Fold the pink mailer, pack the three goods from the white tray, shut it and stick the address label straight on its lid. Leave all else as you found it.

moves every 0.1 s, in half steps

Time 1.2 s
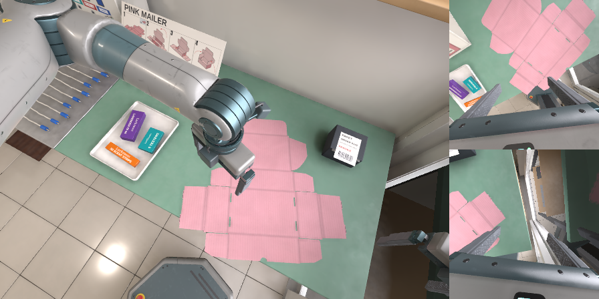C565 R625660250500600500569500427128e583620180 L505637302500600500569500427128e429569340

R498498498 L498498498
B499504501
B496513505
B492525509
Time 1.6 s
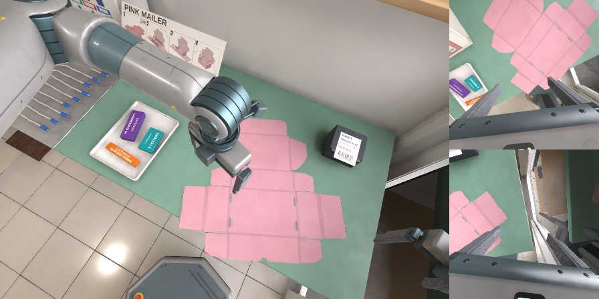C565 R622661252499600500569501428128e581620182 L502636303499600500569501428128e426569341

B489537514
B486548518
B483555520
B482559521
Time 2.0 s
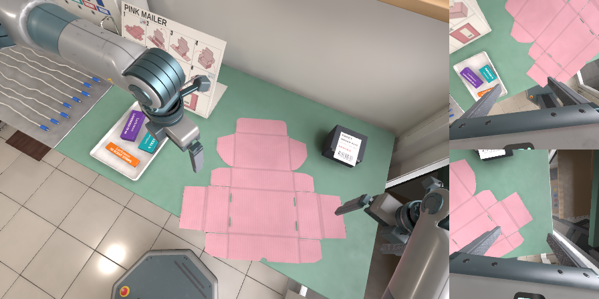C565 R601660270500600500573500431128e563620199 L478637315500600500573500431128e400569349

R500498496 B482560522
B482559522
B483554521
B486546518
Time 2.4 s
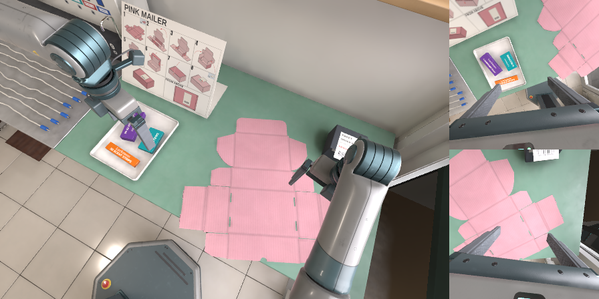C565 R572660292500600500577500436128e538620218 L446637329500600500577500436128e366569357

B489536514
B492525509
B496513505
hold
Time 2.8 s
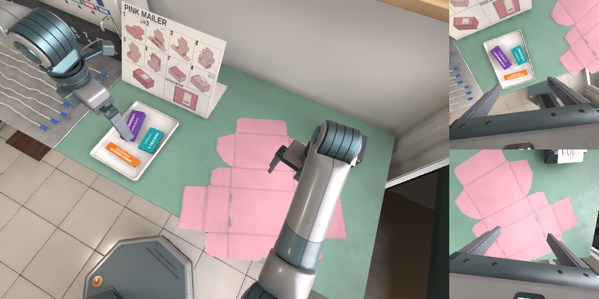C565 R557660301500600500579499439128e527620226 L430637334500600500579499438128e351569361

hold
hold
hold
hold
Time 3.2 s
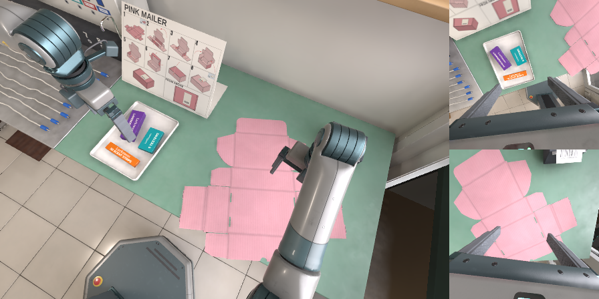C565 R558660301500600500579500438128e527620226 L431637334500600500579500439128e350569360

hold
hold
hold
hold
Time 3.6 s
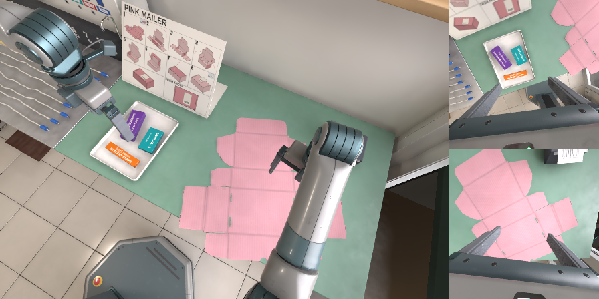C565 R558660301500600500579500439128e527620226 L431637334500600500579500439128e350569360

hold
hold
hold
R504494478503496492460 L519508488494496485460
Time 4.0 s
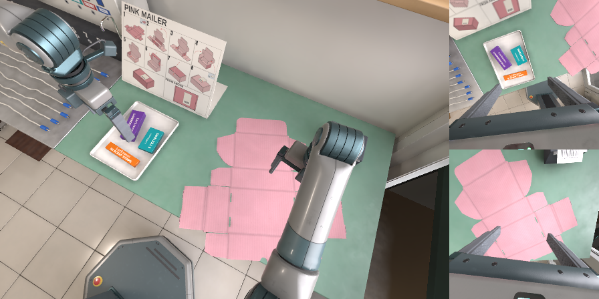C565 R558660301500600500579500439126e527620226 L431637334500600500579499439128e350569360

R513490459504492486460 L541516476485494472460
R520488444504488480460 L556524468480490462460
R521486442506486481460 L560524467480490460460
R521486442506486481460 L560524467479490457460
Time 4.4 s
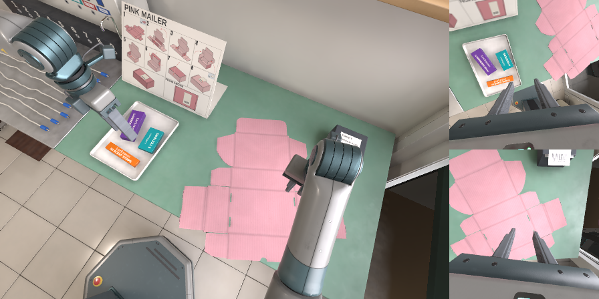C565 R561658293510599503582494443048e528623217 L439640330518598491580480443056e345574358

R521486442506486481460 L560524467479490457460
R520488444504488480466 L560524469479488455460
R521488442504488478500 L562526469479488455483
R521486442504488478500 L562526467479488455500
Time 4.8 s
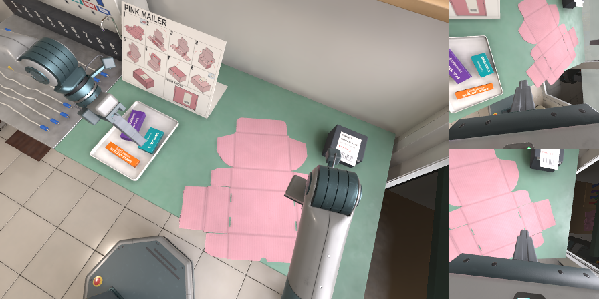C565 R565656283523597508585484450000e530626204 L451646324546586480573450454000e337581354

R521486442506486479500 L560524467479490455500
R521488442506486481500 L560524467479490455500
R520488444506488483500 L560524467479490457500
R514490461504492486500 L560526469479488457500
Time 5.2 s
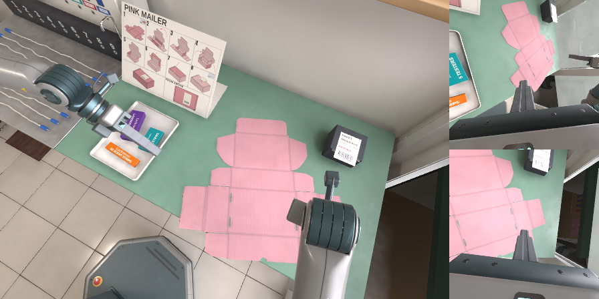C565 R569654273533593514586476456000e532627189 L462650319567569473560428465000e333590348

L560526467479488457500e500560468
R501498494 L560526467479488455500
L558524468479490457500
L538518480485492470500
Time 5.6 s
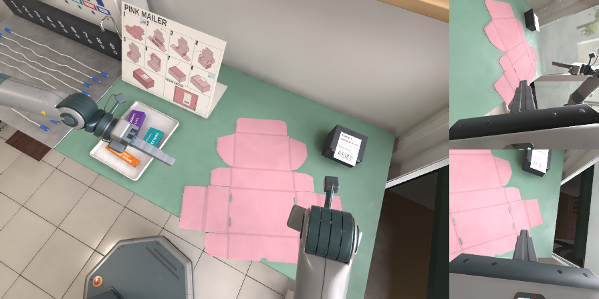C565 R569654272535592515586474457000e532627186 L472655313583546470542412479000e334600343

L521508490
hold
hold
hold
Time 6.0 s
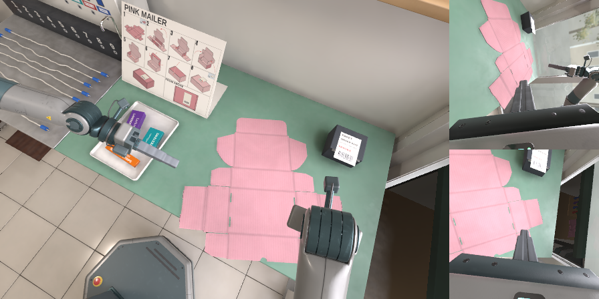C565 R569654272535592515586474457000e532627186 L474656313586543471538410481000e335603342

hold
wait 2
R498498496 L498496496
hold
hold
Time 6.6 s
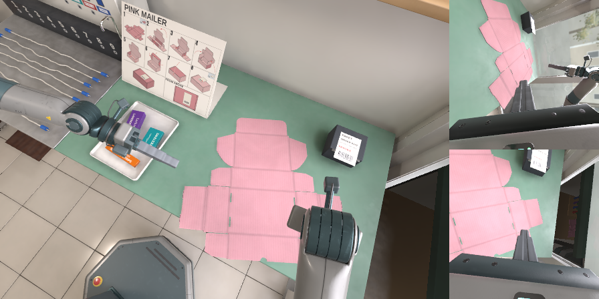C565 R569654272535592515586474457000e532627186 L474656313586543471539410481000e335603342

L498498496
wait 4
L502494498498498500500
L506490499492496499500
L512484497484492500500
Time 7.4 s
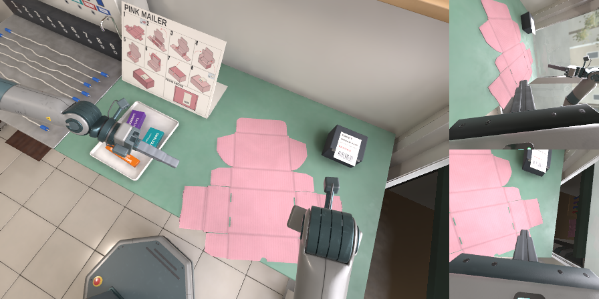C565 R569654272535592515586474457000e532627186 L474655313586542471539410482000e335603342

L518480500476488499500
L524474501468484500500
L528470503460480499500
L534462506452478501500e518510498
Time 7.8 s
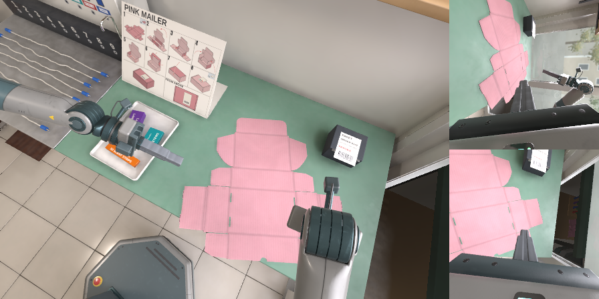C565 R569654272535592515586474457000e532627186 L478651313588537471539408502000e336605341

L537458510444474500500e522510499
L543452515436472499500e524514499
L548448520428470500500e525520495
L549444526420468499500
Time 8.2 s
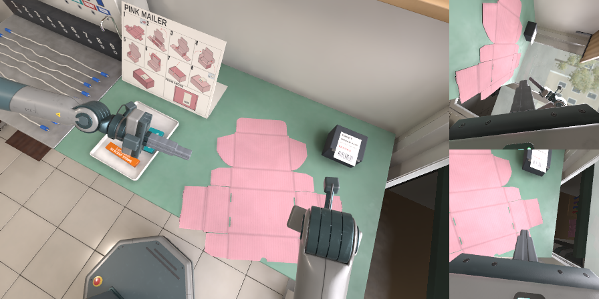C565 R569654272535592515586474457000e532627186 L485644316593526474535416542000e340607341

L551440532414466498500
L552440538406466497500
L551438546400466497500
L550442552392466496500
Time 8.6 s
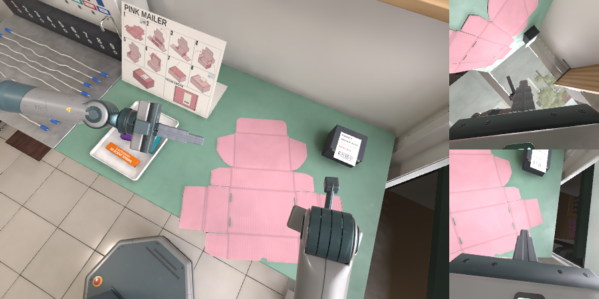C565 R569654272535592515586474457000e532627186 L494634323598513482522452585000e345611339

L549444562386464495500
L546450570378464494500
L542458577374464492500
L537468579370466489500
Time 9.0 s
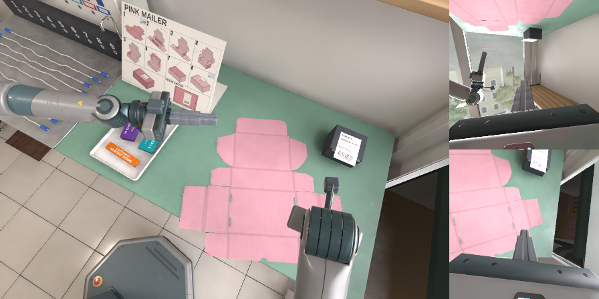C565 R569654272535592515586474457000e532627185 L502626333600503496503512599000e350615337

L533476582367466487500e539534476
L529488584363468484500e541530478
L525500581359468482500
L521514577355468480500
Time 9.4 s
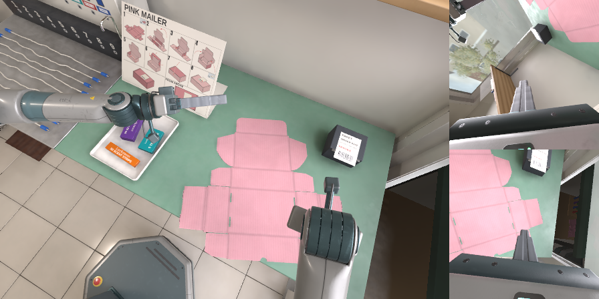C565 R569654272535592515586474457000e532627185 L508623350598499518491586550000e357621333

L518526571355468480500e543530473
L515536562356468478500e543526475
L512546552356468478500e543524475
L512556540356466478500e541526472
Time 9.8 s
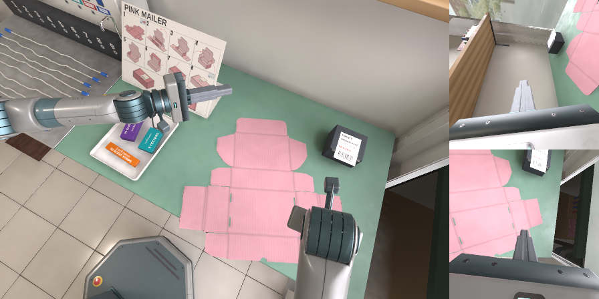C565 R570654272535592515586474457000e532627185 L511629361594509533504593464000e363626328

L511560525356466478500e542524471
L511564509358466476500e542524471
L511564495362468478500
L510564483364468478500e537520472
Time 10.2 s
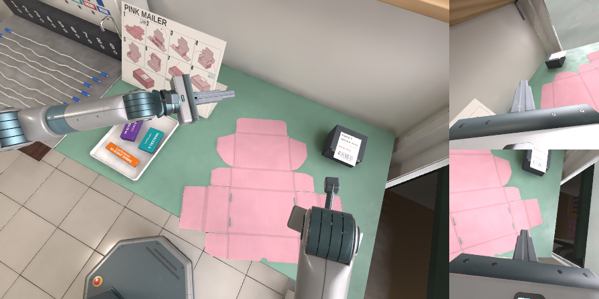C565 R570654272535592515586474457000e532627185 L514640365590526536527532409000e370630323

L511560471367470481500e537518472
R498496500 L515554459371470483500e539516474
L518548450377472488500e541512478
L525538440384476495500e548506485
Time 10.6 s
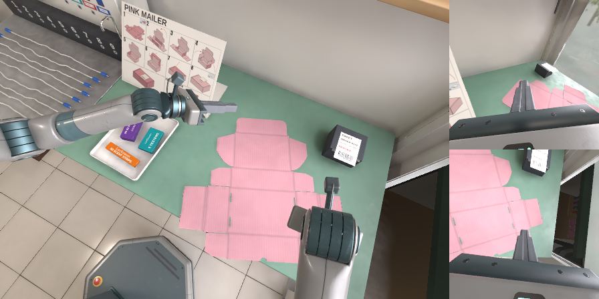C565 R570654272535592515586474457000e532627186 L517650359588541526543457421000e376633318

L532528431395482504500e559494497
L536512428412492514500
L534500427433500523500
L530492433455508527500
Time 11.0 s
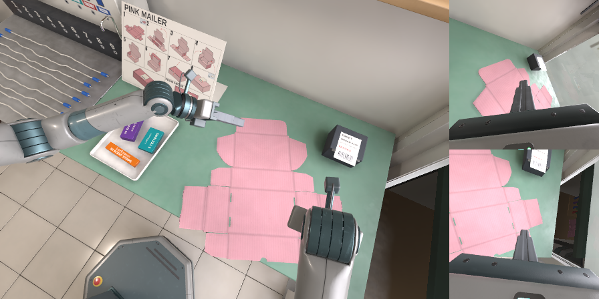C565 R570654272535592515586474457000e532627186 L522654349585552508550426456000e386632318

L523486442471512527500
L516482449479514526500
L509480459485514524500
L504480464488512521500
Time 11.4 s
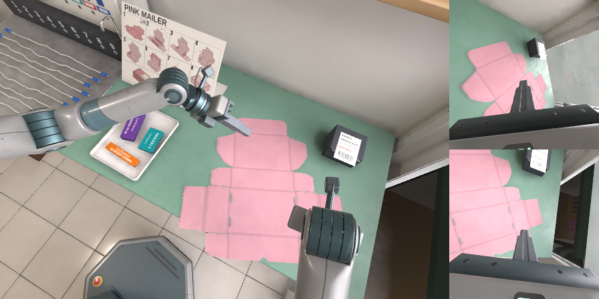C565 R570654272535592515586474457000e532627186 L527652338574566490560427467000e396626322

L502482468490510519500
L497486473492508515500
L496486479495508511500
L496490483495506509500
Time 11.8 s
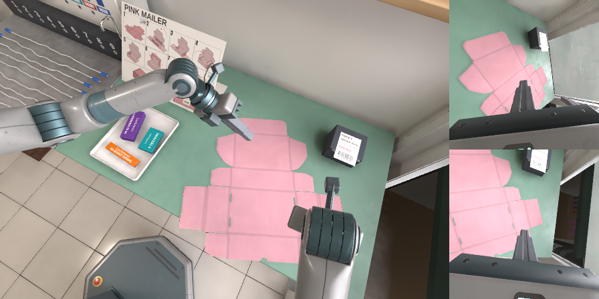C565 R570654272535592515586474457000e532627185 L527649333567572483565432467000e402622325

L497490490
hold
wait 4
L496498502
hold
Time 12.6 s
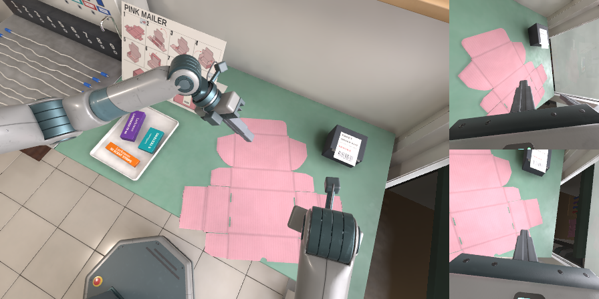C565 R570654272535592515586474457000e532627185 L527648332565574481567433467000e403620325

L494498501
hold
L496498500
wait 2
R496500500 L498500500
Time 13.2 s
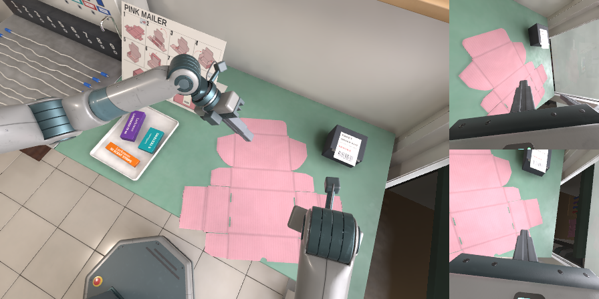C565 R570654272535592515586474457000e532627185 L527648332565574481567433467000e403620325

R496510500e502512504 L496508500e501504506
R496524500e502526504 L496524500e501520506
R498540500e502542504 L496540500e502536504
R498554500e498550504 L498554500e504548498
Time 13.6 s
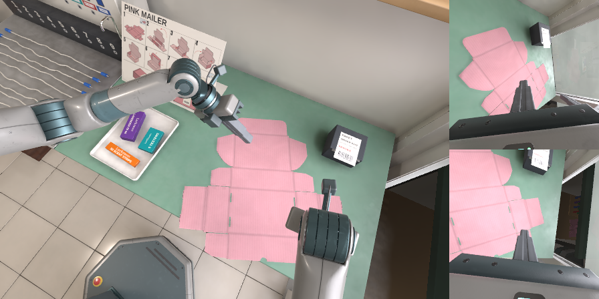C565 R569657272535592515586474457000e532630185 L527651332565574481567433467000e403623326

R498560500e498554502 L498558500e502552498
R496556500e498554502 L498556500e504552498
R496550498e500552504 L498550498e504550500
R498548498e502550504 L496548500e504550500
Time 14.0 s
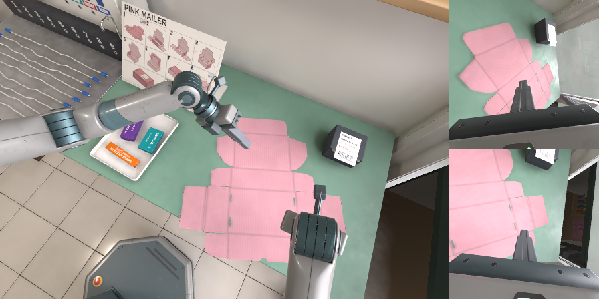C565 R570668272535592515586474457000e532640185 L527663332565574481567433467000e403633326

R498548500e502550504 L496548500e504550500
R498550500e502552504 L496550500e504550498
R498548500e501552506 L498550500e504550500
R496550500e500554504 L498552498e504552500
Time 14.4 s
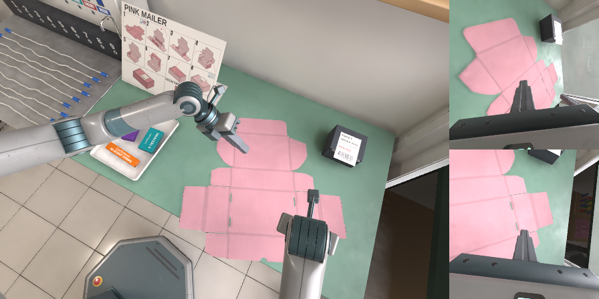C565 R570677272535592515586474457000e532649185 L527672332565574481567433467000e403642326

R496550500e502552504 L498550498e504550500
R496550500e502552504 L498550500e504550500
R498542500e503550506 L498542500e506548503
R498530500e505542509 L496530500e506540503
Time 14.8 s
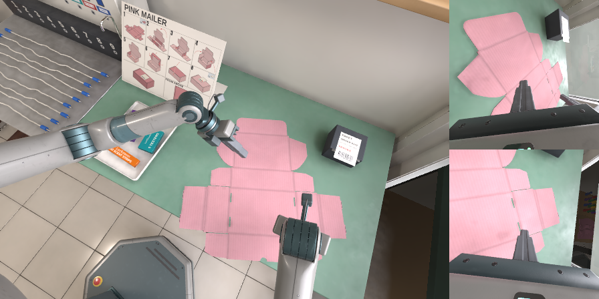C565 R569686272535592515586474457000e532658185 L527681332565574481567433467000e403651326

R498514500e503524508
hold
hold
hold
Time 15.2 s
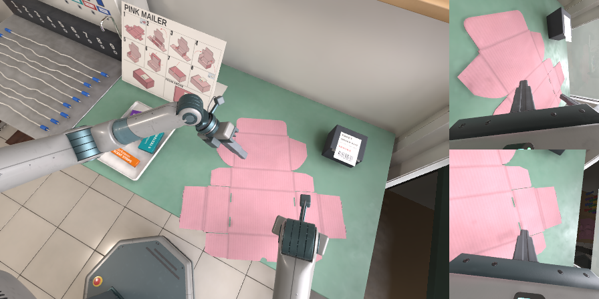C565 R570688272535592515586474457000e532661186 L527682332565574481567433467000e403654326

L498500500
hold
hold
R496512500 L496512500
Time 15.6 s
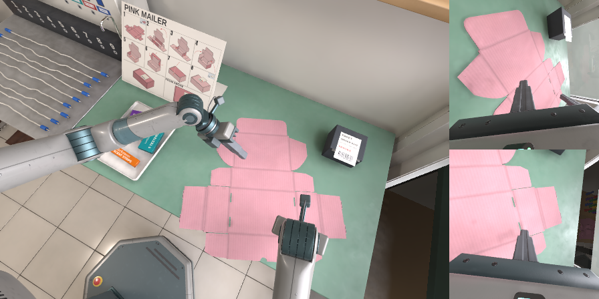C565 R570688272535592515586474457000e532661186 L527683332565574481567433467000e403654326

R494536501 L496532500
R494542503 L494552497
L494560497
R500518502500500500500 L494556497502500500500
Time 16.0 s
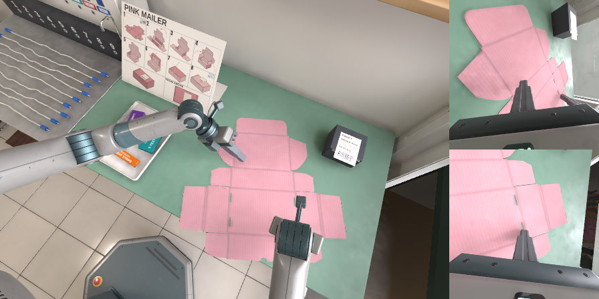C565 R569693272535593515587474457000e530663185 L527689332565574481567433467000e402656324

R500524500 L498544500
R500526500 L500530500
R500518500
R491516495 L500510502500500500500
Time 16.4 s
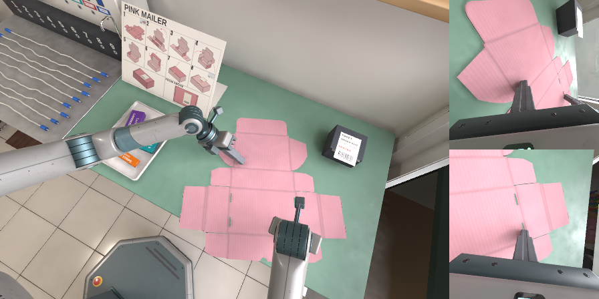C565 R569696272535592515586474457000e530663184 L527695332565574481566433466000e402658322

R477516489 L502510504
R456514479 L503508508
R433516470 L505508511
R419516465 L507508511
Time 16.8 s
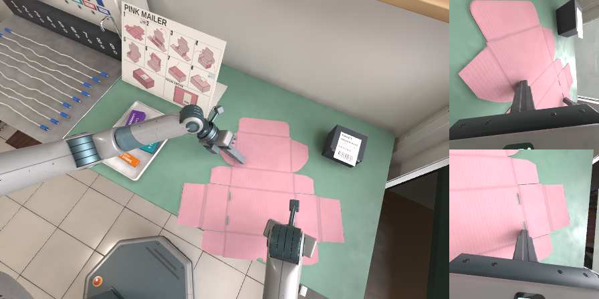C565 R565696270536592515586473457000e528665181 L527695333565573481566433467000e402657323

R415516464 L507508509
R413518466 L507508507
R413516468 L508510503
R421516473 L508510501
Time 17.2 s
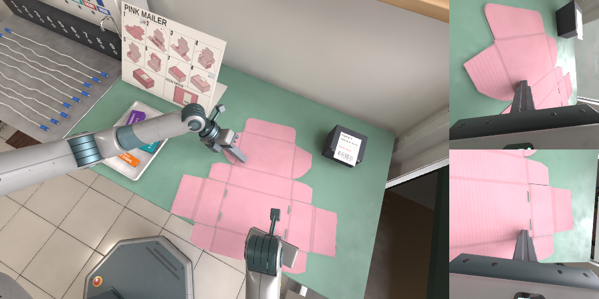C565 R554696265537592516586473456000e523668177 L528695334565573481566433467000e404656323

R434516478 L506508499
R451518484
R471516491
R483516494
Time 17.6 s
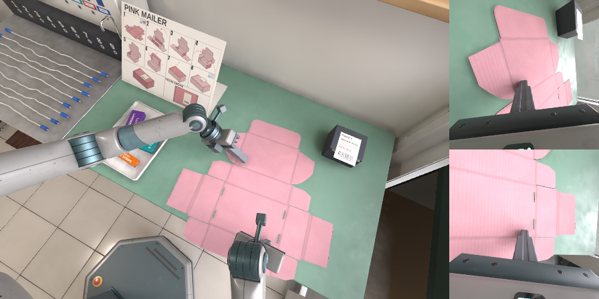C565 R544696262537592516586473456000e520670175 L529695334565573481566433467000e405656323

hold
hold
R477516493
R463516492
R451516490
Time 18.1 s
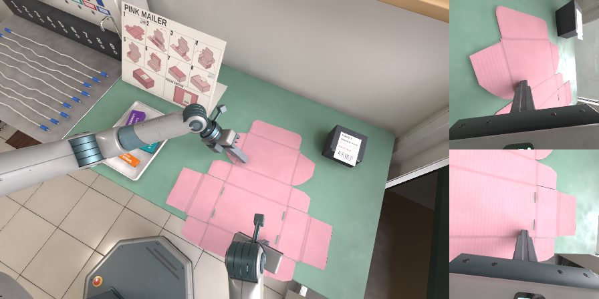C565 R542696261537592515586473456000e519671175 L530695334565573481566433467000e405656323

R451516490
R457516493 L500508502
R462512496 L500504502
R470494497e503500506 L500486502
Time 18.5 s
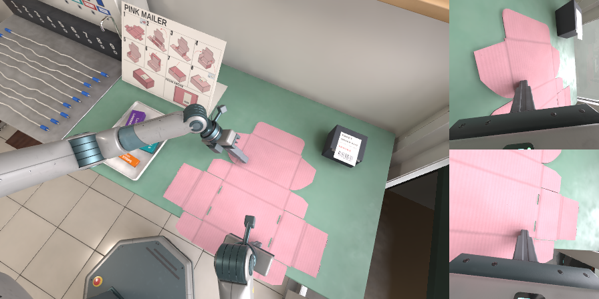C565 R536696260536592515586473456000e516672175 L530695333565573480566432467000e405656322

R476476495e554468502 L495464506
R460470477e582444485 L474440513
R436476457500498502500e592430470 L449424520500500498500
R412488440e582430467 L420432527493502491500
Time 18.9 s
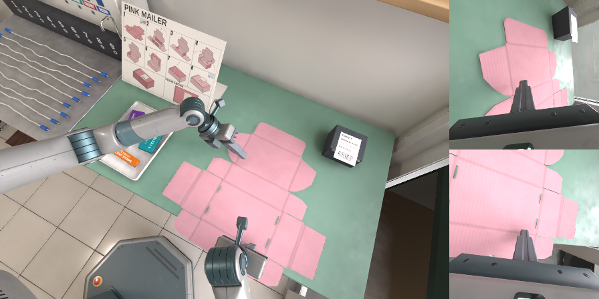C565 R530693258536592515586474457000e526665173 L527688336565574481566433467000e402655326

R407494437500496502500e577432479 L404446531486506482500
R433496454e555450490 L396464532479508473500
R465498476e530472497 L393474534475510469500
R487500490e510488501 L394480532474510467500
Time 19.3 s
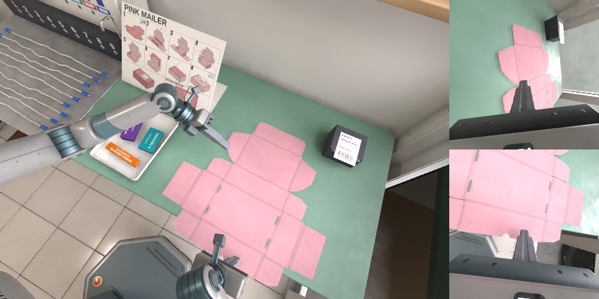C565 R519692249535592516587474459000e536657170 L510680341573563472556422472000e384658329

L398480531474510467500
R496500498 L427484520
L461490510489504487500
hold
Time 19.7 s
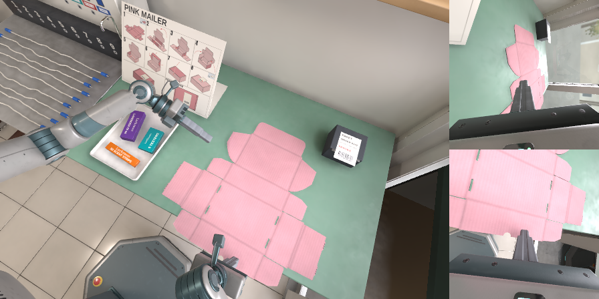C565 R518692249535593515587474459000e537656170 L496677345579548463543412479000e371661327

L498502500
L500500500500500500500
hold
R492504499500504500500e501498508
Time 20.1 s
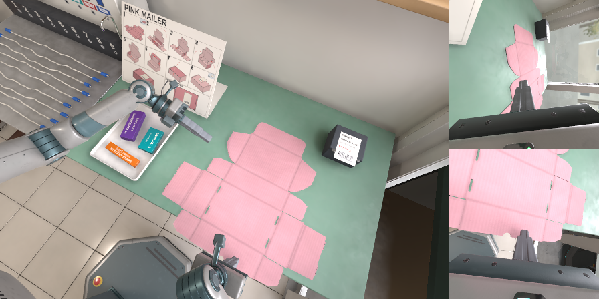C565 R518692249534593515587474459000e537656170 L496677345580547462542412479000e371661327

R480516500500508500500e504498517
R476528499500510500500e504498517
R482538498e499502506
R492538499e497502494 L502504498
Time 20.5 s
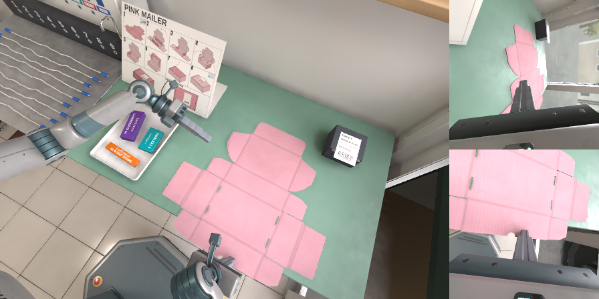C565 R515696249535593514585474455000e537656172 L496677345580547462542412479000e371661327

R496532498e495504489 L506514497500504500500
R498526500 L513522495500506500500
R498520500 L517526496500508500500
R500516500 L515522496
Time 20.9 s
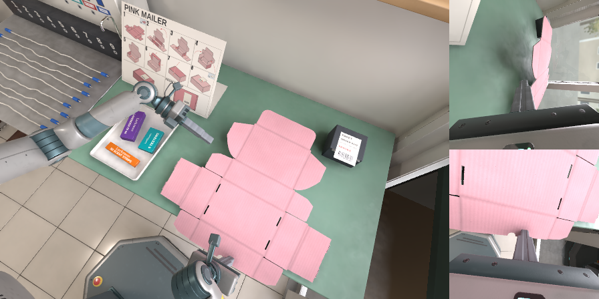C565 R515700249535592514585474454000e536657171 L498681345579547460541412478000e374661327

hold
L502504498
hold
hold
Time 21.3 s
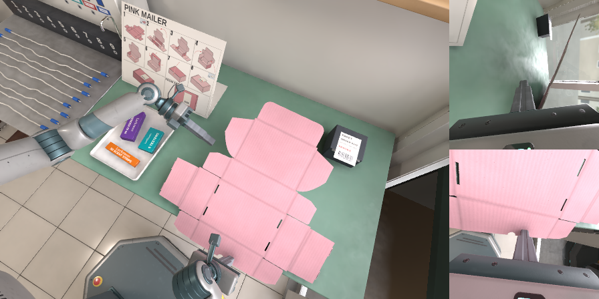C565 R515702250535593514585474454000e536657170 L499683345578547459541412478000e375661327

hold
hold
L502498500
hold
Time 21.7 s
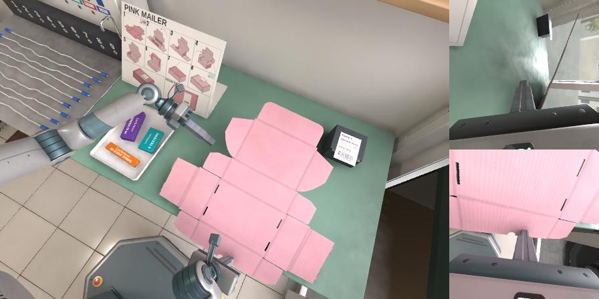C565 R515702250535593514585474454000e536657170 L499683345578547459541412478000e375661327

hold
hold
L523480470
L549466443500502500500
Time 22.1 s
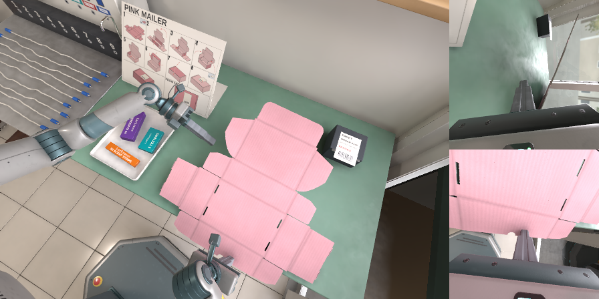C565 R515702250535593514585474454000e536657170 L500682344578547459541412478000e376661327

L577470424
L591490424
L601510429
L599524441
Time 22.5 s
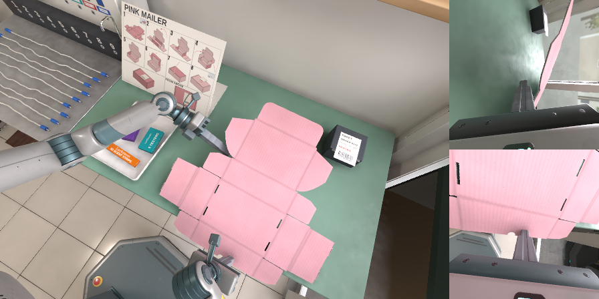C565 R515702249535593514585474454000e536657170 L515680331578547458541412477000e387662323

R498500498 L572540468
R498498498 L543556495
R498496498 L519558514
R498494498 L508552519
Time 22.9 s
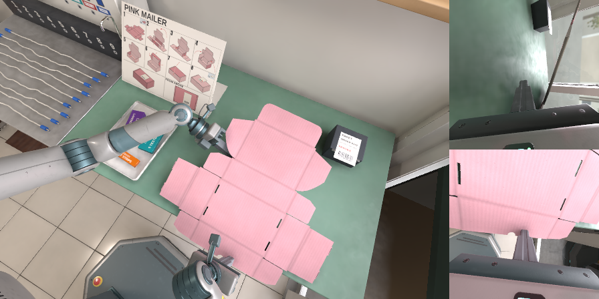C565 R515701249535593514585475455000e536657171 L526688329578547458541412478000e397662319

R498484498 L505534513
R500470504
R508454533503500508500e520484533
R517444566506500517540e548458554
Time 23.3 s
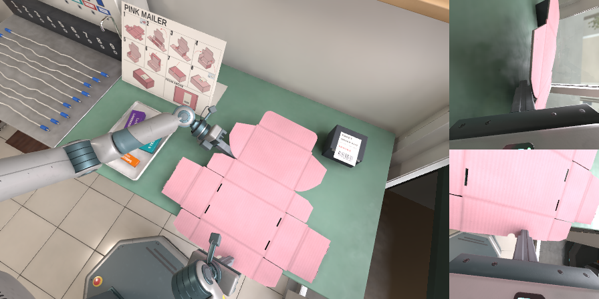C565 R515697250534593514586476455000e537656173 L526693330578547458541412478000e399662319

R517448597509502525540e562438571
R512460610509502527540e550448578
R505470617509502529540e526470575
R499480615509502527540e508490569
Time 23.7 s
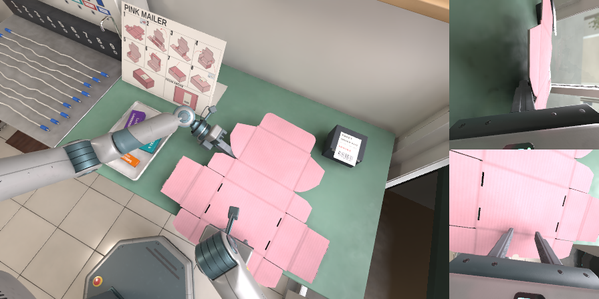C565 R518690268520596518588491453074e545648186 L527693330578547458541412478000e398662319

R497502580508500519526
R497526542
R499538510
R498536500502500500500
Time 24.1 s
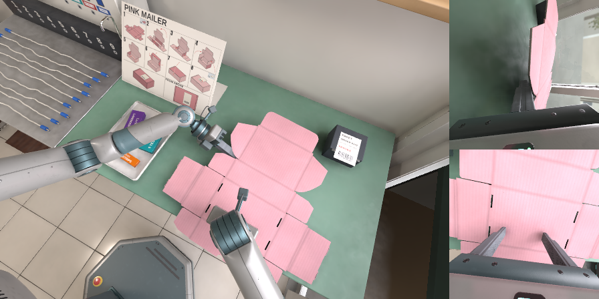C565 R518693279511597521588500453100e544649190 L526693330578547458541412478000e398662319

R498530498
R498530498
R498530498
R498532498
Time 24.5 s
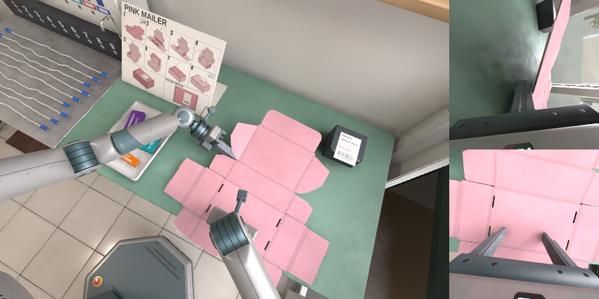C565 R518695279512597522588500452100e544649189 L526693330578547458541412477000e398662318

R498532498
hold
hold
hold
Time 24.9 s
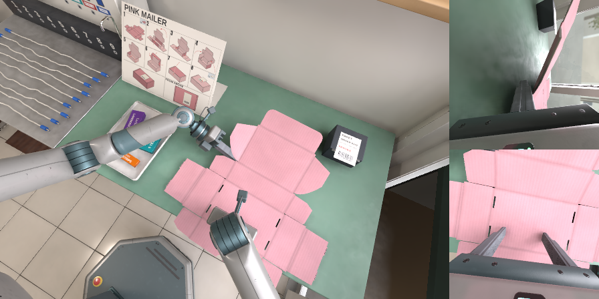C565 R518696279512597522588500452100e543650189 L526693330578547458541412477000e398662318

hold
R498526498513500493500 L513474508495506491500
R498526500526500485500 L519456508488510481500
R498524500536498480500 L510440497481512472500
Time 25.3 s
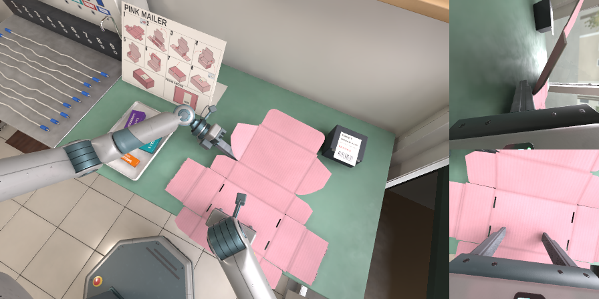C565 R518695280516595528587500451100e543651186 L527691331579542455536409479000e401661319

R496526498538498480500 L494434479477514469500
R496526498538496480500 L480440464477522475500
R496522498535496480500 L471448452480530484500
R496522500524496487500 L470458446485536494500
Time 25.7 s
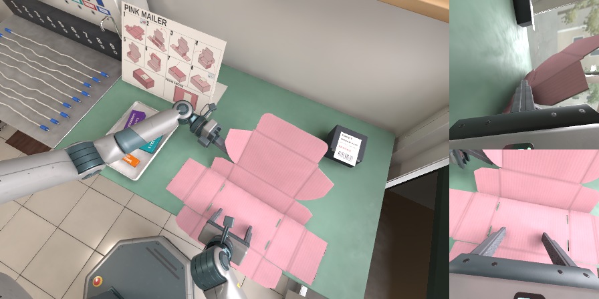C565 R518695280528582550587500451100e539654172 L525681326578524442520403487000e403661317

L470468442491538505500
R496524500 L474482445500532516500
L478494449509522527500
L481502458516512534500
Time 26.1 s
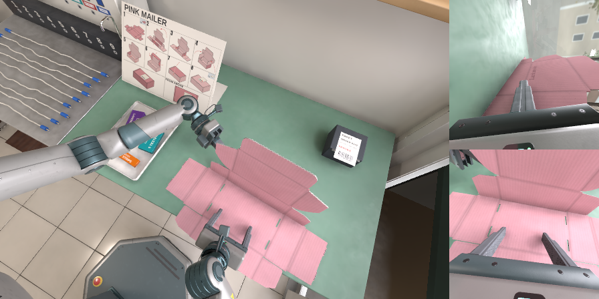C565 R518695280531577555587500451100e537655169 L521677316564527428524404485000e405658320

L484506464520506536500
L487510470522502537500
L489512477522500537500
L490512479524498537500e511470527
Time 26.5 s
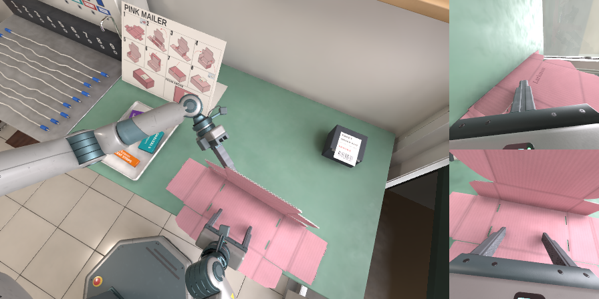C565 R518695280531578555587500451100e537655169 L519678311554550432544415473000e405655324

L492512479524498537500
L492514479524496535500
L493516477524496535500
L489516475524496535500
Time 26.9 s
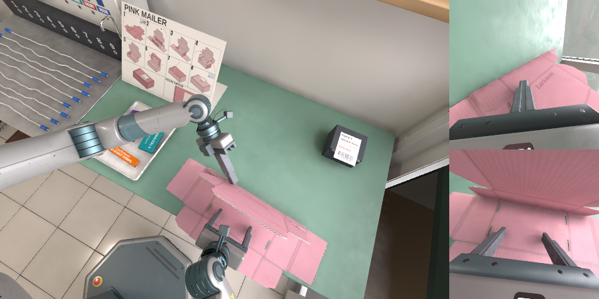C565 R518695280531578555587500451100e537655169 L517681307542570442562432462000e408649328

L487514474526496535500
L485514472526498533500
L485514472526498533500
L483520472523498531500
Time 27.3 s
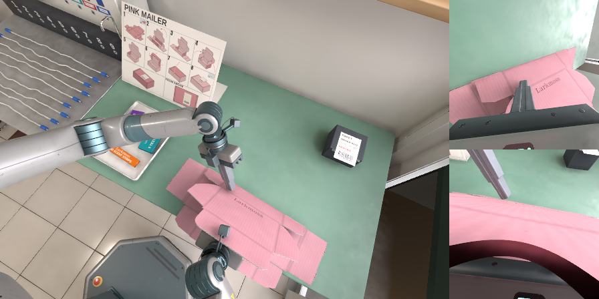C565 R518695280531578555587500451100e537655169 L515684303527586456576453454000e414645329

L483526472521498527500
L483534470516498520500
L483538470512498515500
L483542470511500513500
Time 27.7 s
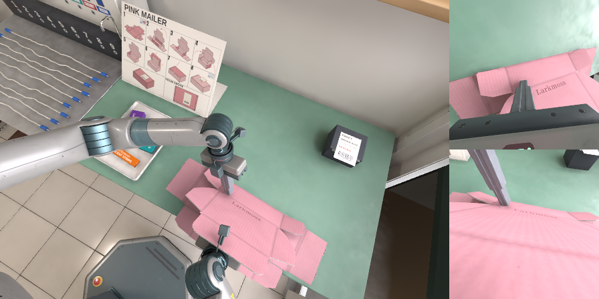C565 R518695280531578555587500451100e537655169 L513686301516593468582469451000e420642327

L485548470509500513500
L485548470
L487548472
L489544475495502506500
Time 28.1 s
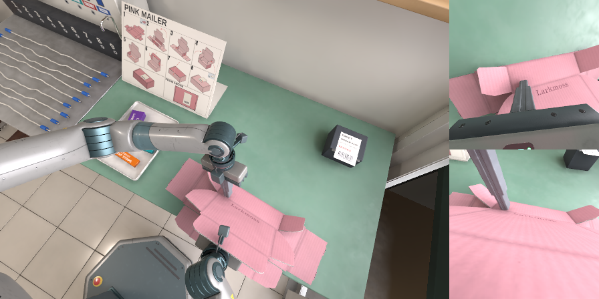C565 R518695280531577555587500451100e537655169 L513688300513595473583475450000e422642326

hold
L491536477
hold
hold
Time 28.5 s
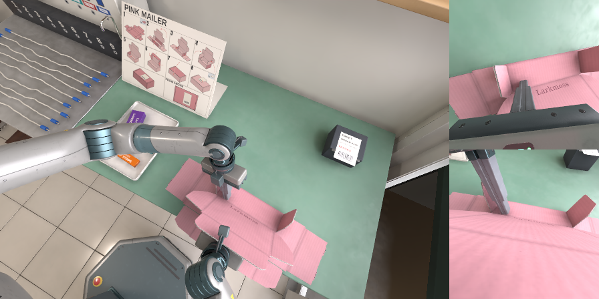C565 R518695280531577555587500451100e537655169 L512691298511595472583476450000e421643325

hold
hold
hold
hold
L496514485
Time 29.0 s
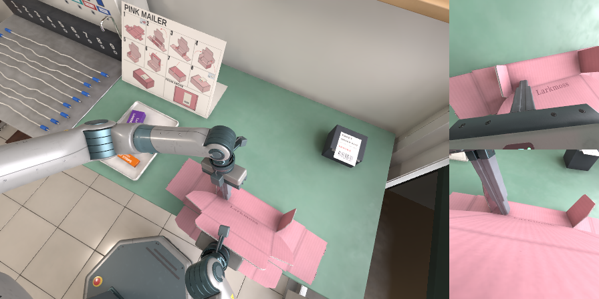C565 R518695280531577555587500451100e537655169 L512691298511596473583476450000e421643325

L501498494489502495500
L507480505481504488500
L512462515476504483500
L519450526474504479500
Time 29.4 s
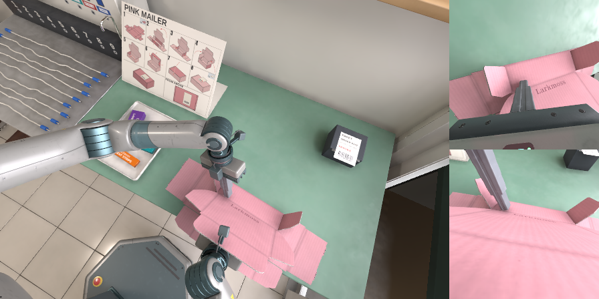C565 R518695280531577556587500451100e537655169 L513687300517592463580466451000e419643327

L524454537472504477500
L527462545470506477500
L526470551468508478500
L524476555468508478500
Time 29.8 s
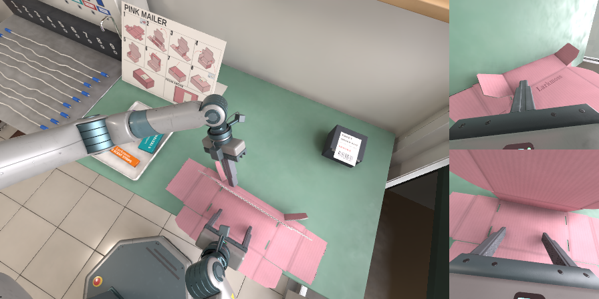C565 R518695280531578555587500451100e537655169 L517681306525583450574450455000e417642329

L525484567472508481500
L525494577478508483500
L520504575487506488500
L507516565495502493500
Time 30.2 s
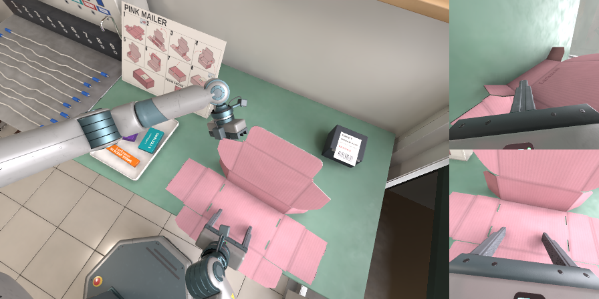C565 R518695280531578555587500451100e537655169 L521680320530571436566436460000e422637330

L495522558
L492524555
L492526555
L490528553502498498500
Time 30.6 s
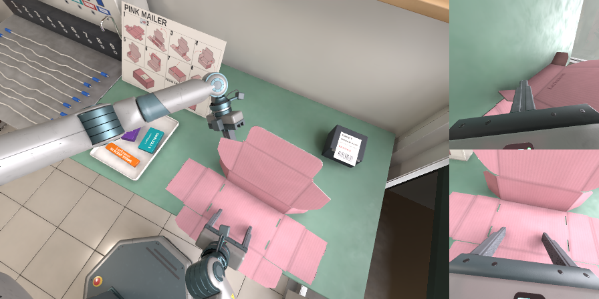C565 R518695280531578555587500451100e537655169 L520684330531570436565435461000e424633331

L488528553511490495500
L484530553519480490500
L477532546526474485500e395564524
L467532539528472481500
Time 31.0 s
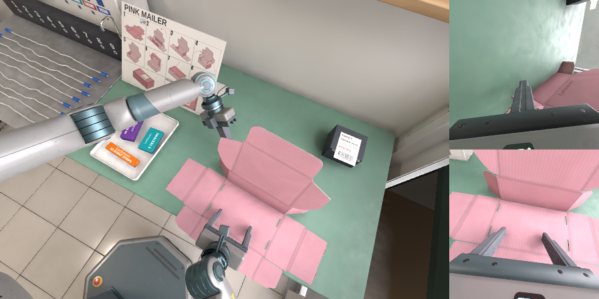C565 R518695280531578555587500451100e537655169 L517690338542575449566436460000e416637334

L459532526528472481500
L456530515526474483500
L469520507517482488500
L484510502509490493500
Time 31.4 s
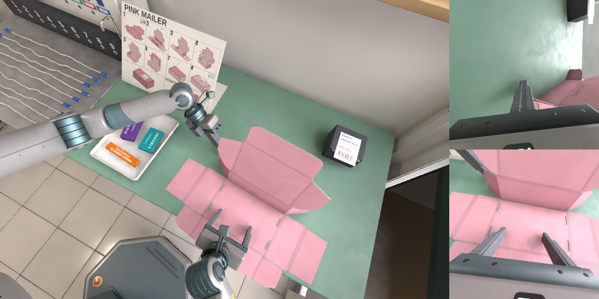C565 R518695280531578555587500451100e538655169 L511694341555577466566436460000e395649335

hold
hold
hold
hold
L487500476
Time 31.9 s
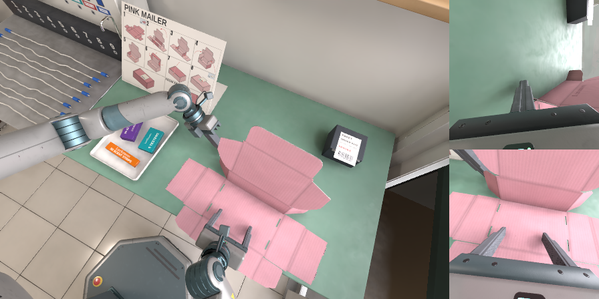C565 R518695280531578555587500451100e538655169 L510694341555577467566436461000e393650334

L475500453
L465500434500502500500
L464500429
L464500425
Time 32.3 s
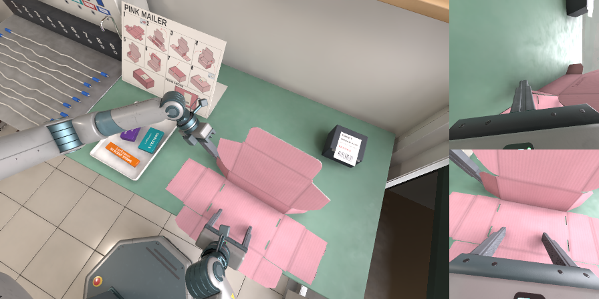C565 R518695280531578555587500451100e538655169 L505694332555577468566436460000e387654333

L466500426500502498500
L471500418502498496500
L482504409508494497500
L501506403514490502500
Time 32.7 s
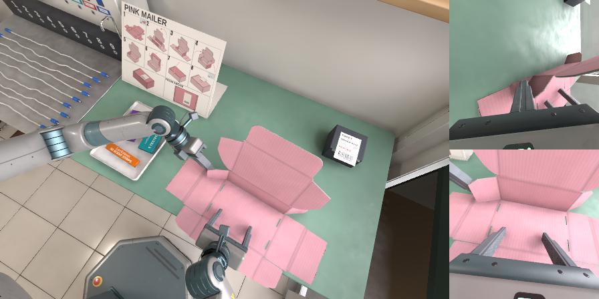C565 R518695280531578555587500451100e538655169 L500694318557577470565436460000e379659329

L522502410519490506500
L547500425523490511500
L567500443528490515500
L582500469528490519500
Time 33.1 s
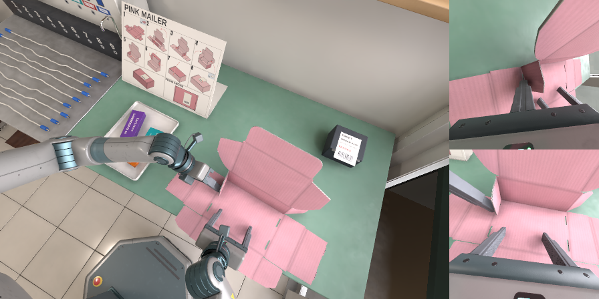C565 R518695280531578555587500451100e538655169 L506695305554583484571445456000e389662322

L584498489528492519500
L562498503519496514500
L526498505507500505500
L468498502491502493500
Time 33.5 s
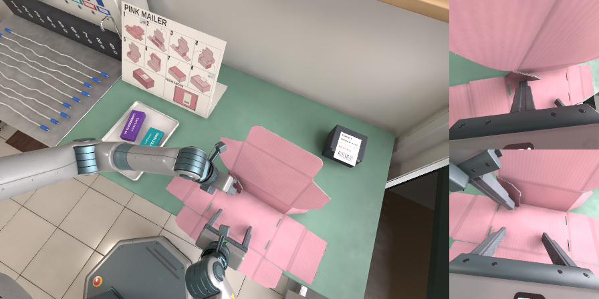C565 R518695280531578555587500451100e537655169 L518694304546589496577458452000e406658319

R496520500 L421498505476506481500
R496496500 L403500525468508478500e352526531
R498472502495496506500 L409496538470510479500e359512534
R505468507494496515500 L421482505486504484500e393508518
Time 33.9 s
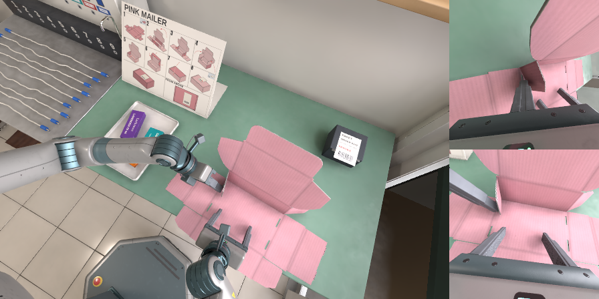C565 R518694280529579554588501452100e538655170 L504695307555581482570443457000e386663323

R517474512491494527500 L427468453503498492500e430516492
R523490513490494537500 L438466404519492496500
R524496515489494541460 L451472384526488499500
R524500519489494541460 L466484375530484499500
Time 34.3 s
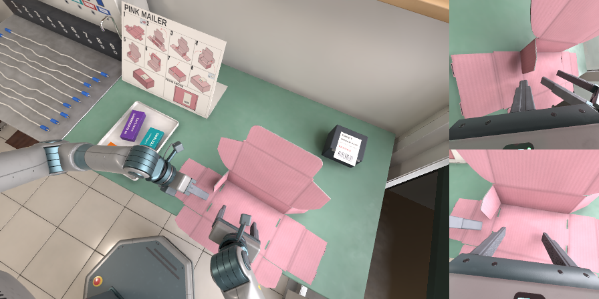C565 R522691282512586550588514454089e545647171 L493690295559580488569443455000e377667319

R524500521489494541460 L476488376532482500500
R524500521489494541460 L482494375532482500500
R524498521489494541460 L486496374532484500500e569542391
R524498519491494541472 L494506373532484500500e573536386
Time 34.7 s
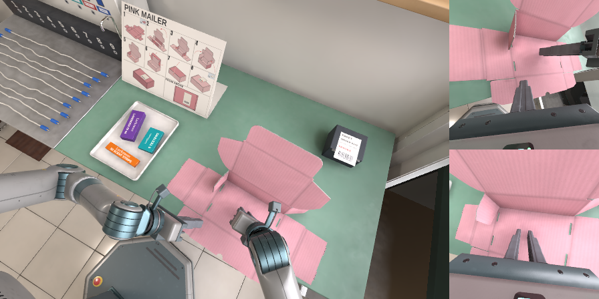C565 R526692286489589544584532456019e550641174 L490689273559580510574452452000e386676302

R524500519491494541500 L504516376532484500500e572528383
R524500521489494541500 L517538389528486499500e559522390
R522502521490496539500 L526558410524488499500e541514408
R512514515493496527500 L537574458e520506450
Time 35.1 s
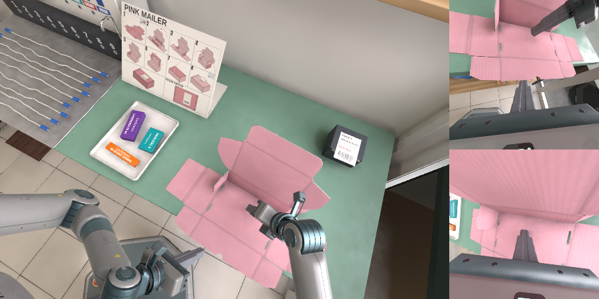C565 R531692290466586537575549456000e551639180 L493694254557577529578461451000e396680283

R503528508 L540576501e505500489
R495536506500500504500 L530556520e499498510
R491534505 L514530516500500500500
R494526501 L503508506
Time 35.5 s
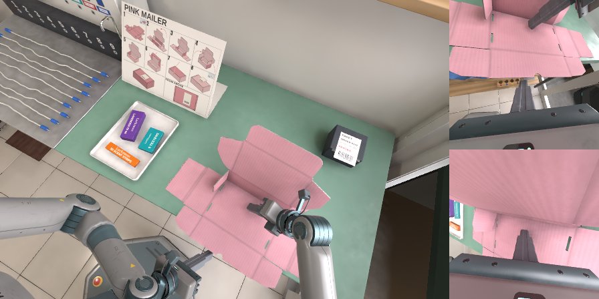C565 R532696291460584536572553456000e550641182 L499704254556576533579462451000e397680281

R494524501
hold
hold
hold
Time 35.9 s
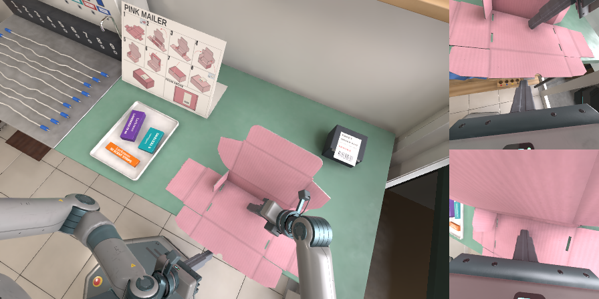C565 R532696291460584536572554456000e550641182 L499705254556576533579463451000e397680281

hold
hold
hold
L498498502
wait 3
L503466510
L510434521e531486514
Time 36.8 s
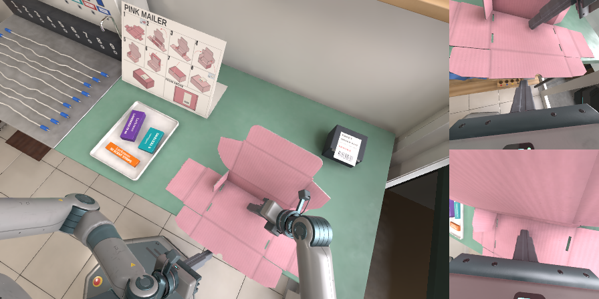C565 R532696291459584536572554456000e550641183 L499705254556576533579463451000e397680282

L516412532e544480521
L523412543498500500500e549476526
L534416556494502501500e550472534
L541426567489504507500e552468540
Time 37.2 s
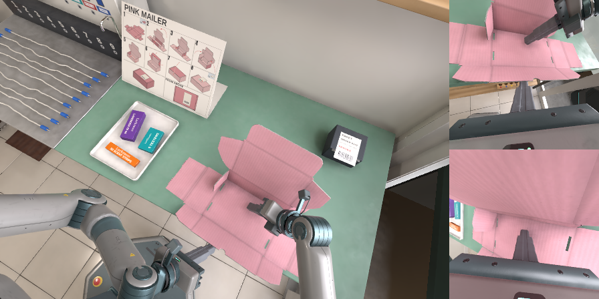C565 R532696291460584537572554456000e550641183 L501691259556577531579462451000e405677286

L546444576485506510500e547464548
L549462582483508512500
L551486584481510512500
L549508582479510512500
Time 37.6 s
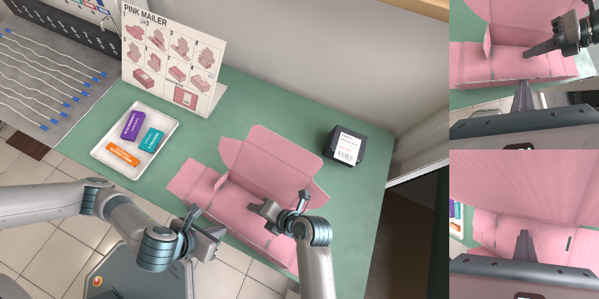C565 R532696291460584537572554456000e550641183 L510682272552583519579462451000e412671294

L539526567481510512500
L528532552483508510500
L520532535487506509500
L515532526489504507500
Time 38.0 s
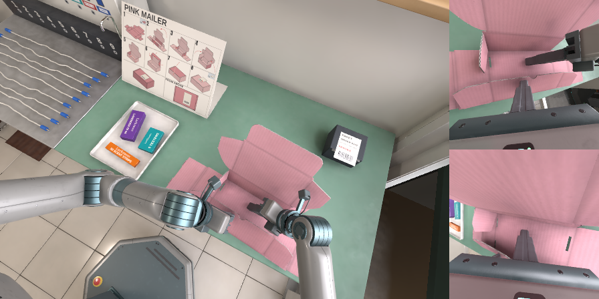C565 R532696291460584537572554456000e550641183 L515686281546588506578462451000e413668299

L513534524491504505500
L513540524491504505500
L513546524e495498511
L513550524
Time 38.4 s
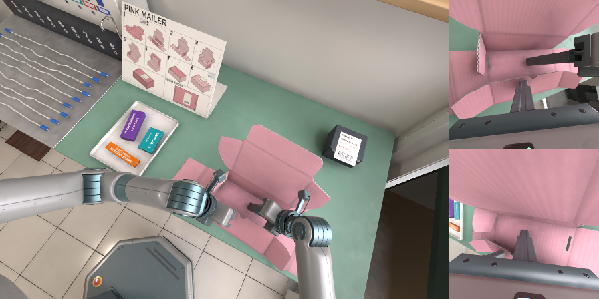C565 R532696291460584537572553456000e550641183 L516688282544590499578461451000e413667300

L514548522
hold
hold
hold
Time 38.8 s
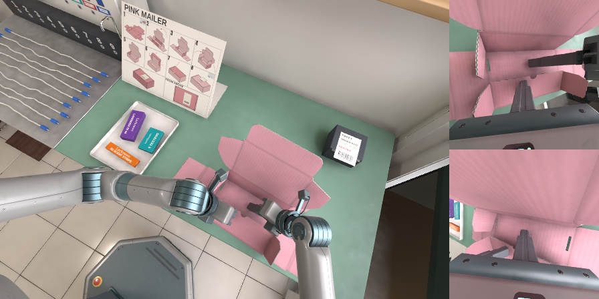C565 R532696291460584537572554456000e550641183 L517692284544590499578461451000e412667301

hold
hold
hold
hold
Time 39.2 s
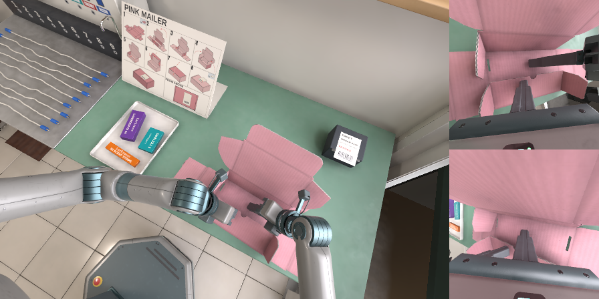C565 R532696291460584537572554456000e550641183 L517692284544590499578462451000e412667301

hold
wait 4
L505516509502498500500
L498498500506496497500
L489476489513492491500
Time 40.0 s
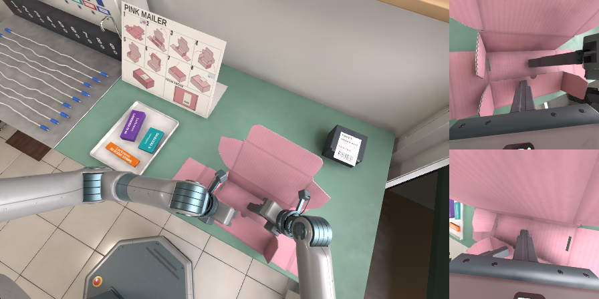C565 R532696291460584537572554456000e550641183 L517691284545590502578462451000e412667301

L481456476517490488500
L474444465520490486500
L463450450522490486500
L455464437522488486500e496518463
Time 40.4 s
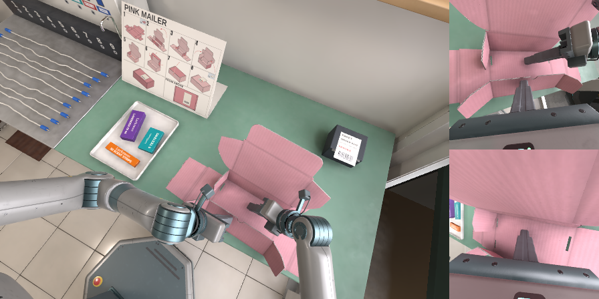C565 R532696291460584537572554456000e550641182 L512683277551585516578462451000e412669297

L450490424522488486500e485526454
L444512423517490488500e471530454
L430524440503496488500e437536473
L412526462487504488500e400538499
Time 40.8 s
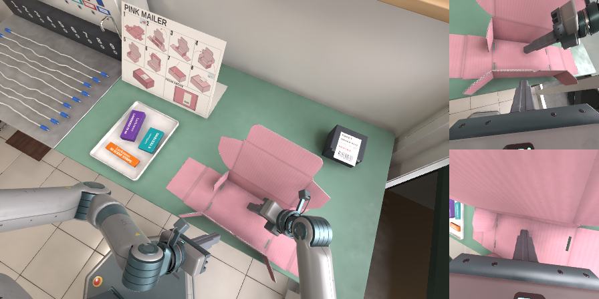C565 R532696291460584537572554456000e550641183 L504684266555579525578461452000e407674290

L401528489475510489500e366534525
L396530508471512489500e348524543
L404532531471512489500e338508562
L410532548471512489500e330490575
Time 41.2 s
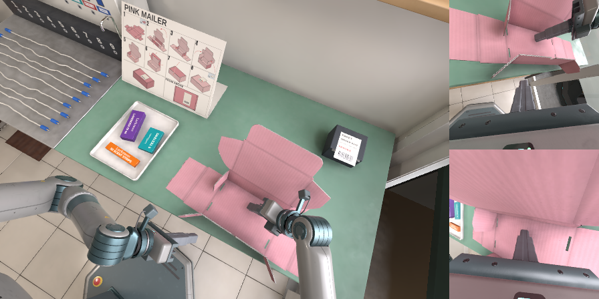C565 R532696291460584537572554456000e550641182 L485689266563577508571447454000e382679296

L418530563471512489500e329470585
L426528566471510489500e338454582
L448520548479506492500
L473510527
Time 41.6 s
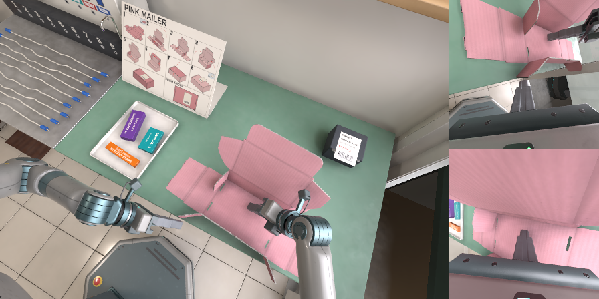C565 R532696291460584537572554456000e550641182 L473694276567574493566436459000e355673309

hold
hold
hold
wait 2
L513500526500502500500
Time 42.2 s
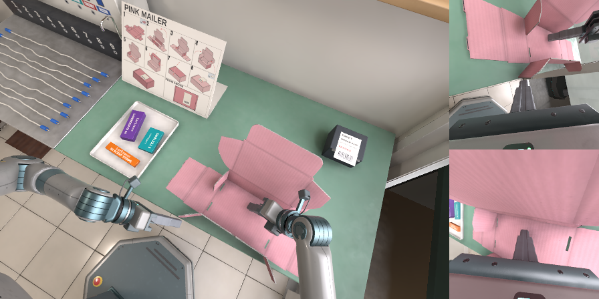C565 R532696291460584537572554456000e550641182 L473694276568573493565436460000e353672310

L528500552
L540498573498502502500
L546498576496504502500
L552500570491510507500
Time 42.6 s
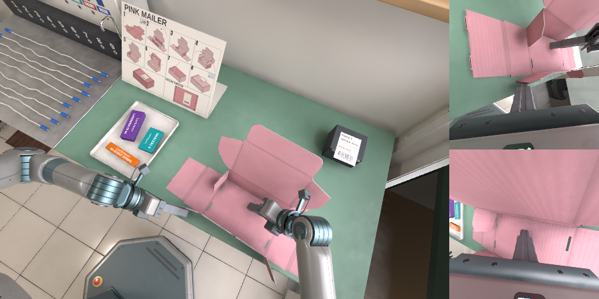C565 R532696291460584537572554456000e550641182 L479694286567574491565436460000e356668317

L557502561485518510500
L567500544482522518500
L573500526481522522500e612450559
L574498504485520528500
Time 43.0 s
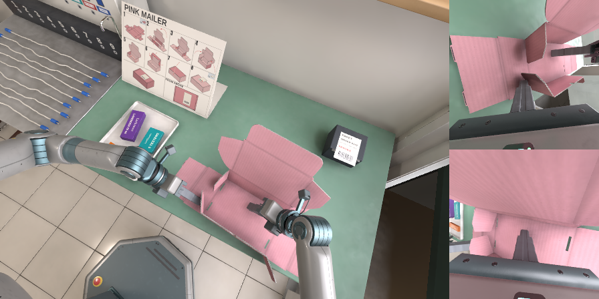C565 R532696291460584537572554456000e550641182 L490695295558578476566438458000e370660328

L568498488486520533500
L558498468488518535500
L549498457490518535500
L537498444492514533500
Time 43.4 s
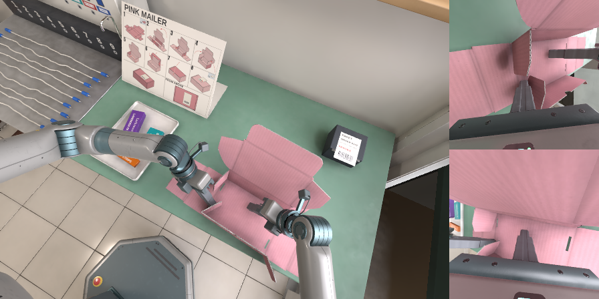C565 R532696291460584537572554456000e550641182 L501695291538585464573448455000e393654331

L525498440495512530500
L513498453498506520500
L504498480499502508500
L489498523501496488500
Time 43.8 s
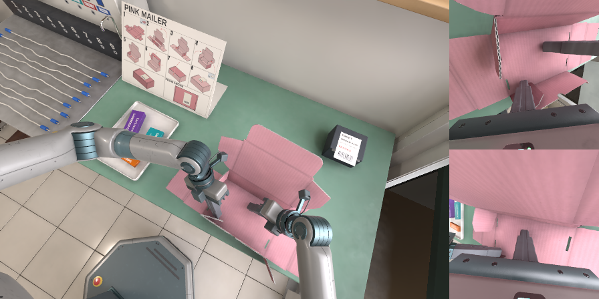C565 R532696291460584537572554456000e550641182 L504694283524589460577457452000e406651328

L477500558505490474500
L464502566508486467500
L457500556508484465500
L447500538510484465500
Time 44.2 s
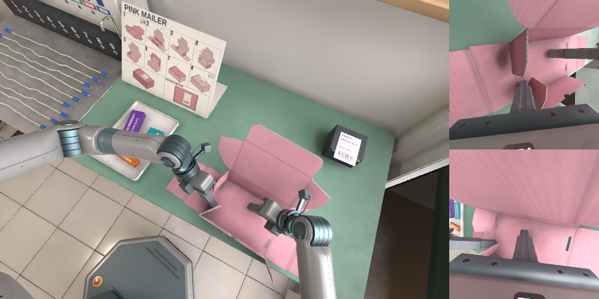C565 R532696291460584537572554456000e550641182 L500695292541584466572447455000e390655331

L440496529512484469500
L435492537515490492500
L436486551518494516500
L436486563520500535500
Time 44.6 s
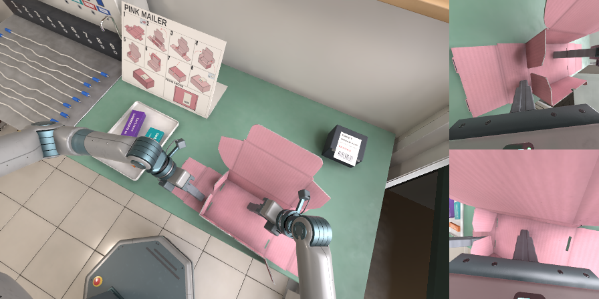C565 R532696291460584537572554456000e550641182 L490694298552582475569443456000e374656332

L434490565521500543500
L432496567521502547500e539440549
L430500567523502547500
L430506569523502547500
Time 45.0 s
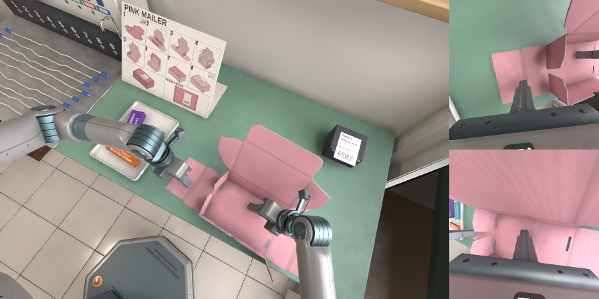C565 R532696291460584537572554456000e550641182 L477692310528595488581470450000e379647340

L430508567523502547500
L432510565523502547500e537452526
L436510563521500543500e537442532
L455506545515500530500e525452527
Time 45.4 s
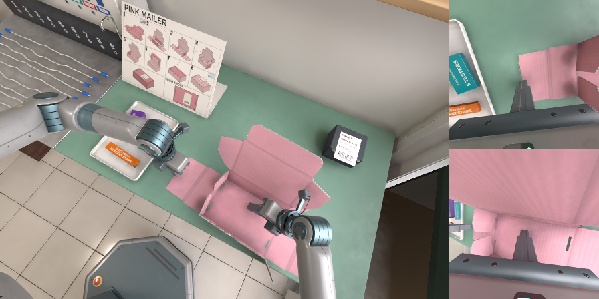C565 R532696291460584537572554456000e550641182 L466694321501600500585499447000e385639345

L475502525508500517500e514472516
hold
hold
L498500500
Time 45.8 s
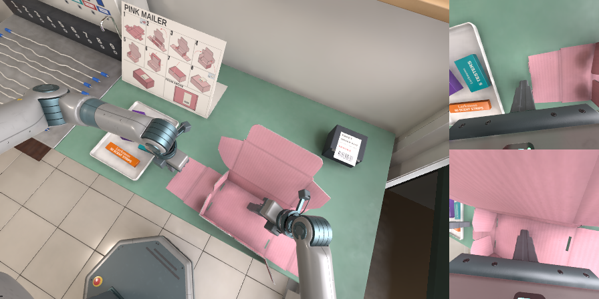C565 R532696291460584537572554456000e550641182 L463695324494600504585507447000e386635347

hold
hold
hold
L500502498
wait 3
R492496499
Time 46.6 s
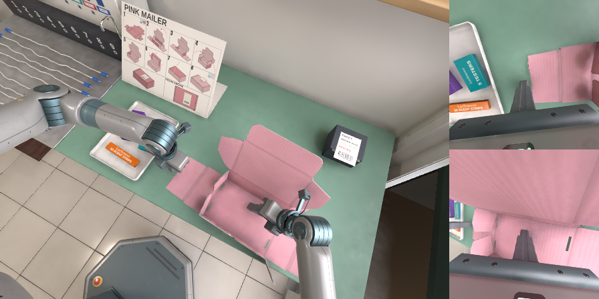C565 R532696291460584537572554456000e550641182 L463695324494600504585507447000e387635347

R492472497498498498500
R497458490500488496500
R504454482505478491500 L496498500
R509460475508468487500
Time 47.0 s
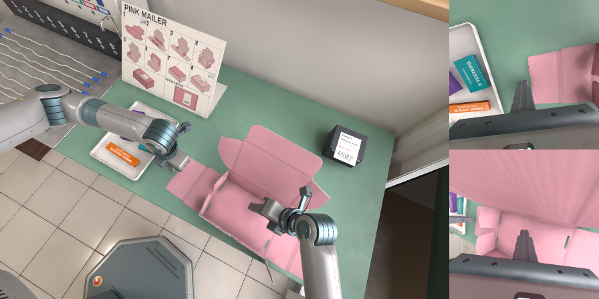C565 R532691290460585535575552460000e552639182 L463695324494600504585507447000e386635347

R509464475508462485500e518468500
R513466475508460485500
R513468475508460485500
R511470475508458485500
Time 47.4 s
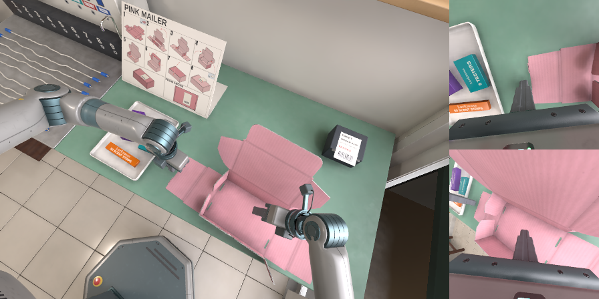C565 R534685285460587529588545485000e555633181 L463695324494600504585507447000e386635347

R511470473508458485500
R509468473508458485500
R505470470508460485500
R503472470508458483500
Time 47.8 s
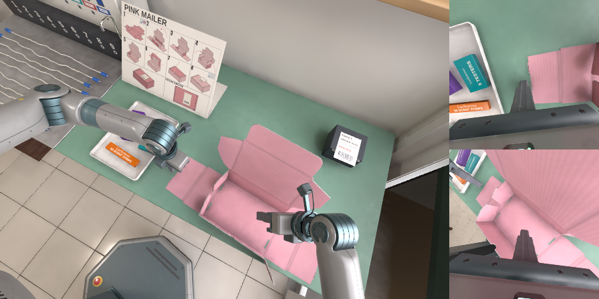C565 R536680281462589524592537509000e557629180 L463695324494600504585507447000e386635347

R502474468508458483500
R498476466508458485500
R492480463508460485540
R488482462508460485540
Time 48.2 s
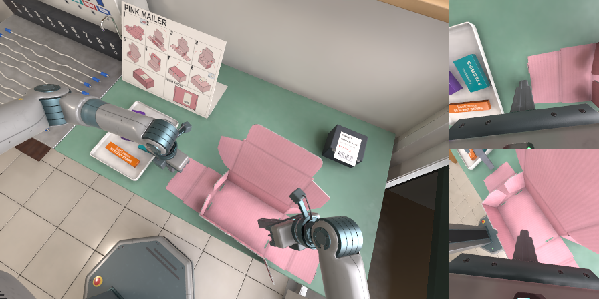C565 R536676275465592519590527534012e559626178 L463695324494600504585507447000e386635347

R486486462508458485540
R484488462508458485523
R482490462508458485500
R480492462508460485500
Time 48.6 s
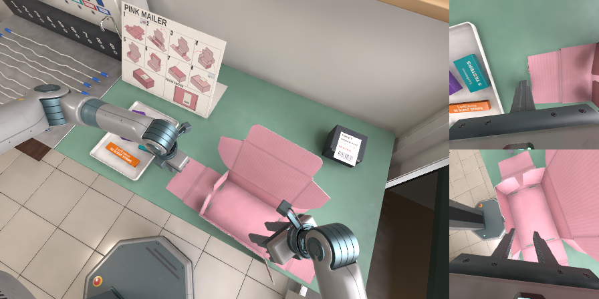C565 R534674268469594516581517557050e560623174 L463695324494600504585507447000e386635347

R478492463508458485500
R480492464508458485500
R480492464510458485500
R478494463510460485500
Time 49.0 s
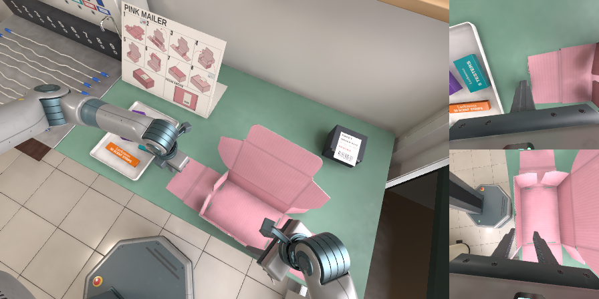C565 R531673262475596514565506576050e560621170 L463695324494600504585507447000e386635347

R480500464508462485500
R485536474505472489500
R491578487
R496612496
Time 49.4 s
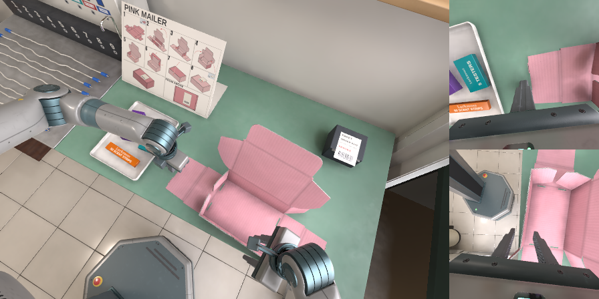C565 R529681258478597514553500585050e559621166 L463695324494600504585507447000e386635347

R498616500
R501588506
R503550510
R505520509
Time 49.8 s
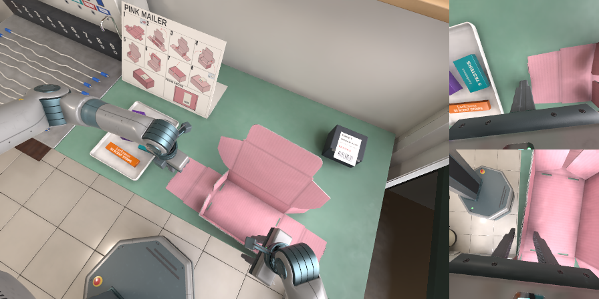C565 R530695259478597513552500585050e556628166 L463695324494600504585507447000e386635347

hold
hold
R498498500500500500460
R498498500500500500460
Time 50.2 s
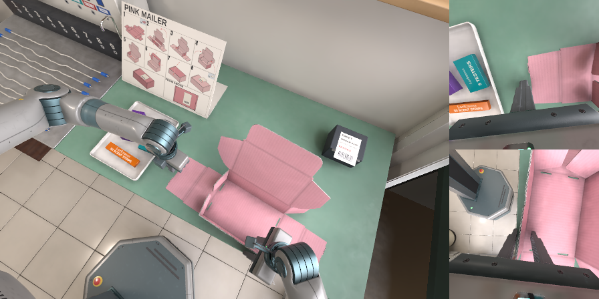C565 R530696259478597514553500585021e556628166 L463695324494600504585507447000e386635347

R498498500500500500464
hold
R496500500
R496508502
R494518501
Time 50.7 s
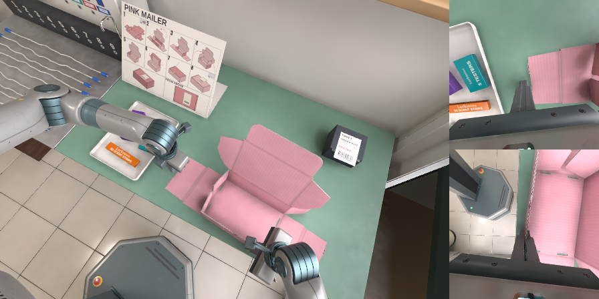C565 R530696259478597514553500585003e556628166 L463695324494600504585507447000e386635347

R494520501
hold
hold
hold
hold
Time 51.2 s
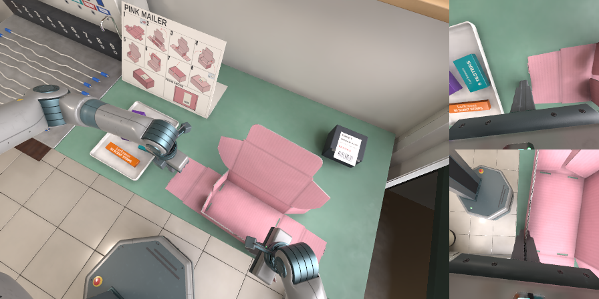C565 R530696259478597514553500585002e556629166 L463695324494600504585507447000e386635347

L502512496
L509524493
L515524488
L522512486498500498500
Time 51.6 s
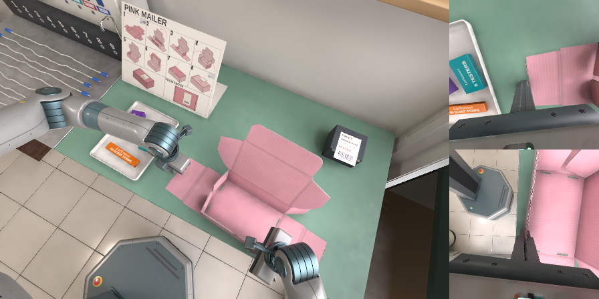C565 R530696259478597514553500585003e556629166 L463697323493600504585508447000e387636346

L522510484492500485500
R494520501 L518508486483500472500
L511506489476500463500
L511500491472502459500
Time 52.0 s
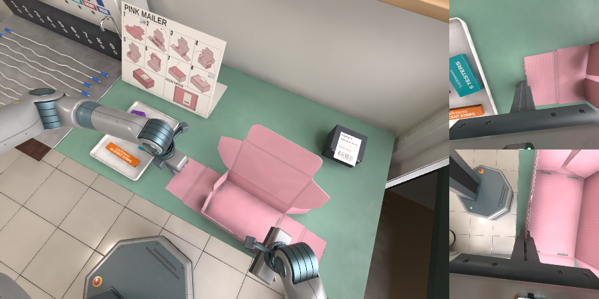C565 R530696260478597514553500585003e556629166 L465697322504600497585495447000e381638346

L511496489473502457500
L513490489473500457500
L516484486473500457500
L520474484473500457500
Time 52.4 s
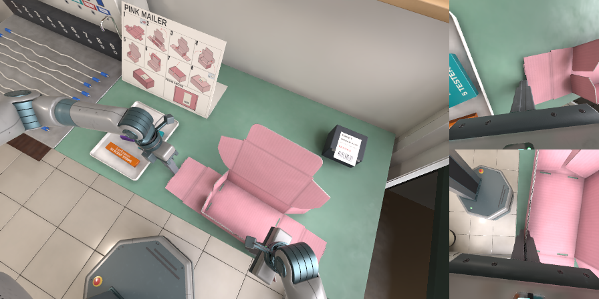C565 R530696260478597514553500585003e556629166 L465697322525596484581471449000e363641345

L524466481473500457500
L529462475473500457500
L533464472474502459500
L540470468474502459500
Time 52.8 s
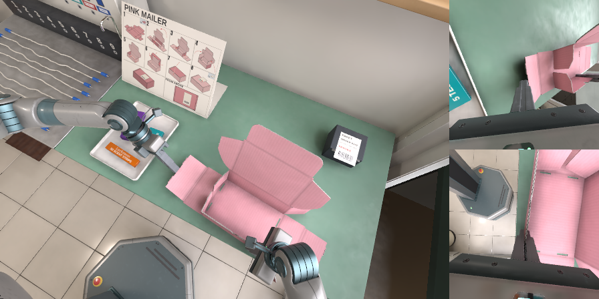C565 R530696259478597514553500585003e556629166 L468691320549581469569442457000e351642343

L539486474482500468500
L535496480488498481500e498520486
L530488481498500496500e526504503
L526472483505500511500
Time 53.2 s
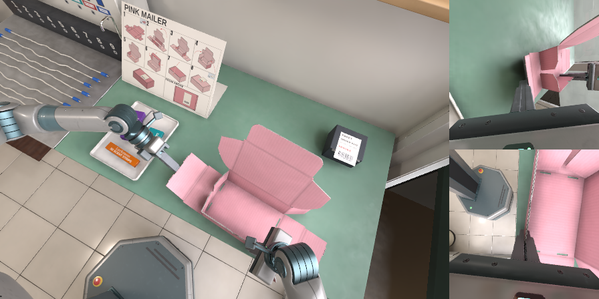C565 R530696259478597514553500585003e556629166 L474689316560571463560430462000e350646340

L524456485512500517500
L524450485515500524500
L531444479517500528500
L537440476520500533500
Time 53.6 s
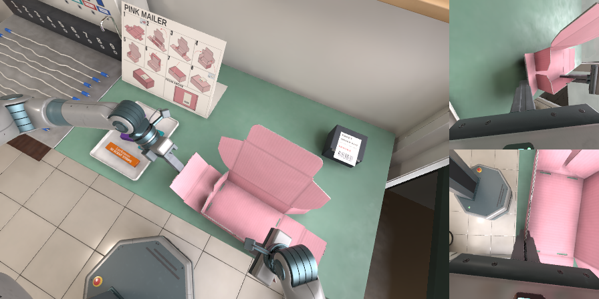C565 R530696259479597516553498585003e556629165 L478682314552579468567439458000e362642345

L543440473522500535500
L545446473524500537500
L546454471524500537500
L546462471524500537510
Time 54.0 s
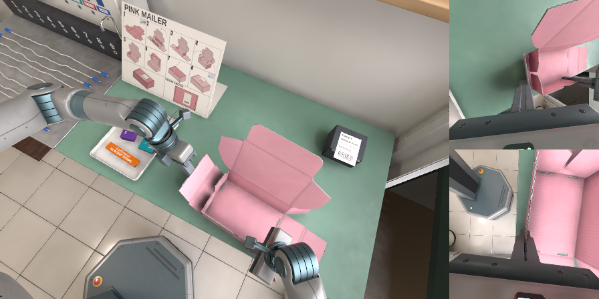C565 R530696259478597514553500585003e556629166 L486672309532593480579462451000e388633348

L546470471524500535500
L546476471524500535516
L548484469524500535500e647420466
L550490471524500533517e637406465
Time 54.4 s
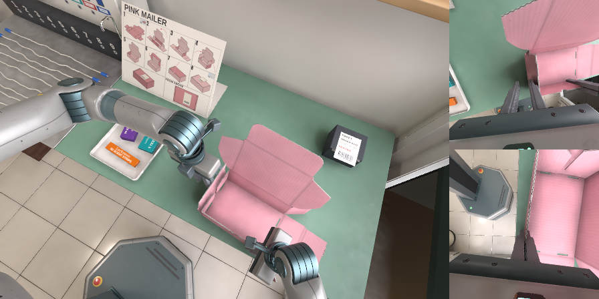C565 R530696259478597514553500585003e556629166 L495668303511599493584487447026e414623344

L551504480530498516500e604424468
L550520488535498496518e568462469
L545540495536500480500
L540558501537500474507
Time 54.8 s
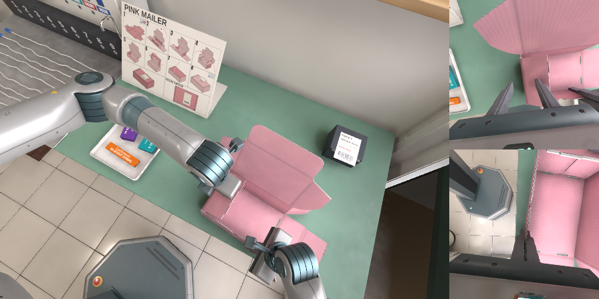C565 R530696260479597514553499585003e556629166 L503671301506599513585501447060e429613339

L535564508539502472500
L531560512539500472500
L521548514533500478500
L510538515526500481504
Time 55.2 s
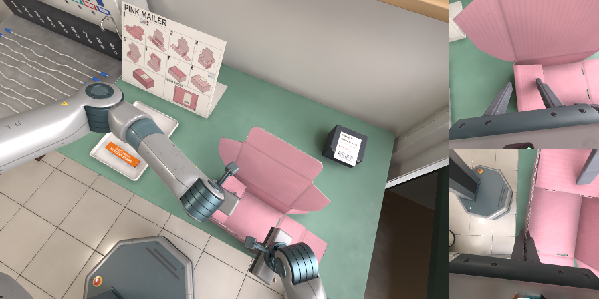C565 R530696260479597514553499585003e556629166 L509681302521591535585501447066e431619335

L502534518522500484500
L500532520522500484488
L499532524528500483500e499518490
L501530528535500480500e504518486
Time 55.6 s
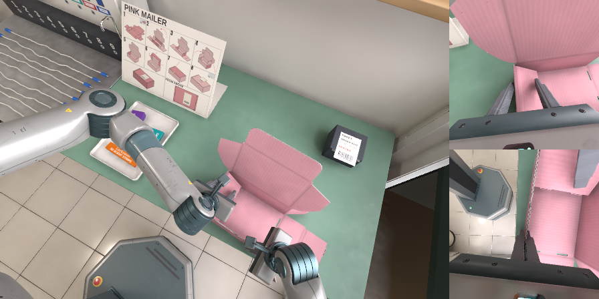C565 R530696260479597514553499585003e556629166 L510687305530583547585500447059e430622333

L503524528539500478500e508518483
L505514529539500476481
L501502524539500476500
L498492522537500476491
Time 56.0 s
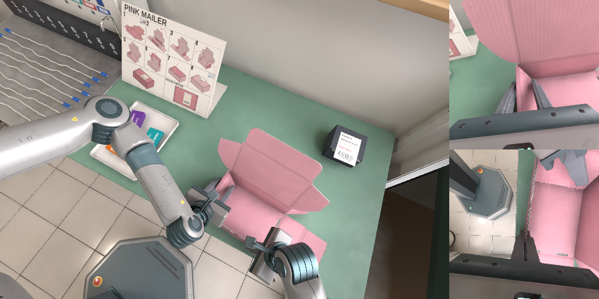C565 R530696260479597514553499585003e556629166 L511690310540565564585501447040e431626330

L492490517528500483500
L492490513517500490500
hold
hold
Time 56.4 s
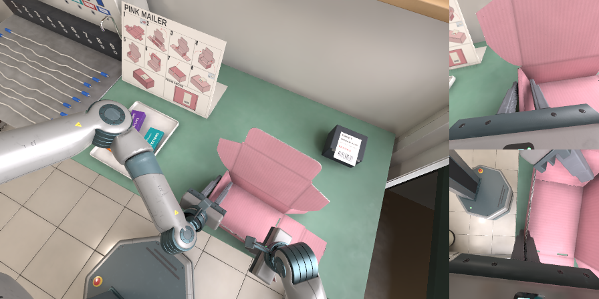C565 R530696260478597514553499585003e556629166 L510688311545554571584500446032e432628329

hold
L496498504500498500485
hold
hold
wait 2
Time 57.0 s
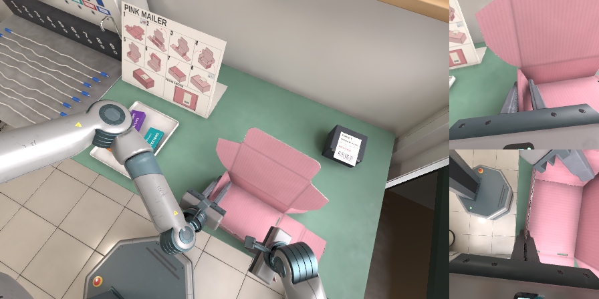C565 R530696260478597514552499585003e556629167 L510688311546553571584499446023e432628329

hold
L495500506502498502490
L495500506502498502490
L497500506502498504490
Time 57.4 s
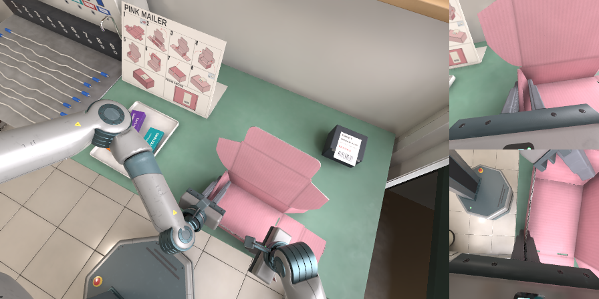C565 R530696260479597514552499585003e556629167 L510688311546553571585499447021e431628329

L497502506502498504490
L497502506502500504490
hold
hold
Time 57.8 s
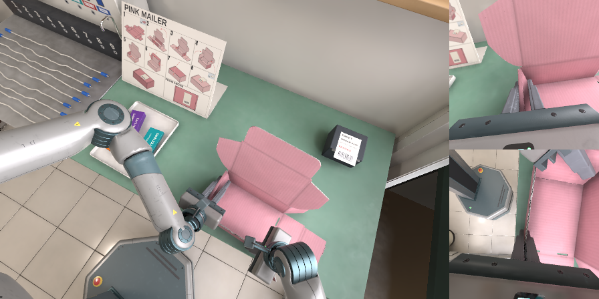C565 R530696260479597514552499585003e556629167 L510688312546553571585499447020e431628329

hold
hold
hold
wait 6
L494510503497498510500e506492501
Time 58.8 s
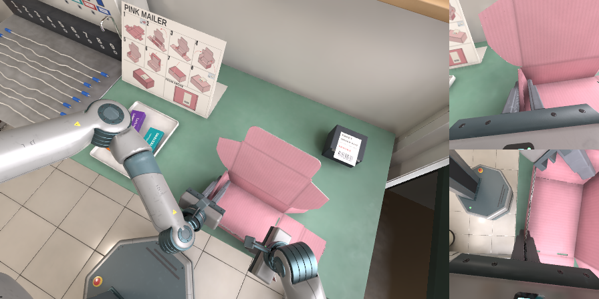C565 R530696260479597514553499585003e556629167 L510688312546553571585499447019e431628329

L490518503492498517500
L486528500487498523500
L482536498485498526500
L480536498
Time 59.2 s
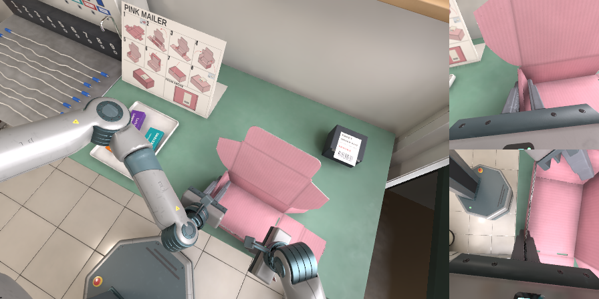C565 R530696260479597514552499585003e556629167 L510689311542559569585501447020e431626330

L482532500492500519500
L484524500
L486514502497498512490
L488512503499498510491
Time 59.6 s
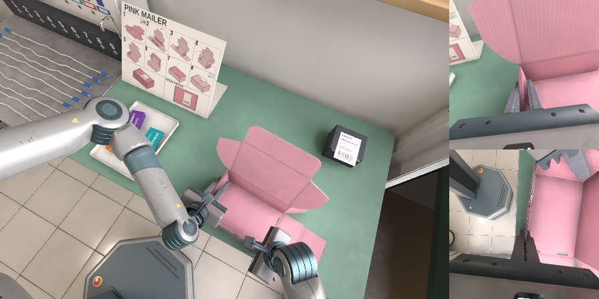C565 R530696260479597514552499585003e556629167 L509690311541562567584503446015e431626331

L488510503499498510492
L490510501499498508493
L494508499499498506494
L494508499499498506495
L494508499499498506495
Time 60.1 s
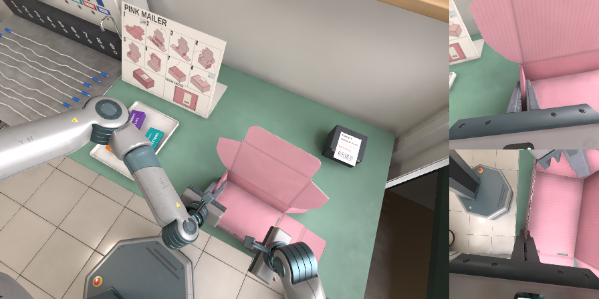C565 R530696260479597514552499585003e556629167 L508690311540563567585503447009e430626331

L494508499501498506495
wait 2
R496508498498502502506 L494508499501498506506
R496500498498502502527
R496498498
R498498504 L496506498499500506506
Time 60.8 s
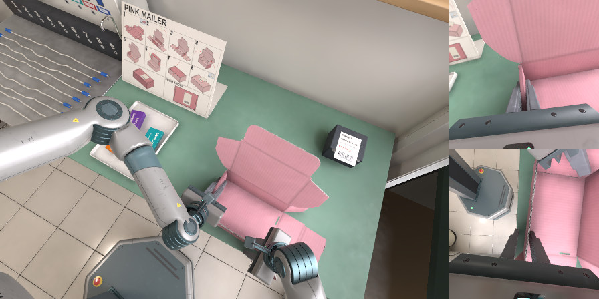C565 R530696259478597513553500585029e556629166 L508690312539563567585504447010e431627331

hold
R496494502
R496468500
R498444500500502500500
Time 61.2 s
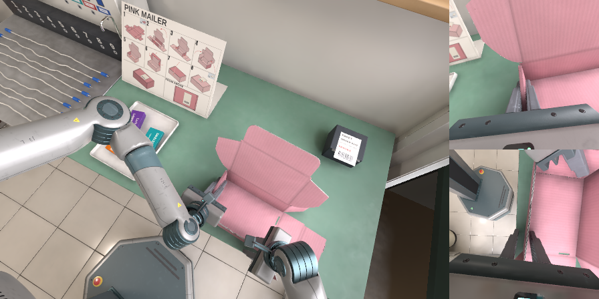C565 R530696260478597513553500585030e556629167 L508691312538563567585505447010e431626331

R500436500499512506500
R498446500496526514500 L496504500500500502500
R498456498496536520500 L493500505504498496500
R498460500496540522500 L490494515509498489500
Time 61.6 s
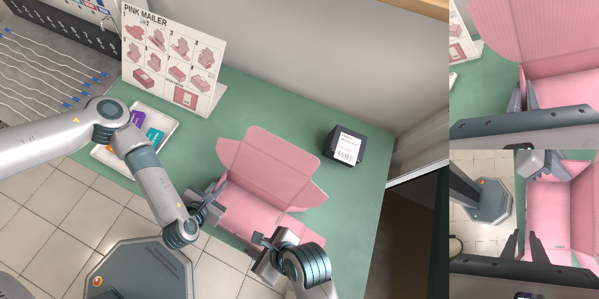C565 R530685260474595515563505578030e558625165 L507691312539563567585505447010e430627331

R498460500496540522500 L488488521514498483500e491500507
R496460502496540520500 L483484526516500482500
R496460500496540520500 L466486534512500487500
R494462499496540522500 L446492546e458492537
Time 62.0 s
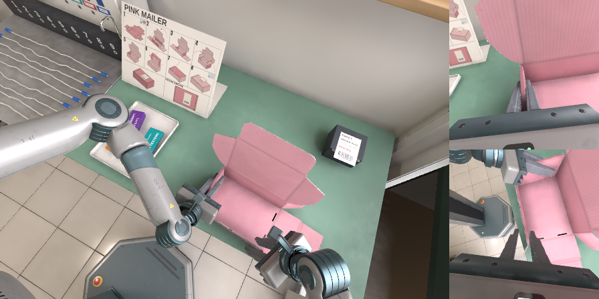C565 R530678260467592520579516560030e558622162 L505689316544554572585501448009e428627333

R492462501496540522500 L433496555502498498500e447490544
R491462505496540522500 L429498558502496500500e440488548
R485468508496540520500 L427500558502496500506e438488545
R479474510498540520500 L427500558502496500500e437486545
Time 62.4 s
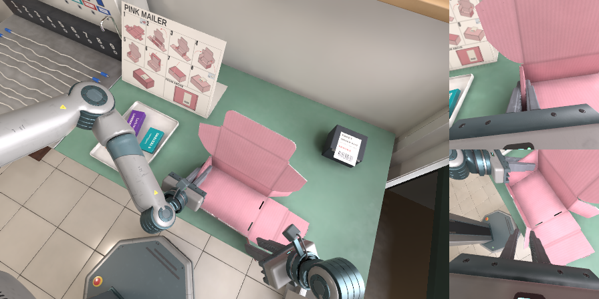C565 R529673260461589525587526541030e558620158 L495688324543553573586500449009e417625341

R469490507496540522500 L427500558e433486543
R465500504496540522500 L429500556502496500500e433486541
R464510500496540522500 L438498551e440486533
R466516494498540520496 L449498543e453486527
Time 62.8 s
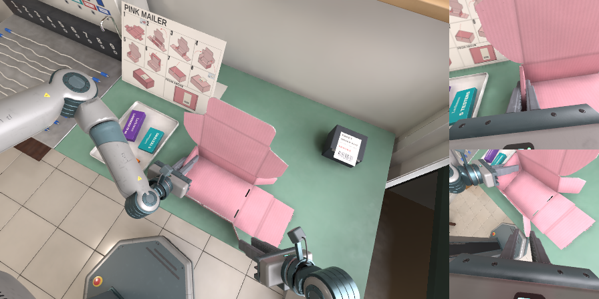C565 R524671261457584534590540516030e557620154 L481688335542554573587500450009e405622348

R467518490498540520500 L465496526506498505500
R469520488496540520496 L478496514507498509500
R467520488496540522500 L491498505507500509500
R469520488496542522496 L496504502
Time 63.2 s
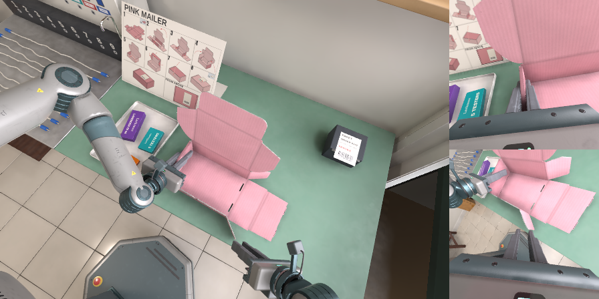C565 R518675260457580542586551493022e554620146 L477688338540553575587504451010e402620350

R469520486498540522500 L496516502
R469520486498540520496 L496526502
R469520486496540520500 L498532502502498502506
R471524489496538520496 L498536500
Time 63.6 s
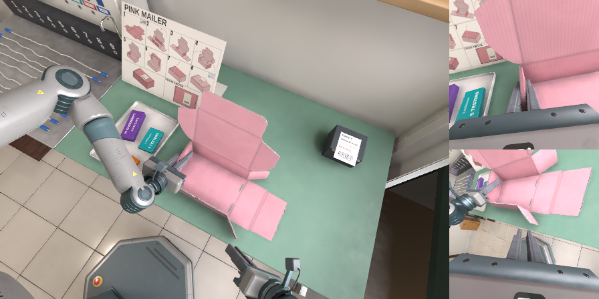C565 R513679257459575551575560472014e552619139 L477690338539554574587505451011e402622350

R482538498496526514500e489510487 L498540502e510522487
R497556510499514508497 L498542504e512524485
R508566519 L497538506e514526481
R510568519500502500497 L497536508e514532479
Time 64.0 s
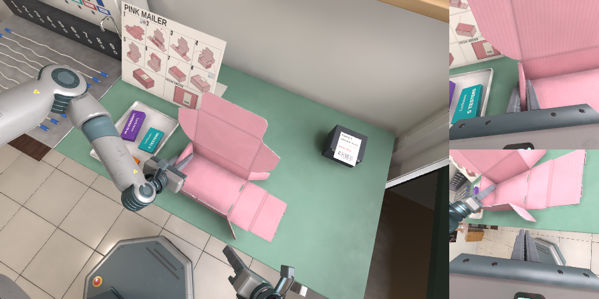C565 R511686257460573555567564463003e550623138 L477693338539559571587504450011e401621350

R506546515
hold
R502506502
hold
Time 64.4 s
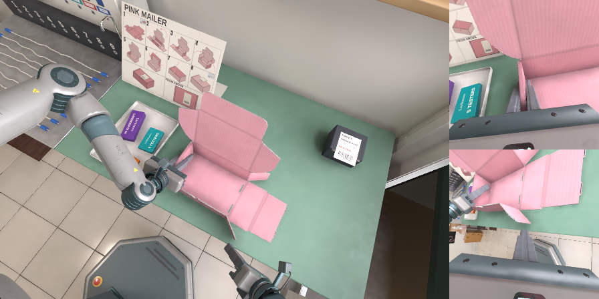C565 R513693259460573555566564462000e548627140 L477693337538561570586504450010e401621351

hold
R500498502
hold
hold
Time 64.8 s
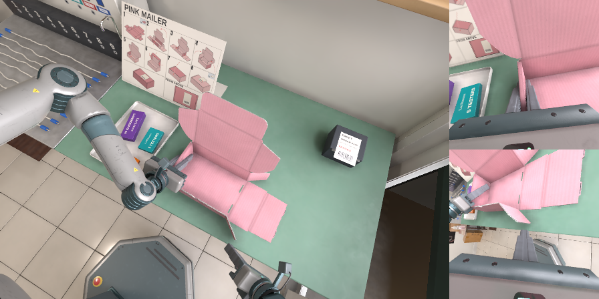C565 R513693259461573555567564462000e548627140 L477693337538561570586504450010e401621351

hold
L499526512521498492500
L501520510519498488500
L503512508516498484500
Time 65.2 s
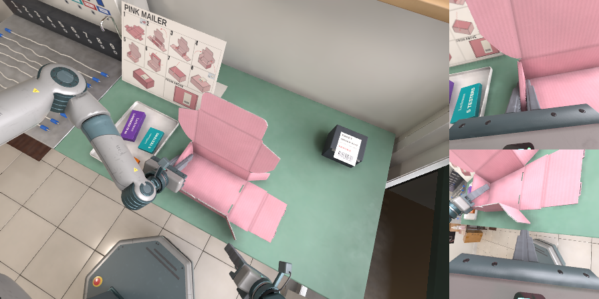C565 R513693259461573555567564462000e548627140 L477693337538561569586503450010e401621351

L503510508
L501510510518498486500
hold
hold
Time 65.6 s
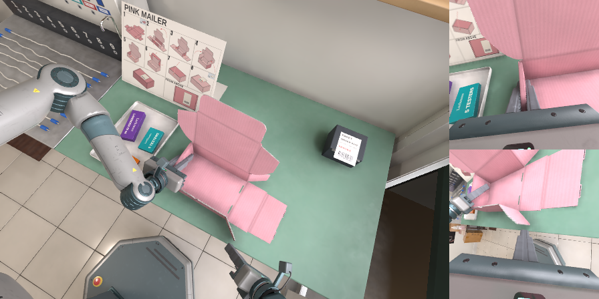C565 R513693259461573555567564462000e548626140 L477693337540560569586501450010e400621351

hold
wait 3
R498500504
hold
R498500504
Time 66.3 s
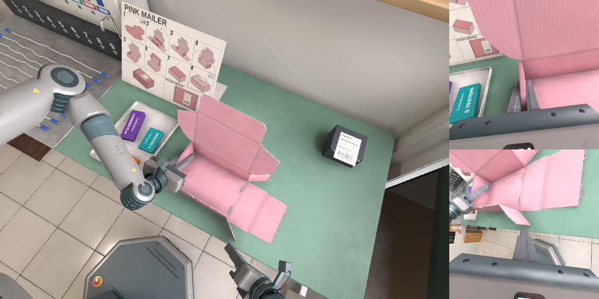C565 R513693260461573555567564462000e548627140 L477693337540560569587500450010e400621351

hold
hold
R517498530
R536498556498498502500
R549498580
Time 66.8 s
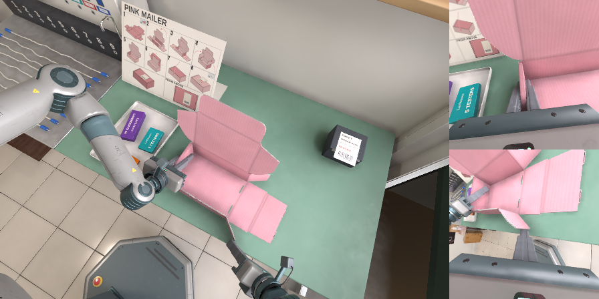C565 R515693263460573555567564462000e549629144 L477693337540560570587500450010e400621351

R551500584496496502500
R541502585489492505500
R527500584483484508500
R505500581475480507500
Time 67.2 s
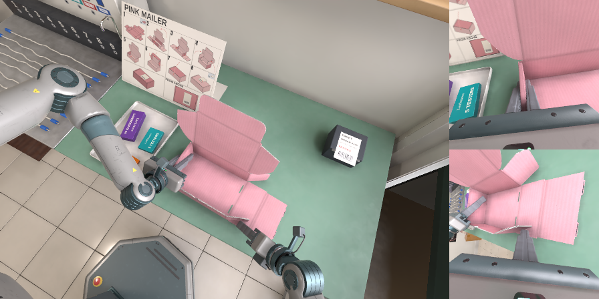C565 R522694276457574551566565462000e551636161 L477693337540560570587500450010e400621351

R485500577471478505500
R466500567468480498500
R453500555466480494500
R445498540465482492500
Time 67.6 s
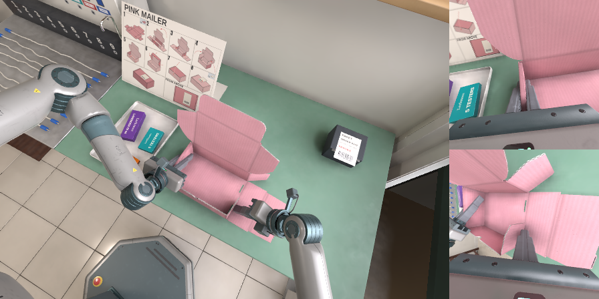C565 R519694290449581528571558460000e552639186 L477693337539560570587501451010e400621351

R439498527463482492500 L501514508
R432498510465486492500
R432500496469488490500
R451500492481494492500
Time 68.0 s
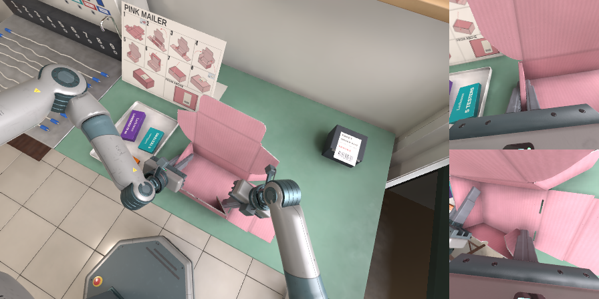C565 R509694293451587508576547456000e550638204 L477693337540560570587500450010e400621351

R478498496
R524500503510504503500
R558500507525508509500
R571502498535514510500
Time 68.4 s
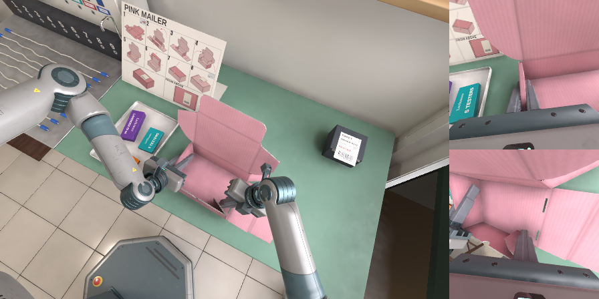C565 R509694293452587508577546456000e550638203 L477693337540560569587500450010e400621351

R566500485537516508500
R556498472536518506500
R554496466532518506500
R571494476521512506500
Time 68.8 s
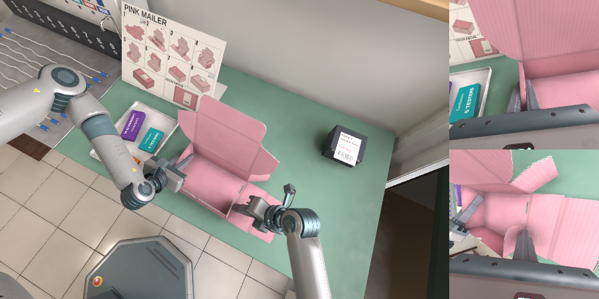C565 R520694289450581531570559460000e552639184 L477693337540560569586500450010e400621351

R593492494
R609492516502500504500
R611492531
R603494550498498502500
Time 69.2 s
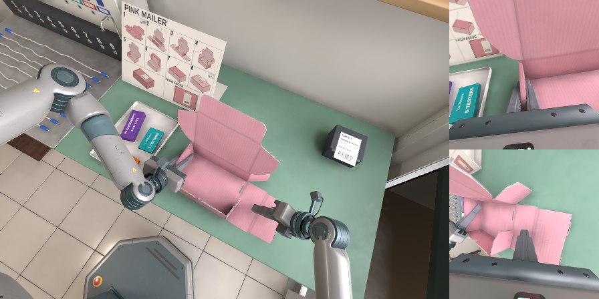C565 R537693290448578535568563461000e553637184 L477693337540560569586500450010e400621351

R593496565498498502500
R581498582498498502500
R572500595498498502500
R555500603498498500500
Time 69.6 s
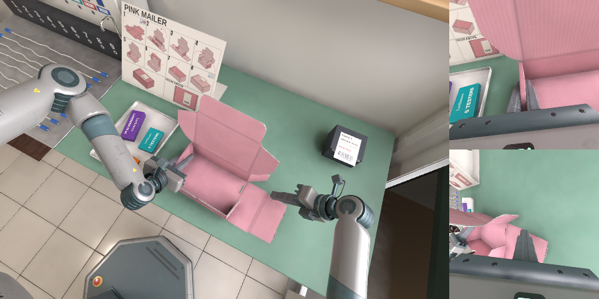C565 R553692303445577534566564462000e553634204 L477693337540560569587500450010e400621351

R530504606498498500500
R483506595498498500500e470472621
R445508576496498500500
R444506548
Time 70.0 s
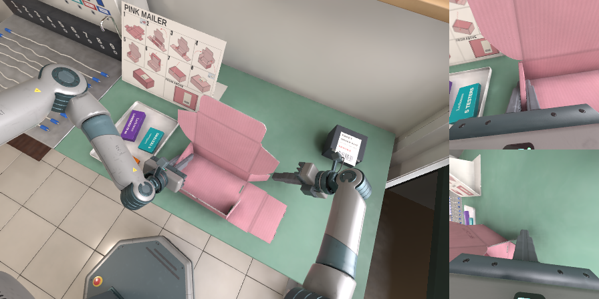C565 R553693319443576532566565462000e548629225 L477693337540560569587500450010e400621351

hold
R489500507
hold
hold
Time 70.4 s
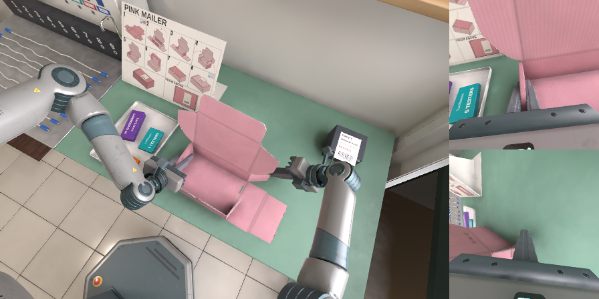C565 R549694322444577531567564462000e547630227 L477693337540560569587500450010e400621351

hold
R483500474
R468500446
R457500421502500500500
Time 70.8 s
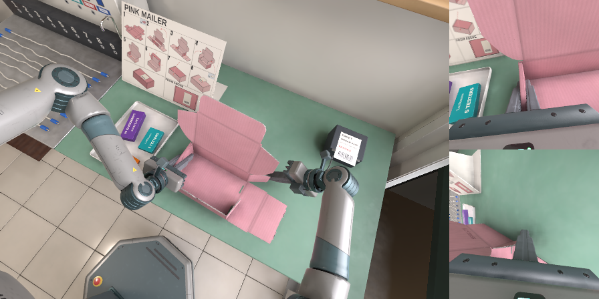C565 R546694317445577531567564462000e548632221 L477693337540560569587500450010e400621351

R451498416502502500500
R438500425506504499500
R427500437509508495500
R416502458507510489500e503520406
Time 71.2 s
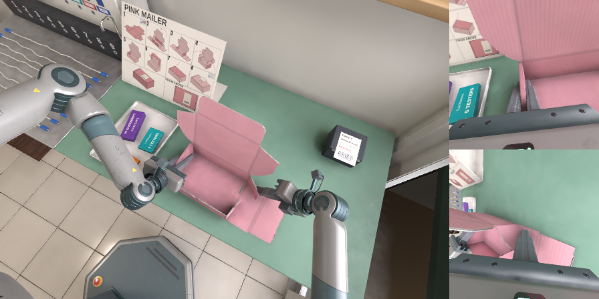C565 R536694304448577536567563462000e551638200 L477693337540560569586500450010e400621351

R412500478504510482500
R411500506501508474500
R414500530497508470500
R429498558498508468500
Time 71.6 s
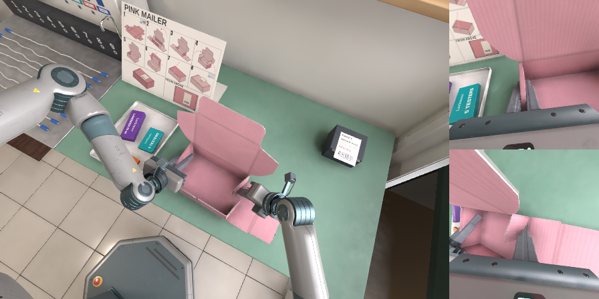C565 R522694305463584539574552458000e551639193 L477693337540560570586500450010e400621351

R447496573495508469500
R469498557497504477500
R489496527499502492500
R515500474503498512500
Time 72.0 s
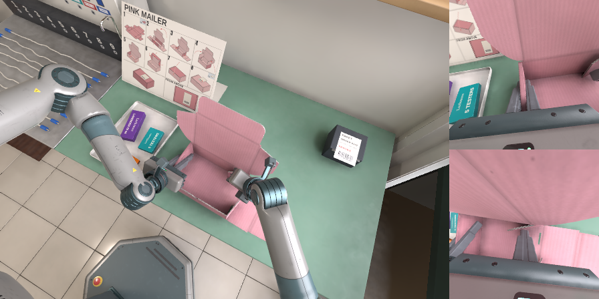C565 R517694313474588539578543455000e548640204 L477693337540560570587500450010e400621351

R540500432505494531500
R567500425504490539500
R579496441504490535500
R576492454496492516500
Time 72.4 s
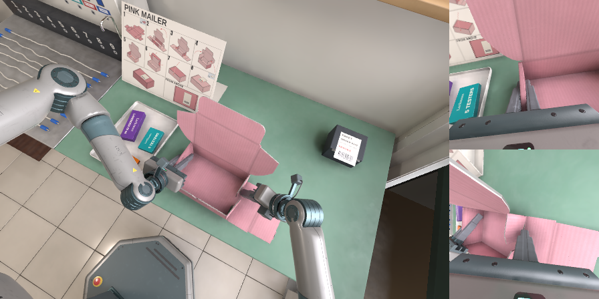C565 R526694302457581539571557459000e551639192 L477693337540560570587501450010e400621351

R567490455485496492500
R558488452477498475500
R556490448473498469500
R556494448474498467500
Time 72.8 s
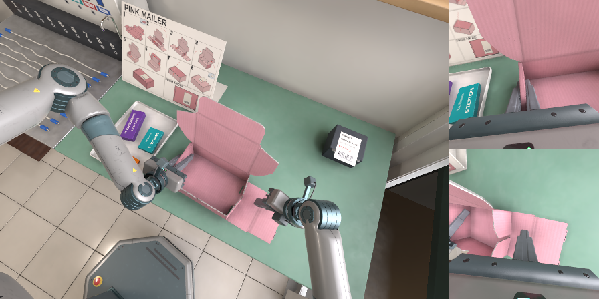C565 R539692293465590527578544455000e555633190 L477693337540560570587500450010e400621351

R556498448476498467500
R558502448476498467500
R558506448474498467500
R558508450474498467500
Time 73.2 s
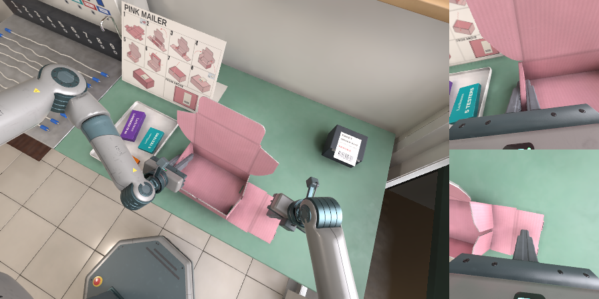C565 R548693285481597515584524451000e558627190 L477693337540560570587500450010e400621351

R556508450474498467500
R556508450474498467500e509480511
R554508452475500469500e509480511
R538506466482500478500
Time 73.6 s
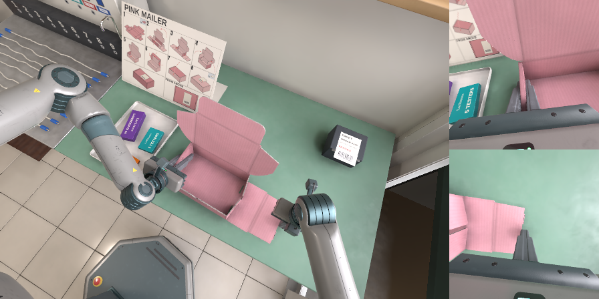C565 R559694276503600499587497450000e560624192 L477693337540560570587500450010e400621351

hold
hold
hold
hold
R494512503
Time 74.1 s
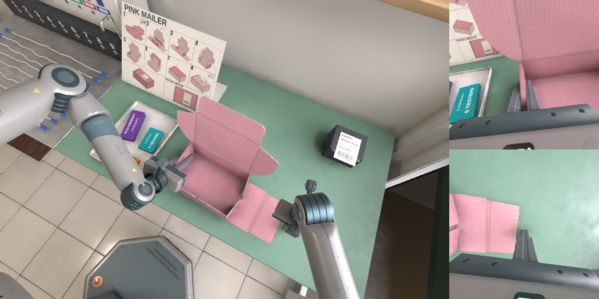C565 R560695274506600496587493450000e560623192 L477693337540560570587500450010e400621351

R487524507
R479524510
R474514513502500502500
R477506511509500513500
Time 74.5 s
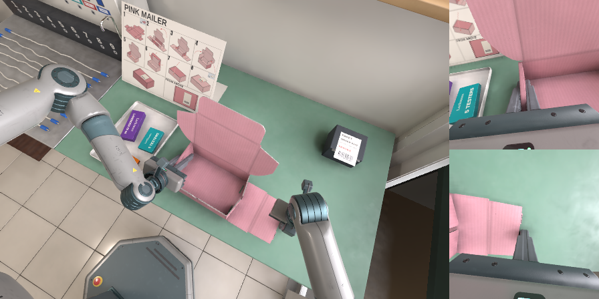C565 R558697275506600497586493450000e559625193 L477693337540560570587500450010e400621351

R481506510515498526500
R487502507520498536500
R487498507524500541500
R487494507524500541500
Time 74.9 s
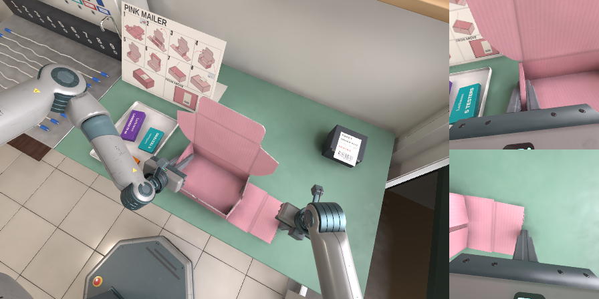C565 R558697276488599506586513451000e559625187 L477693337540560570587500450010e400621351

R485488506526500541500
R483480508526500541500
R481472510526500541500
R476468513526500541500
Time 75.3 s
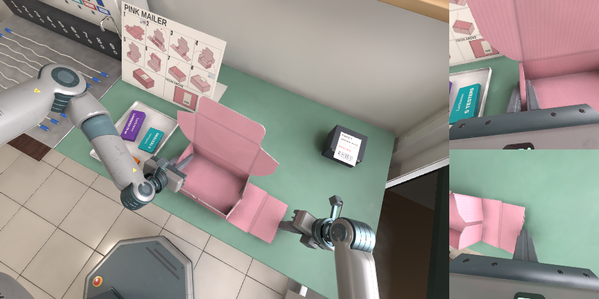C565 R557695276465592520579540454000e559626181 L477693337540560570586500450010e399621351

R470466517524500541500
R464468520525500543500
R457472525524498541500
R453490527518498532500
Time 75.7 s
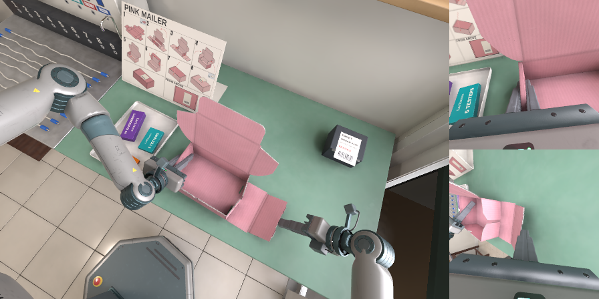C565 R555689277447579531569561460000e558629179 L477693337540560570586500450010e399621351

R448504528512498521500
R461492524502500504500
R472470517495500489500
R476456513490502481500e518466504
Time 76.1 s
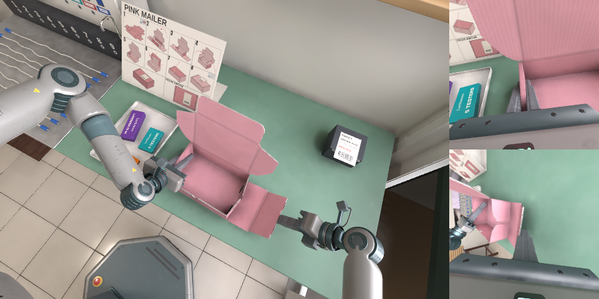C565 R547687282440573534563569464000e556631181 L477693337540559570587500450010e399621351

R476450513487502476500
R468444518483500472500
R459440524482500468500
R452442529480500465500
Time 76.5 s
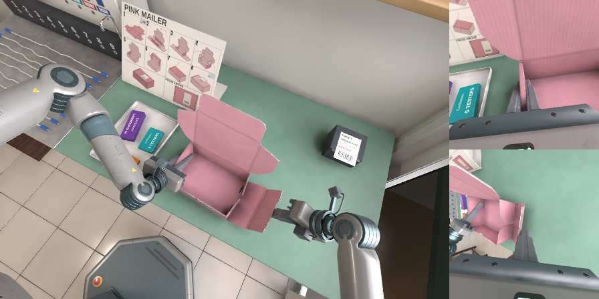C565 R542678285453584527573554458000e560624183 L477693337540559570587500450010e399621351

R450446529478500465500
R450456529478500465500
R452464529478500463510
R452472529478498463500
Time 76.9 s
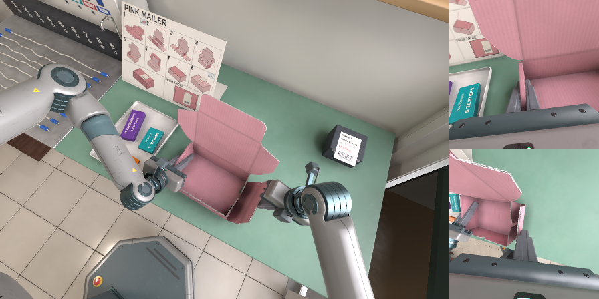C565 R534670289473595515582531452005e561619196 L477693337540559570587500450010e400621351

R450478531478498463521
R448484532478500463500
R448492532482500464517e479474610
R454506537500502468500e483486575
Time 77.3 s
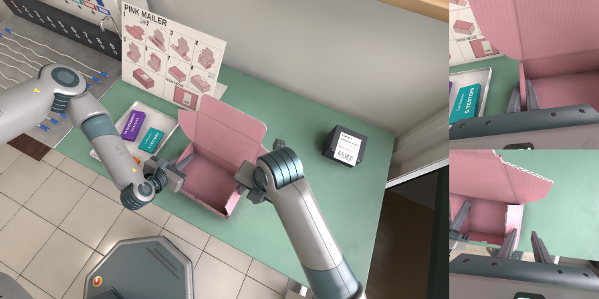C565 R526667294492600504586509450039e558615215 L477693337540559570587500450010e400621351

R463522540519500472517
R473542539533500476500
R482558538539500478507
R488564535543500479500
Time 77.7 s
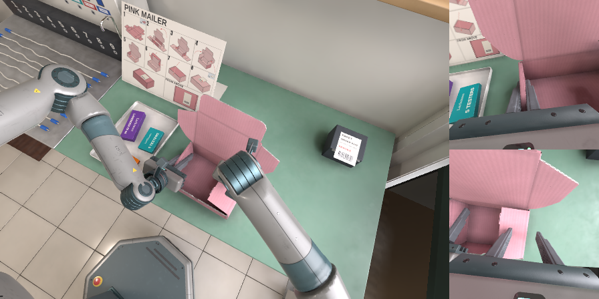C565 R520673301511598518587499450066e556619218 L477693337540559570587501450010e400622351

R494562534541500478500
R499550526536498480500
R506540517530498483504
R513534510524500487500
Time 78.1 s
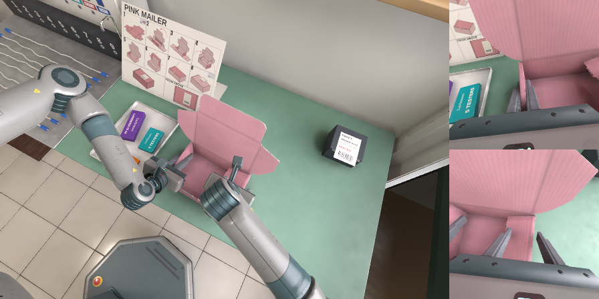C565 R519682306522589539587500450070e554628211 L477693337540559570587500450010e400622351

R515532510524500487488
R519534512528500483500
R524538515533500480500
R523534513535500480500e483540452
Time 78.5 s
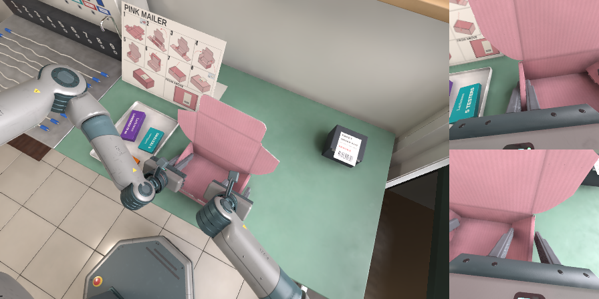C565 R522688308530580553587500450058e552634204 L477693337540559570587500450010e400622351

R519528508531500479482
R518518502524500481500
R518512498516500482491
R519506496508500485500
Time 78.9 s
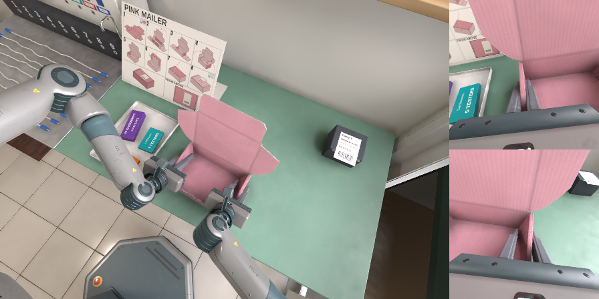C565 R525692309537568564587499451032e550640198 L477693337540559570587500450010e400621351

R519502494501500488484
R519500494 L499516508515498492506
R519498494496504496490
R515498496494504495490
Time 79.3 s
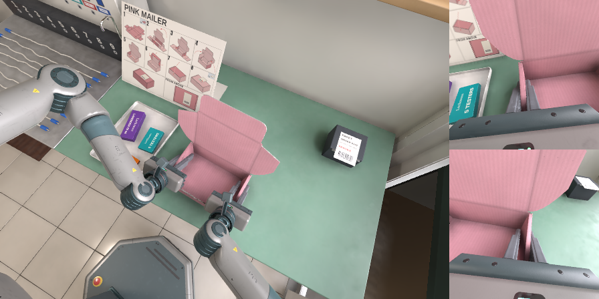C565 R526691308538564567588498452020e550640195 L477693337540559570587500450010e400621351

R512498497494504495490
R510500499496504496492
R506500501496504496493
R504500500496502496495
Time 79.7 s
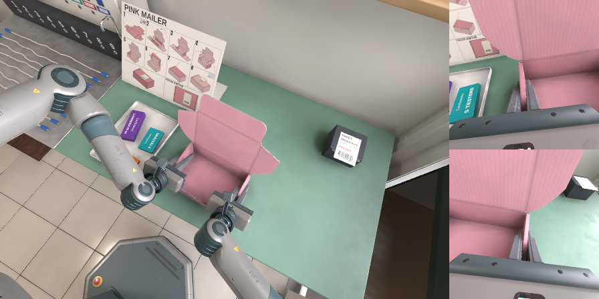C565 R527691308539564566587497451010e550640196 L477693337540559570587500450009e400621351

R504500500496502496495
R504502500496502496495
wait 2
R504502502498502496506
hold
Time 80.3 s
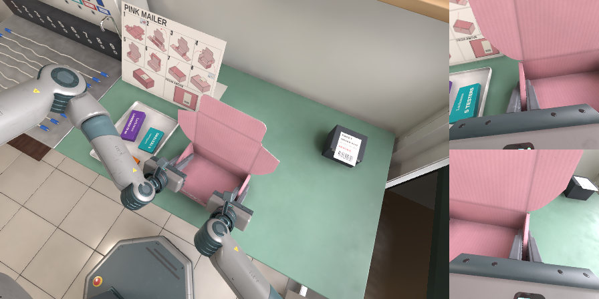C565 R527691308539564566587497452009e550640196 L477693337540559570587500450009e400621351

R505502507503502494500
R505502509507502491500
R507506511513502489500
R507510511514502487506
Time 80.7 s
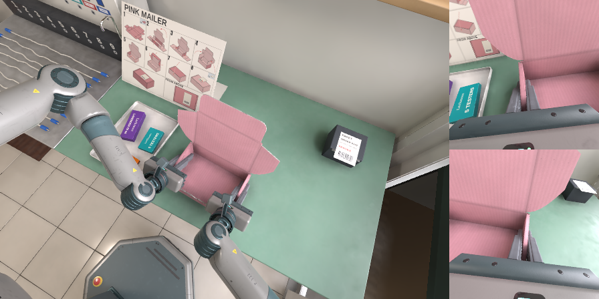C565 R527691309540560570588497452010e550641195 L477693337540559570587500451010e400621351

R507518511514502487500
R505524509509502489500e484522500
R503530506e486522502
R503534506e484524502
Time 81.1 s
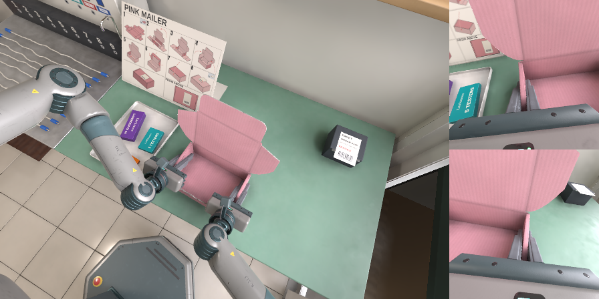C565 R528691309541556572588497452010e549642194 L477693337540559570587500451009e400621351

R504538504e482526500
R503538506
hold
R505534507511504489500
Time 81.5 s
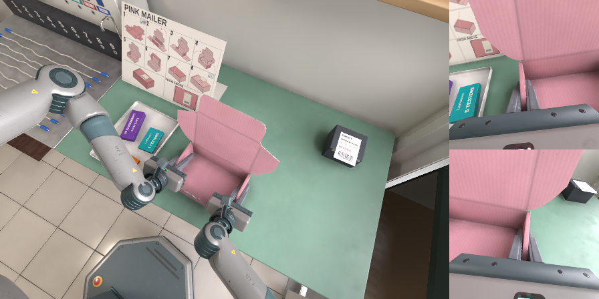C565 R527693309541559570588496452011e549642195 L477693337540559570587500451010e400621351

hold
hold
hold
hold
hold
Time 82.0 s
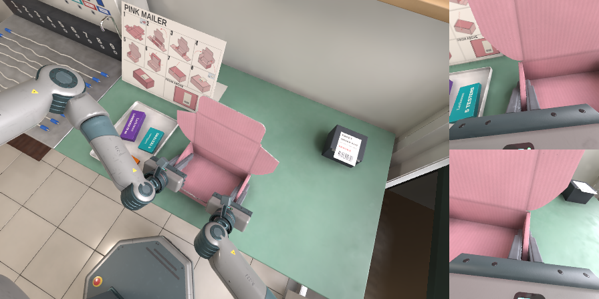C565 R527693309541559570588496452010e549642195 L477693337540559570587500451010e400622351

R503512508515504496514 L503504506517500492515
R501494510518504500500 L505494507
R501474510 L505478507e515500496
R501454508515502496500 L503460506511500493500e512486501
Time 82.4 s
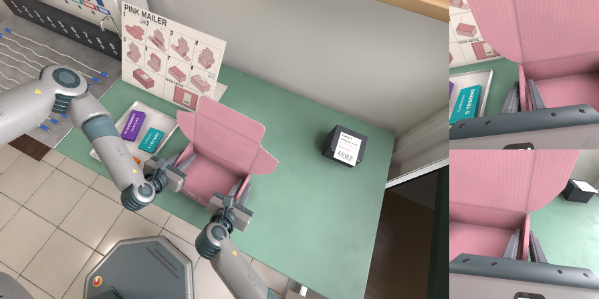C565 R527691310540557572587500452024e549642193 L478691338540557572587500451024e400622350

R495434493500502500500 L495438493498500502500e505464513
R485418476483502510500 L485420476483500510500e496444522
R478410465470502517500 L478410463472500517500e491430527
R478414461464498518500 L474416465467500520500e487428527
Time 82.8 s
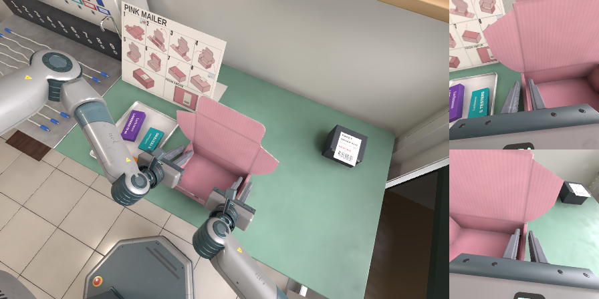C565 R526677307537566565587501450024e553635196 L476678334537566565587500451024e400613354

R500434464464492518500 L464438482465500520500e464436530
R524454465466484516500 L451462503468500518500e440444533
R542466465468480516500 L442480516468500518500
R550470465468478516500 L439484519470500517500
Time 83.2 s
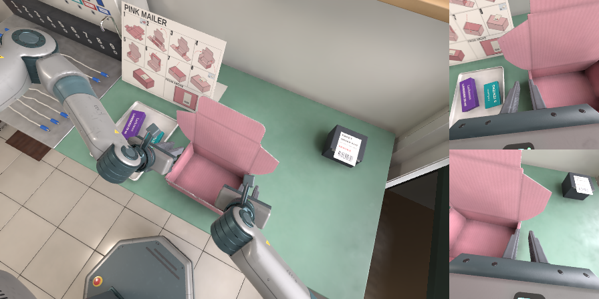C565 R530669301525581553591500458024e560621196 L468671335528581551587501450024e392603359

R550470465470478517500 L439486519470500517500
R550472469472478517540 L439488519470502517500
R541476476483470512540 L445490520478514516500
R532482487493462507540 L452494519486528515500
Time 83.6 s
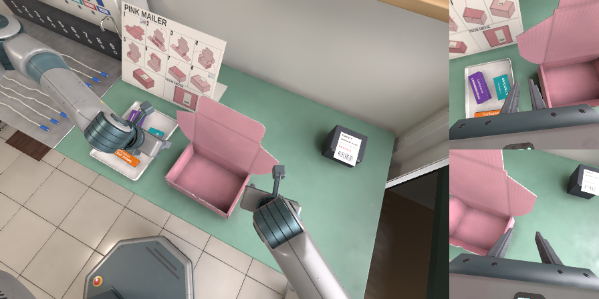C565 R539665296510590543596502473072e565609190 L458669338522591536584501446024e377596363

R523488491502458502500 L456500515494538513500
R521488494506456503500 L456502513496542514500e437470505
R521488494508456503500 L455506509496542514500e439474503
R523488497508454503500 L455506507496542514500e443474502
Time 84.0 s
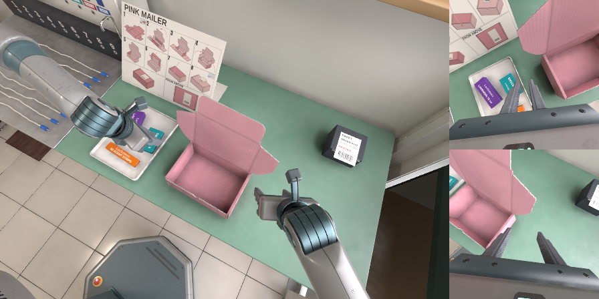C565 R542663295496588547600504500072e566605183 L451670340522593528568506427024e365591364

R523488497510454501500e503482472 L455510503496544514500e446480500
R523488497510454501500 L456512499496544514500e450486498
R523488495508456501500 L456514497497544512500e452486497
R521490494508456503500 L456516495497542512500
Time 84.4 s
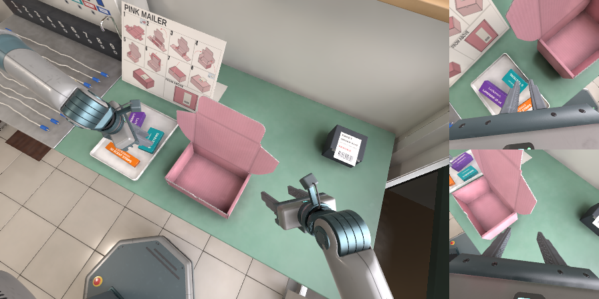C565 R547661295482586548596505527072e567603178 L443672340522595521546509412024e356588363

R521488496508456503500 L456516495497542512500
R521488496508454503500 L457516493496542514500
R521488496508454501500 L457516493496544514500
R521490496508454501500 L458516493496544514522
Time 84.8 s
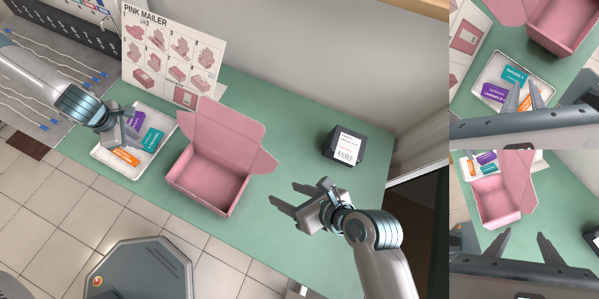C565 R551660295468583545585505552072e567603179 L436675340518597513521509403029e349586363

R521490496508456501500 L457516493496544514500
R521488494508456501500 L457516491496542514500
R521488494508456501500 L457516491496542514500
R521488494508454501500 L458516493498542514500e490490499
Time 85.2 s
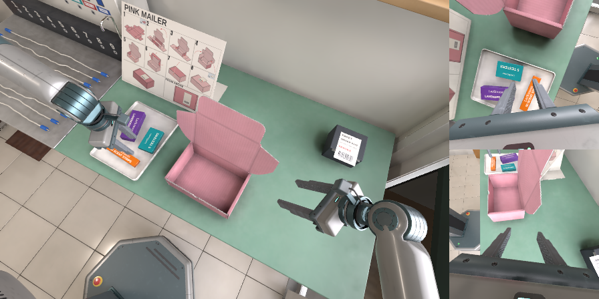C565 R554658294457581539571503571072e567604184 L430677338514599508498508400046e344585362

R521488496508454503500 L458516493499544512500e488488499
R519490496508458503500 L458514493497544512500
R512492497506470501500 L457516493496544514500
L457516493496542514500
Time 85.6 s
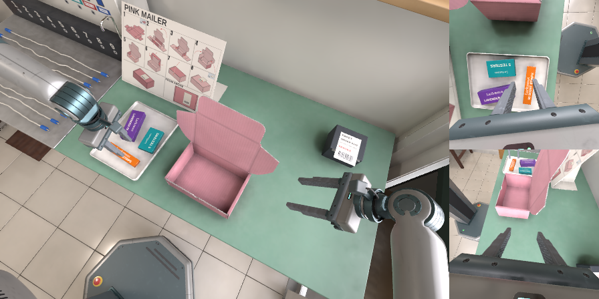C565 R558656294446579531550500587072e566605192 L422681337507600503468505405046e342584361

R500496498 L457516491496542514500
L459514491497540512500
L470508495497528508500
L484504496500514504500
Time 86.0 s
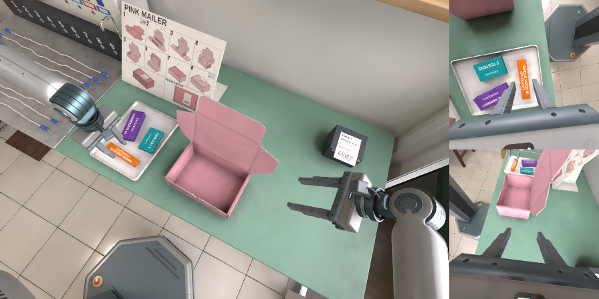C565 R558656294446579530549500587072e566604192 L416683336501600500450501414046e340583361

hold
L498500498
hold
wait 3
R496498496 L498498498
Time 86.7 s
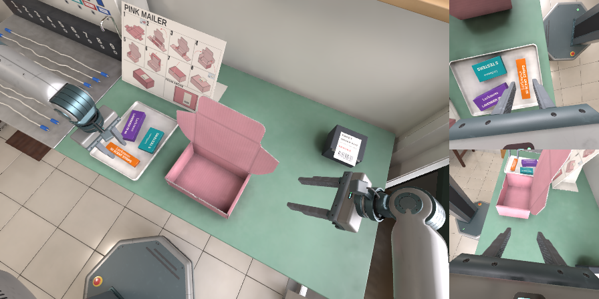C565 R558656294447579530549500587072e566604192 L416683336500600500448500415046e341583361

hold
R498498496
hold
hold
L498540502500502500500
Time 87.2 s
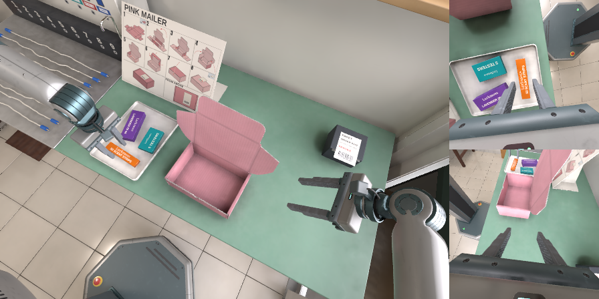C565 R558656293447579530549500587072e566604192 L416683336500600500448500415046e341583361

L496578504e520538502
L496582502
L498554502
R498498498 L498524500
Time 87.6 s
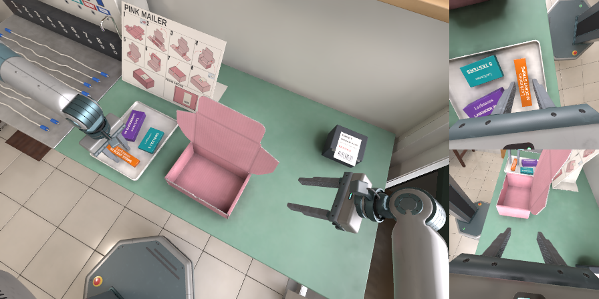C565 R558656293447579530549500587072e566604192 L415695337500600500447500415046e343589361

hold
hold
hold
hold
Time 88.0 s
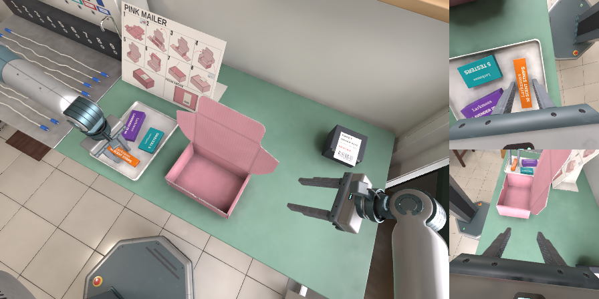C565 R558656293447579530549500587072e566604192 L415696337500600500447500415046e343590361

L498498500500500500474
hold
L498498498
hold
L500492498
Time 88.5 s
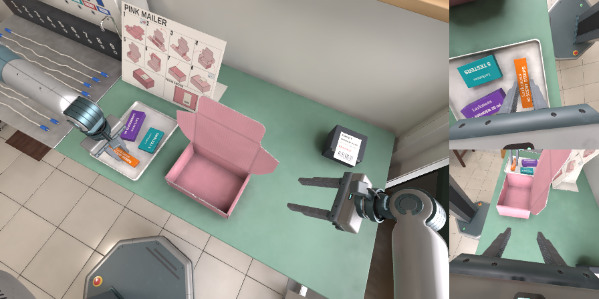C565 R558656293447579530549500587072e566604192 L415696337500600500447500415029e343590361

L502456498
L508418499
L529398495
L557402490e553446514
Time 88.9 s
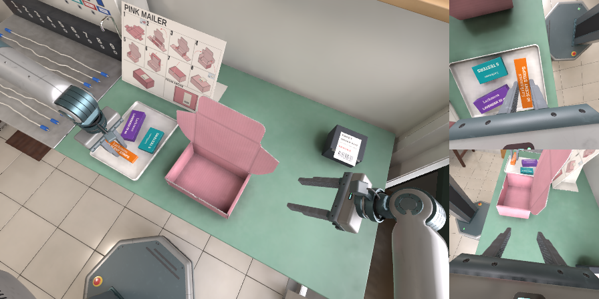C565 R558656293447579530549500587072e566604192 L418683336501600500447501415029e342585361

R498498498 L586420486
L602436485500498502500
L611448480
L613454477500498500500
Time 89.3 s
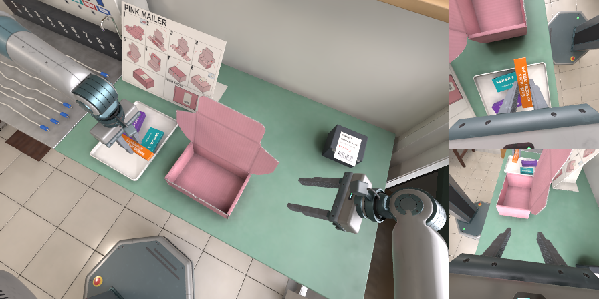C565 R558656293447579530549500587072e566604192 L436672334499600500448500415029e359578364

L613466464500498498500
L612478454500498498500e630488493
L609492446
L609500440500498498500
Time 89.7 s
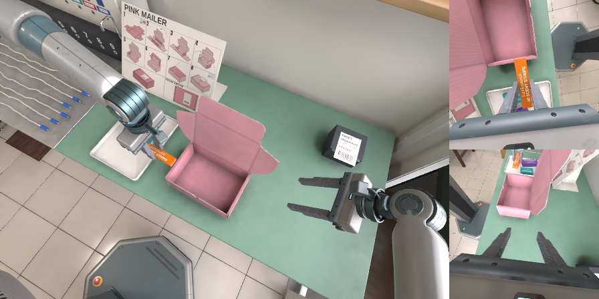C565 R558656293447579530549500587072e566604192 L456669327500600500449500414029e381575364

L608506438
L606506436500498498500
L604506435500498498500e623514460
L602506431500498498500e618514455
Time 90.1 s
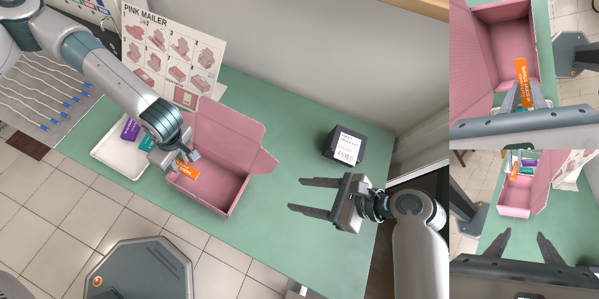C565 R558656293447579530549500587072e566604192 L472670318499600500450500414029e402578359

Re501498508 L599506427500498498500e614514451
L589506426e604518449
L561502444
hold
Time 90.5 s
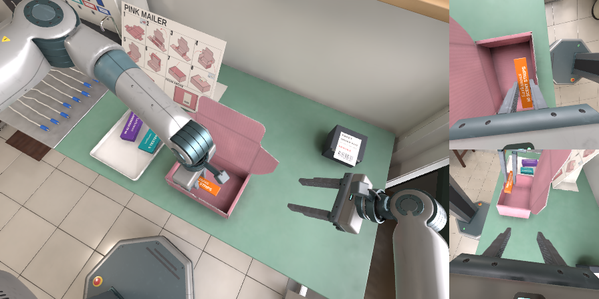C565 R559656293446579530549500587072e567604192 L489672305499600500451500413029e421580350

hold
hold
hold
hold
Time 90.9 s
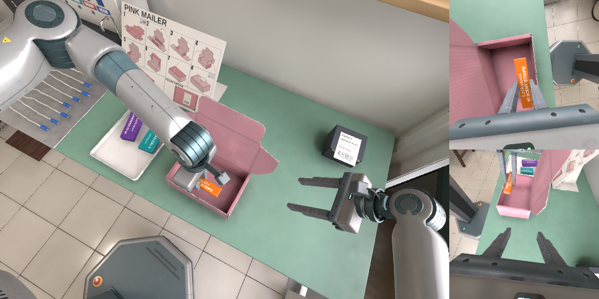C565 R558656293447579530549500587072e567604192 L489672305500600500451500413029e421580350

L500542500
L498584500
L496616500
L496616502e512576485
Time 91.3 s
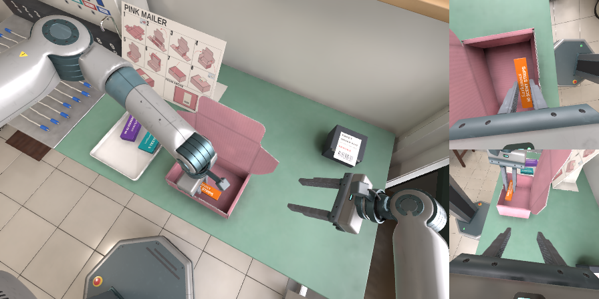C565 R558656293446579530549500587072e567604192 L490686305500600500451500413029e422588349

L496590502
L498556500
L498526498
hold
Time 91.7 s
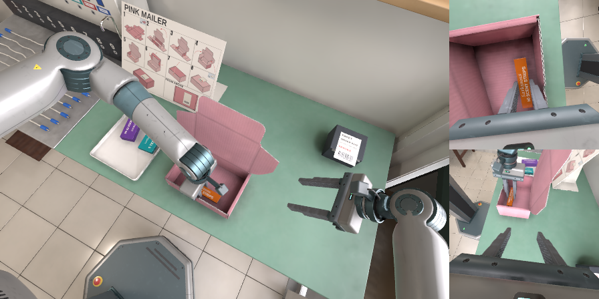C565 R558656293446579530549500587072e567604192 L490696305500600500451500413029e423595348

hold
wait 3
L496498502
hold
hold
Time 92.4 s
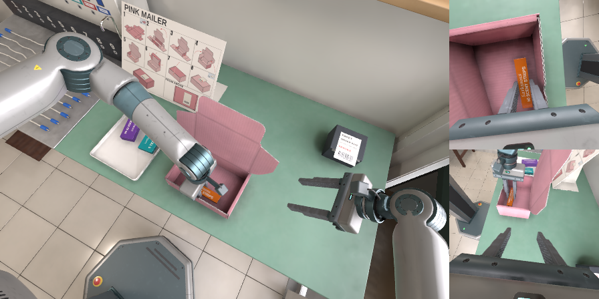C565 R558656293446579530549500587072e567604192 L490696305500600500451500413029e423596348

hold
L498496500500500500514
hold
hold
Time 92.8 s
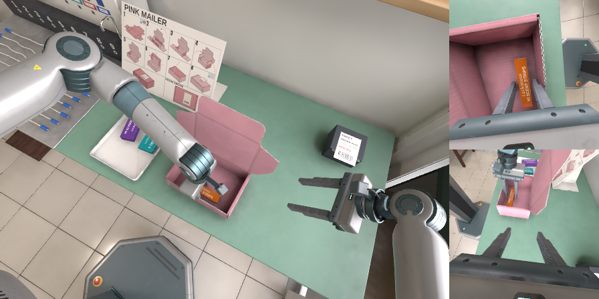C565 R558656293446579530549500587072e567604192 L490696305500600500451500413043e423596348

hold
L496492500
L496458500
L496418500
L494388501e488428515
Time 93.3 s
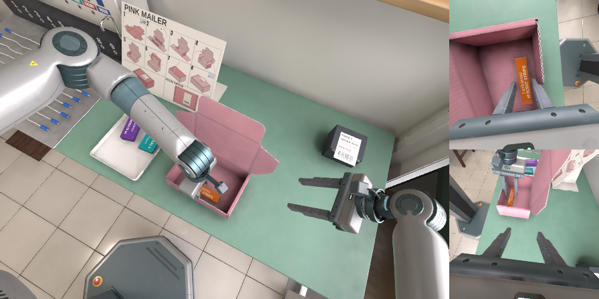C565 R558656293446579530549500587072e567604192 L489690305500600500451500413043e422592349

L485382506e486422515
L461400522500498500500
L435424539500496502500
L411452554500494502500
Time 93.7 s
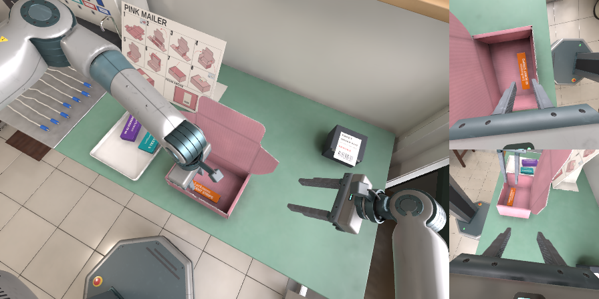C565 R558656293446579530549500587072e567604192 L484673308501600501452501413043e416580353

L400474563500492500500
L394490566498492500500e386486543
L394492566500492500540e385488537
L394492566500494502540e384492531
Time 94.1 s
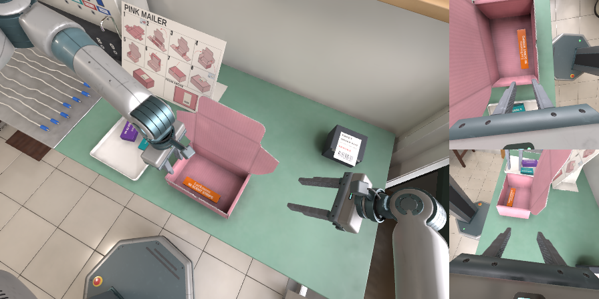C565 R558656293446579530549500587072e567603192 L467669320501600500456501410044e396576360

L394496566500494502540e382494525
L401504571500492502536
L411516578500492502500
L426538584500492502500
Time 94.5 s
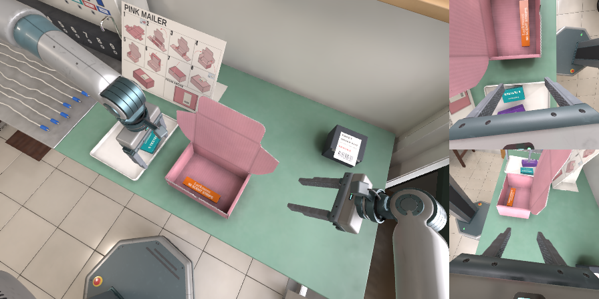C565 R558656293446579530549500587072e566603192 L452669330501600500459500409111e376576364

L443552590500492500500
L455564592500494500500
L464564588502494500500
L475548562
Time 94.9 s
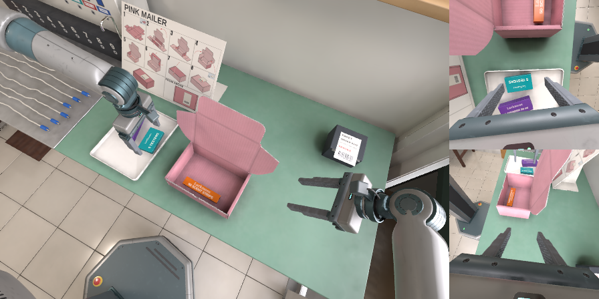C565 R558656293447579530549500587072e566603192 L442678345500600499463499407111e363582364

hold
hold
hold
hold
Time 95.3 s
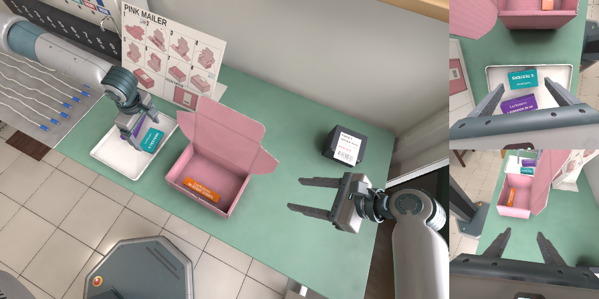C565 R558656293447579530549500587072e566603192 L440683351500600500464500407111e362583364

hold
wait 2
L500498498
hold
hold
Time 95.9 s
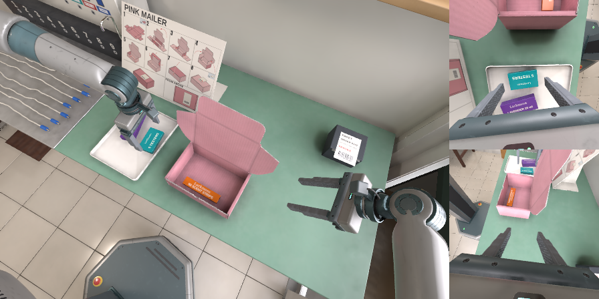C565 R558656293447579530549500587072e566603192 L440683351500600500464500407111e362583364

hold
L498542502e514520500
L497578506e520540498
L498582504e518544498
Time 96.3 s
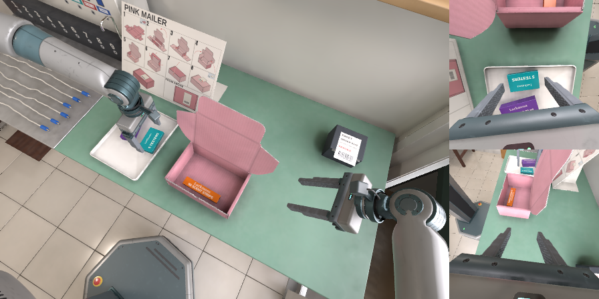C565 R558656293447579530549500587072e566603192 L440686351500600500464500407111e364586364

L498554502e514534498
L498524500e508516499
hold
hold
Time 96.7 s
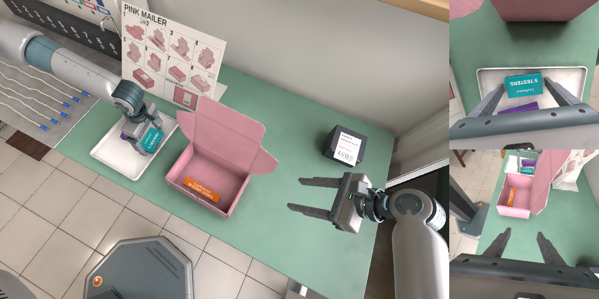C565 R558656293447579530549500587072e567604192 L440696352500600500464500407111e365590364

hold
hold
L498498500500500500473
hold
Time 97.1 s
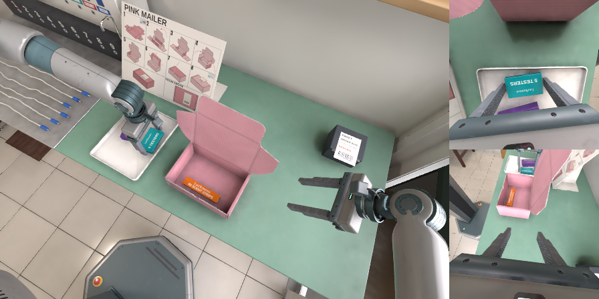C565 R558656293447579530549500587072e567604192 L440696352500600500464500407094e365590364

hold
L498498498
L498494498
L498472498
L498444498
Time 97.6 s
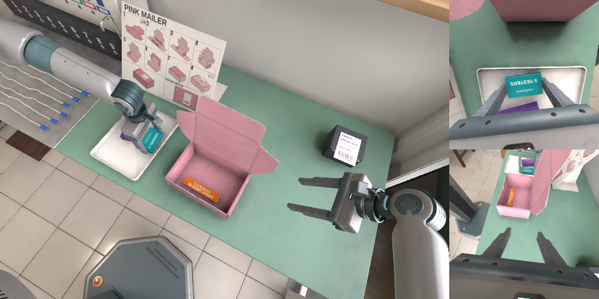C565 R558656293447579530549500587072e567604192 L440695352500600500464500407093e365589364

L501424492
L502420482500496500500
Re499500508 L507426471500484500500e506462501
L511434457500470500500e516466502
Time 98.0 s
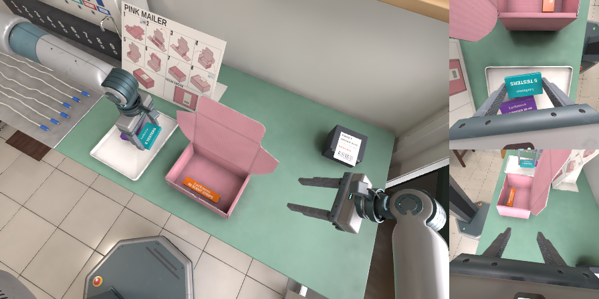C565 R558656293446579530549500587072e567604192 L441682350500600501467501406094e363583364

L516442445498460500500
L517450438498456500500
L522456434498454500500
L528462435500454502500
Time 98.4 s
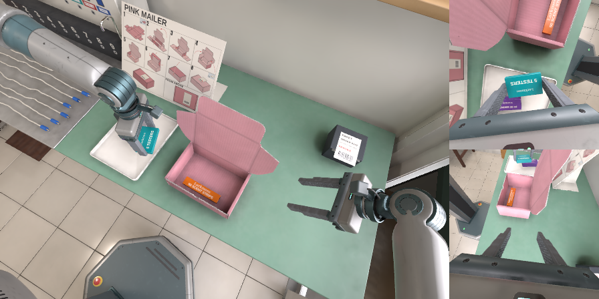C565 R558656293446579530549500587072e567604192 L444673340500600500492500400093e367579364

L537468436500454500500
L547478439500456500500
L556488446498456500500e577496493
L564494451498456500500e584504489
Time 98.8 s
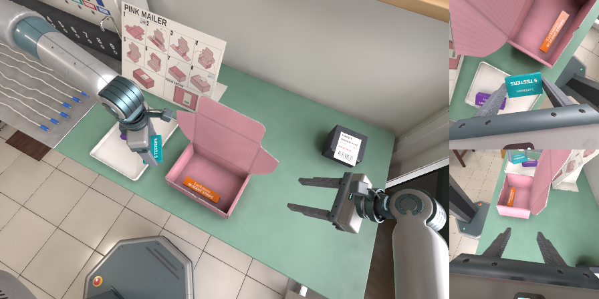C565 R558656293447579530549500587072e567603192 L452669330500600500519501402093e378578364

L567500457498454500500e582508487
L567502457500454498500e580512485
L567504459500456498500
L567502457500456498500
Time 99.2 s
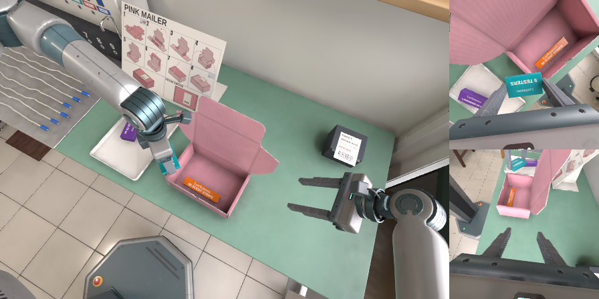C565 R558656293446579530549500587072e566603192 L464669322500600500545500411093e392578362

L567504457500456500500
L569504460500454500500
L572504466500454498500
Re499502506 L574504472500456498500e574510470
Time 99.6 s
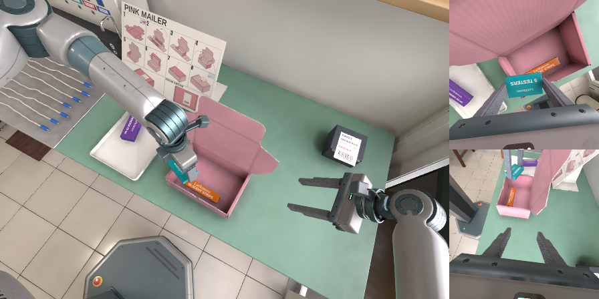C565 R558656293447579530549500587072e566603192 L475670316499600500565500424093e406581357

L574502482500456498500
L576502490500458498500
L579502499500464498500
L574504504500474498500
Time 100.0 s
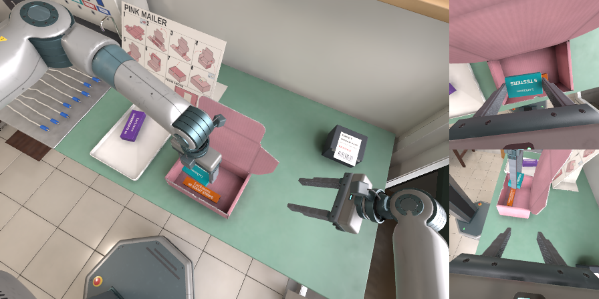C565 R558656293447579530549500587072e567603192 L491671314499600500584500446093e418583352

L550500506
L524500503
L504498500
hold
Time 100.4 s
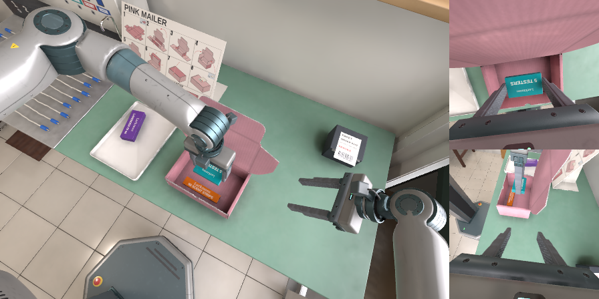C565 R558656293446579530549500587072e567603192 L498672314500600500587500451093e422584349

hold
hold
hold
L498540500
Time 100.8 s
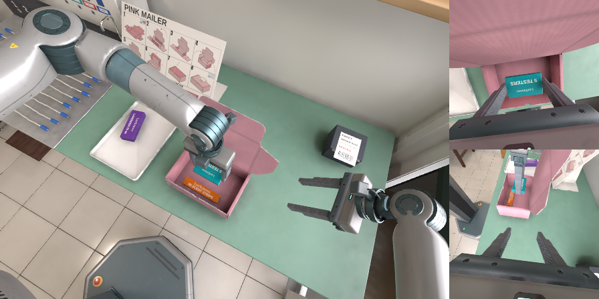C565 R558656293446579530549500587072e567603192 L497672315500600500587500451093e422584350

L496582500e511552489
L494616499e512574485
L498616500e512572483
L496590500
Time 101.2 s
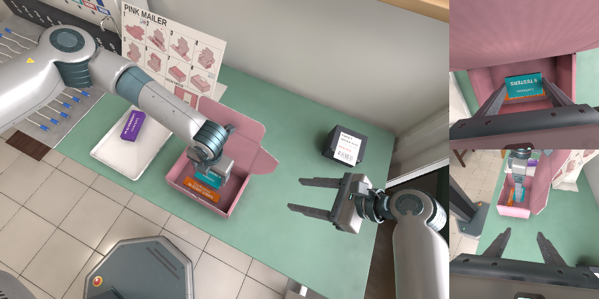C565 R558656293447579530549500587072e567603192 L497688315500600500587500451093e423594348

L496558500
L496526500
hold
hold
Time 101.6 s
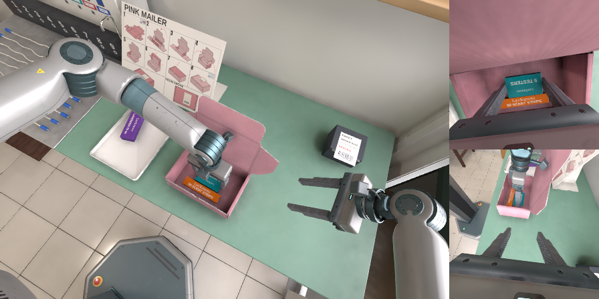C565 R558656293446579530549500587072e567603192 L497696315500600500587500451093e424599347

hold
hold
L498498500
L498498500500498500514
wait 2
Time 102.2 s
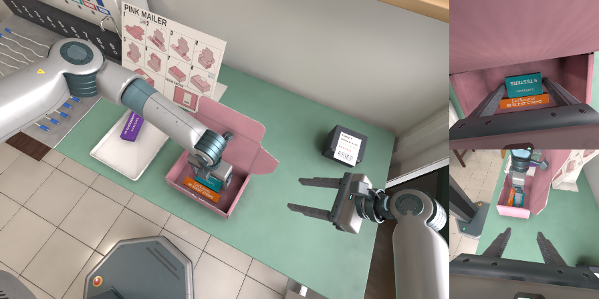C565 R558656293446579530549500587072e567603192 L497696315500600500587500451107e424599347

hold
L494476495
L489436487
L484398482
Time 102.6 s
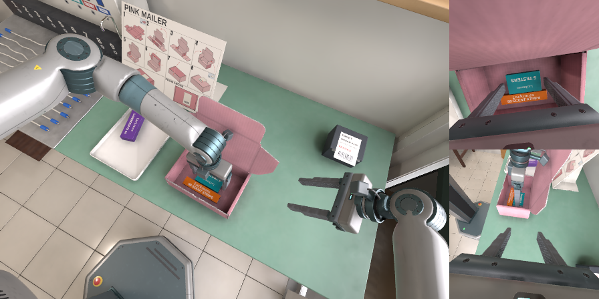C565 R558656293446579530549500587072e567603192 L497690313500600500587500451107e423597347

L478380479e488426517
L461390492e473428523
L435412509e450438533
L408442530500496502500
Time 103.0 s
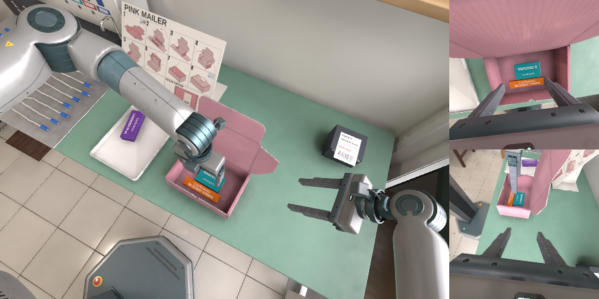C565 R558656293446579530549500587072e567603192 L489672313501600500587500451107e418584352

L392466544500492502500
L385482551500490502500
L383492553500488502500
L383494553500488502500e383492537
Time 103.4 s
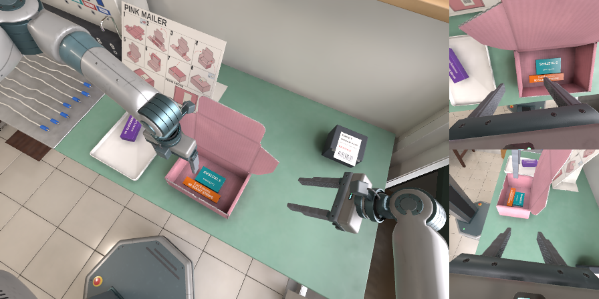C565 R558656293446579530549500587072e567603192 L472669320500600501590500456107e400581359

L383494553500488502500e380492531
L385494555500488500460e376492524
L387496558500488500460e377494516
L392504564500488502460e376498512
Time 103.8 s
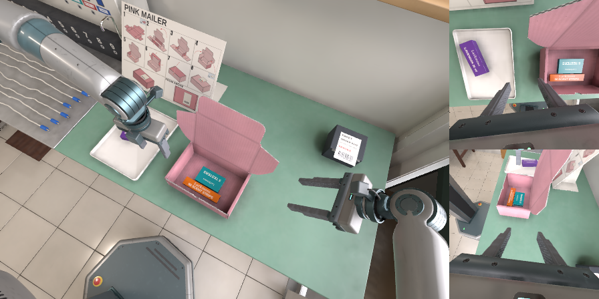C565 R558656293446579530549500587072e567603192 L450669331501600501593500464067e378579364

L401516573498488502500e385506505
L412526585500488502500e391510500
L421534592500488500500
L427540594500488500500
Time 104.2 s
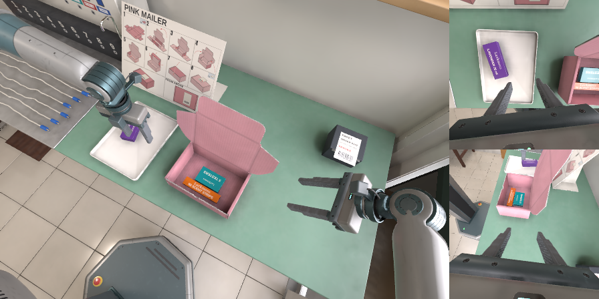C565 R558656293446579530549500587072e567603192 L435673346500600500596500470066e358580364

L431542595500488500500
L431542595502488500500
L431544595502488502500e447514490
L443534578502490500500
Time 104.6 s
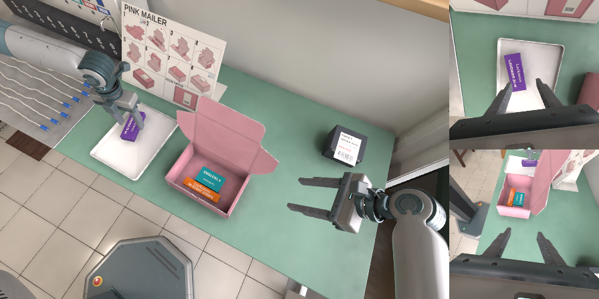C565 R558656293447579530549500587072e567603192 L424681362500600500597500477066e344584362

L464520548
hold
hold
hold
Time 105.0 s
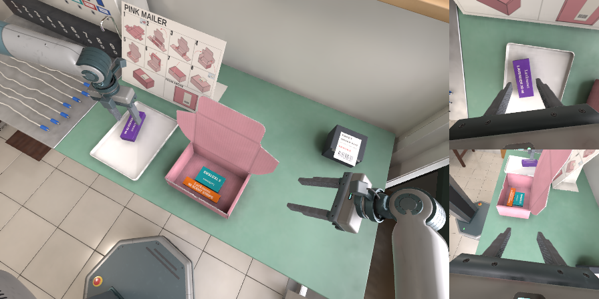C565 R558656293447579530549500587072e567603192 L421683366500600500598500479066e341584361

hold
L500540502
L500578504
L498582504
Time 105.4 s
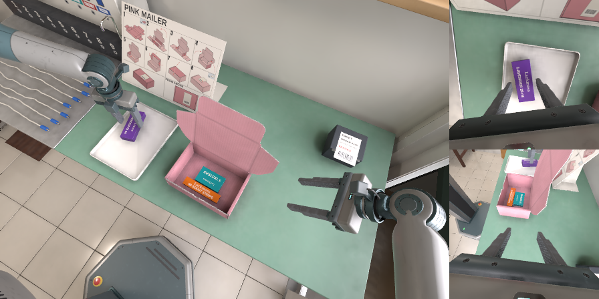C565 R558656293447579530549500587072e567603192 L421691367500600500598500479066e342587361

L498554502
L498524500
hold
hold
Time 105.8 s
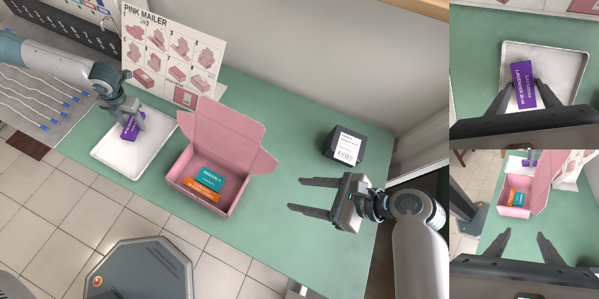C565 R558656293447579530549500587072e567603192 L420696367500600500598500479066e344591361

hold
hold
L500498498500500500474
hold
hold
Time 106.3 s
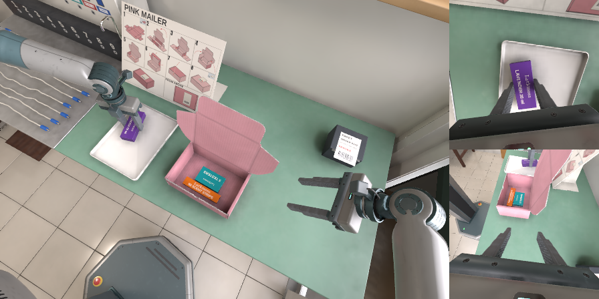C565 R558656293447579530549500587072e567603192 L421696367500600500598500479049e344591361

hold
L498490498
L500454498e500476502
L505414491e494458501
Re499504510 L520398468500502500500e506452505
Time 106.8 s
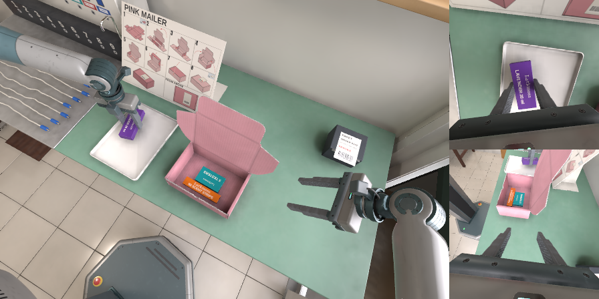C565 R558656293447579530549500587072e567603192 L421690367500600500598500479049e343588361

L537406440500506500500e527462507
L554428416500508502500e553474512
L563444405500510502500e567478514
L566456399498512502500e579484513
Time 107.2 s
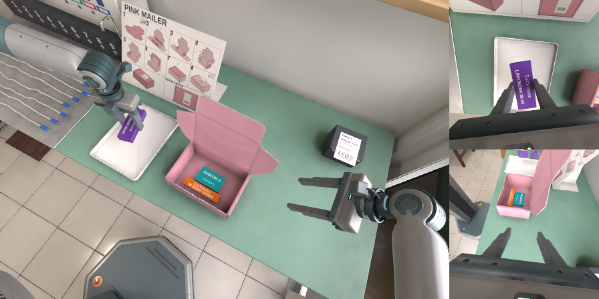C565 R558656293447579530549500587072e566604192 L428677357500600501597500476049e349582363

L568458397498512500500e587484510
L572462397498512500500e598488509
L578468402500512500500e608492504
L587480409500514500500e619496499
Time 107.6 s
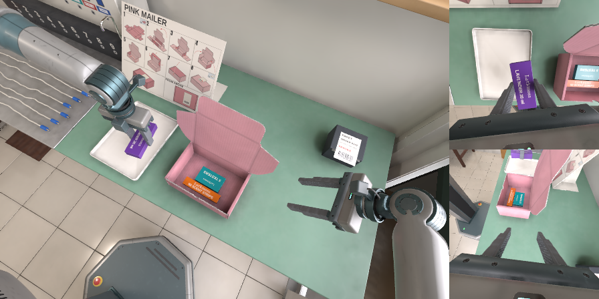C565 R558656293447579530549500587072e567603192 L442670338499600500595501468049e365579364

L598490419500512498500e628502492
L605498425498512498500e633506485
L608502432498512500500e633508477
L608504434500512500500e630510471
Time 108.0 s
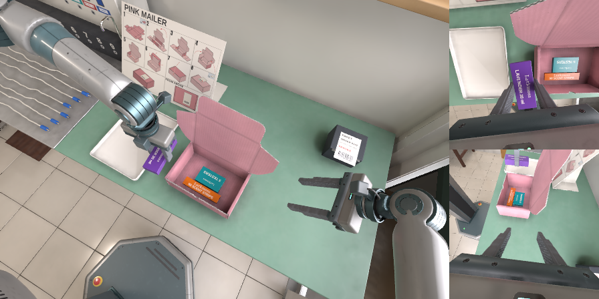C565 R558656293447579530549500587072e567603192 L458669326499600500593501462049e388580363

L610504436500512498500e627510464
L613504442500512498500
L616506453500512498500
L620506469500510498500
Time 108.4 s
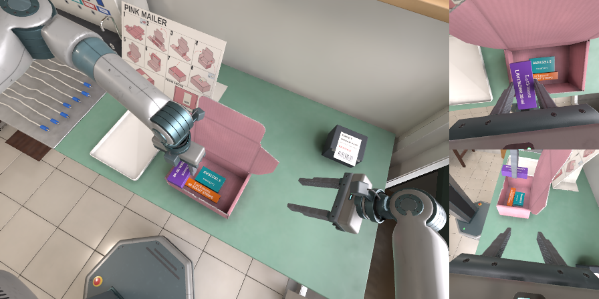C565 R558656293446579530549500587072e567604192 L480670315499600500589501455049e410581356

L616506485500508498500
L581504495
L540500501
L510498501500502496500
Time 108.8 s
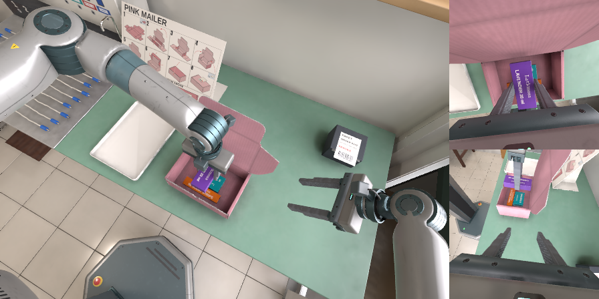C565 R559657293446579530549500587072e567604192 L496672313499600500587501451049e422584349

hold
hold
hold
hold
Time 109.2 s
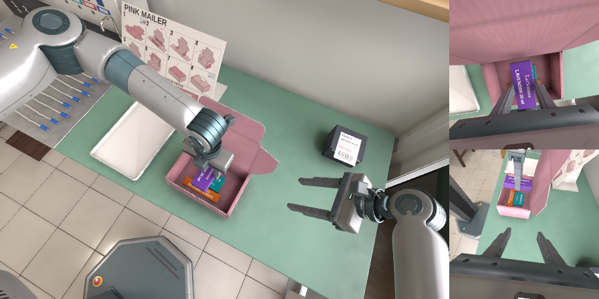C565 R558656293447579530549500587072e567604192 L497671313500600500587500451049e422584350

L496534500
L496568500e509544491
L494596499e512560487
L498596500e510558487
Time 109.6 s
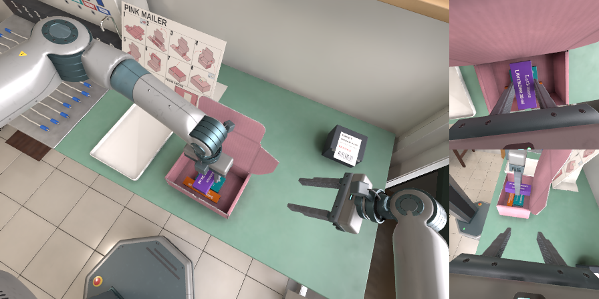C565 R558656293446579530549500587072e567603192 L497681313500600500587500451049e423589349

L496576500
L498550500
hold
L496508498
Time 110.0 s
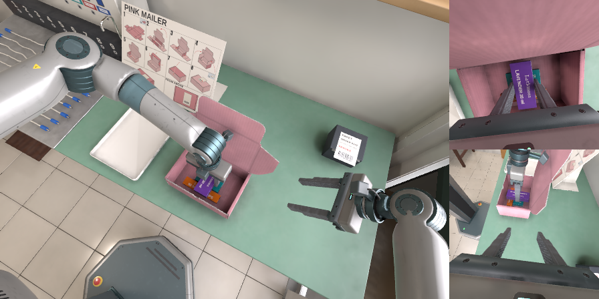C565 R558656293446579530549500587072e567604192 L496692313500600500587500451049e424596347

hold
hold
hold
L498498500500500500514
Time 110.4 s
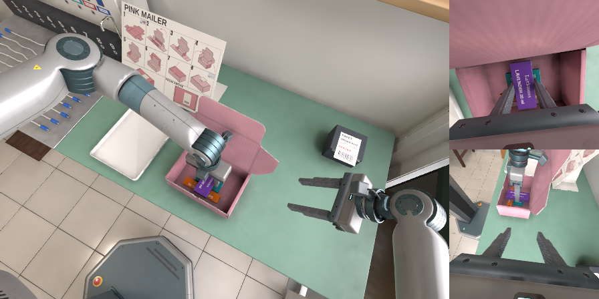C565 R558656293446579530549500587072e567604192 L496692313500600500587500451049e423596347

hold
hold
hold
L496494500
L494470495
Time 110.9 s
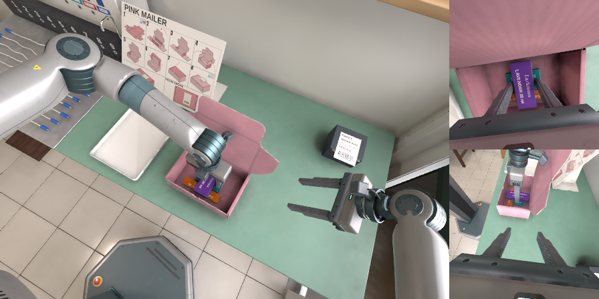C565 R558656293446579530549500587072e567604192 L496692313500600500587500451063e424596347

L493442491
L491424489
L485418488500502500500
L477420493503512492500e476448519
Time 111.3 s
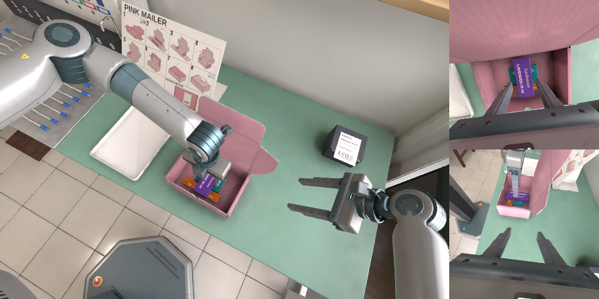C565 R558656293446579530549500587072e567604192 L495679311500600500587500450063e422590349

L466424500504524486500e452448531
L450438512506534481500e429454540
L439452523504538478500
L430468530505540476500
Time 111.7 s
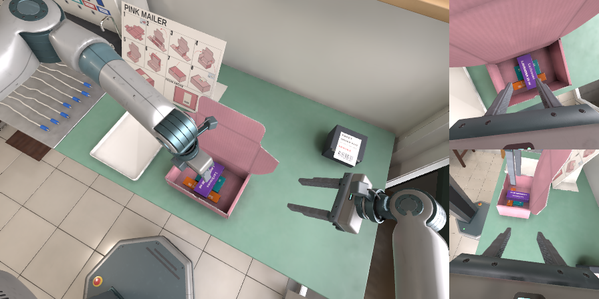C565 R558656293446579530549500587072e567604192 L487669314513599503575492434063e411582355

L426476534505540476500
L423482536507540477500
L425482536507538477500
L425482536507538477500e366496525
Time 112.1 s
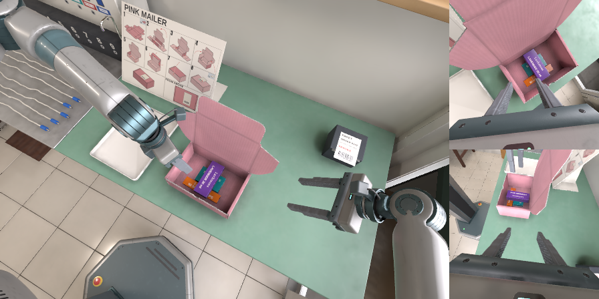C565 R558656293446579530549500587072e567604192 L476666319526597502558486420063e389581362

L425482536507538477500e359494518
L423482536507538477500
L423484536507540477500
L423482538507540477500
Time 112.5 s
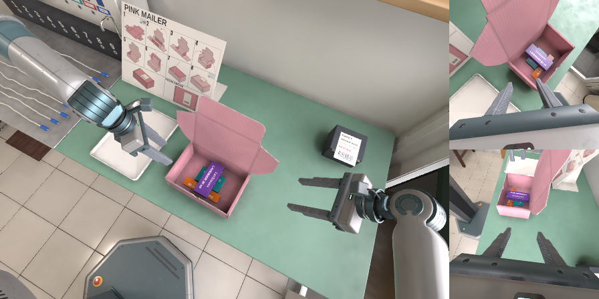C565 R558656293446579530549500587072e567604192 L462663326541591498532483407063e364580364

L427482540507540477500
L434482547505538476500
R498498504500500502500 L447484556505538476509
R491502529503500506500 L472488565507538477500e416492478
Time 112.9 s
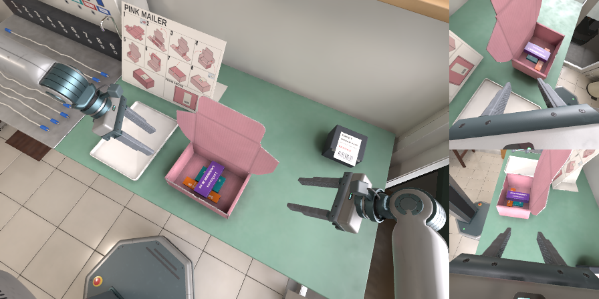C565 R558656294446579530549500587072e566604192 L451660335552585490507484402072e338580360

R482508556507500511500 L496492572507540477500
R471512575508500515500 L517494576507540477500
R459512580508500515500 L529494578507538475500
R444508570510500515500 L536494577509538475500
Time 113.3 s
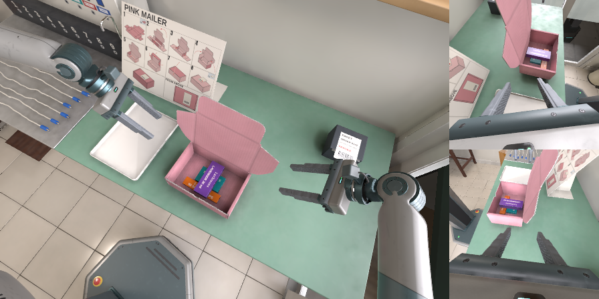C565 R554658304440573533549501587072e564607202 L453660346559579481485487402072e332580358

R429502556510500515500 L536494573509538475500
R421500541 L536494571509540475500
R416498535e492518519 L536494571507538477500
R412498532e494510517 L538494571506532479500
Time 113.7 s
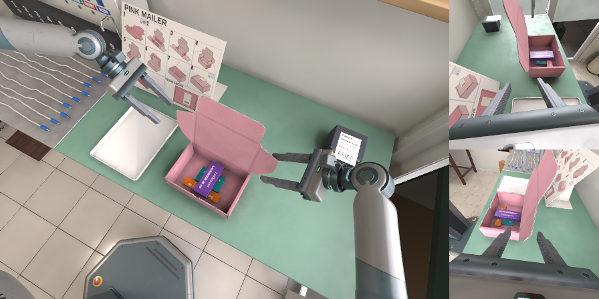C565 R541659313435567536549500587072e562612207 L459659360563571470461495408072e336588359

R412498530e494510519 L543494567504524482500
R412496530e491510523 L552494552503514490500
R416496527e491508525 L563496533
R438498517 L570496504
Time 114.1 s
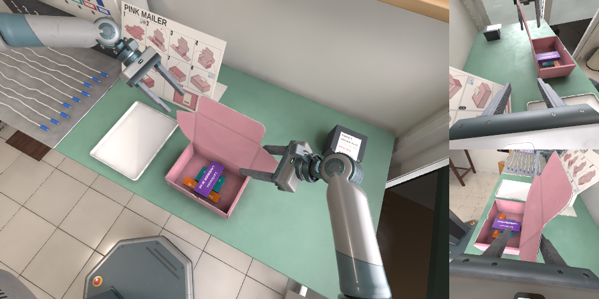C565 R524659319436568536549500587072e561613209 L469659370565567463451499413072e347594362

R463498504 L569498482e565498509
R484498496 L549498477
hold
hold
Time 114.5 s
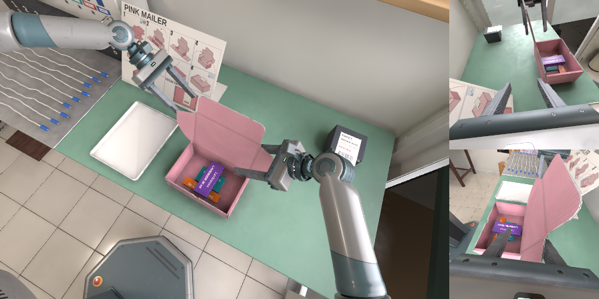C565 R521659320435567536549500587072e560614210 L477659368565567464451500413072e355593363

hold
hold
R498498498500500500460
R498498498500500500460
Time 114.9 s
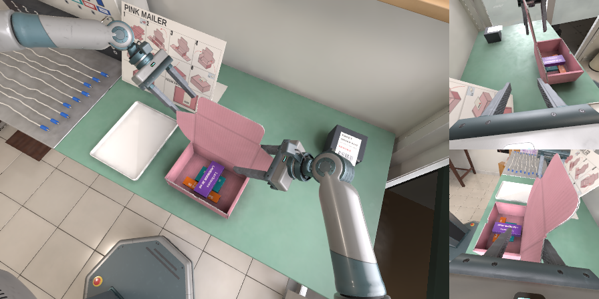C565 R521659320435567536549500587052e560614210 L477659368565567464451500413072e355593363

R498498498500500500460
R498498498502500500463
hold
hold
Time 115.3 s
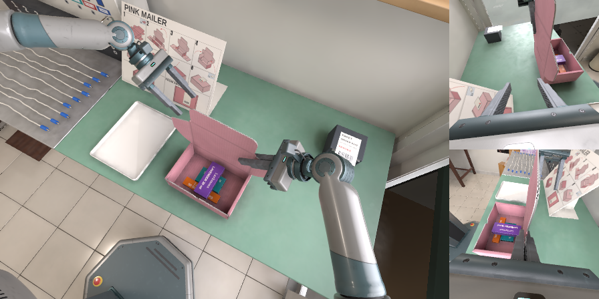C565 R521659320435567536549500587003e560614210 L477659368565567464451500413072e355593363

L495498477
L482498442
L475496415
L476496407e466488496
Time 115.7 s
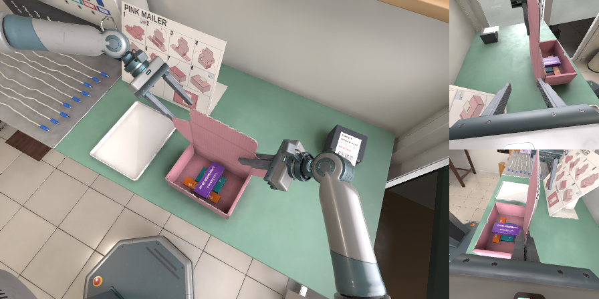C565 R521659320435567536549500587003e560614210 L474659358565567464451500413072e351592362

L492496411e490484501
L510498415e510486503
L529498419e532490506
L545498425e545490507
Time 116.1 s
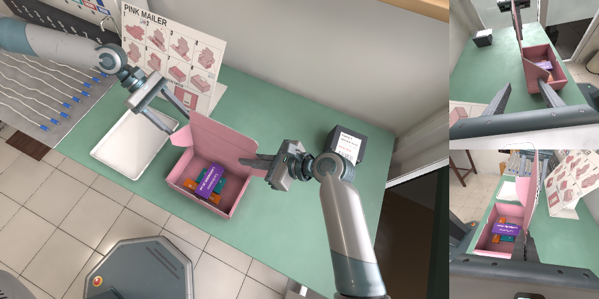C565 R521659319435567535548500588003e560614210 L475659346565567464451500413072e350589363

L557498438e564496507
L567498459e576500507
L561498477e564500505
L539498490500500498500
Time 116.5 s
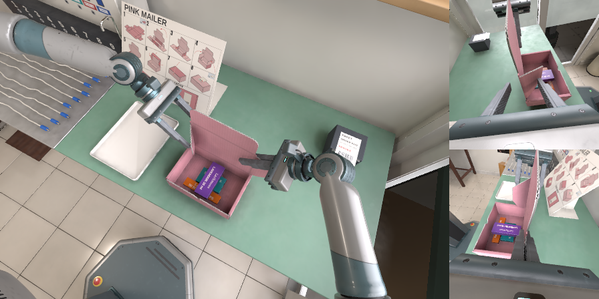C565 R521659320435567536549500587003e560614210 L487659338565567464451500413072e361588364

R496498500500500500500
hold
hold
hold
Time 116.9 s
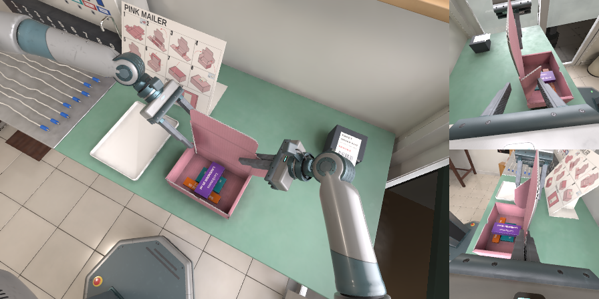C565 R521659320435567536549501587003e560614210 L488659338565567464451500413073e362588364

L498498498500500500460
L500498498500500500460
L500498498500500500460
L500498500500498500465
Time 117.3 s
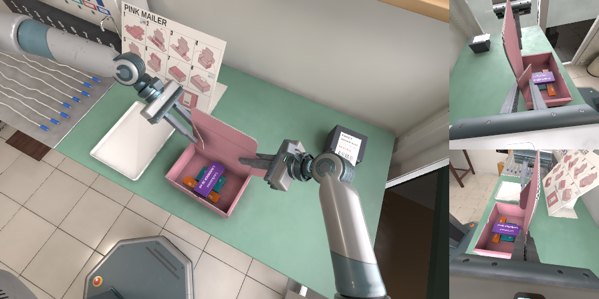C565 R521659320436567537550500587003e561614210 L488659338565567463450500413014e363588364

hold
hold
R500498498500500500540
R500498498500500500540
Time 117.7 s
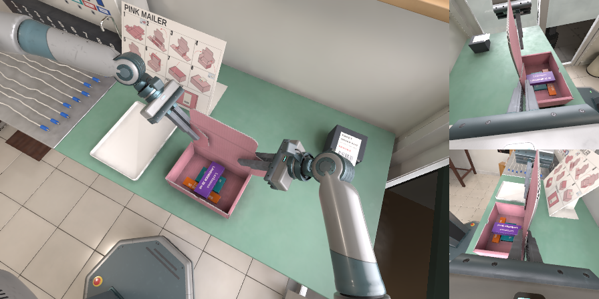C565 R521659320435567536548500587026e560614210 L488659338565567463451500413007e363588364

R498498498500500500540
R498498498500500500519
hold
hold
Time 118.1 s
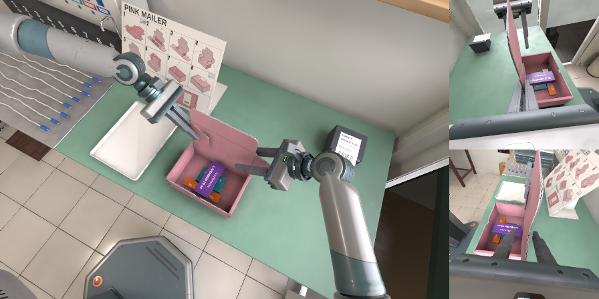C565 R521659320435567536548500587059e560614210 L488659338565567463451500413007e362588364

hold
hold
R518498486502500500512
R554496468
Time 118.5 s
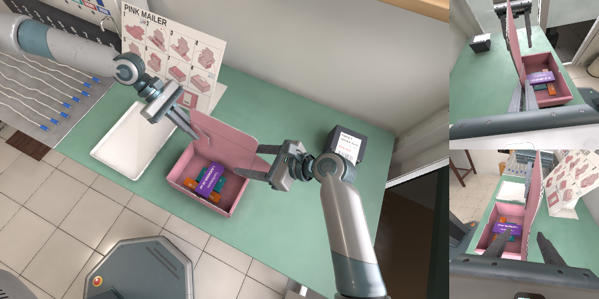C565 R522659319435567536548500588072e561614210 L488659338565567463451500413006e362588364

R586496449
R604494439500500500500e512484467
R608496438e511482471
R609494444e508482483
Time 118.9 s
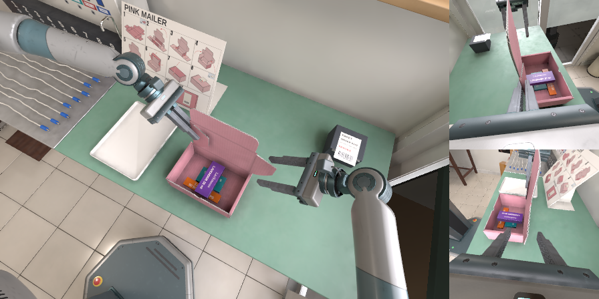C565 R538658311435567536548500587072e563612203 L488659338565567463451500413006e362588364

R602496473e502484518
R588496522
R545500563
R486502585
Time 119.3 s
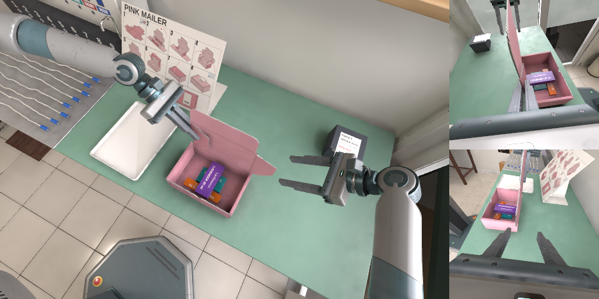C565 R554658311434566536548500588072e562610210 L488659338565567464451500413006e362588364

R450502565
R447500524
R449500486
R437500467e510512447
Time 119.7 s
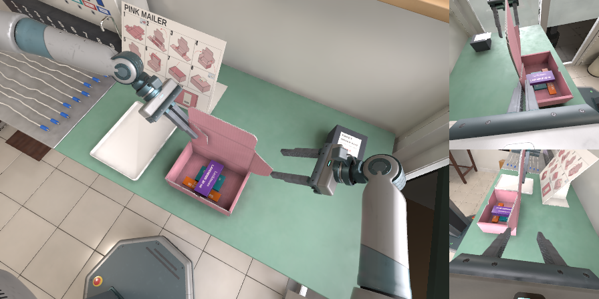C565 R547658316435568535547500588072e560611214 L487659339565567464452500412006e361587364

R425500467
R414500478502504502500 L509498489500502498500
R408502492
R411502502
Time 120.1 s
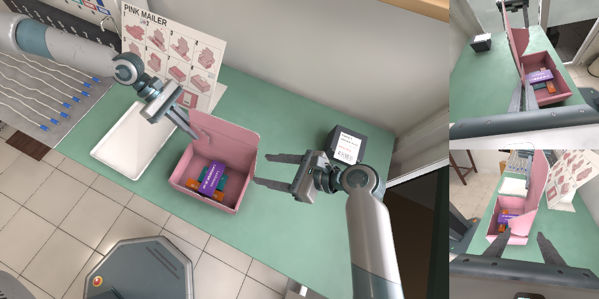C565 R533658312435567536548500587072e562612204 L488659338565567464451500413006e362588364

R418500517
R431498536
R449496541e489504543
R470496531
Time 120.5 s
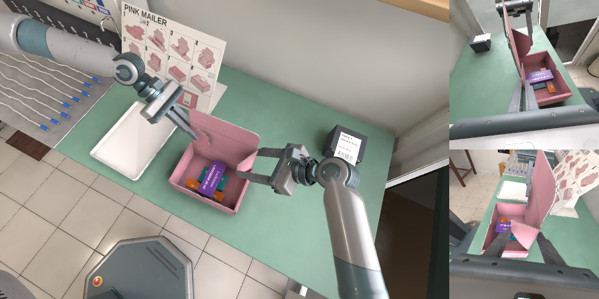C565 R522659318435567536549500587072e561614207 L488659338565567464451500413006e362588364

R488498513
hold
hold
R498498498500500500460
R498498498500500500460
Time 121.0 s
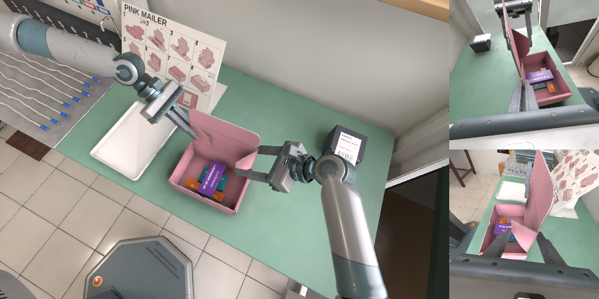C565 R522659319435567536549500587072e561614209 L488659338565567464451500413006e362588364

R498498498500500500460
R498498498500500500466
hold
hold
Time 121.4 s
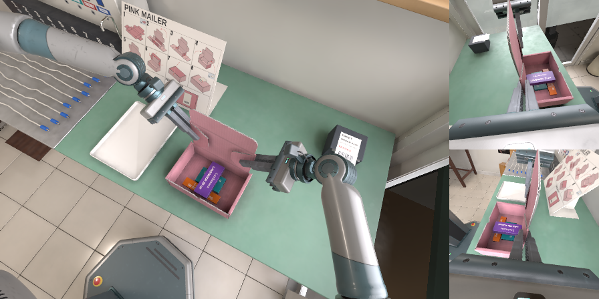C565 R522659319435567535548501588007e560614209 L488659338564567463450500413007e363588364

L498498500500498500540
R498498500 L498498500500498500540
L498498500500498500540
L498498498500498500530
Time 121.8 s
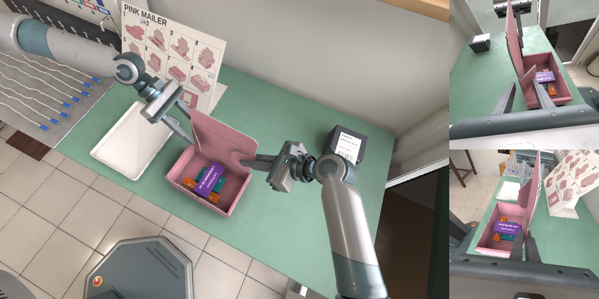C565 R522659319435567536548501587007e561614209 L488659338565567463451500413049e363588364

hold
hold
L502478496505500507500
L509444495512500517500
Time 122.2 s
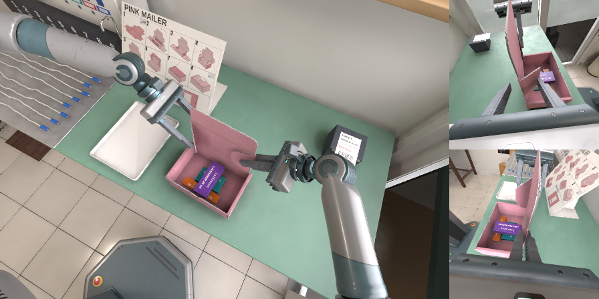C565 R522659319435567536548501587007e561614209 L488658338564568464451500413072e363587364

L515410492517500528500
L517394490522500537500e580364491
L517390490524500539500e591360480
L515388490524500541500e598364469
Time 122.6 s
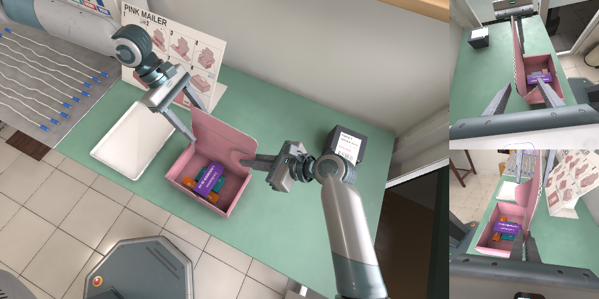C565 R522659319435567536549501587007e561614209 L490645337552580471451500413072e374565363

L515390492522500541500e597376461
L517390492522500539500e600386451
L528400499522500539500
L547420515524500539500
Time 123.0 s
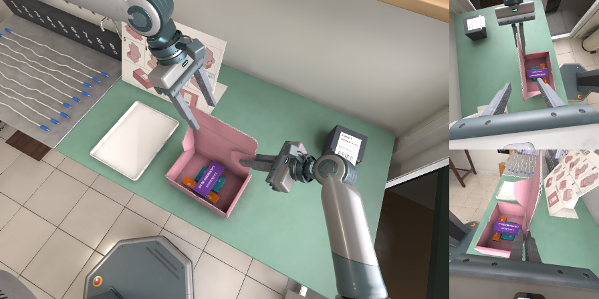C565 R522659319435567536549500587007e561614209 L494626336532593482451500413072e391545356

L568450526524500539500
L583486532524500539500
L587520518520500533500
L581548495515500524500e647538426
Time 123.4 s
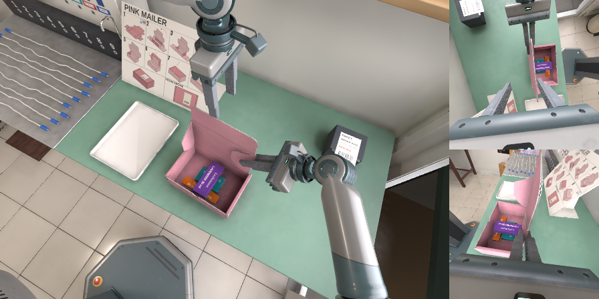C565 R522659319435567536549501587007e561614209 L507619341506600496451499413072e418541343

L550558467511500513500e598534449
L508550445e543512475
L477546435
L471564434
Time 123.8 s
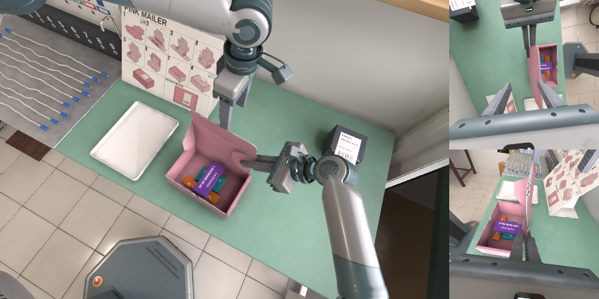C565 R522659318435567536549500587007e561614209 L511625334499600500450499413071e428542337

L478572447
L480568462500498498500
L480570467e503524508
L481572472
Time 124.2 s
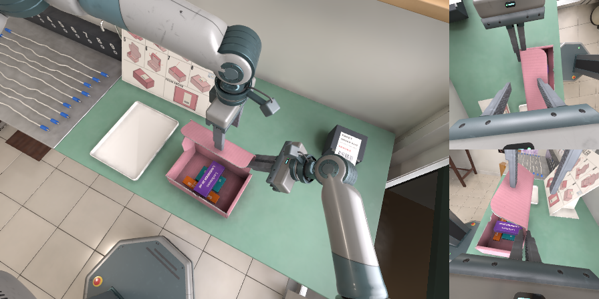C565 R522659318435567536548500588007e561614209 L509635326499600500450500413072e428545339

L483560472500500498483
L483540472
R496498500500502500540 L484522478
R496498502500502500540
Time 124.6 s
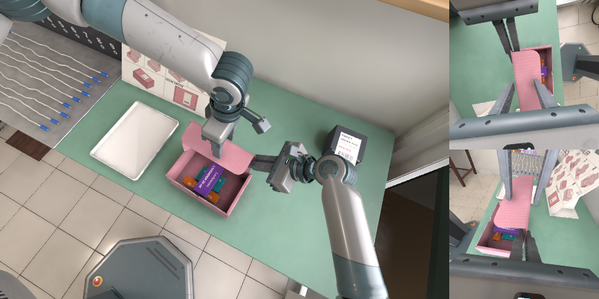C565 R522659318435567536548500588008e561614209 L506643322500600500451500413055e428546339

R496498502500502500540
R496498502500500500527
hold
hold
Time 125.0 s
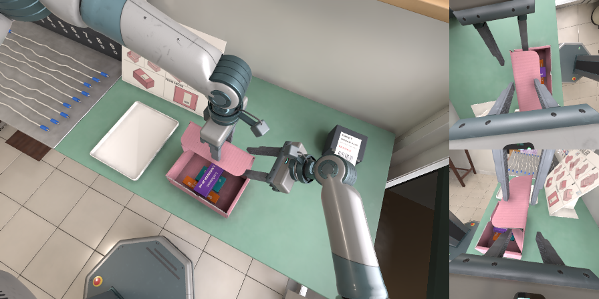C565 R522659319435567536549500587066e561614209 L506644321500600500451500413055e428546339

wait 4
R496498502
hold
hold
hold
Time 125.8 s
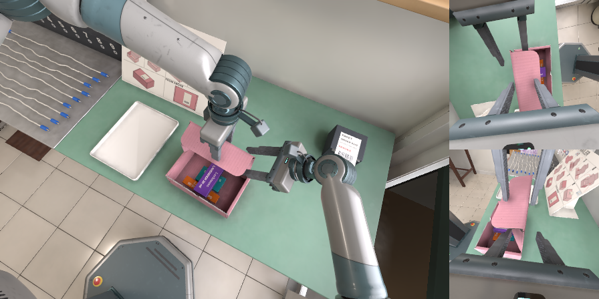C565 R522659319435567536548500587066e560614209 L506644321500600500451500413055e428546339

R502496496
R537492478
R577488462
R605492464500500502500
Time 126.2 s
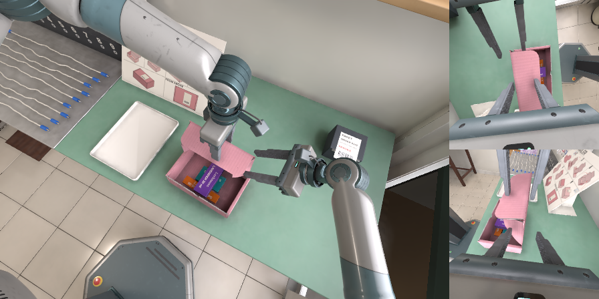C565 R530658315435567536549500587066e561613207 L506644321500600500451500413055e428546339

R609502480498500504500e500488520
R576518519493496507500e484490573
R540534553489494511500
R498546572485492512460
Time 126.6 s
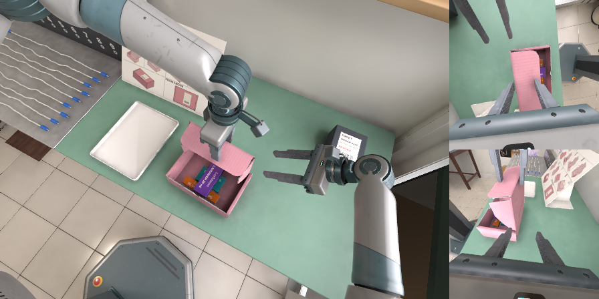C565 R543661319430564532546506588066e560612215 L506644321500600500451500413055e428546339

R456560567482492516460
R421568557480492516460
R398574545480492518473
R389572538482492516500
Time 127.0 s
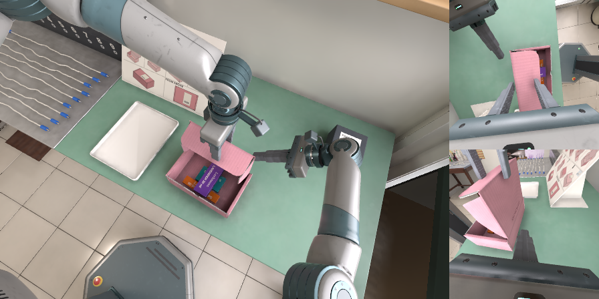C565 R531673328422560521540521589000e548616236 L506644321500600500451500413055e428546339

R382564531486494513500
R389550518491494509500e456536537
R418528497
R452510480
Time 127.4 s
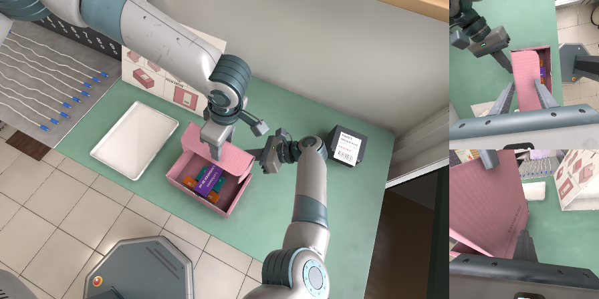C565 R514682331419556515536528589000e540623243 L506644321500600500451500413055e428546339

R480500482
hold
hold
hold
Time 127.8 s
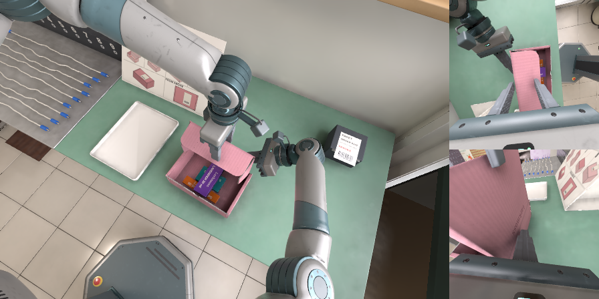C565 R513682329419556515536528589000e542625239 L506644321500600500451500413055e428546339

L479532469500504500500
R496498498 L463560439502506498500e508512499
L456578427509506495500e517506490
L459578435515504490500e525494479
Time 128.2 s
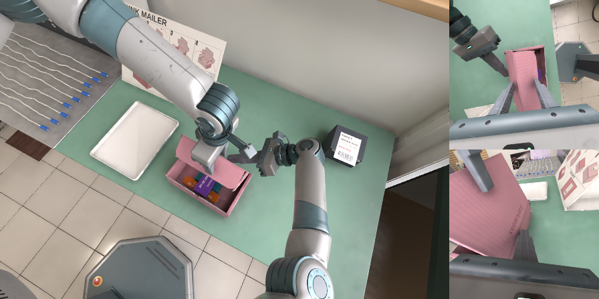C565 R513682329419556515536528589000e542625239 L501653312501600503448503414055e429547339

L466578448524502485500e538490464
L471576456528502483500e547494457
L479556469522500486500e538500466
R498498498498500500500 Le522506482
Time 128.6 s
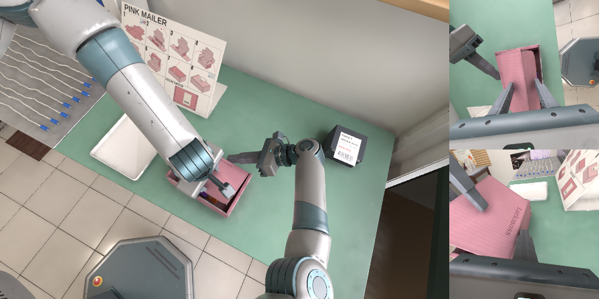C565 R513682329419556515536528589000e542625239 L497664305511598518449521416057e436544332

L494510497502500498500
hold
hold
L496510498502500498500
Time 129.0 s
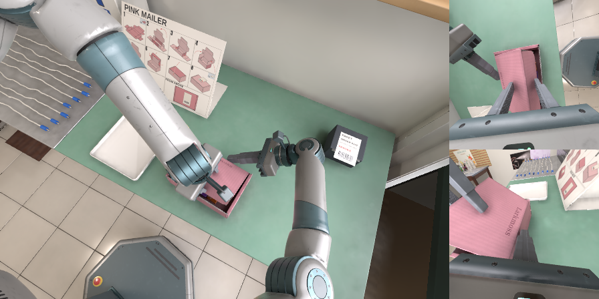C565 R513682329419556515536529589000e542625240 L497664305511598518449521417056e436544331

L494518495504500496500
L493524493506500497500
L493526493506500497500
L493530493e511534505
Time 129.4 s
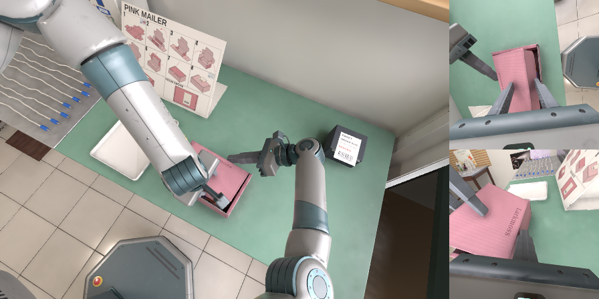C565 R513682329419556515536529589000e542625240 L496668303514597522450526417057e439545330

L493532493e504552519
L494526497e497550524
L492518497498500502519e496534518
L478518483494500503500e497524512
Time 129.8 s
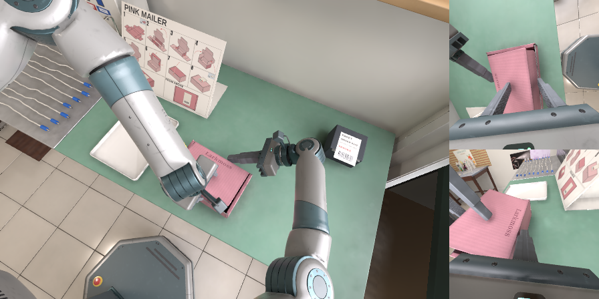C565 R513682329419556515536529589000e542624240 L495672302513597522450526417076e439551332

L462526463491500505500e499524510
L462536463491500505500e503532508
L475542475e510538503
L487538488
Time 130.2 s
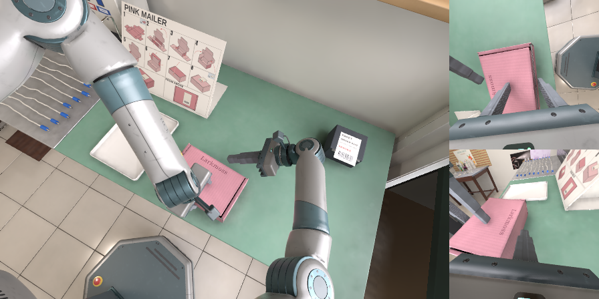C565 R513682329419556515536529589000e542625239 L490678297511598518449522417076e440555333

L494530497
R496498500 L496518500
hold
hold
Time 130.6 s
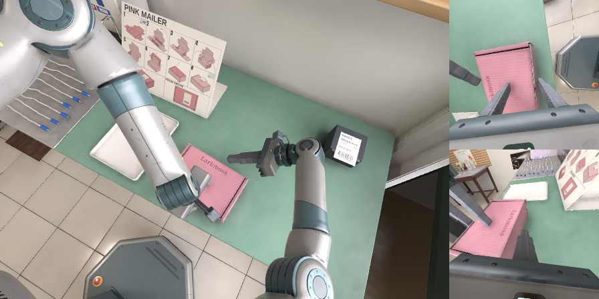C565 R513682329419556515536529589000e542625240 L490681297512597519449522417076e441558332

hold
R520482504 L496476500
R540464507 L494448501496500502500
R548444499 L493424511490502497500
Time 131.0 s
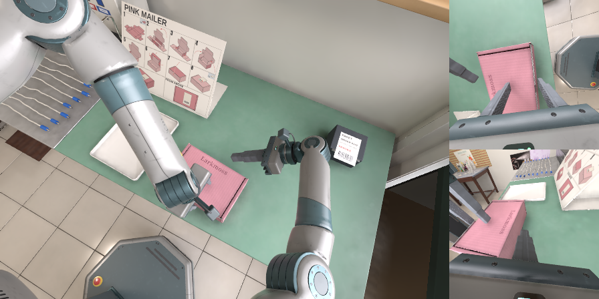C565 R517679330419556515536529589000e542623241 L490676297511598518449521416075e440556333

R542436485502502498500 L489424525485502490500
R541436474506506487500 L483442546478504485500e395472575
R548444471511510475500 L479462564474504483500
R559456475514512465500 L475482576472504483500
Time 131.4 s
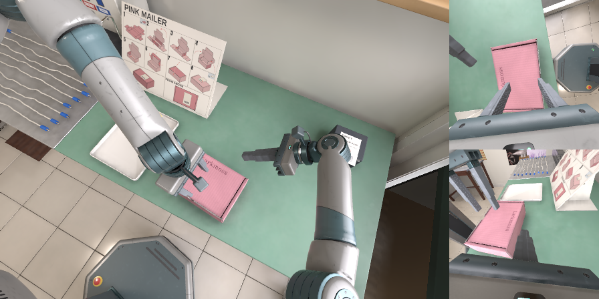C565 R526669326425563520542522588000e549617233 L487666306520598505449515415075e424550343

R569470480516514462500e553462422 L475492582472504483460
R574482486518516462500 L472498583472504483460
R578490489518516462500 L472498583472504481460
R580494491519516460500 L472498583472504481465
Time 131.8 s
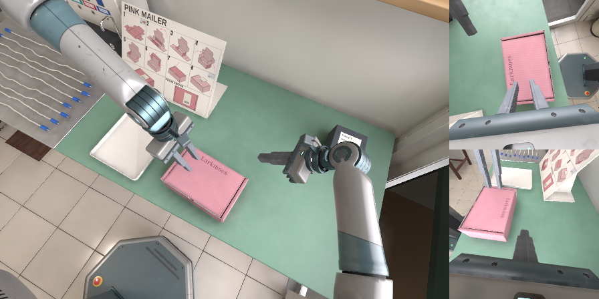C565 R539666324444575534553501585000e558612219 L483666320530595488448505415015e400555356

R580496491519516460500 L475498580474502483500
R580496491519516460500 L482498554481502488500
R580496489517516460500 L491498527
R582496489517516460500e516482447
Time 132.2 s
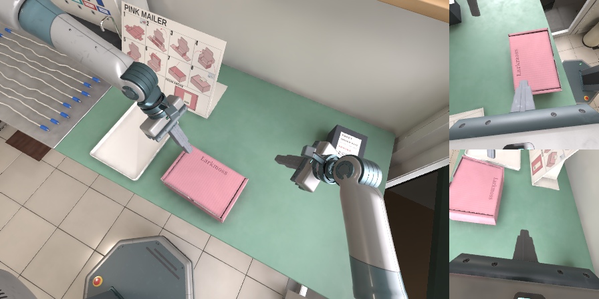C565 R551666323464582545558482580000e563609208 L480666329536591478447500415000e383564362

R582496489519516460524e514484447
R582496489519516460500
R580496491519516460500
R580496491517518460500
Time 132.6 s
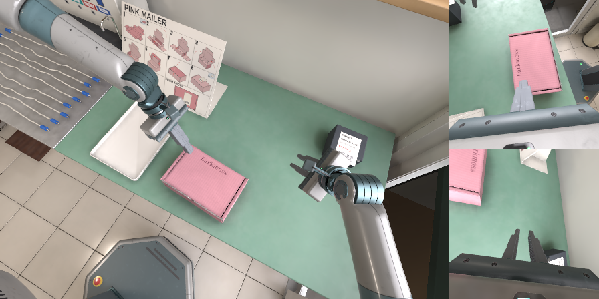C565 R566665322488582557558459571024e565606199 L481666329536591478447500415000e383564362

R580496491517518460500
R580496491519516458500
R580496491519516458500
R580496491519516458500
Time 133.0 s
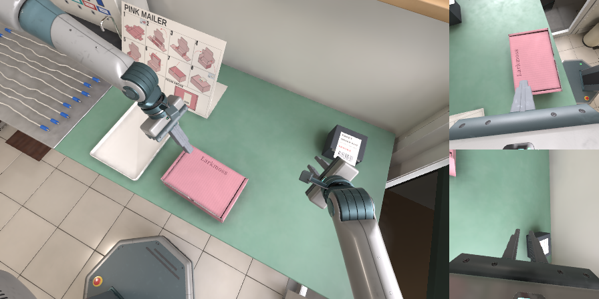C565 R582665320517573566551436558024e566607192 L480666329536591478447500415000e383564362

R580494491519516460500
R580496491519516460500
R579496493519516460500
R580494491519516458500
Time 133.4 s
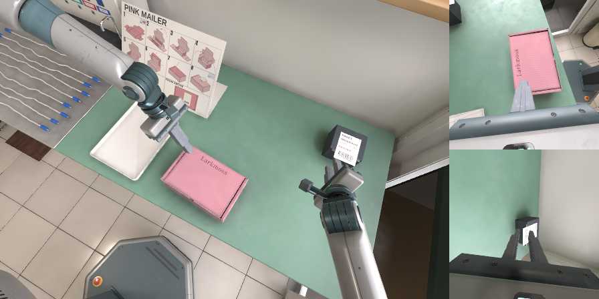C565 R595665319536561570540422548024e564613187 L480666329536591478447500415000e383564362

R575494492517516460500
R551496494511512471500
hold
hold
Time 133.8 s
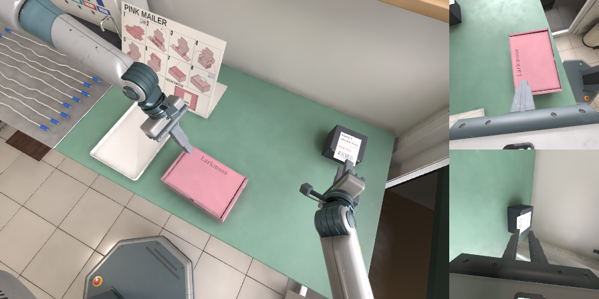C565 R605665318551548571528412539024e562620186 L481666329536591478447500415000e383564362

hold
R498496498
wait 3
R500496498
hold
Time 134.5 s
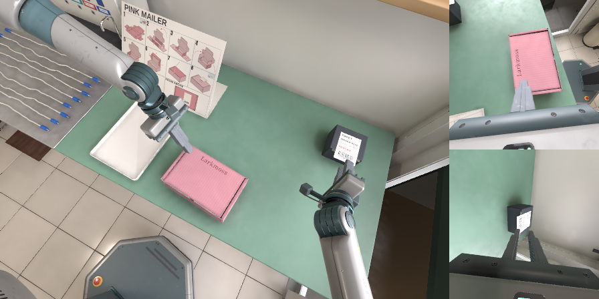C565 R605665318552548571528412538024e561620186 L481666329536591478447500415000e383564362

hold
hold
R505514509511500491500
R512530519522500484500
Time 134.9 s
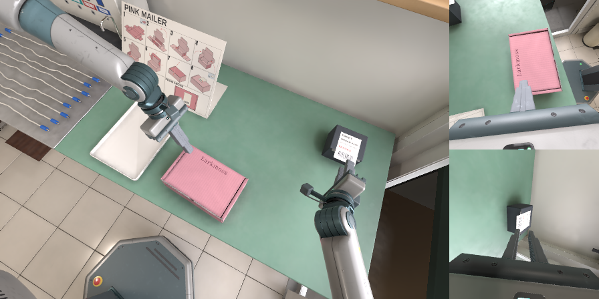C565 R606665319553546572527411537024e561621186 L480666329536591478447500415000e383564362

R515546526529500479500
R517548526531498477500
R515548526531498477500
R515548524529500479500
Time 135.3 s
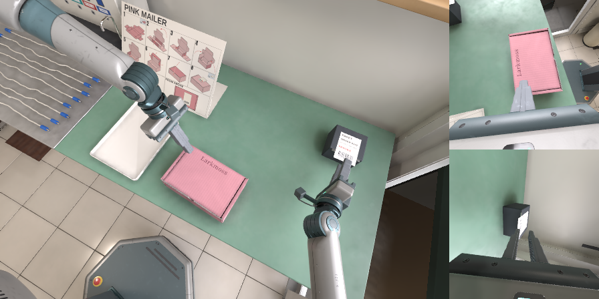C565 R609672323556529578517404523024e551639189 L481666329536591478447500415000e383564362

R517540526520500484500
R523528531
R523512531
R515504526
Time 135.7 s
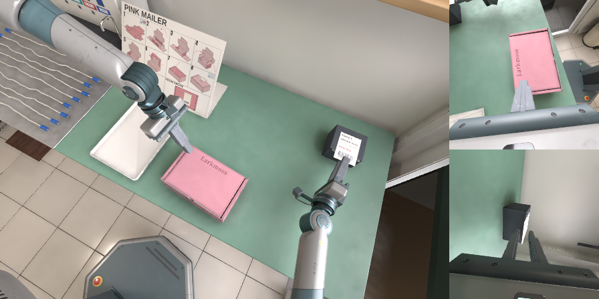C565 R613678328557516581509401513024e541651198 L480666329536591478447500415000e383564362

R509500513
R502498504
hold
hold
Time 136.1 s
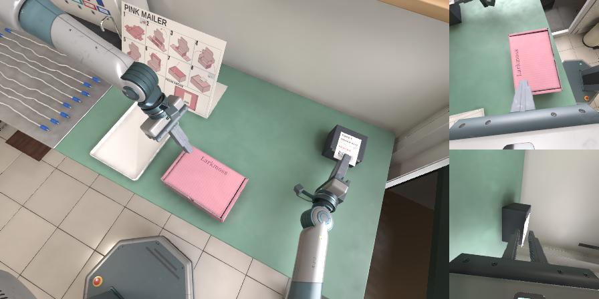C565 R614679331558515580509401513024e540652201 L480666329536591478447500415000e383564362

hold
hold
R498496500500500500476
hold
hold
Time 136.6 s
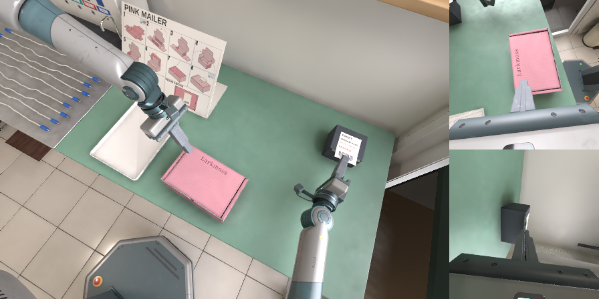C565 R614678331557515580509401512000e540652201 L480666329536591478447500415000e383564362

hold
R498500498
R498488498
R498472496
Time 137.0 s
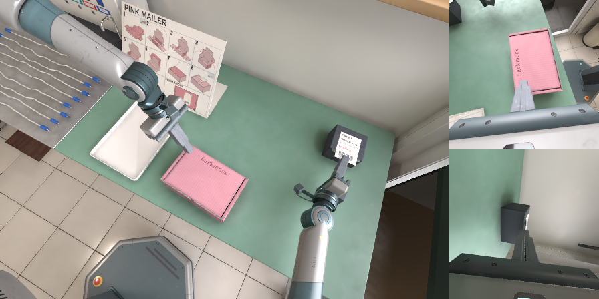C565 R614678331558515580508401513000e540652201 L480666329536591478447500415000e383564362

R497446494
R490430485e548446469
R469418468
R447416452500502502500
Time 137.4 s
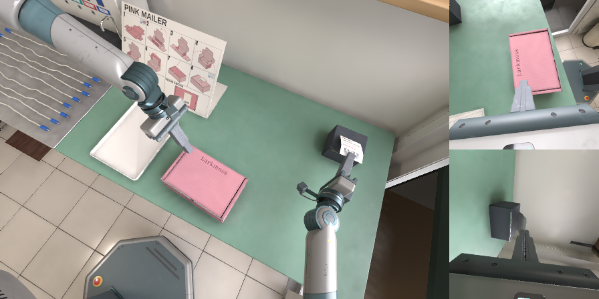C565 R612666328558515580509401513000e548644194 L480666329536591478447500415000e383564362

R418436442
R396458440500502500500
R382480438500502500500
R376488440500504500500
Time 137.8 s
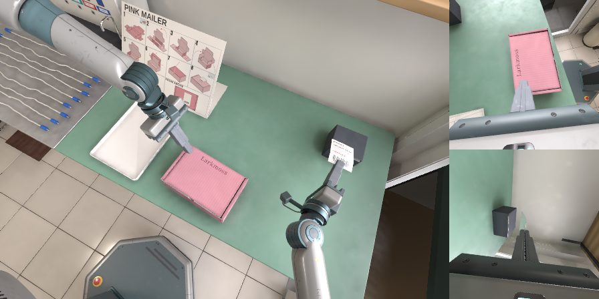C565 R597659318559516579510401513000e550641180 L480666329536591478447500415000e383564362

R376494442
R376496442502504498500e475528455
R376496442
R376496442
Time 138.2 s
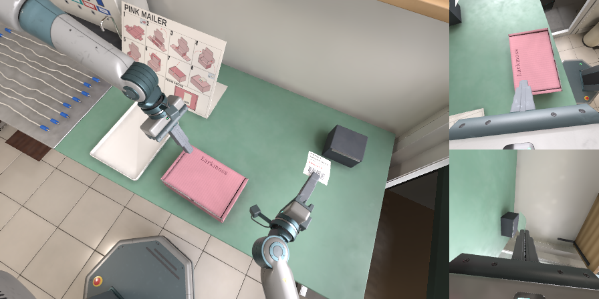C565 R574659307561516578510401513000e547645171 L480666329536591478447500415000e383564362

R376496442500504500500
R378498440
R376498442500504498500
R376498442e454546481
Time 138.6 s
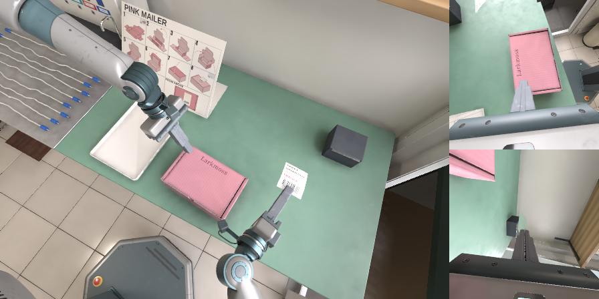C565 R553659296562517577510401513000e540651165 L480666329536591478447500415000e383564362

R376498444502504498500e449550486
R376498444e443552491
R372500455502504500500
R369502467
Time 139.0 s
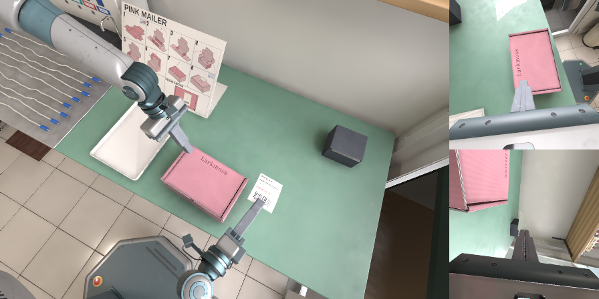C565 R531659287563516576510401512000e531659162 L480666329536591478447500415000e383564362

R366504489500504500500
R366508507500504498500
R370512529500504498500e389578574
R376516546502504500500e390568586
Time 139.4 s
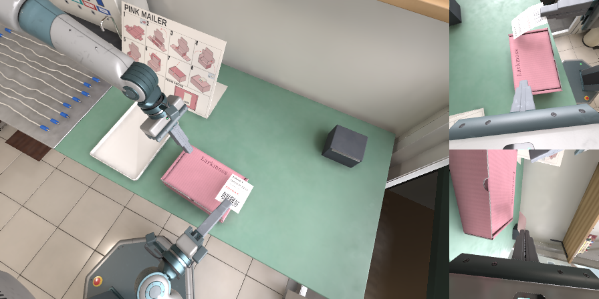C565 R509661288565516574510401512000e513673170 L480666329536591478447500415000e383564362

R379516557502504500500e389556592
R387516560e396544587
R421508541
R460504520500500500500
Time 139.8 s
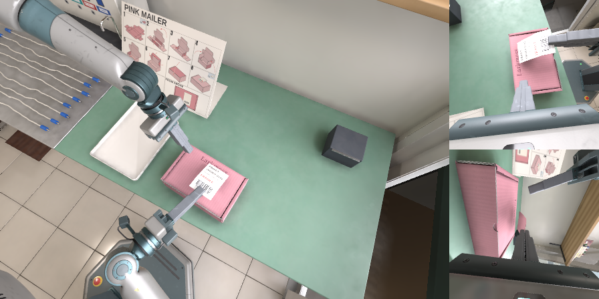C565 R491663297566516573510401511000e495682184 L480666329536591478447500415000e384564362

hold
hold
R500498498
hold
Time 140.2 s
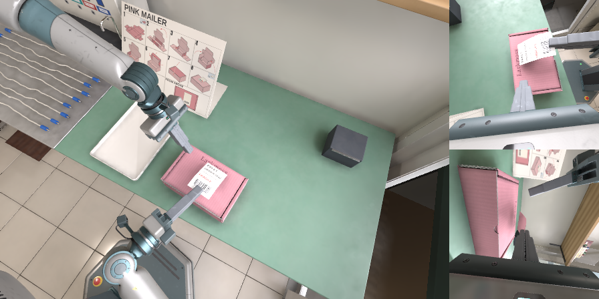C565 R491663298566516573511401512000e494682185 L480666329536591478447500415000e383564362

R500506500 L515502488e527500495
R500522498 L548508471e560502489
R502536496 L576514454e591506480
R502544496 L593518446
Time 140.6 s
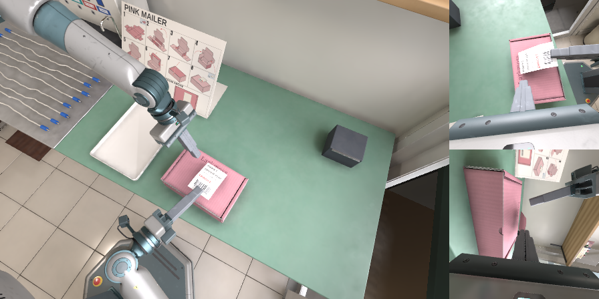C565 R491668298566516573511401512000e494682184 L489668325536591478447500415000e391564361

R502540498 L595518444
R498534498 L595516444
R498524498 L576520454e584522469
L546528471
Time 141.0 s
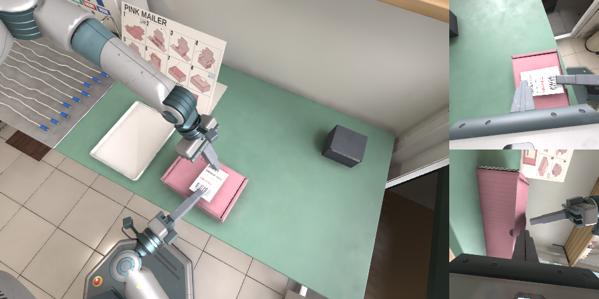C565 R491673298566516573511401512000e494683181 L504672316535591478447500415000e409568356

L518534486
L502534496
L498526500
L498516500
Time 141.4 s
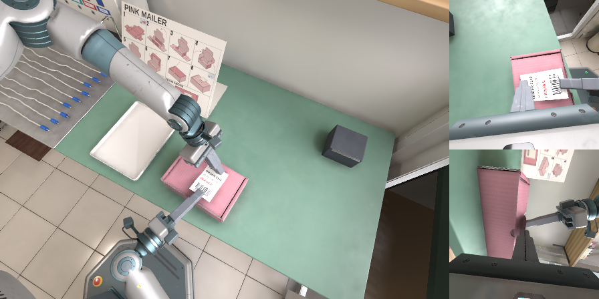C565 R491674298566516573511401512000e494683181 L505676315536591478447500415000e412571354

R498498498500500500510
R496498498500500500509
hold
hold
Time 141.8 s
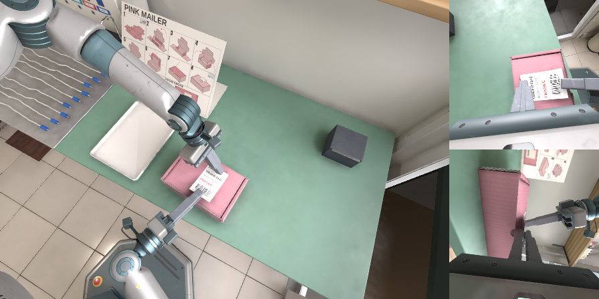C565 R491674298566516573511401512009e494683181 L505676315536591478447500415000e412572354

R497498492
R486494478 L498508498
R473490457
R461486437e483502458
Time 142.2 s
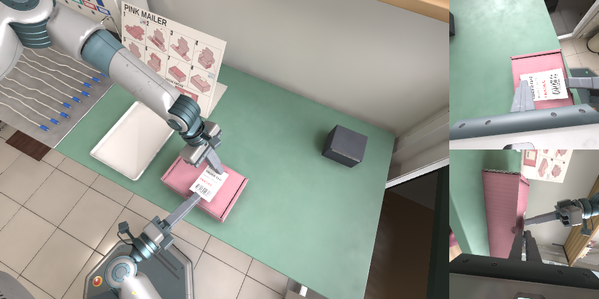C565 R489673295566516573511401512009e493683179 L505676315536591478447500415000e412572354

R461496437498500502500e483500458
R475514457493500507500e487500472
R488532483486500513500e491502491
R500542498484500514500
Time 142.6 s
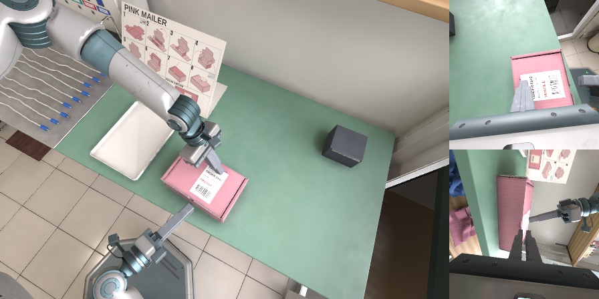C565 R484676286565523573515403517009e490683173 L505676315536591478447501415000e412572354

R505542507486500513500
R509536513491500507500
R509524513 L493508489
L483508474
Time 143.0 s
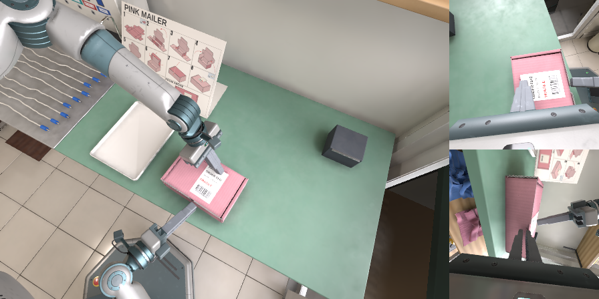C565 R485681289564529571519404522009e490683174 L505676315537590478447501415000e412572354

L472508459
L466510448e511486493
L464508442
L462508441e506500497
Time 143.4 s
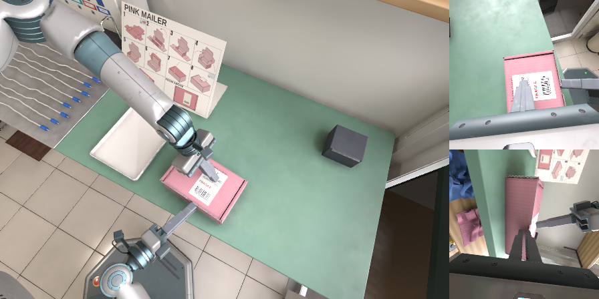C565 R485682288564529571519404522008e490683174 L501677308537590479447502415000e413568354

L462508443e493520505
L462508443e489530509
L464508446
L466508446
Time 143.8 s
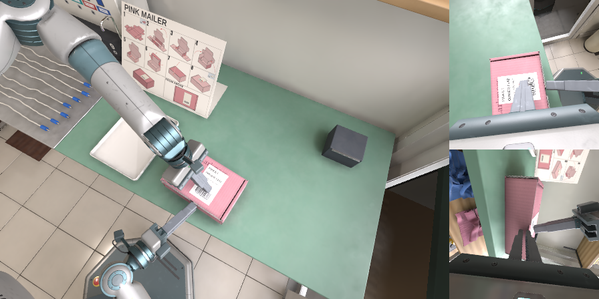C565 R485681289564529571519404522008e490683174 L496677301537591479447502415000e412571355

L471506452
hold
hold
hold
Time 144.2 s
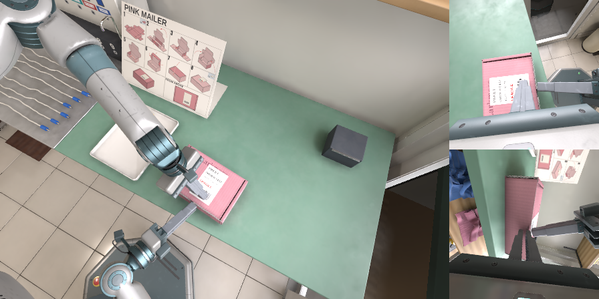C565 R485682289564529571519404522009e490683174 L493677295536591479447501415000e411572355

hold
hold
R500490478 L490464503
R501478454 L478426516
R515462441 L459402540e432416516
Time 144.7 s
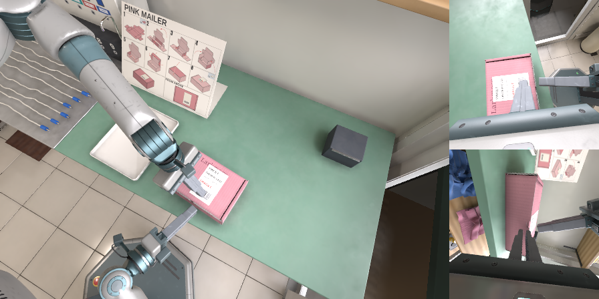C565 R486680284564529571519404522009e491683172 L491670297536591478447500415000e409568355

R530450445500500500521 L435408557500500500540e405420521
R548444453 L421422572e384436525
R551444461 L421434576e383452521
R535460474 L446456554
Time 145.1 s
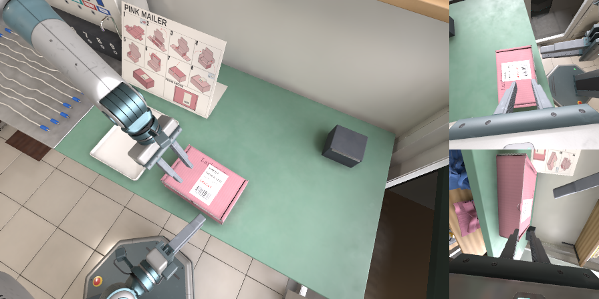C565 R493671277563530571520405522030e497680165 L478657309536591478447501415040e391556359

R518478486 L471478527
hold
hold
hold
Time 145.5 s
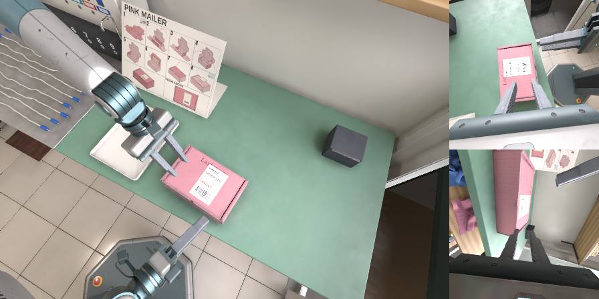C565 R495669276564529571519404522030e499679164 L476656311536591478447500415040e385554360

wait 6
R500500498
hold
hold
R540486501 L485492506500500500540
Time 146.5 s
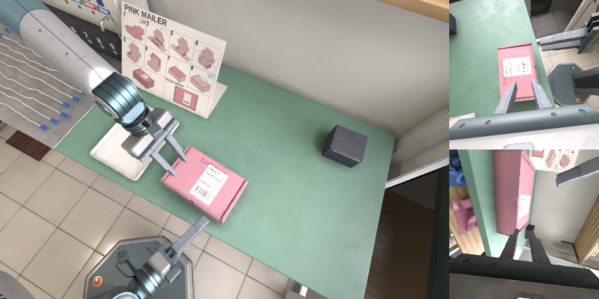C565 R495669276564529571519404522030e499679164 L476656311536591478447500415040e385554360

R582474503e579466499 L470486517
R614462503e609448494 L459482524
R622460504500500500540e614438491 L457482525
R622458504500500500540e608432486 L457480525
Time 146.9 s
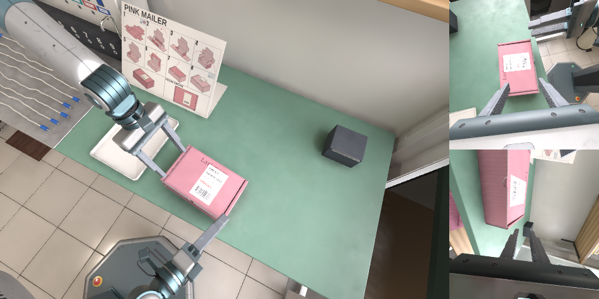C565 R511664277564529571519404522040e514671163 L470653314536591478447500415080e377553361

R622458504500500500540e603426481 L457480525
R623456502e597420477 L455480525
R614458503e587420476 L457482523
R580470501 L470486517
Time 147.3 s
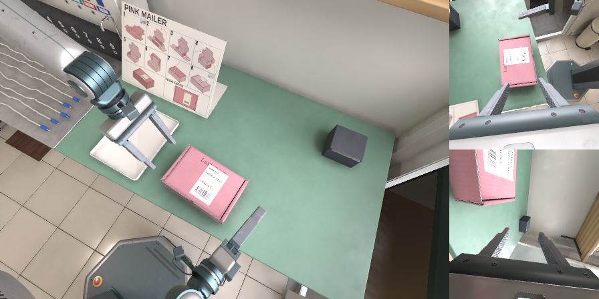C565 R530658278564529571519404522080e532658159 L464650318536591478447500415080e366552361

R540484499
hold
hold
hold
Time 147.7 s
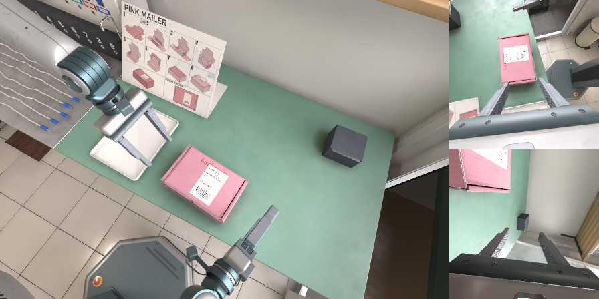C565 R538656278564530571520404522080e535654158 L461649320536591478447500415080e364552361

hold
hold
hold
hold
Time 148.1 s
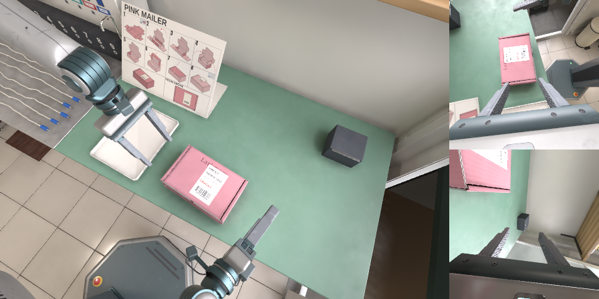C565 R538656278564529571519404522080e535654158 L461649320536591478447500415080e364552361

hold
hold
hold
hold
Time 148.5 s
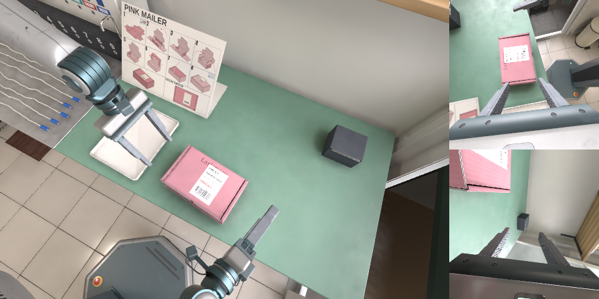C565 R538656278564529571519404522080e535654158 L461649320536591478447500415080e364552361

done
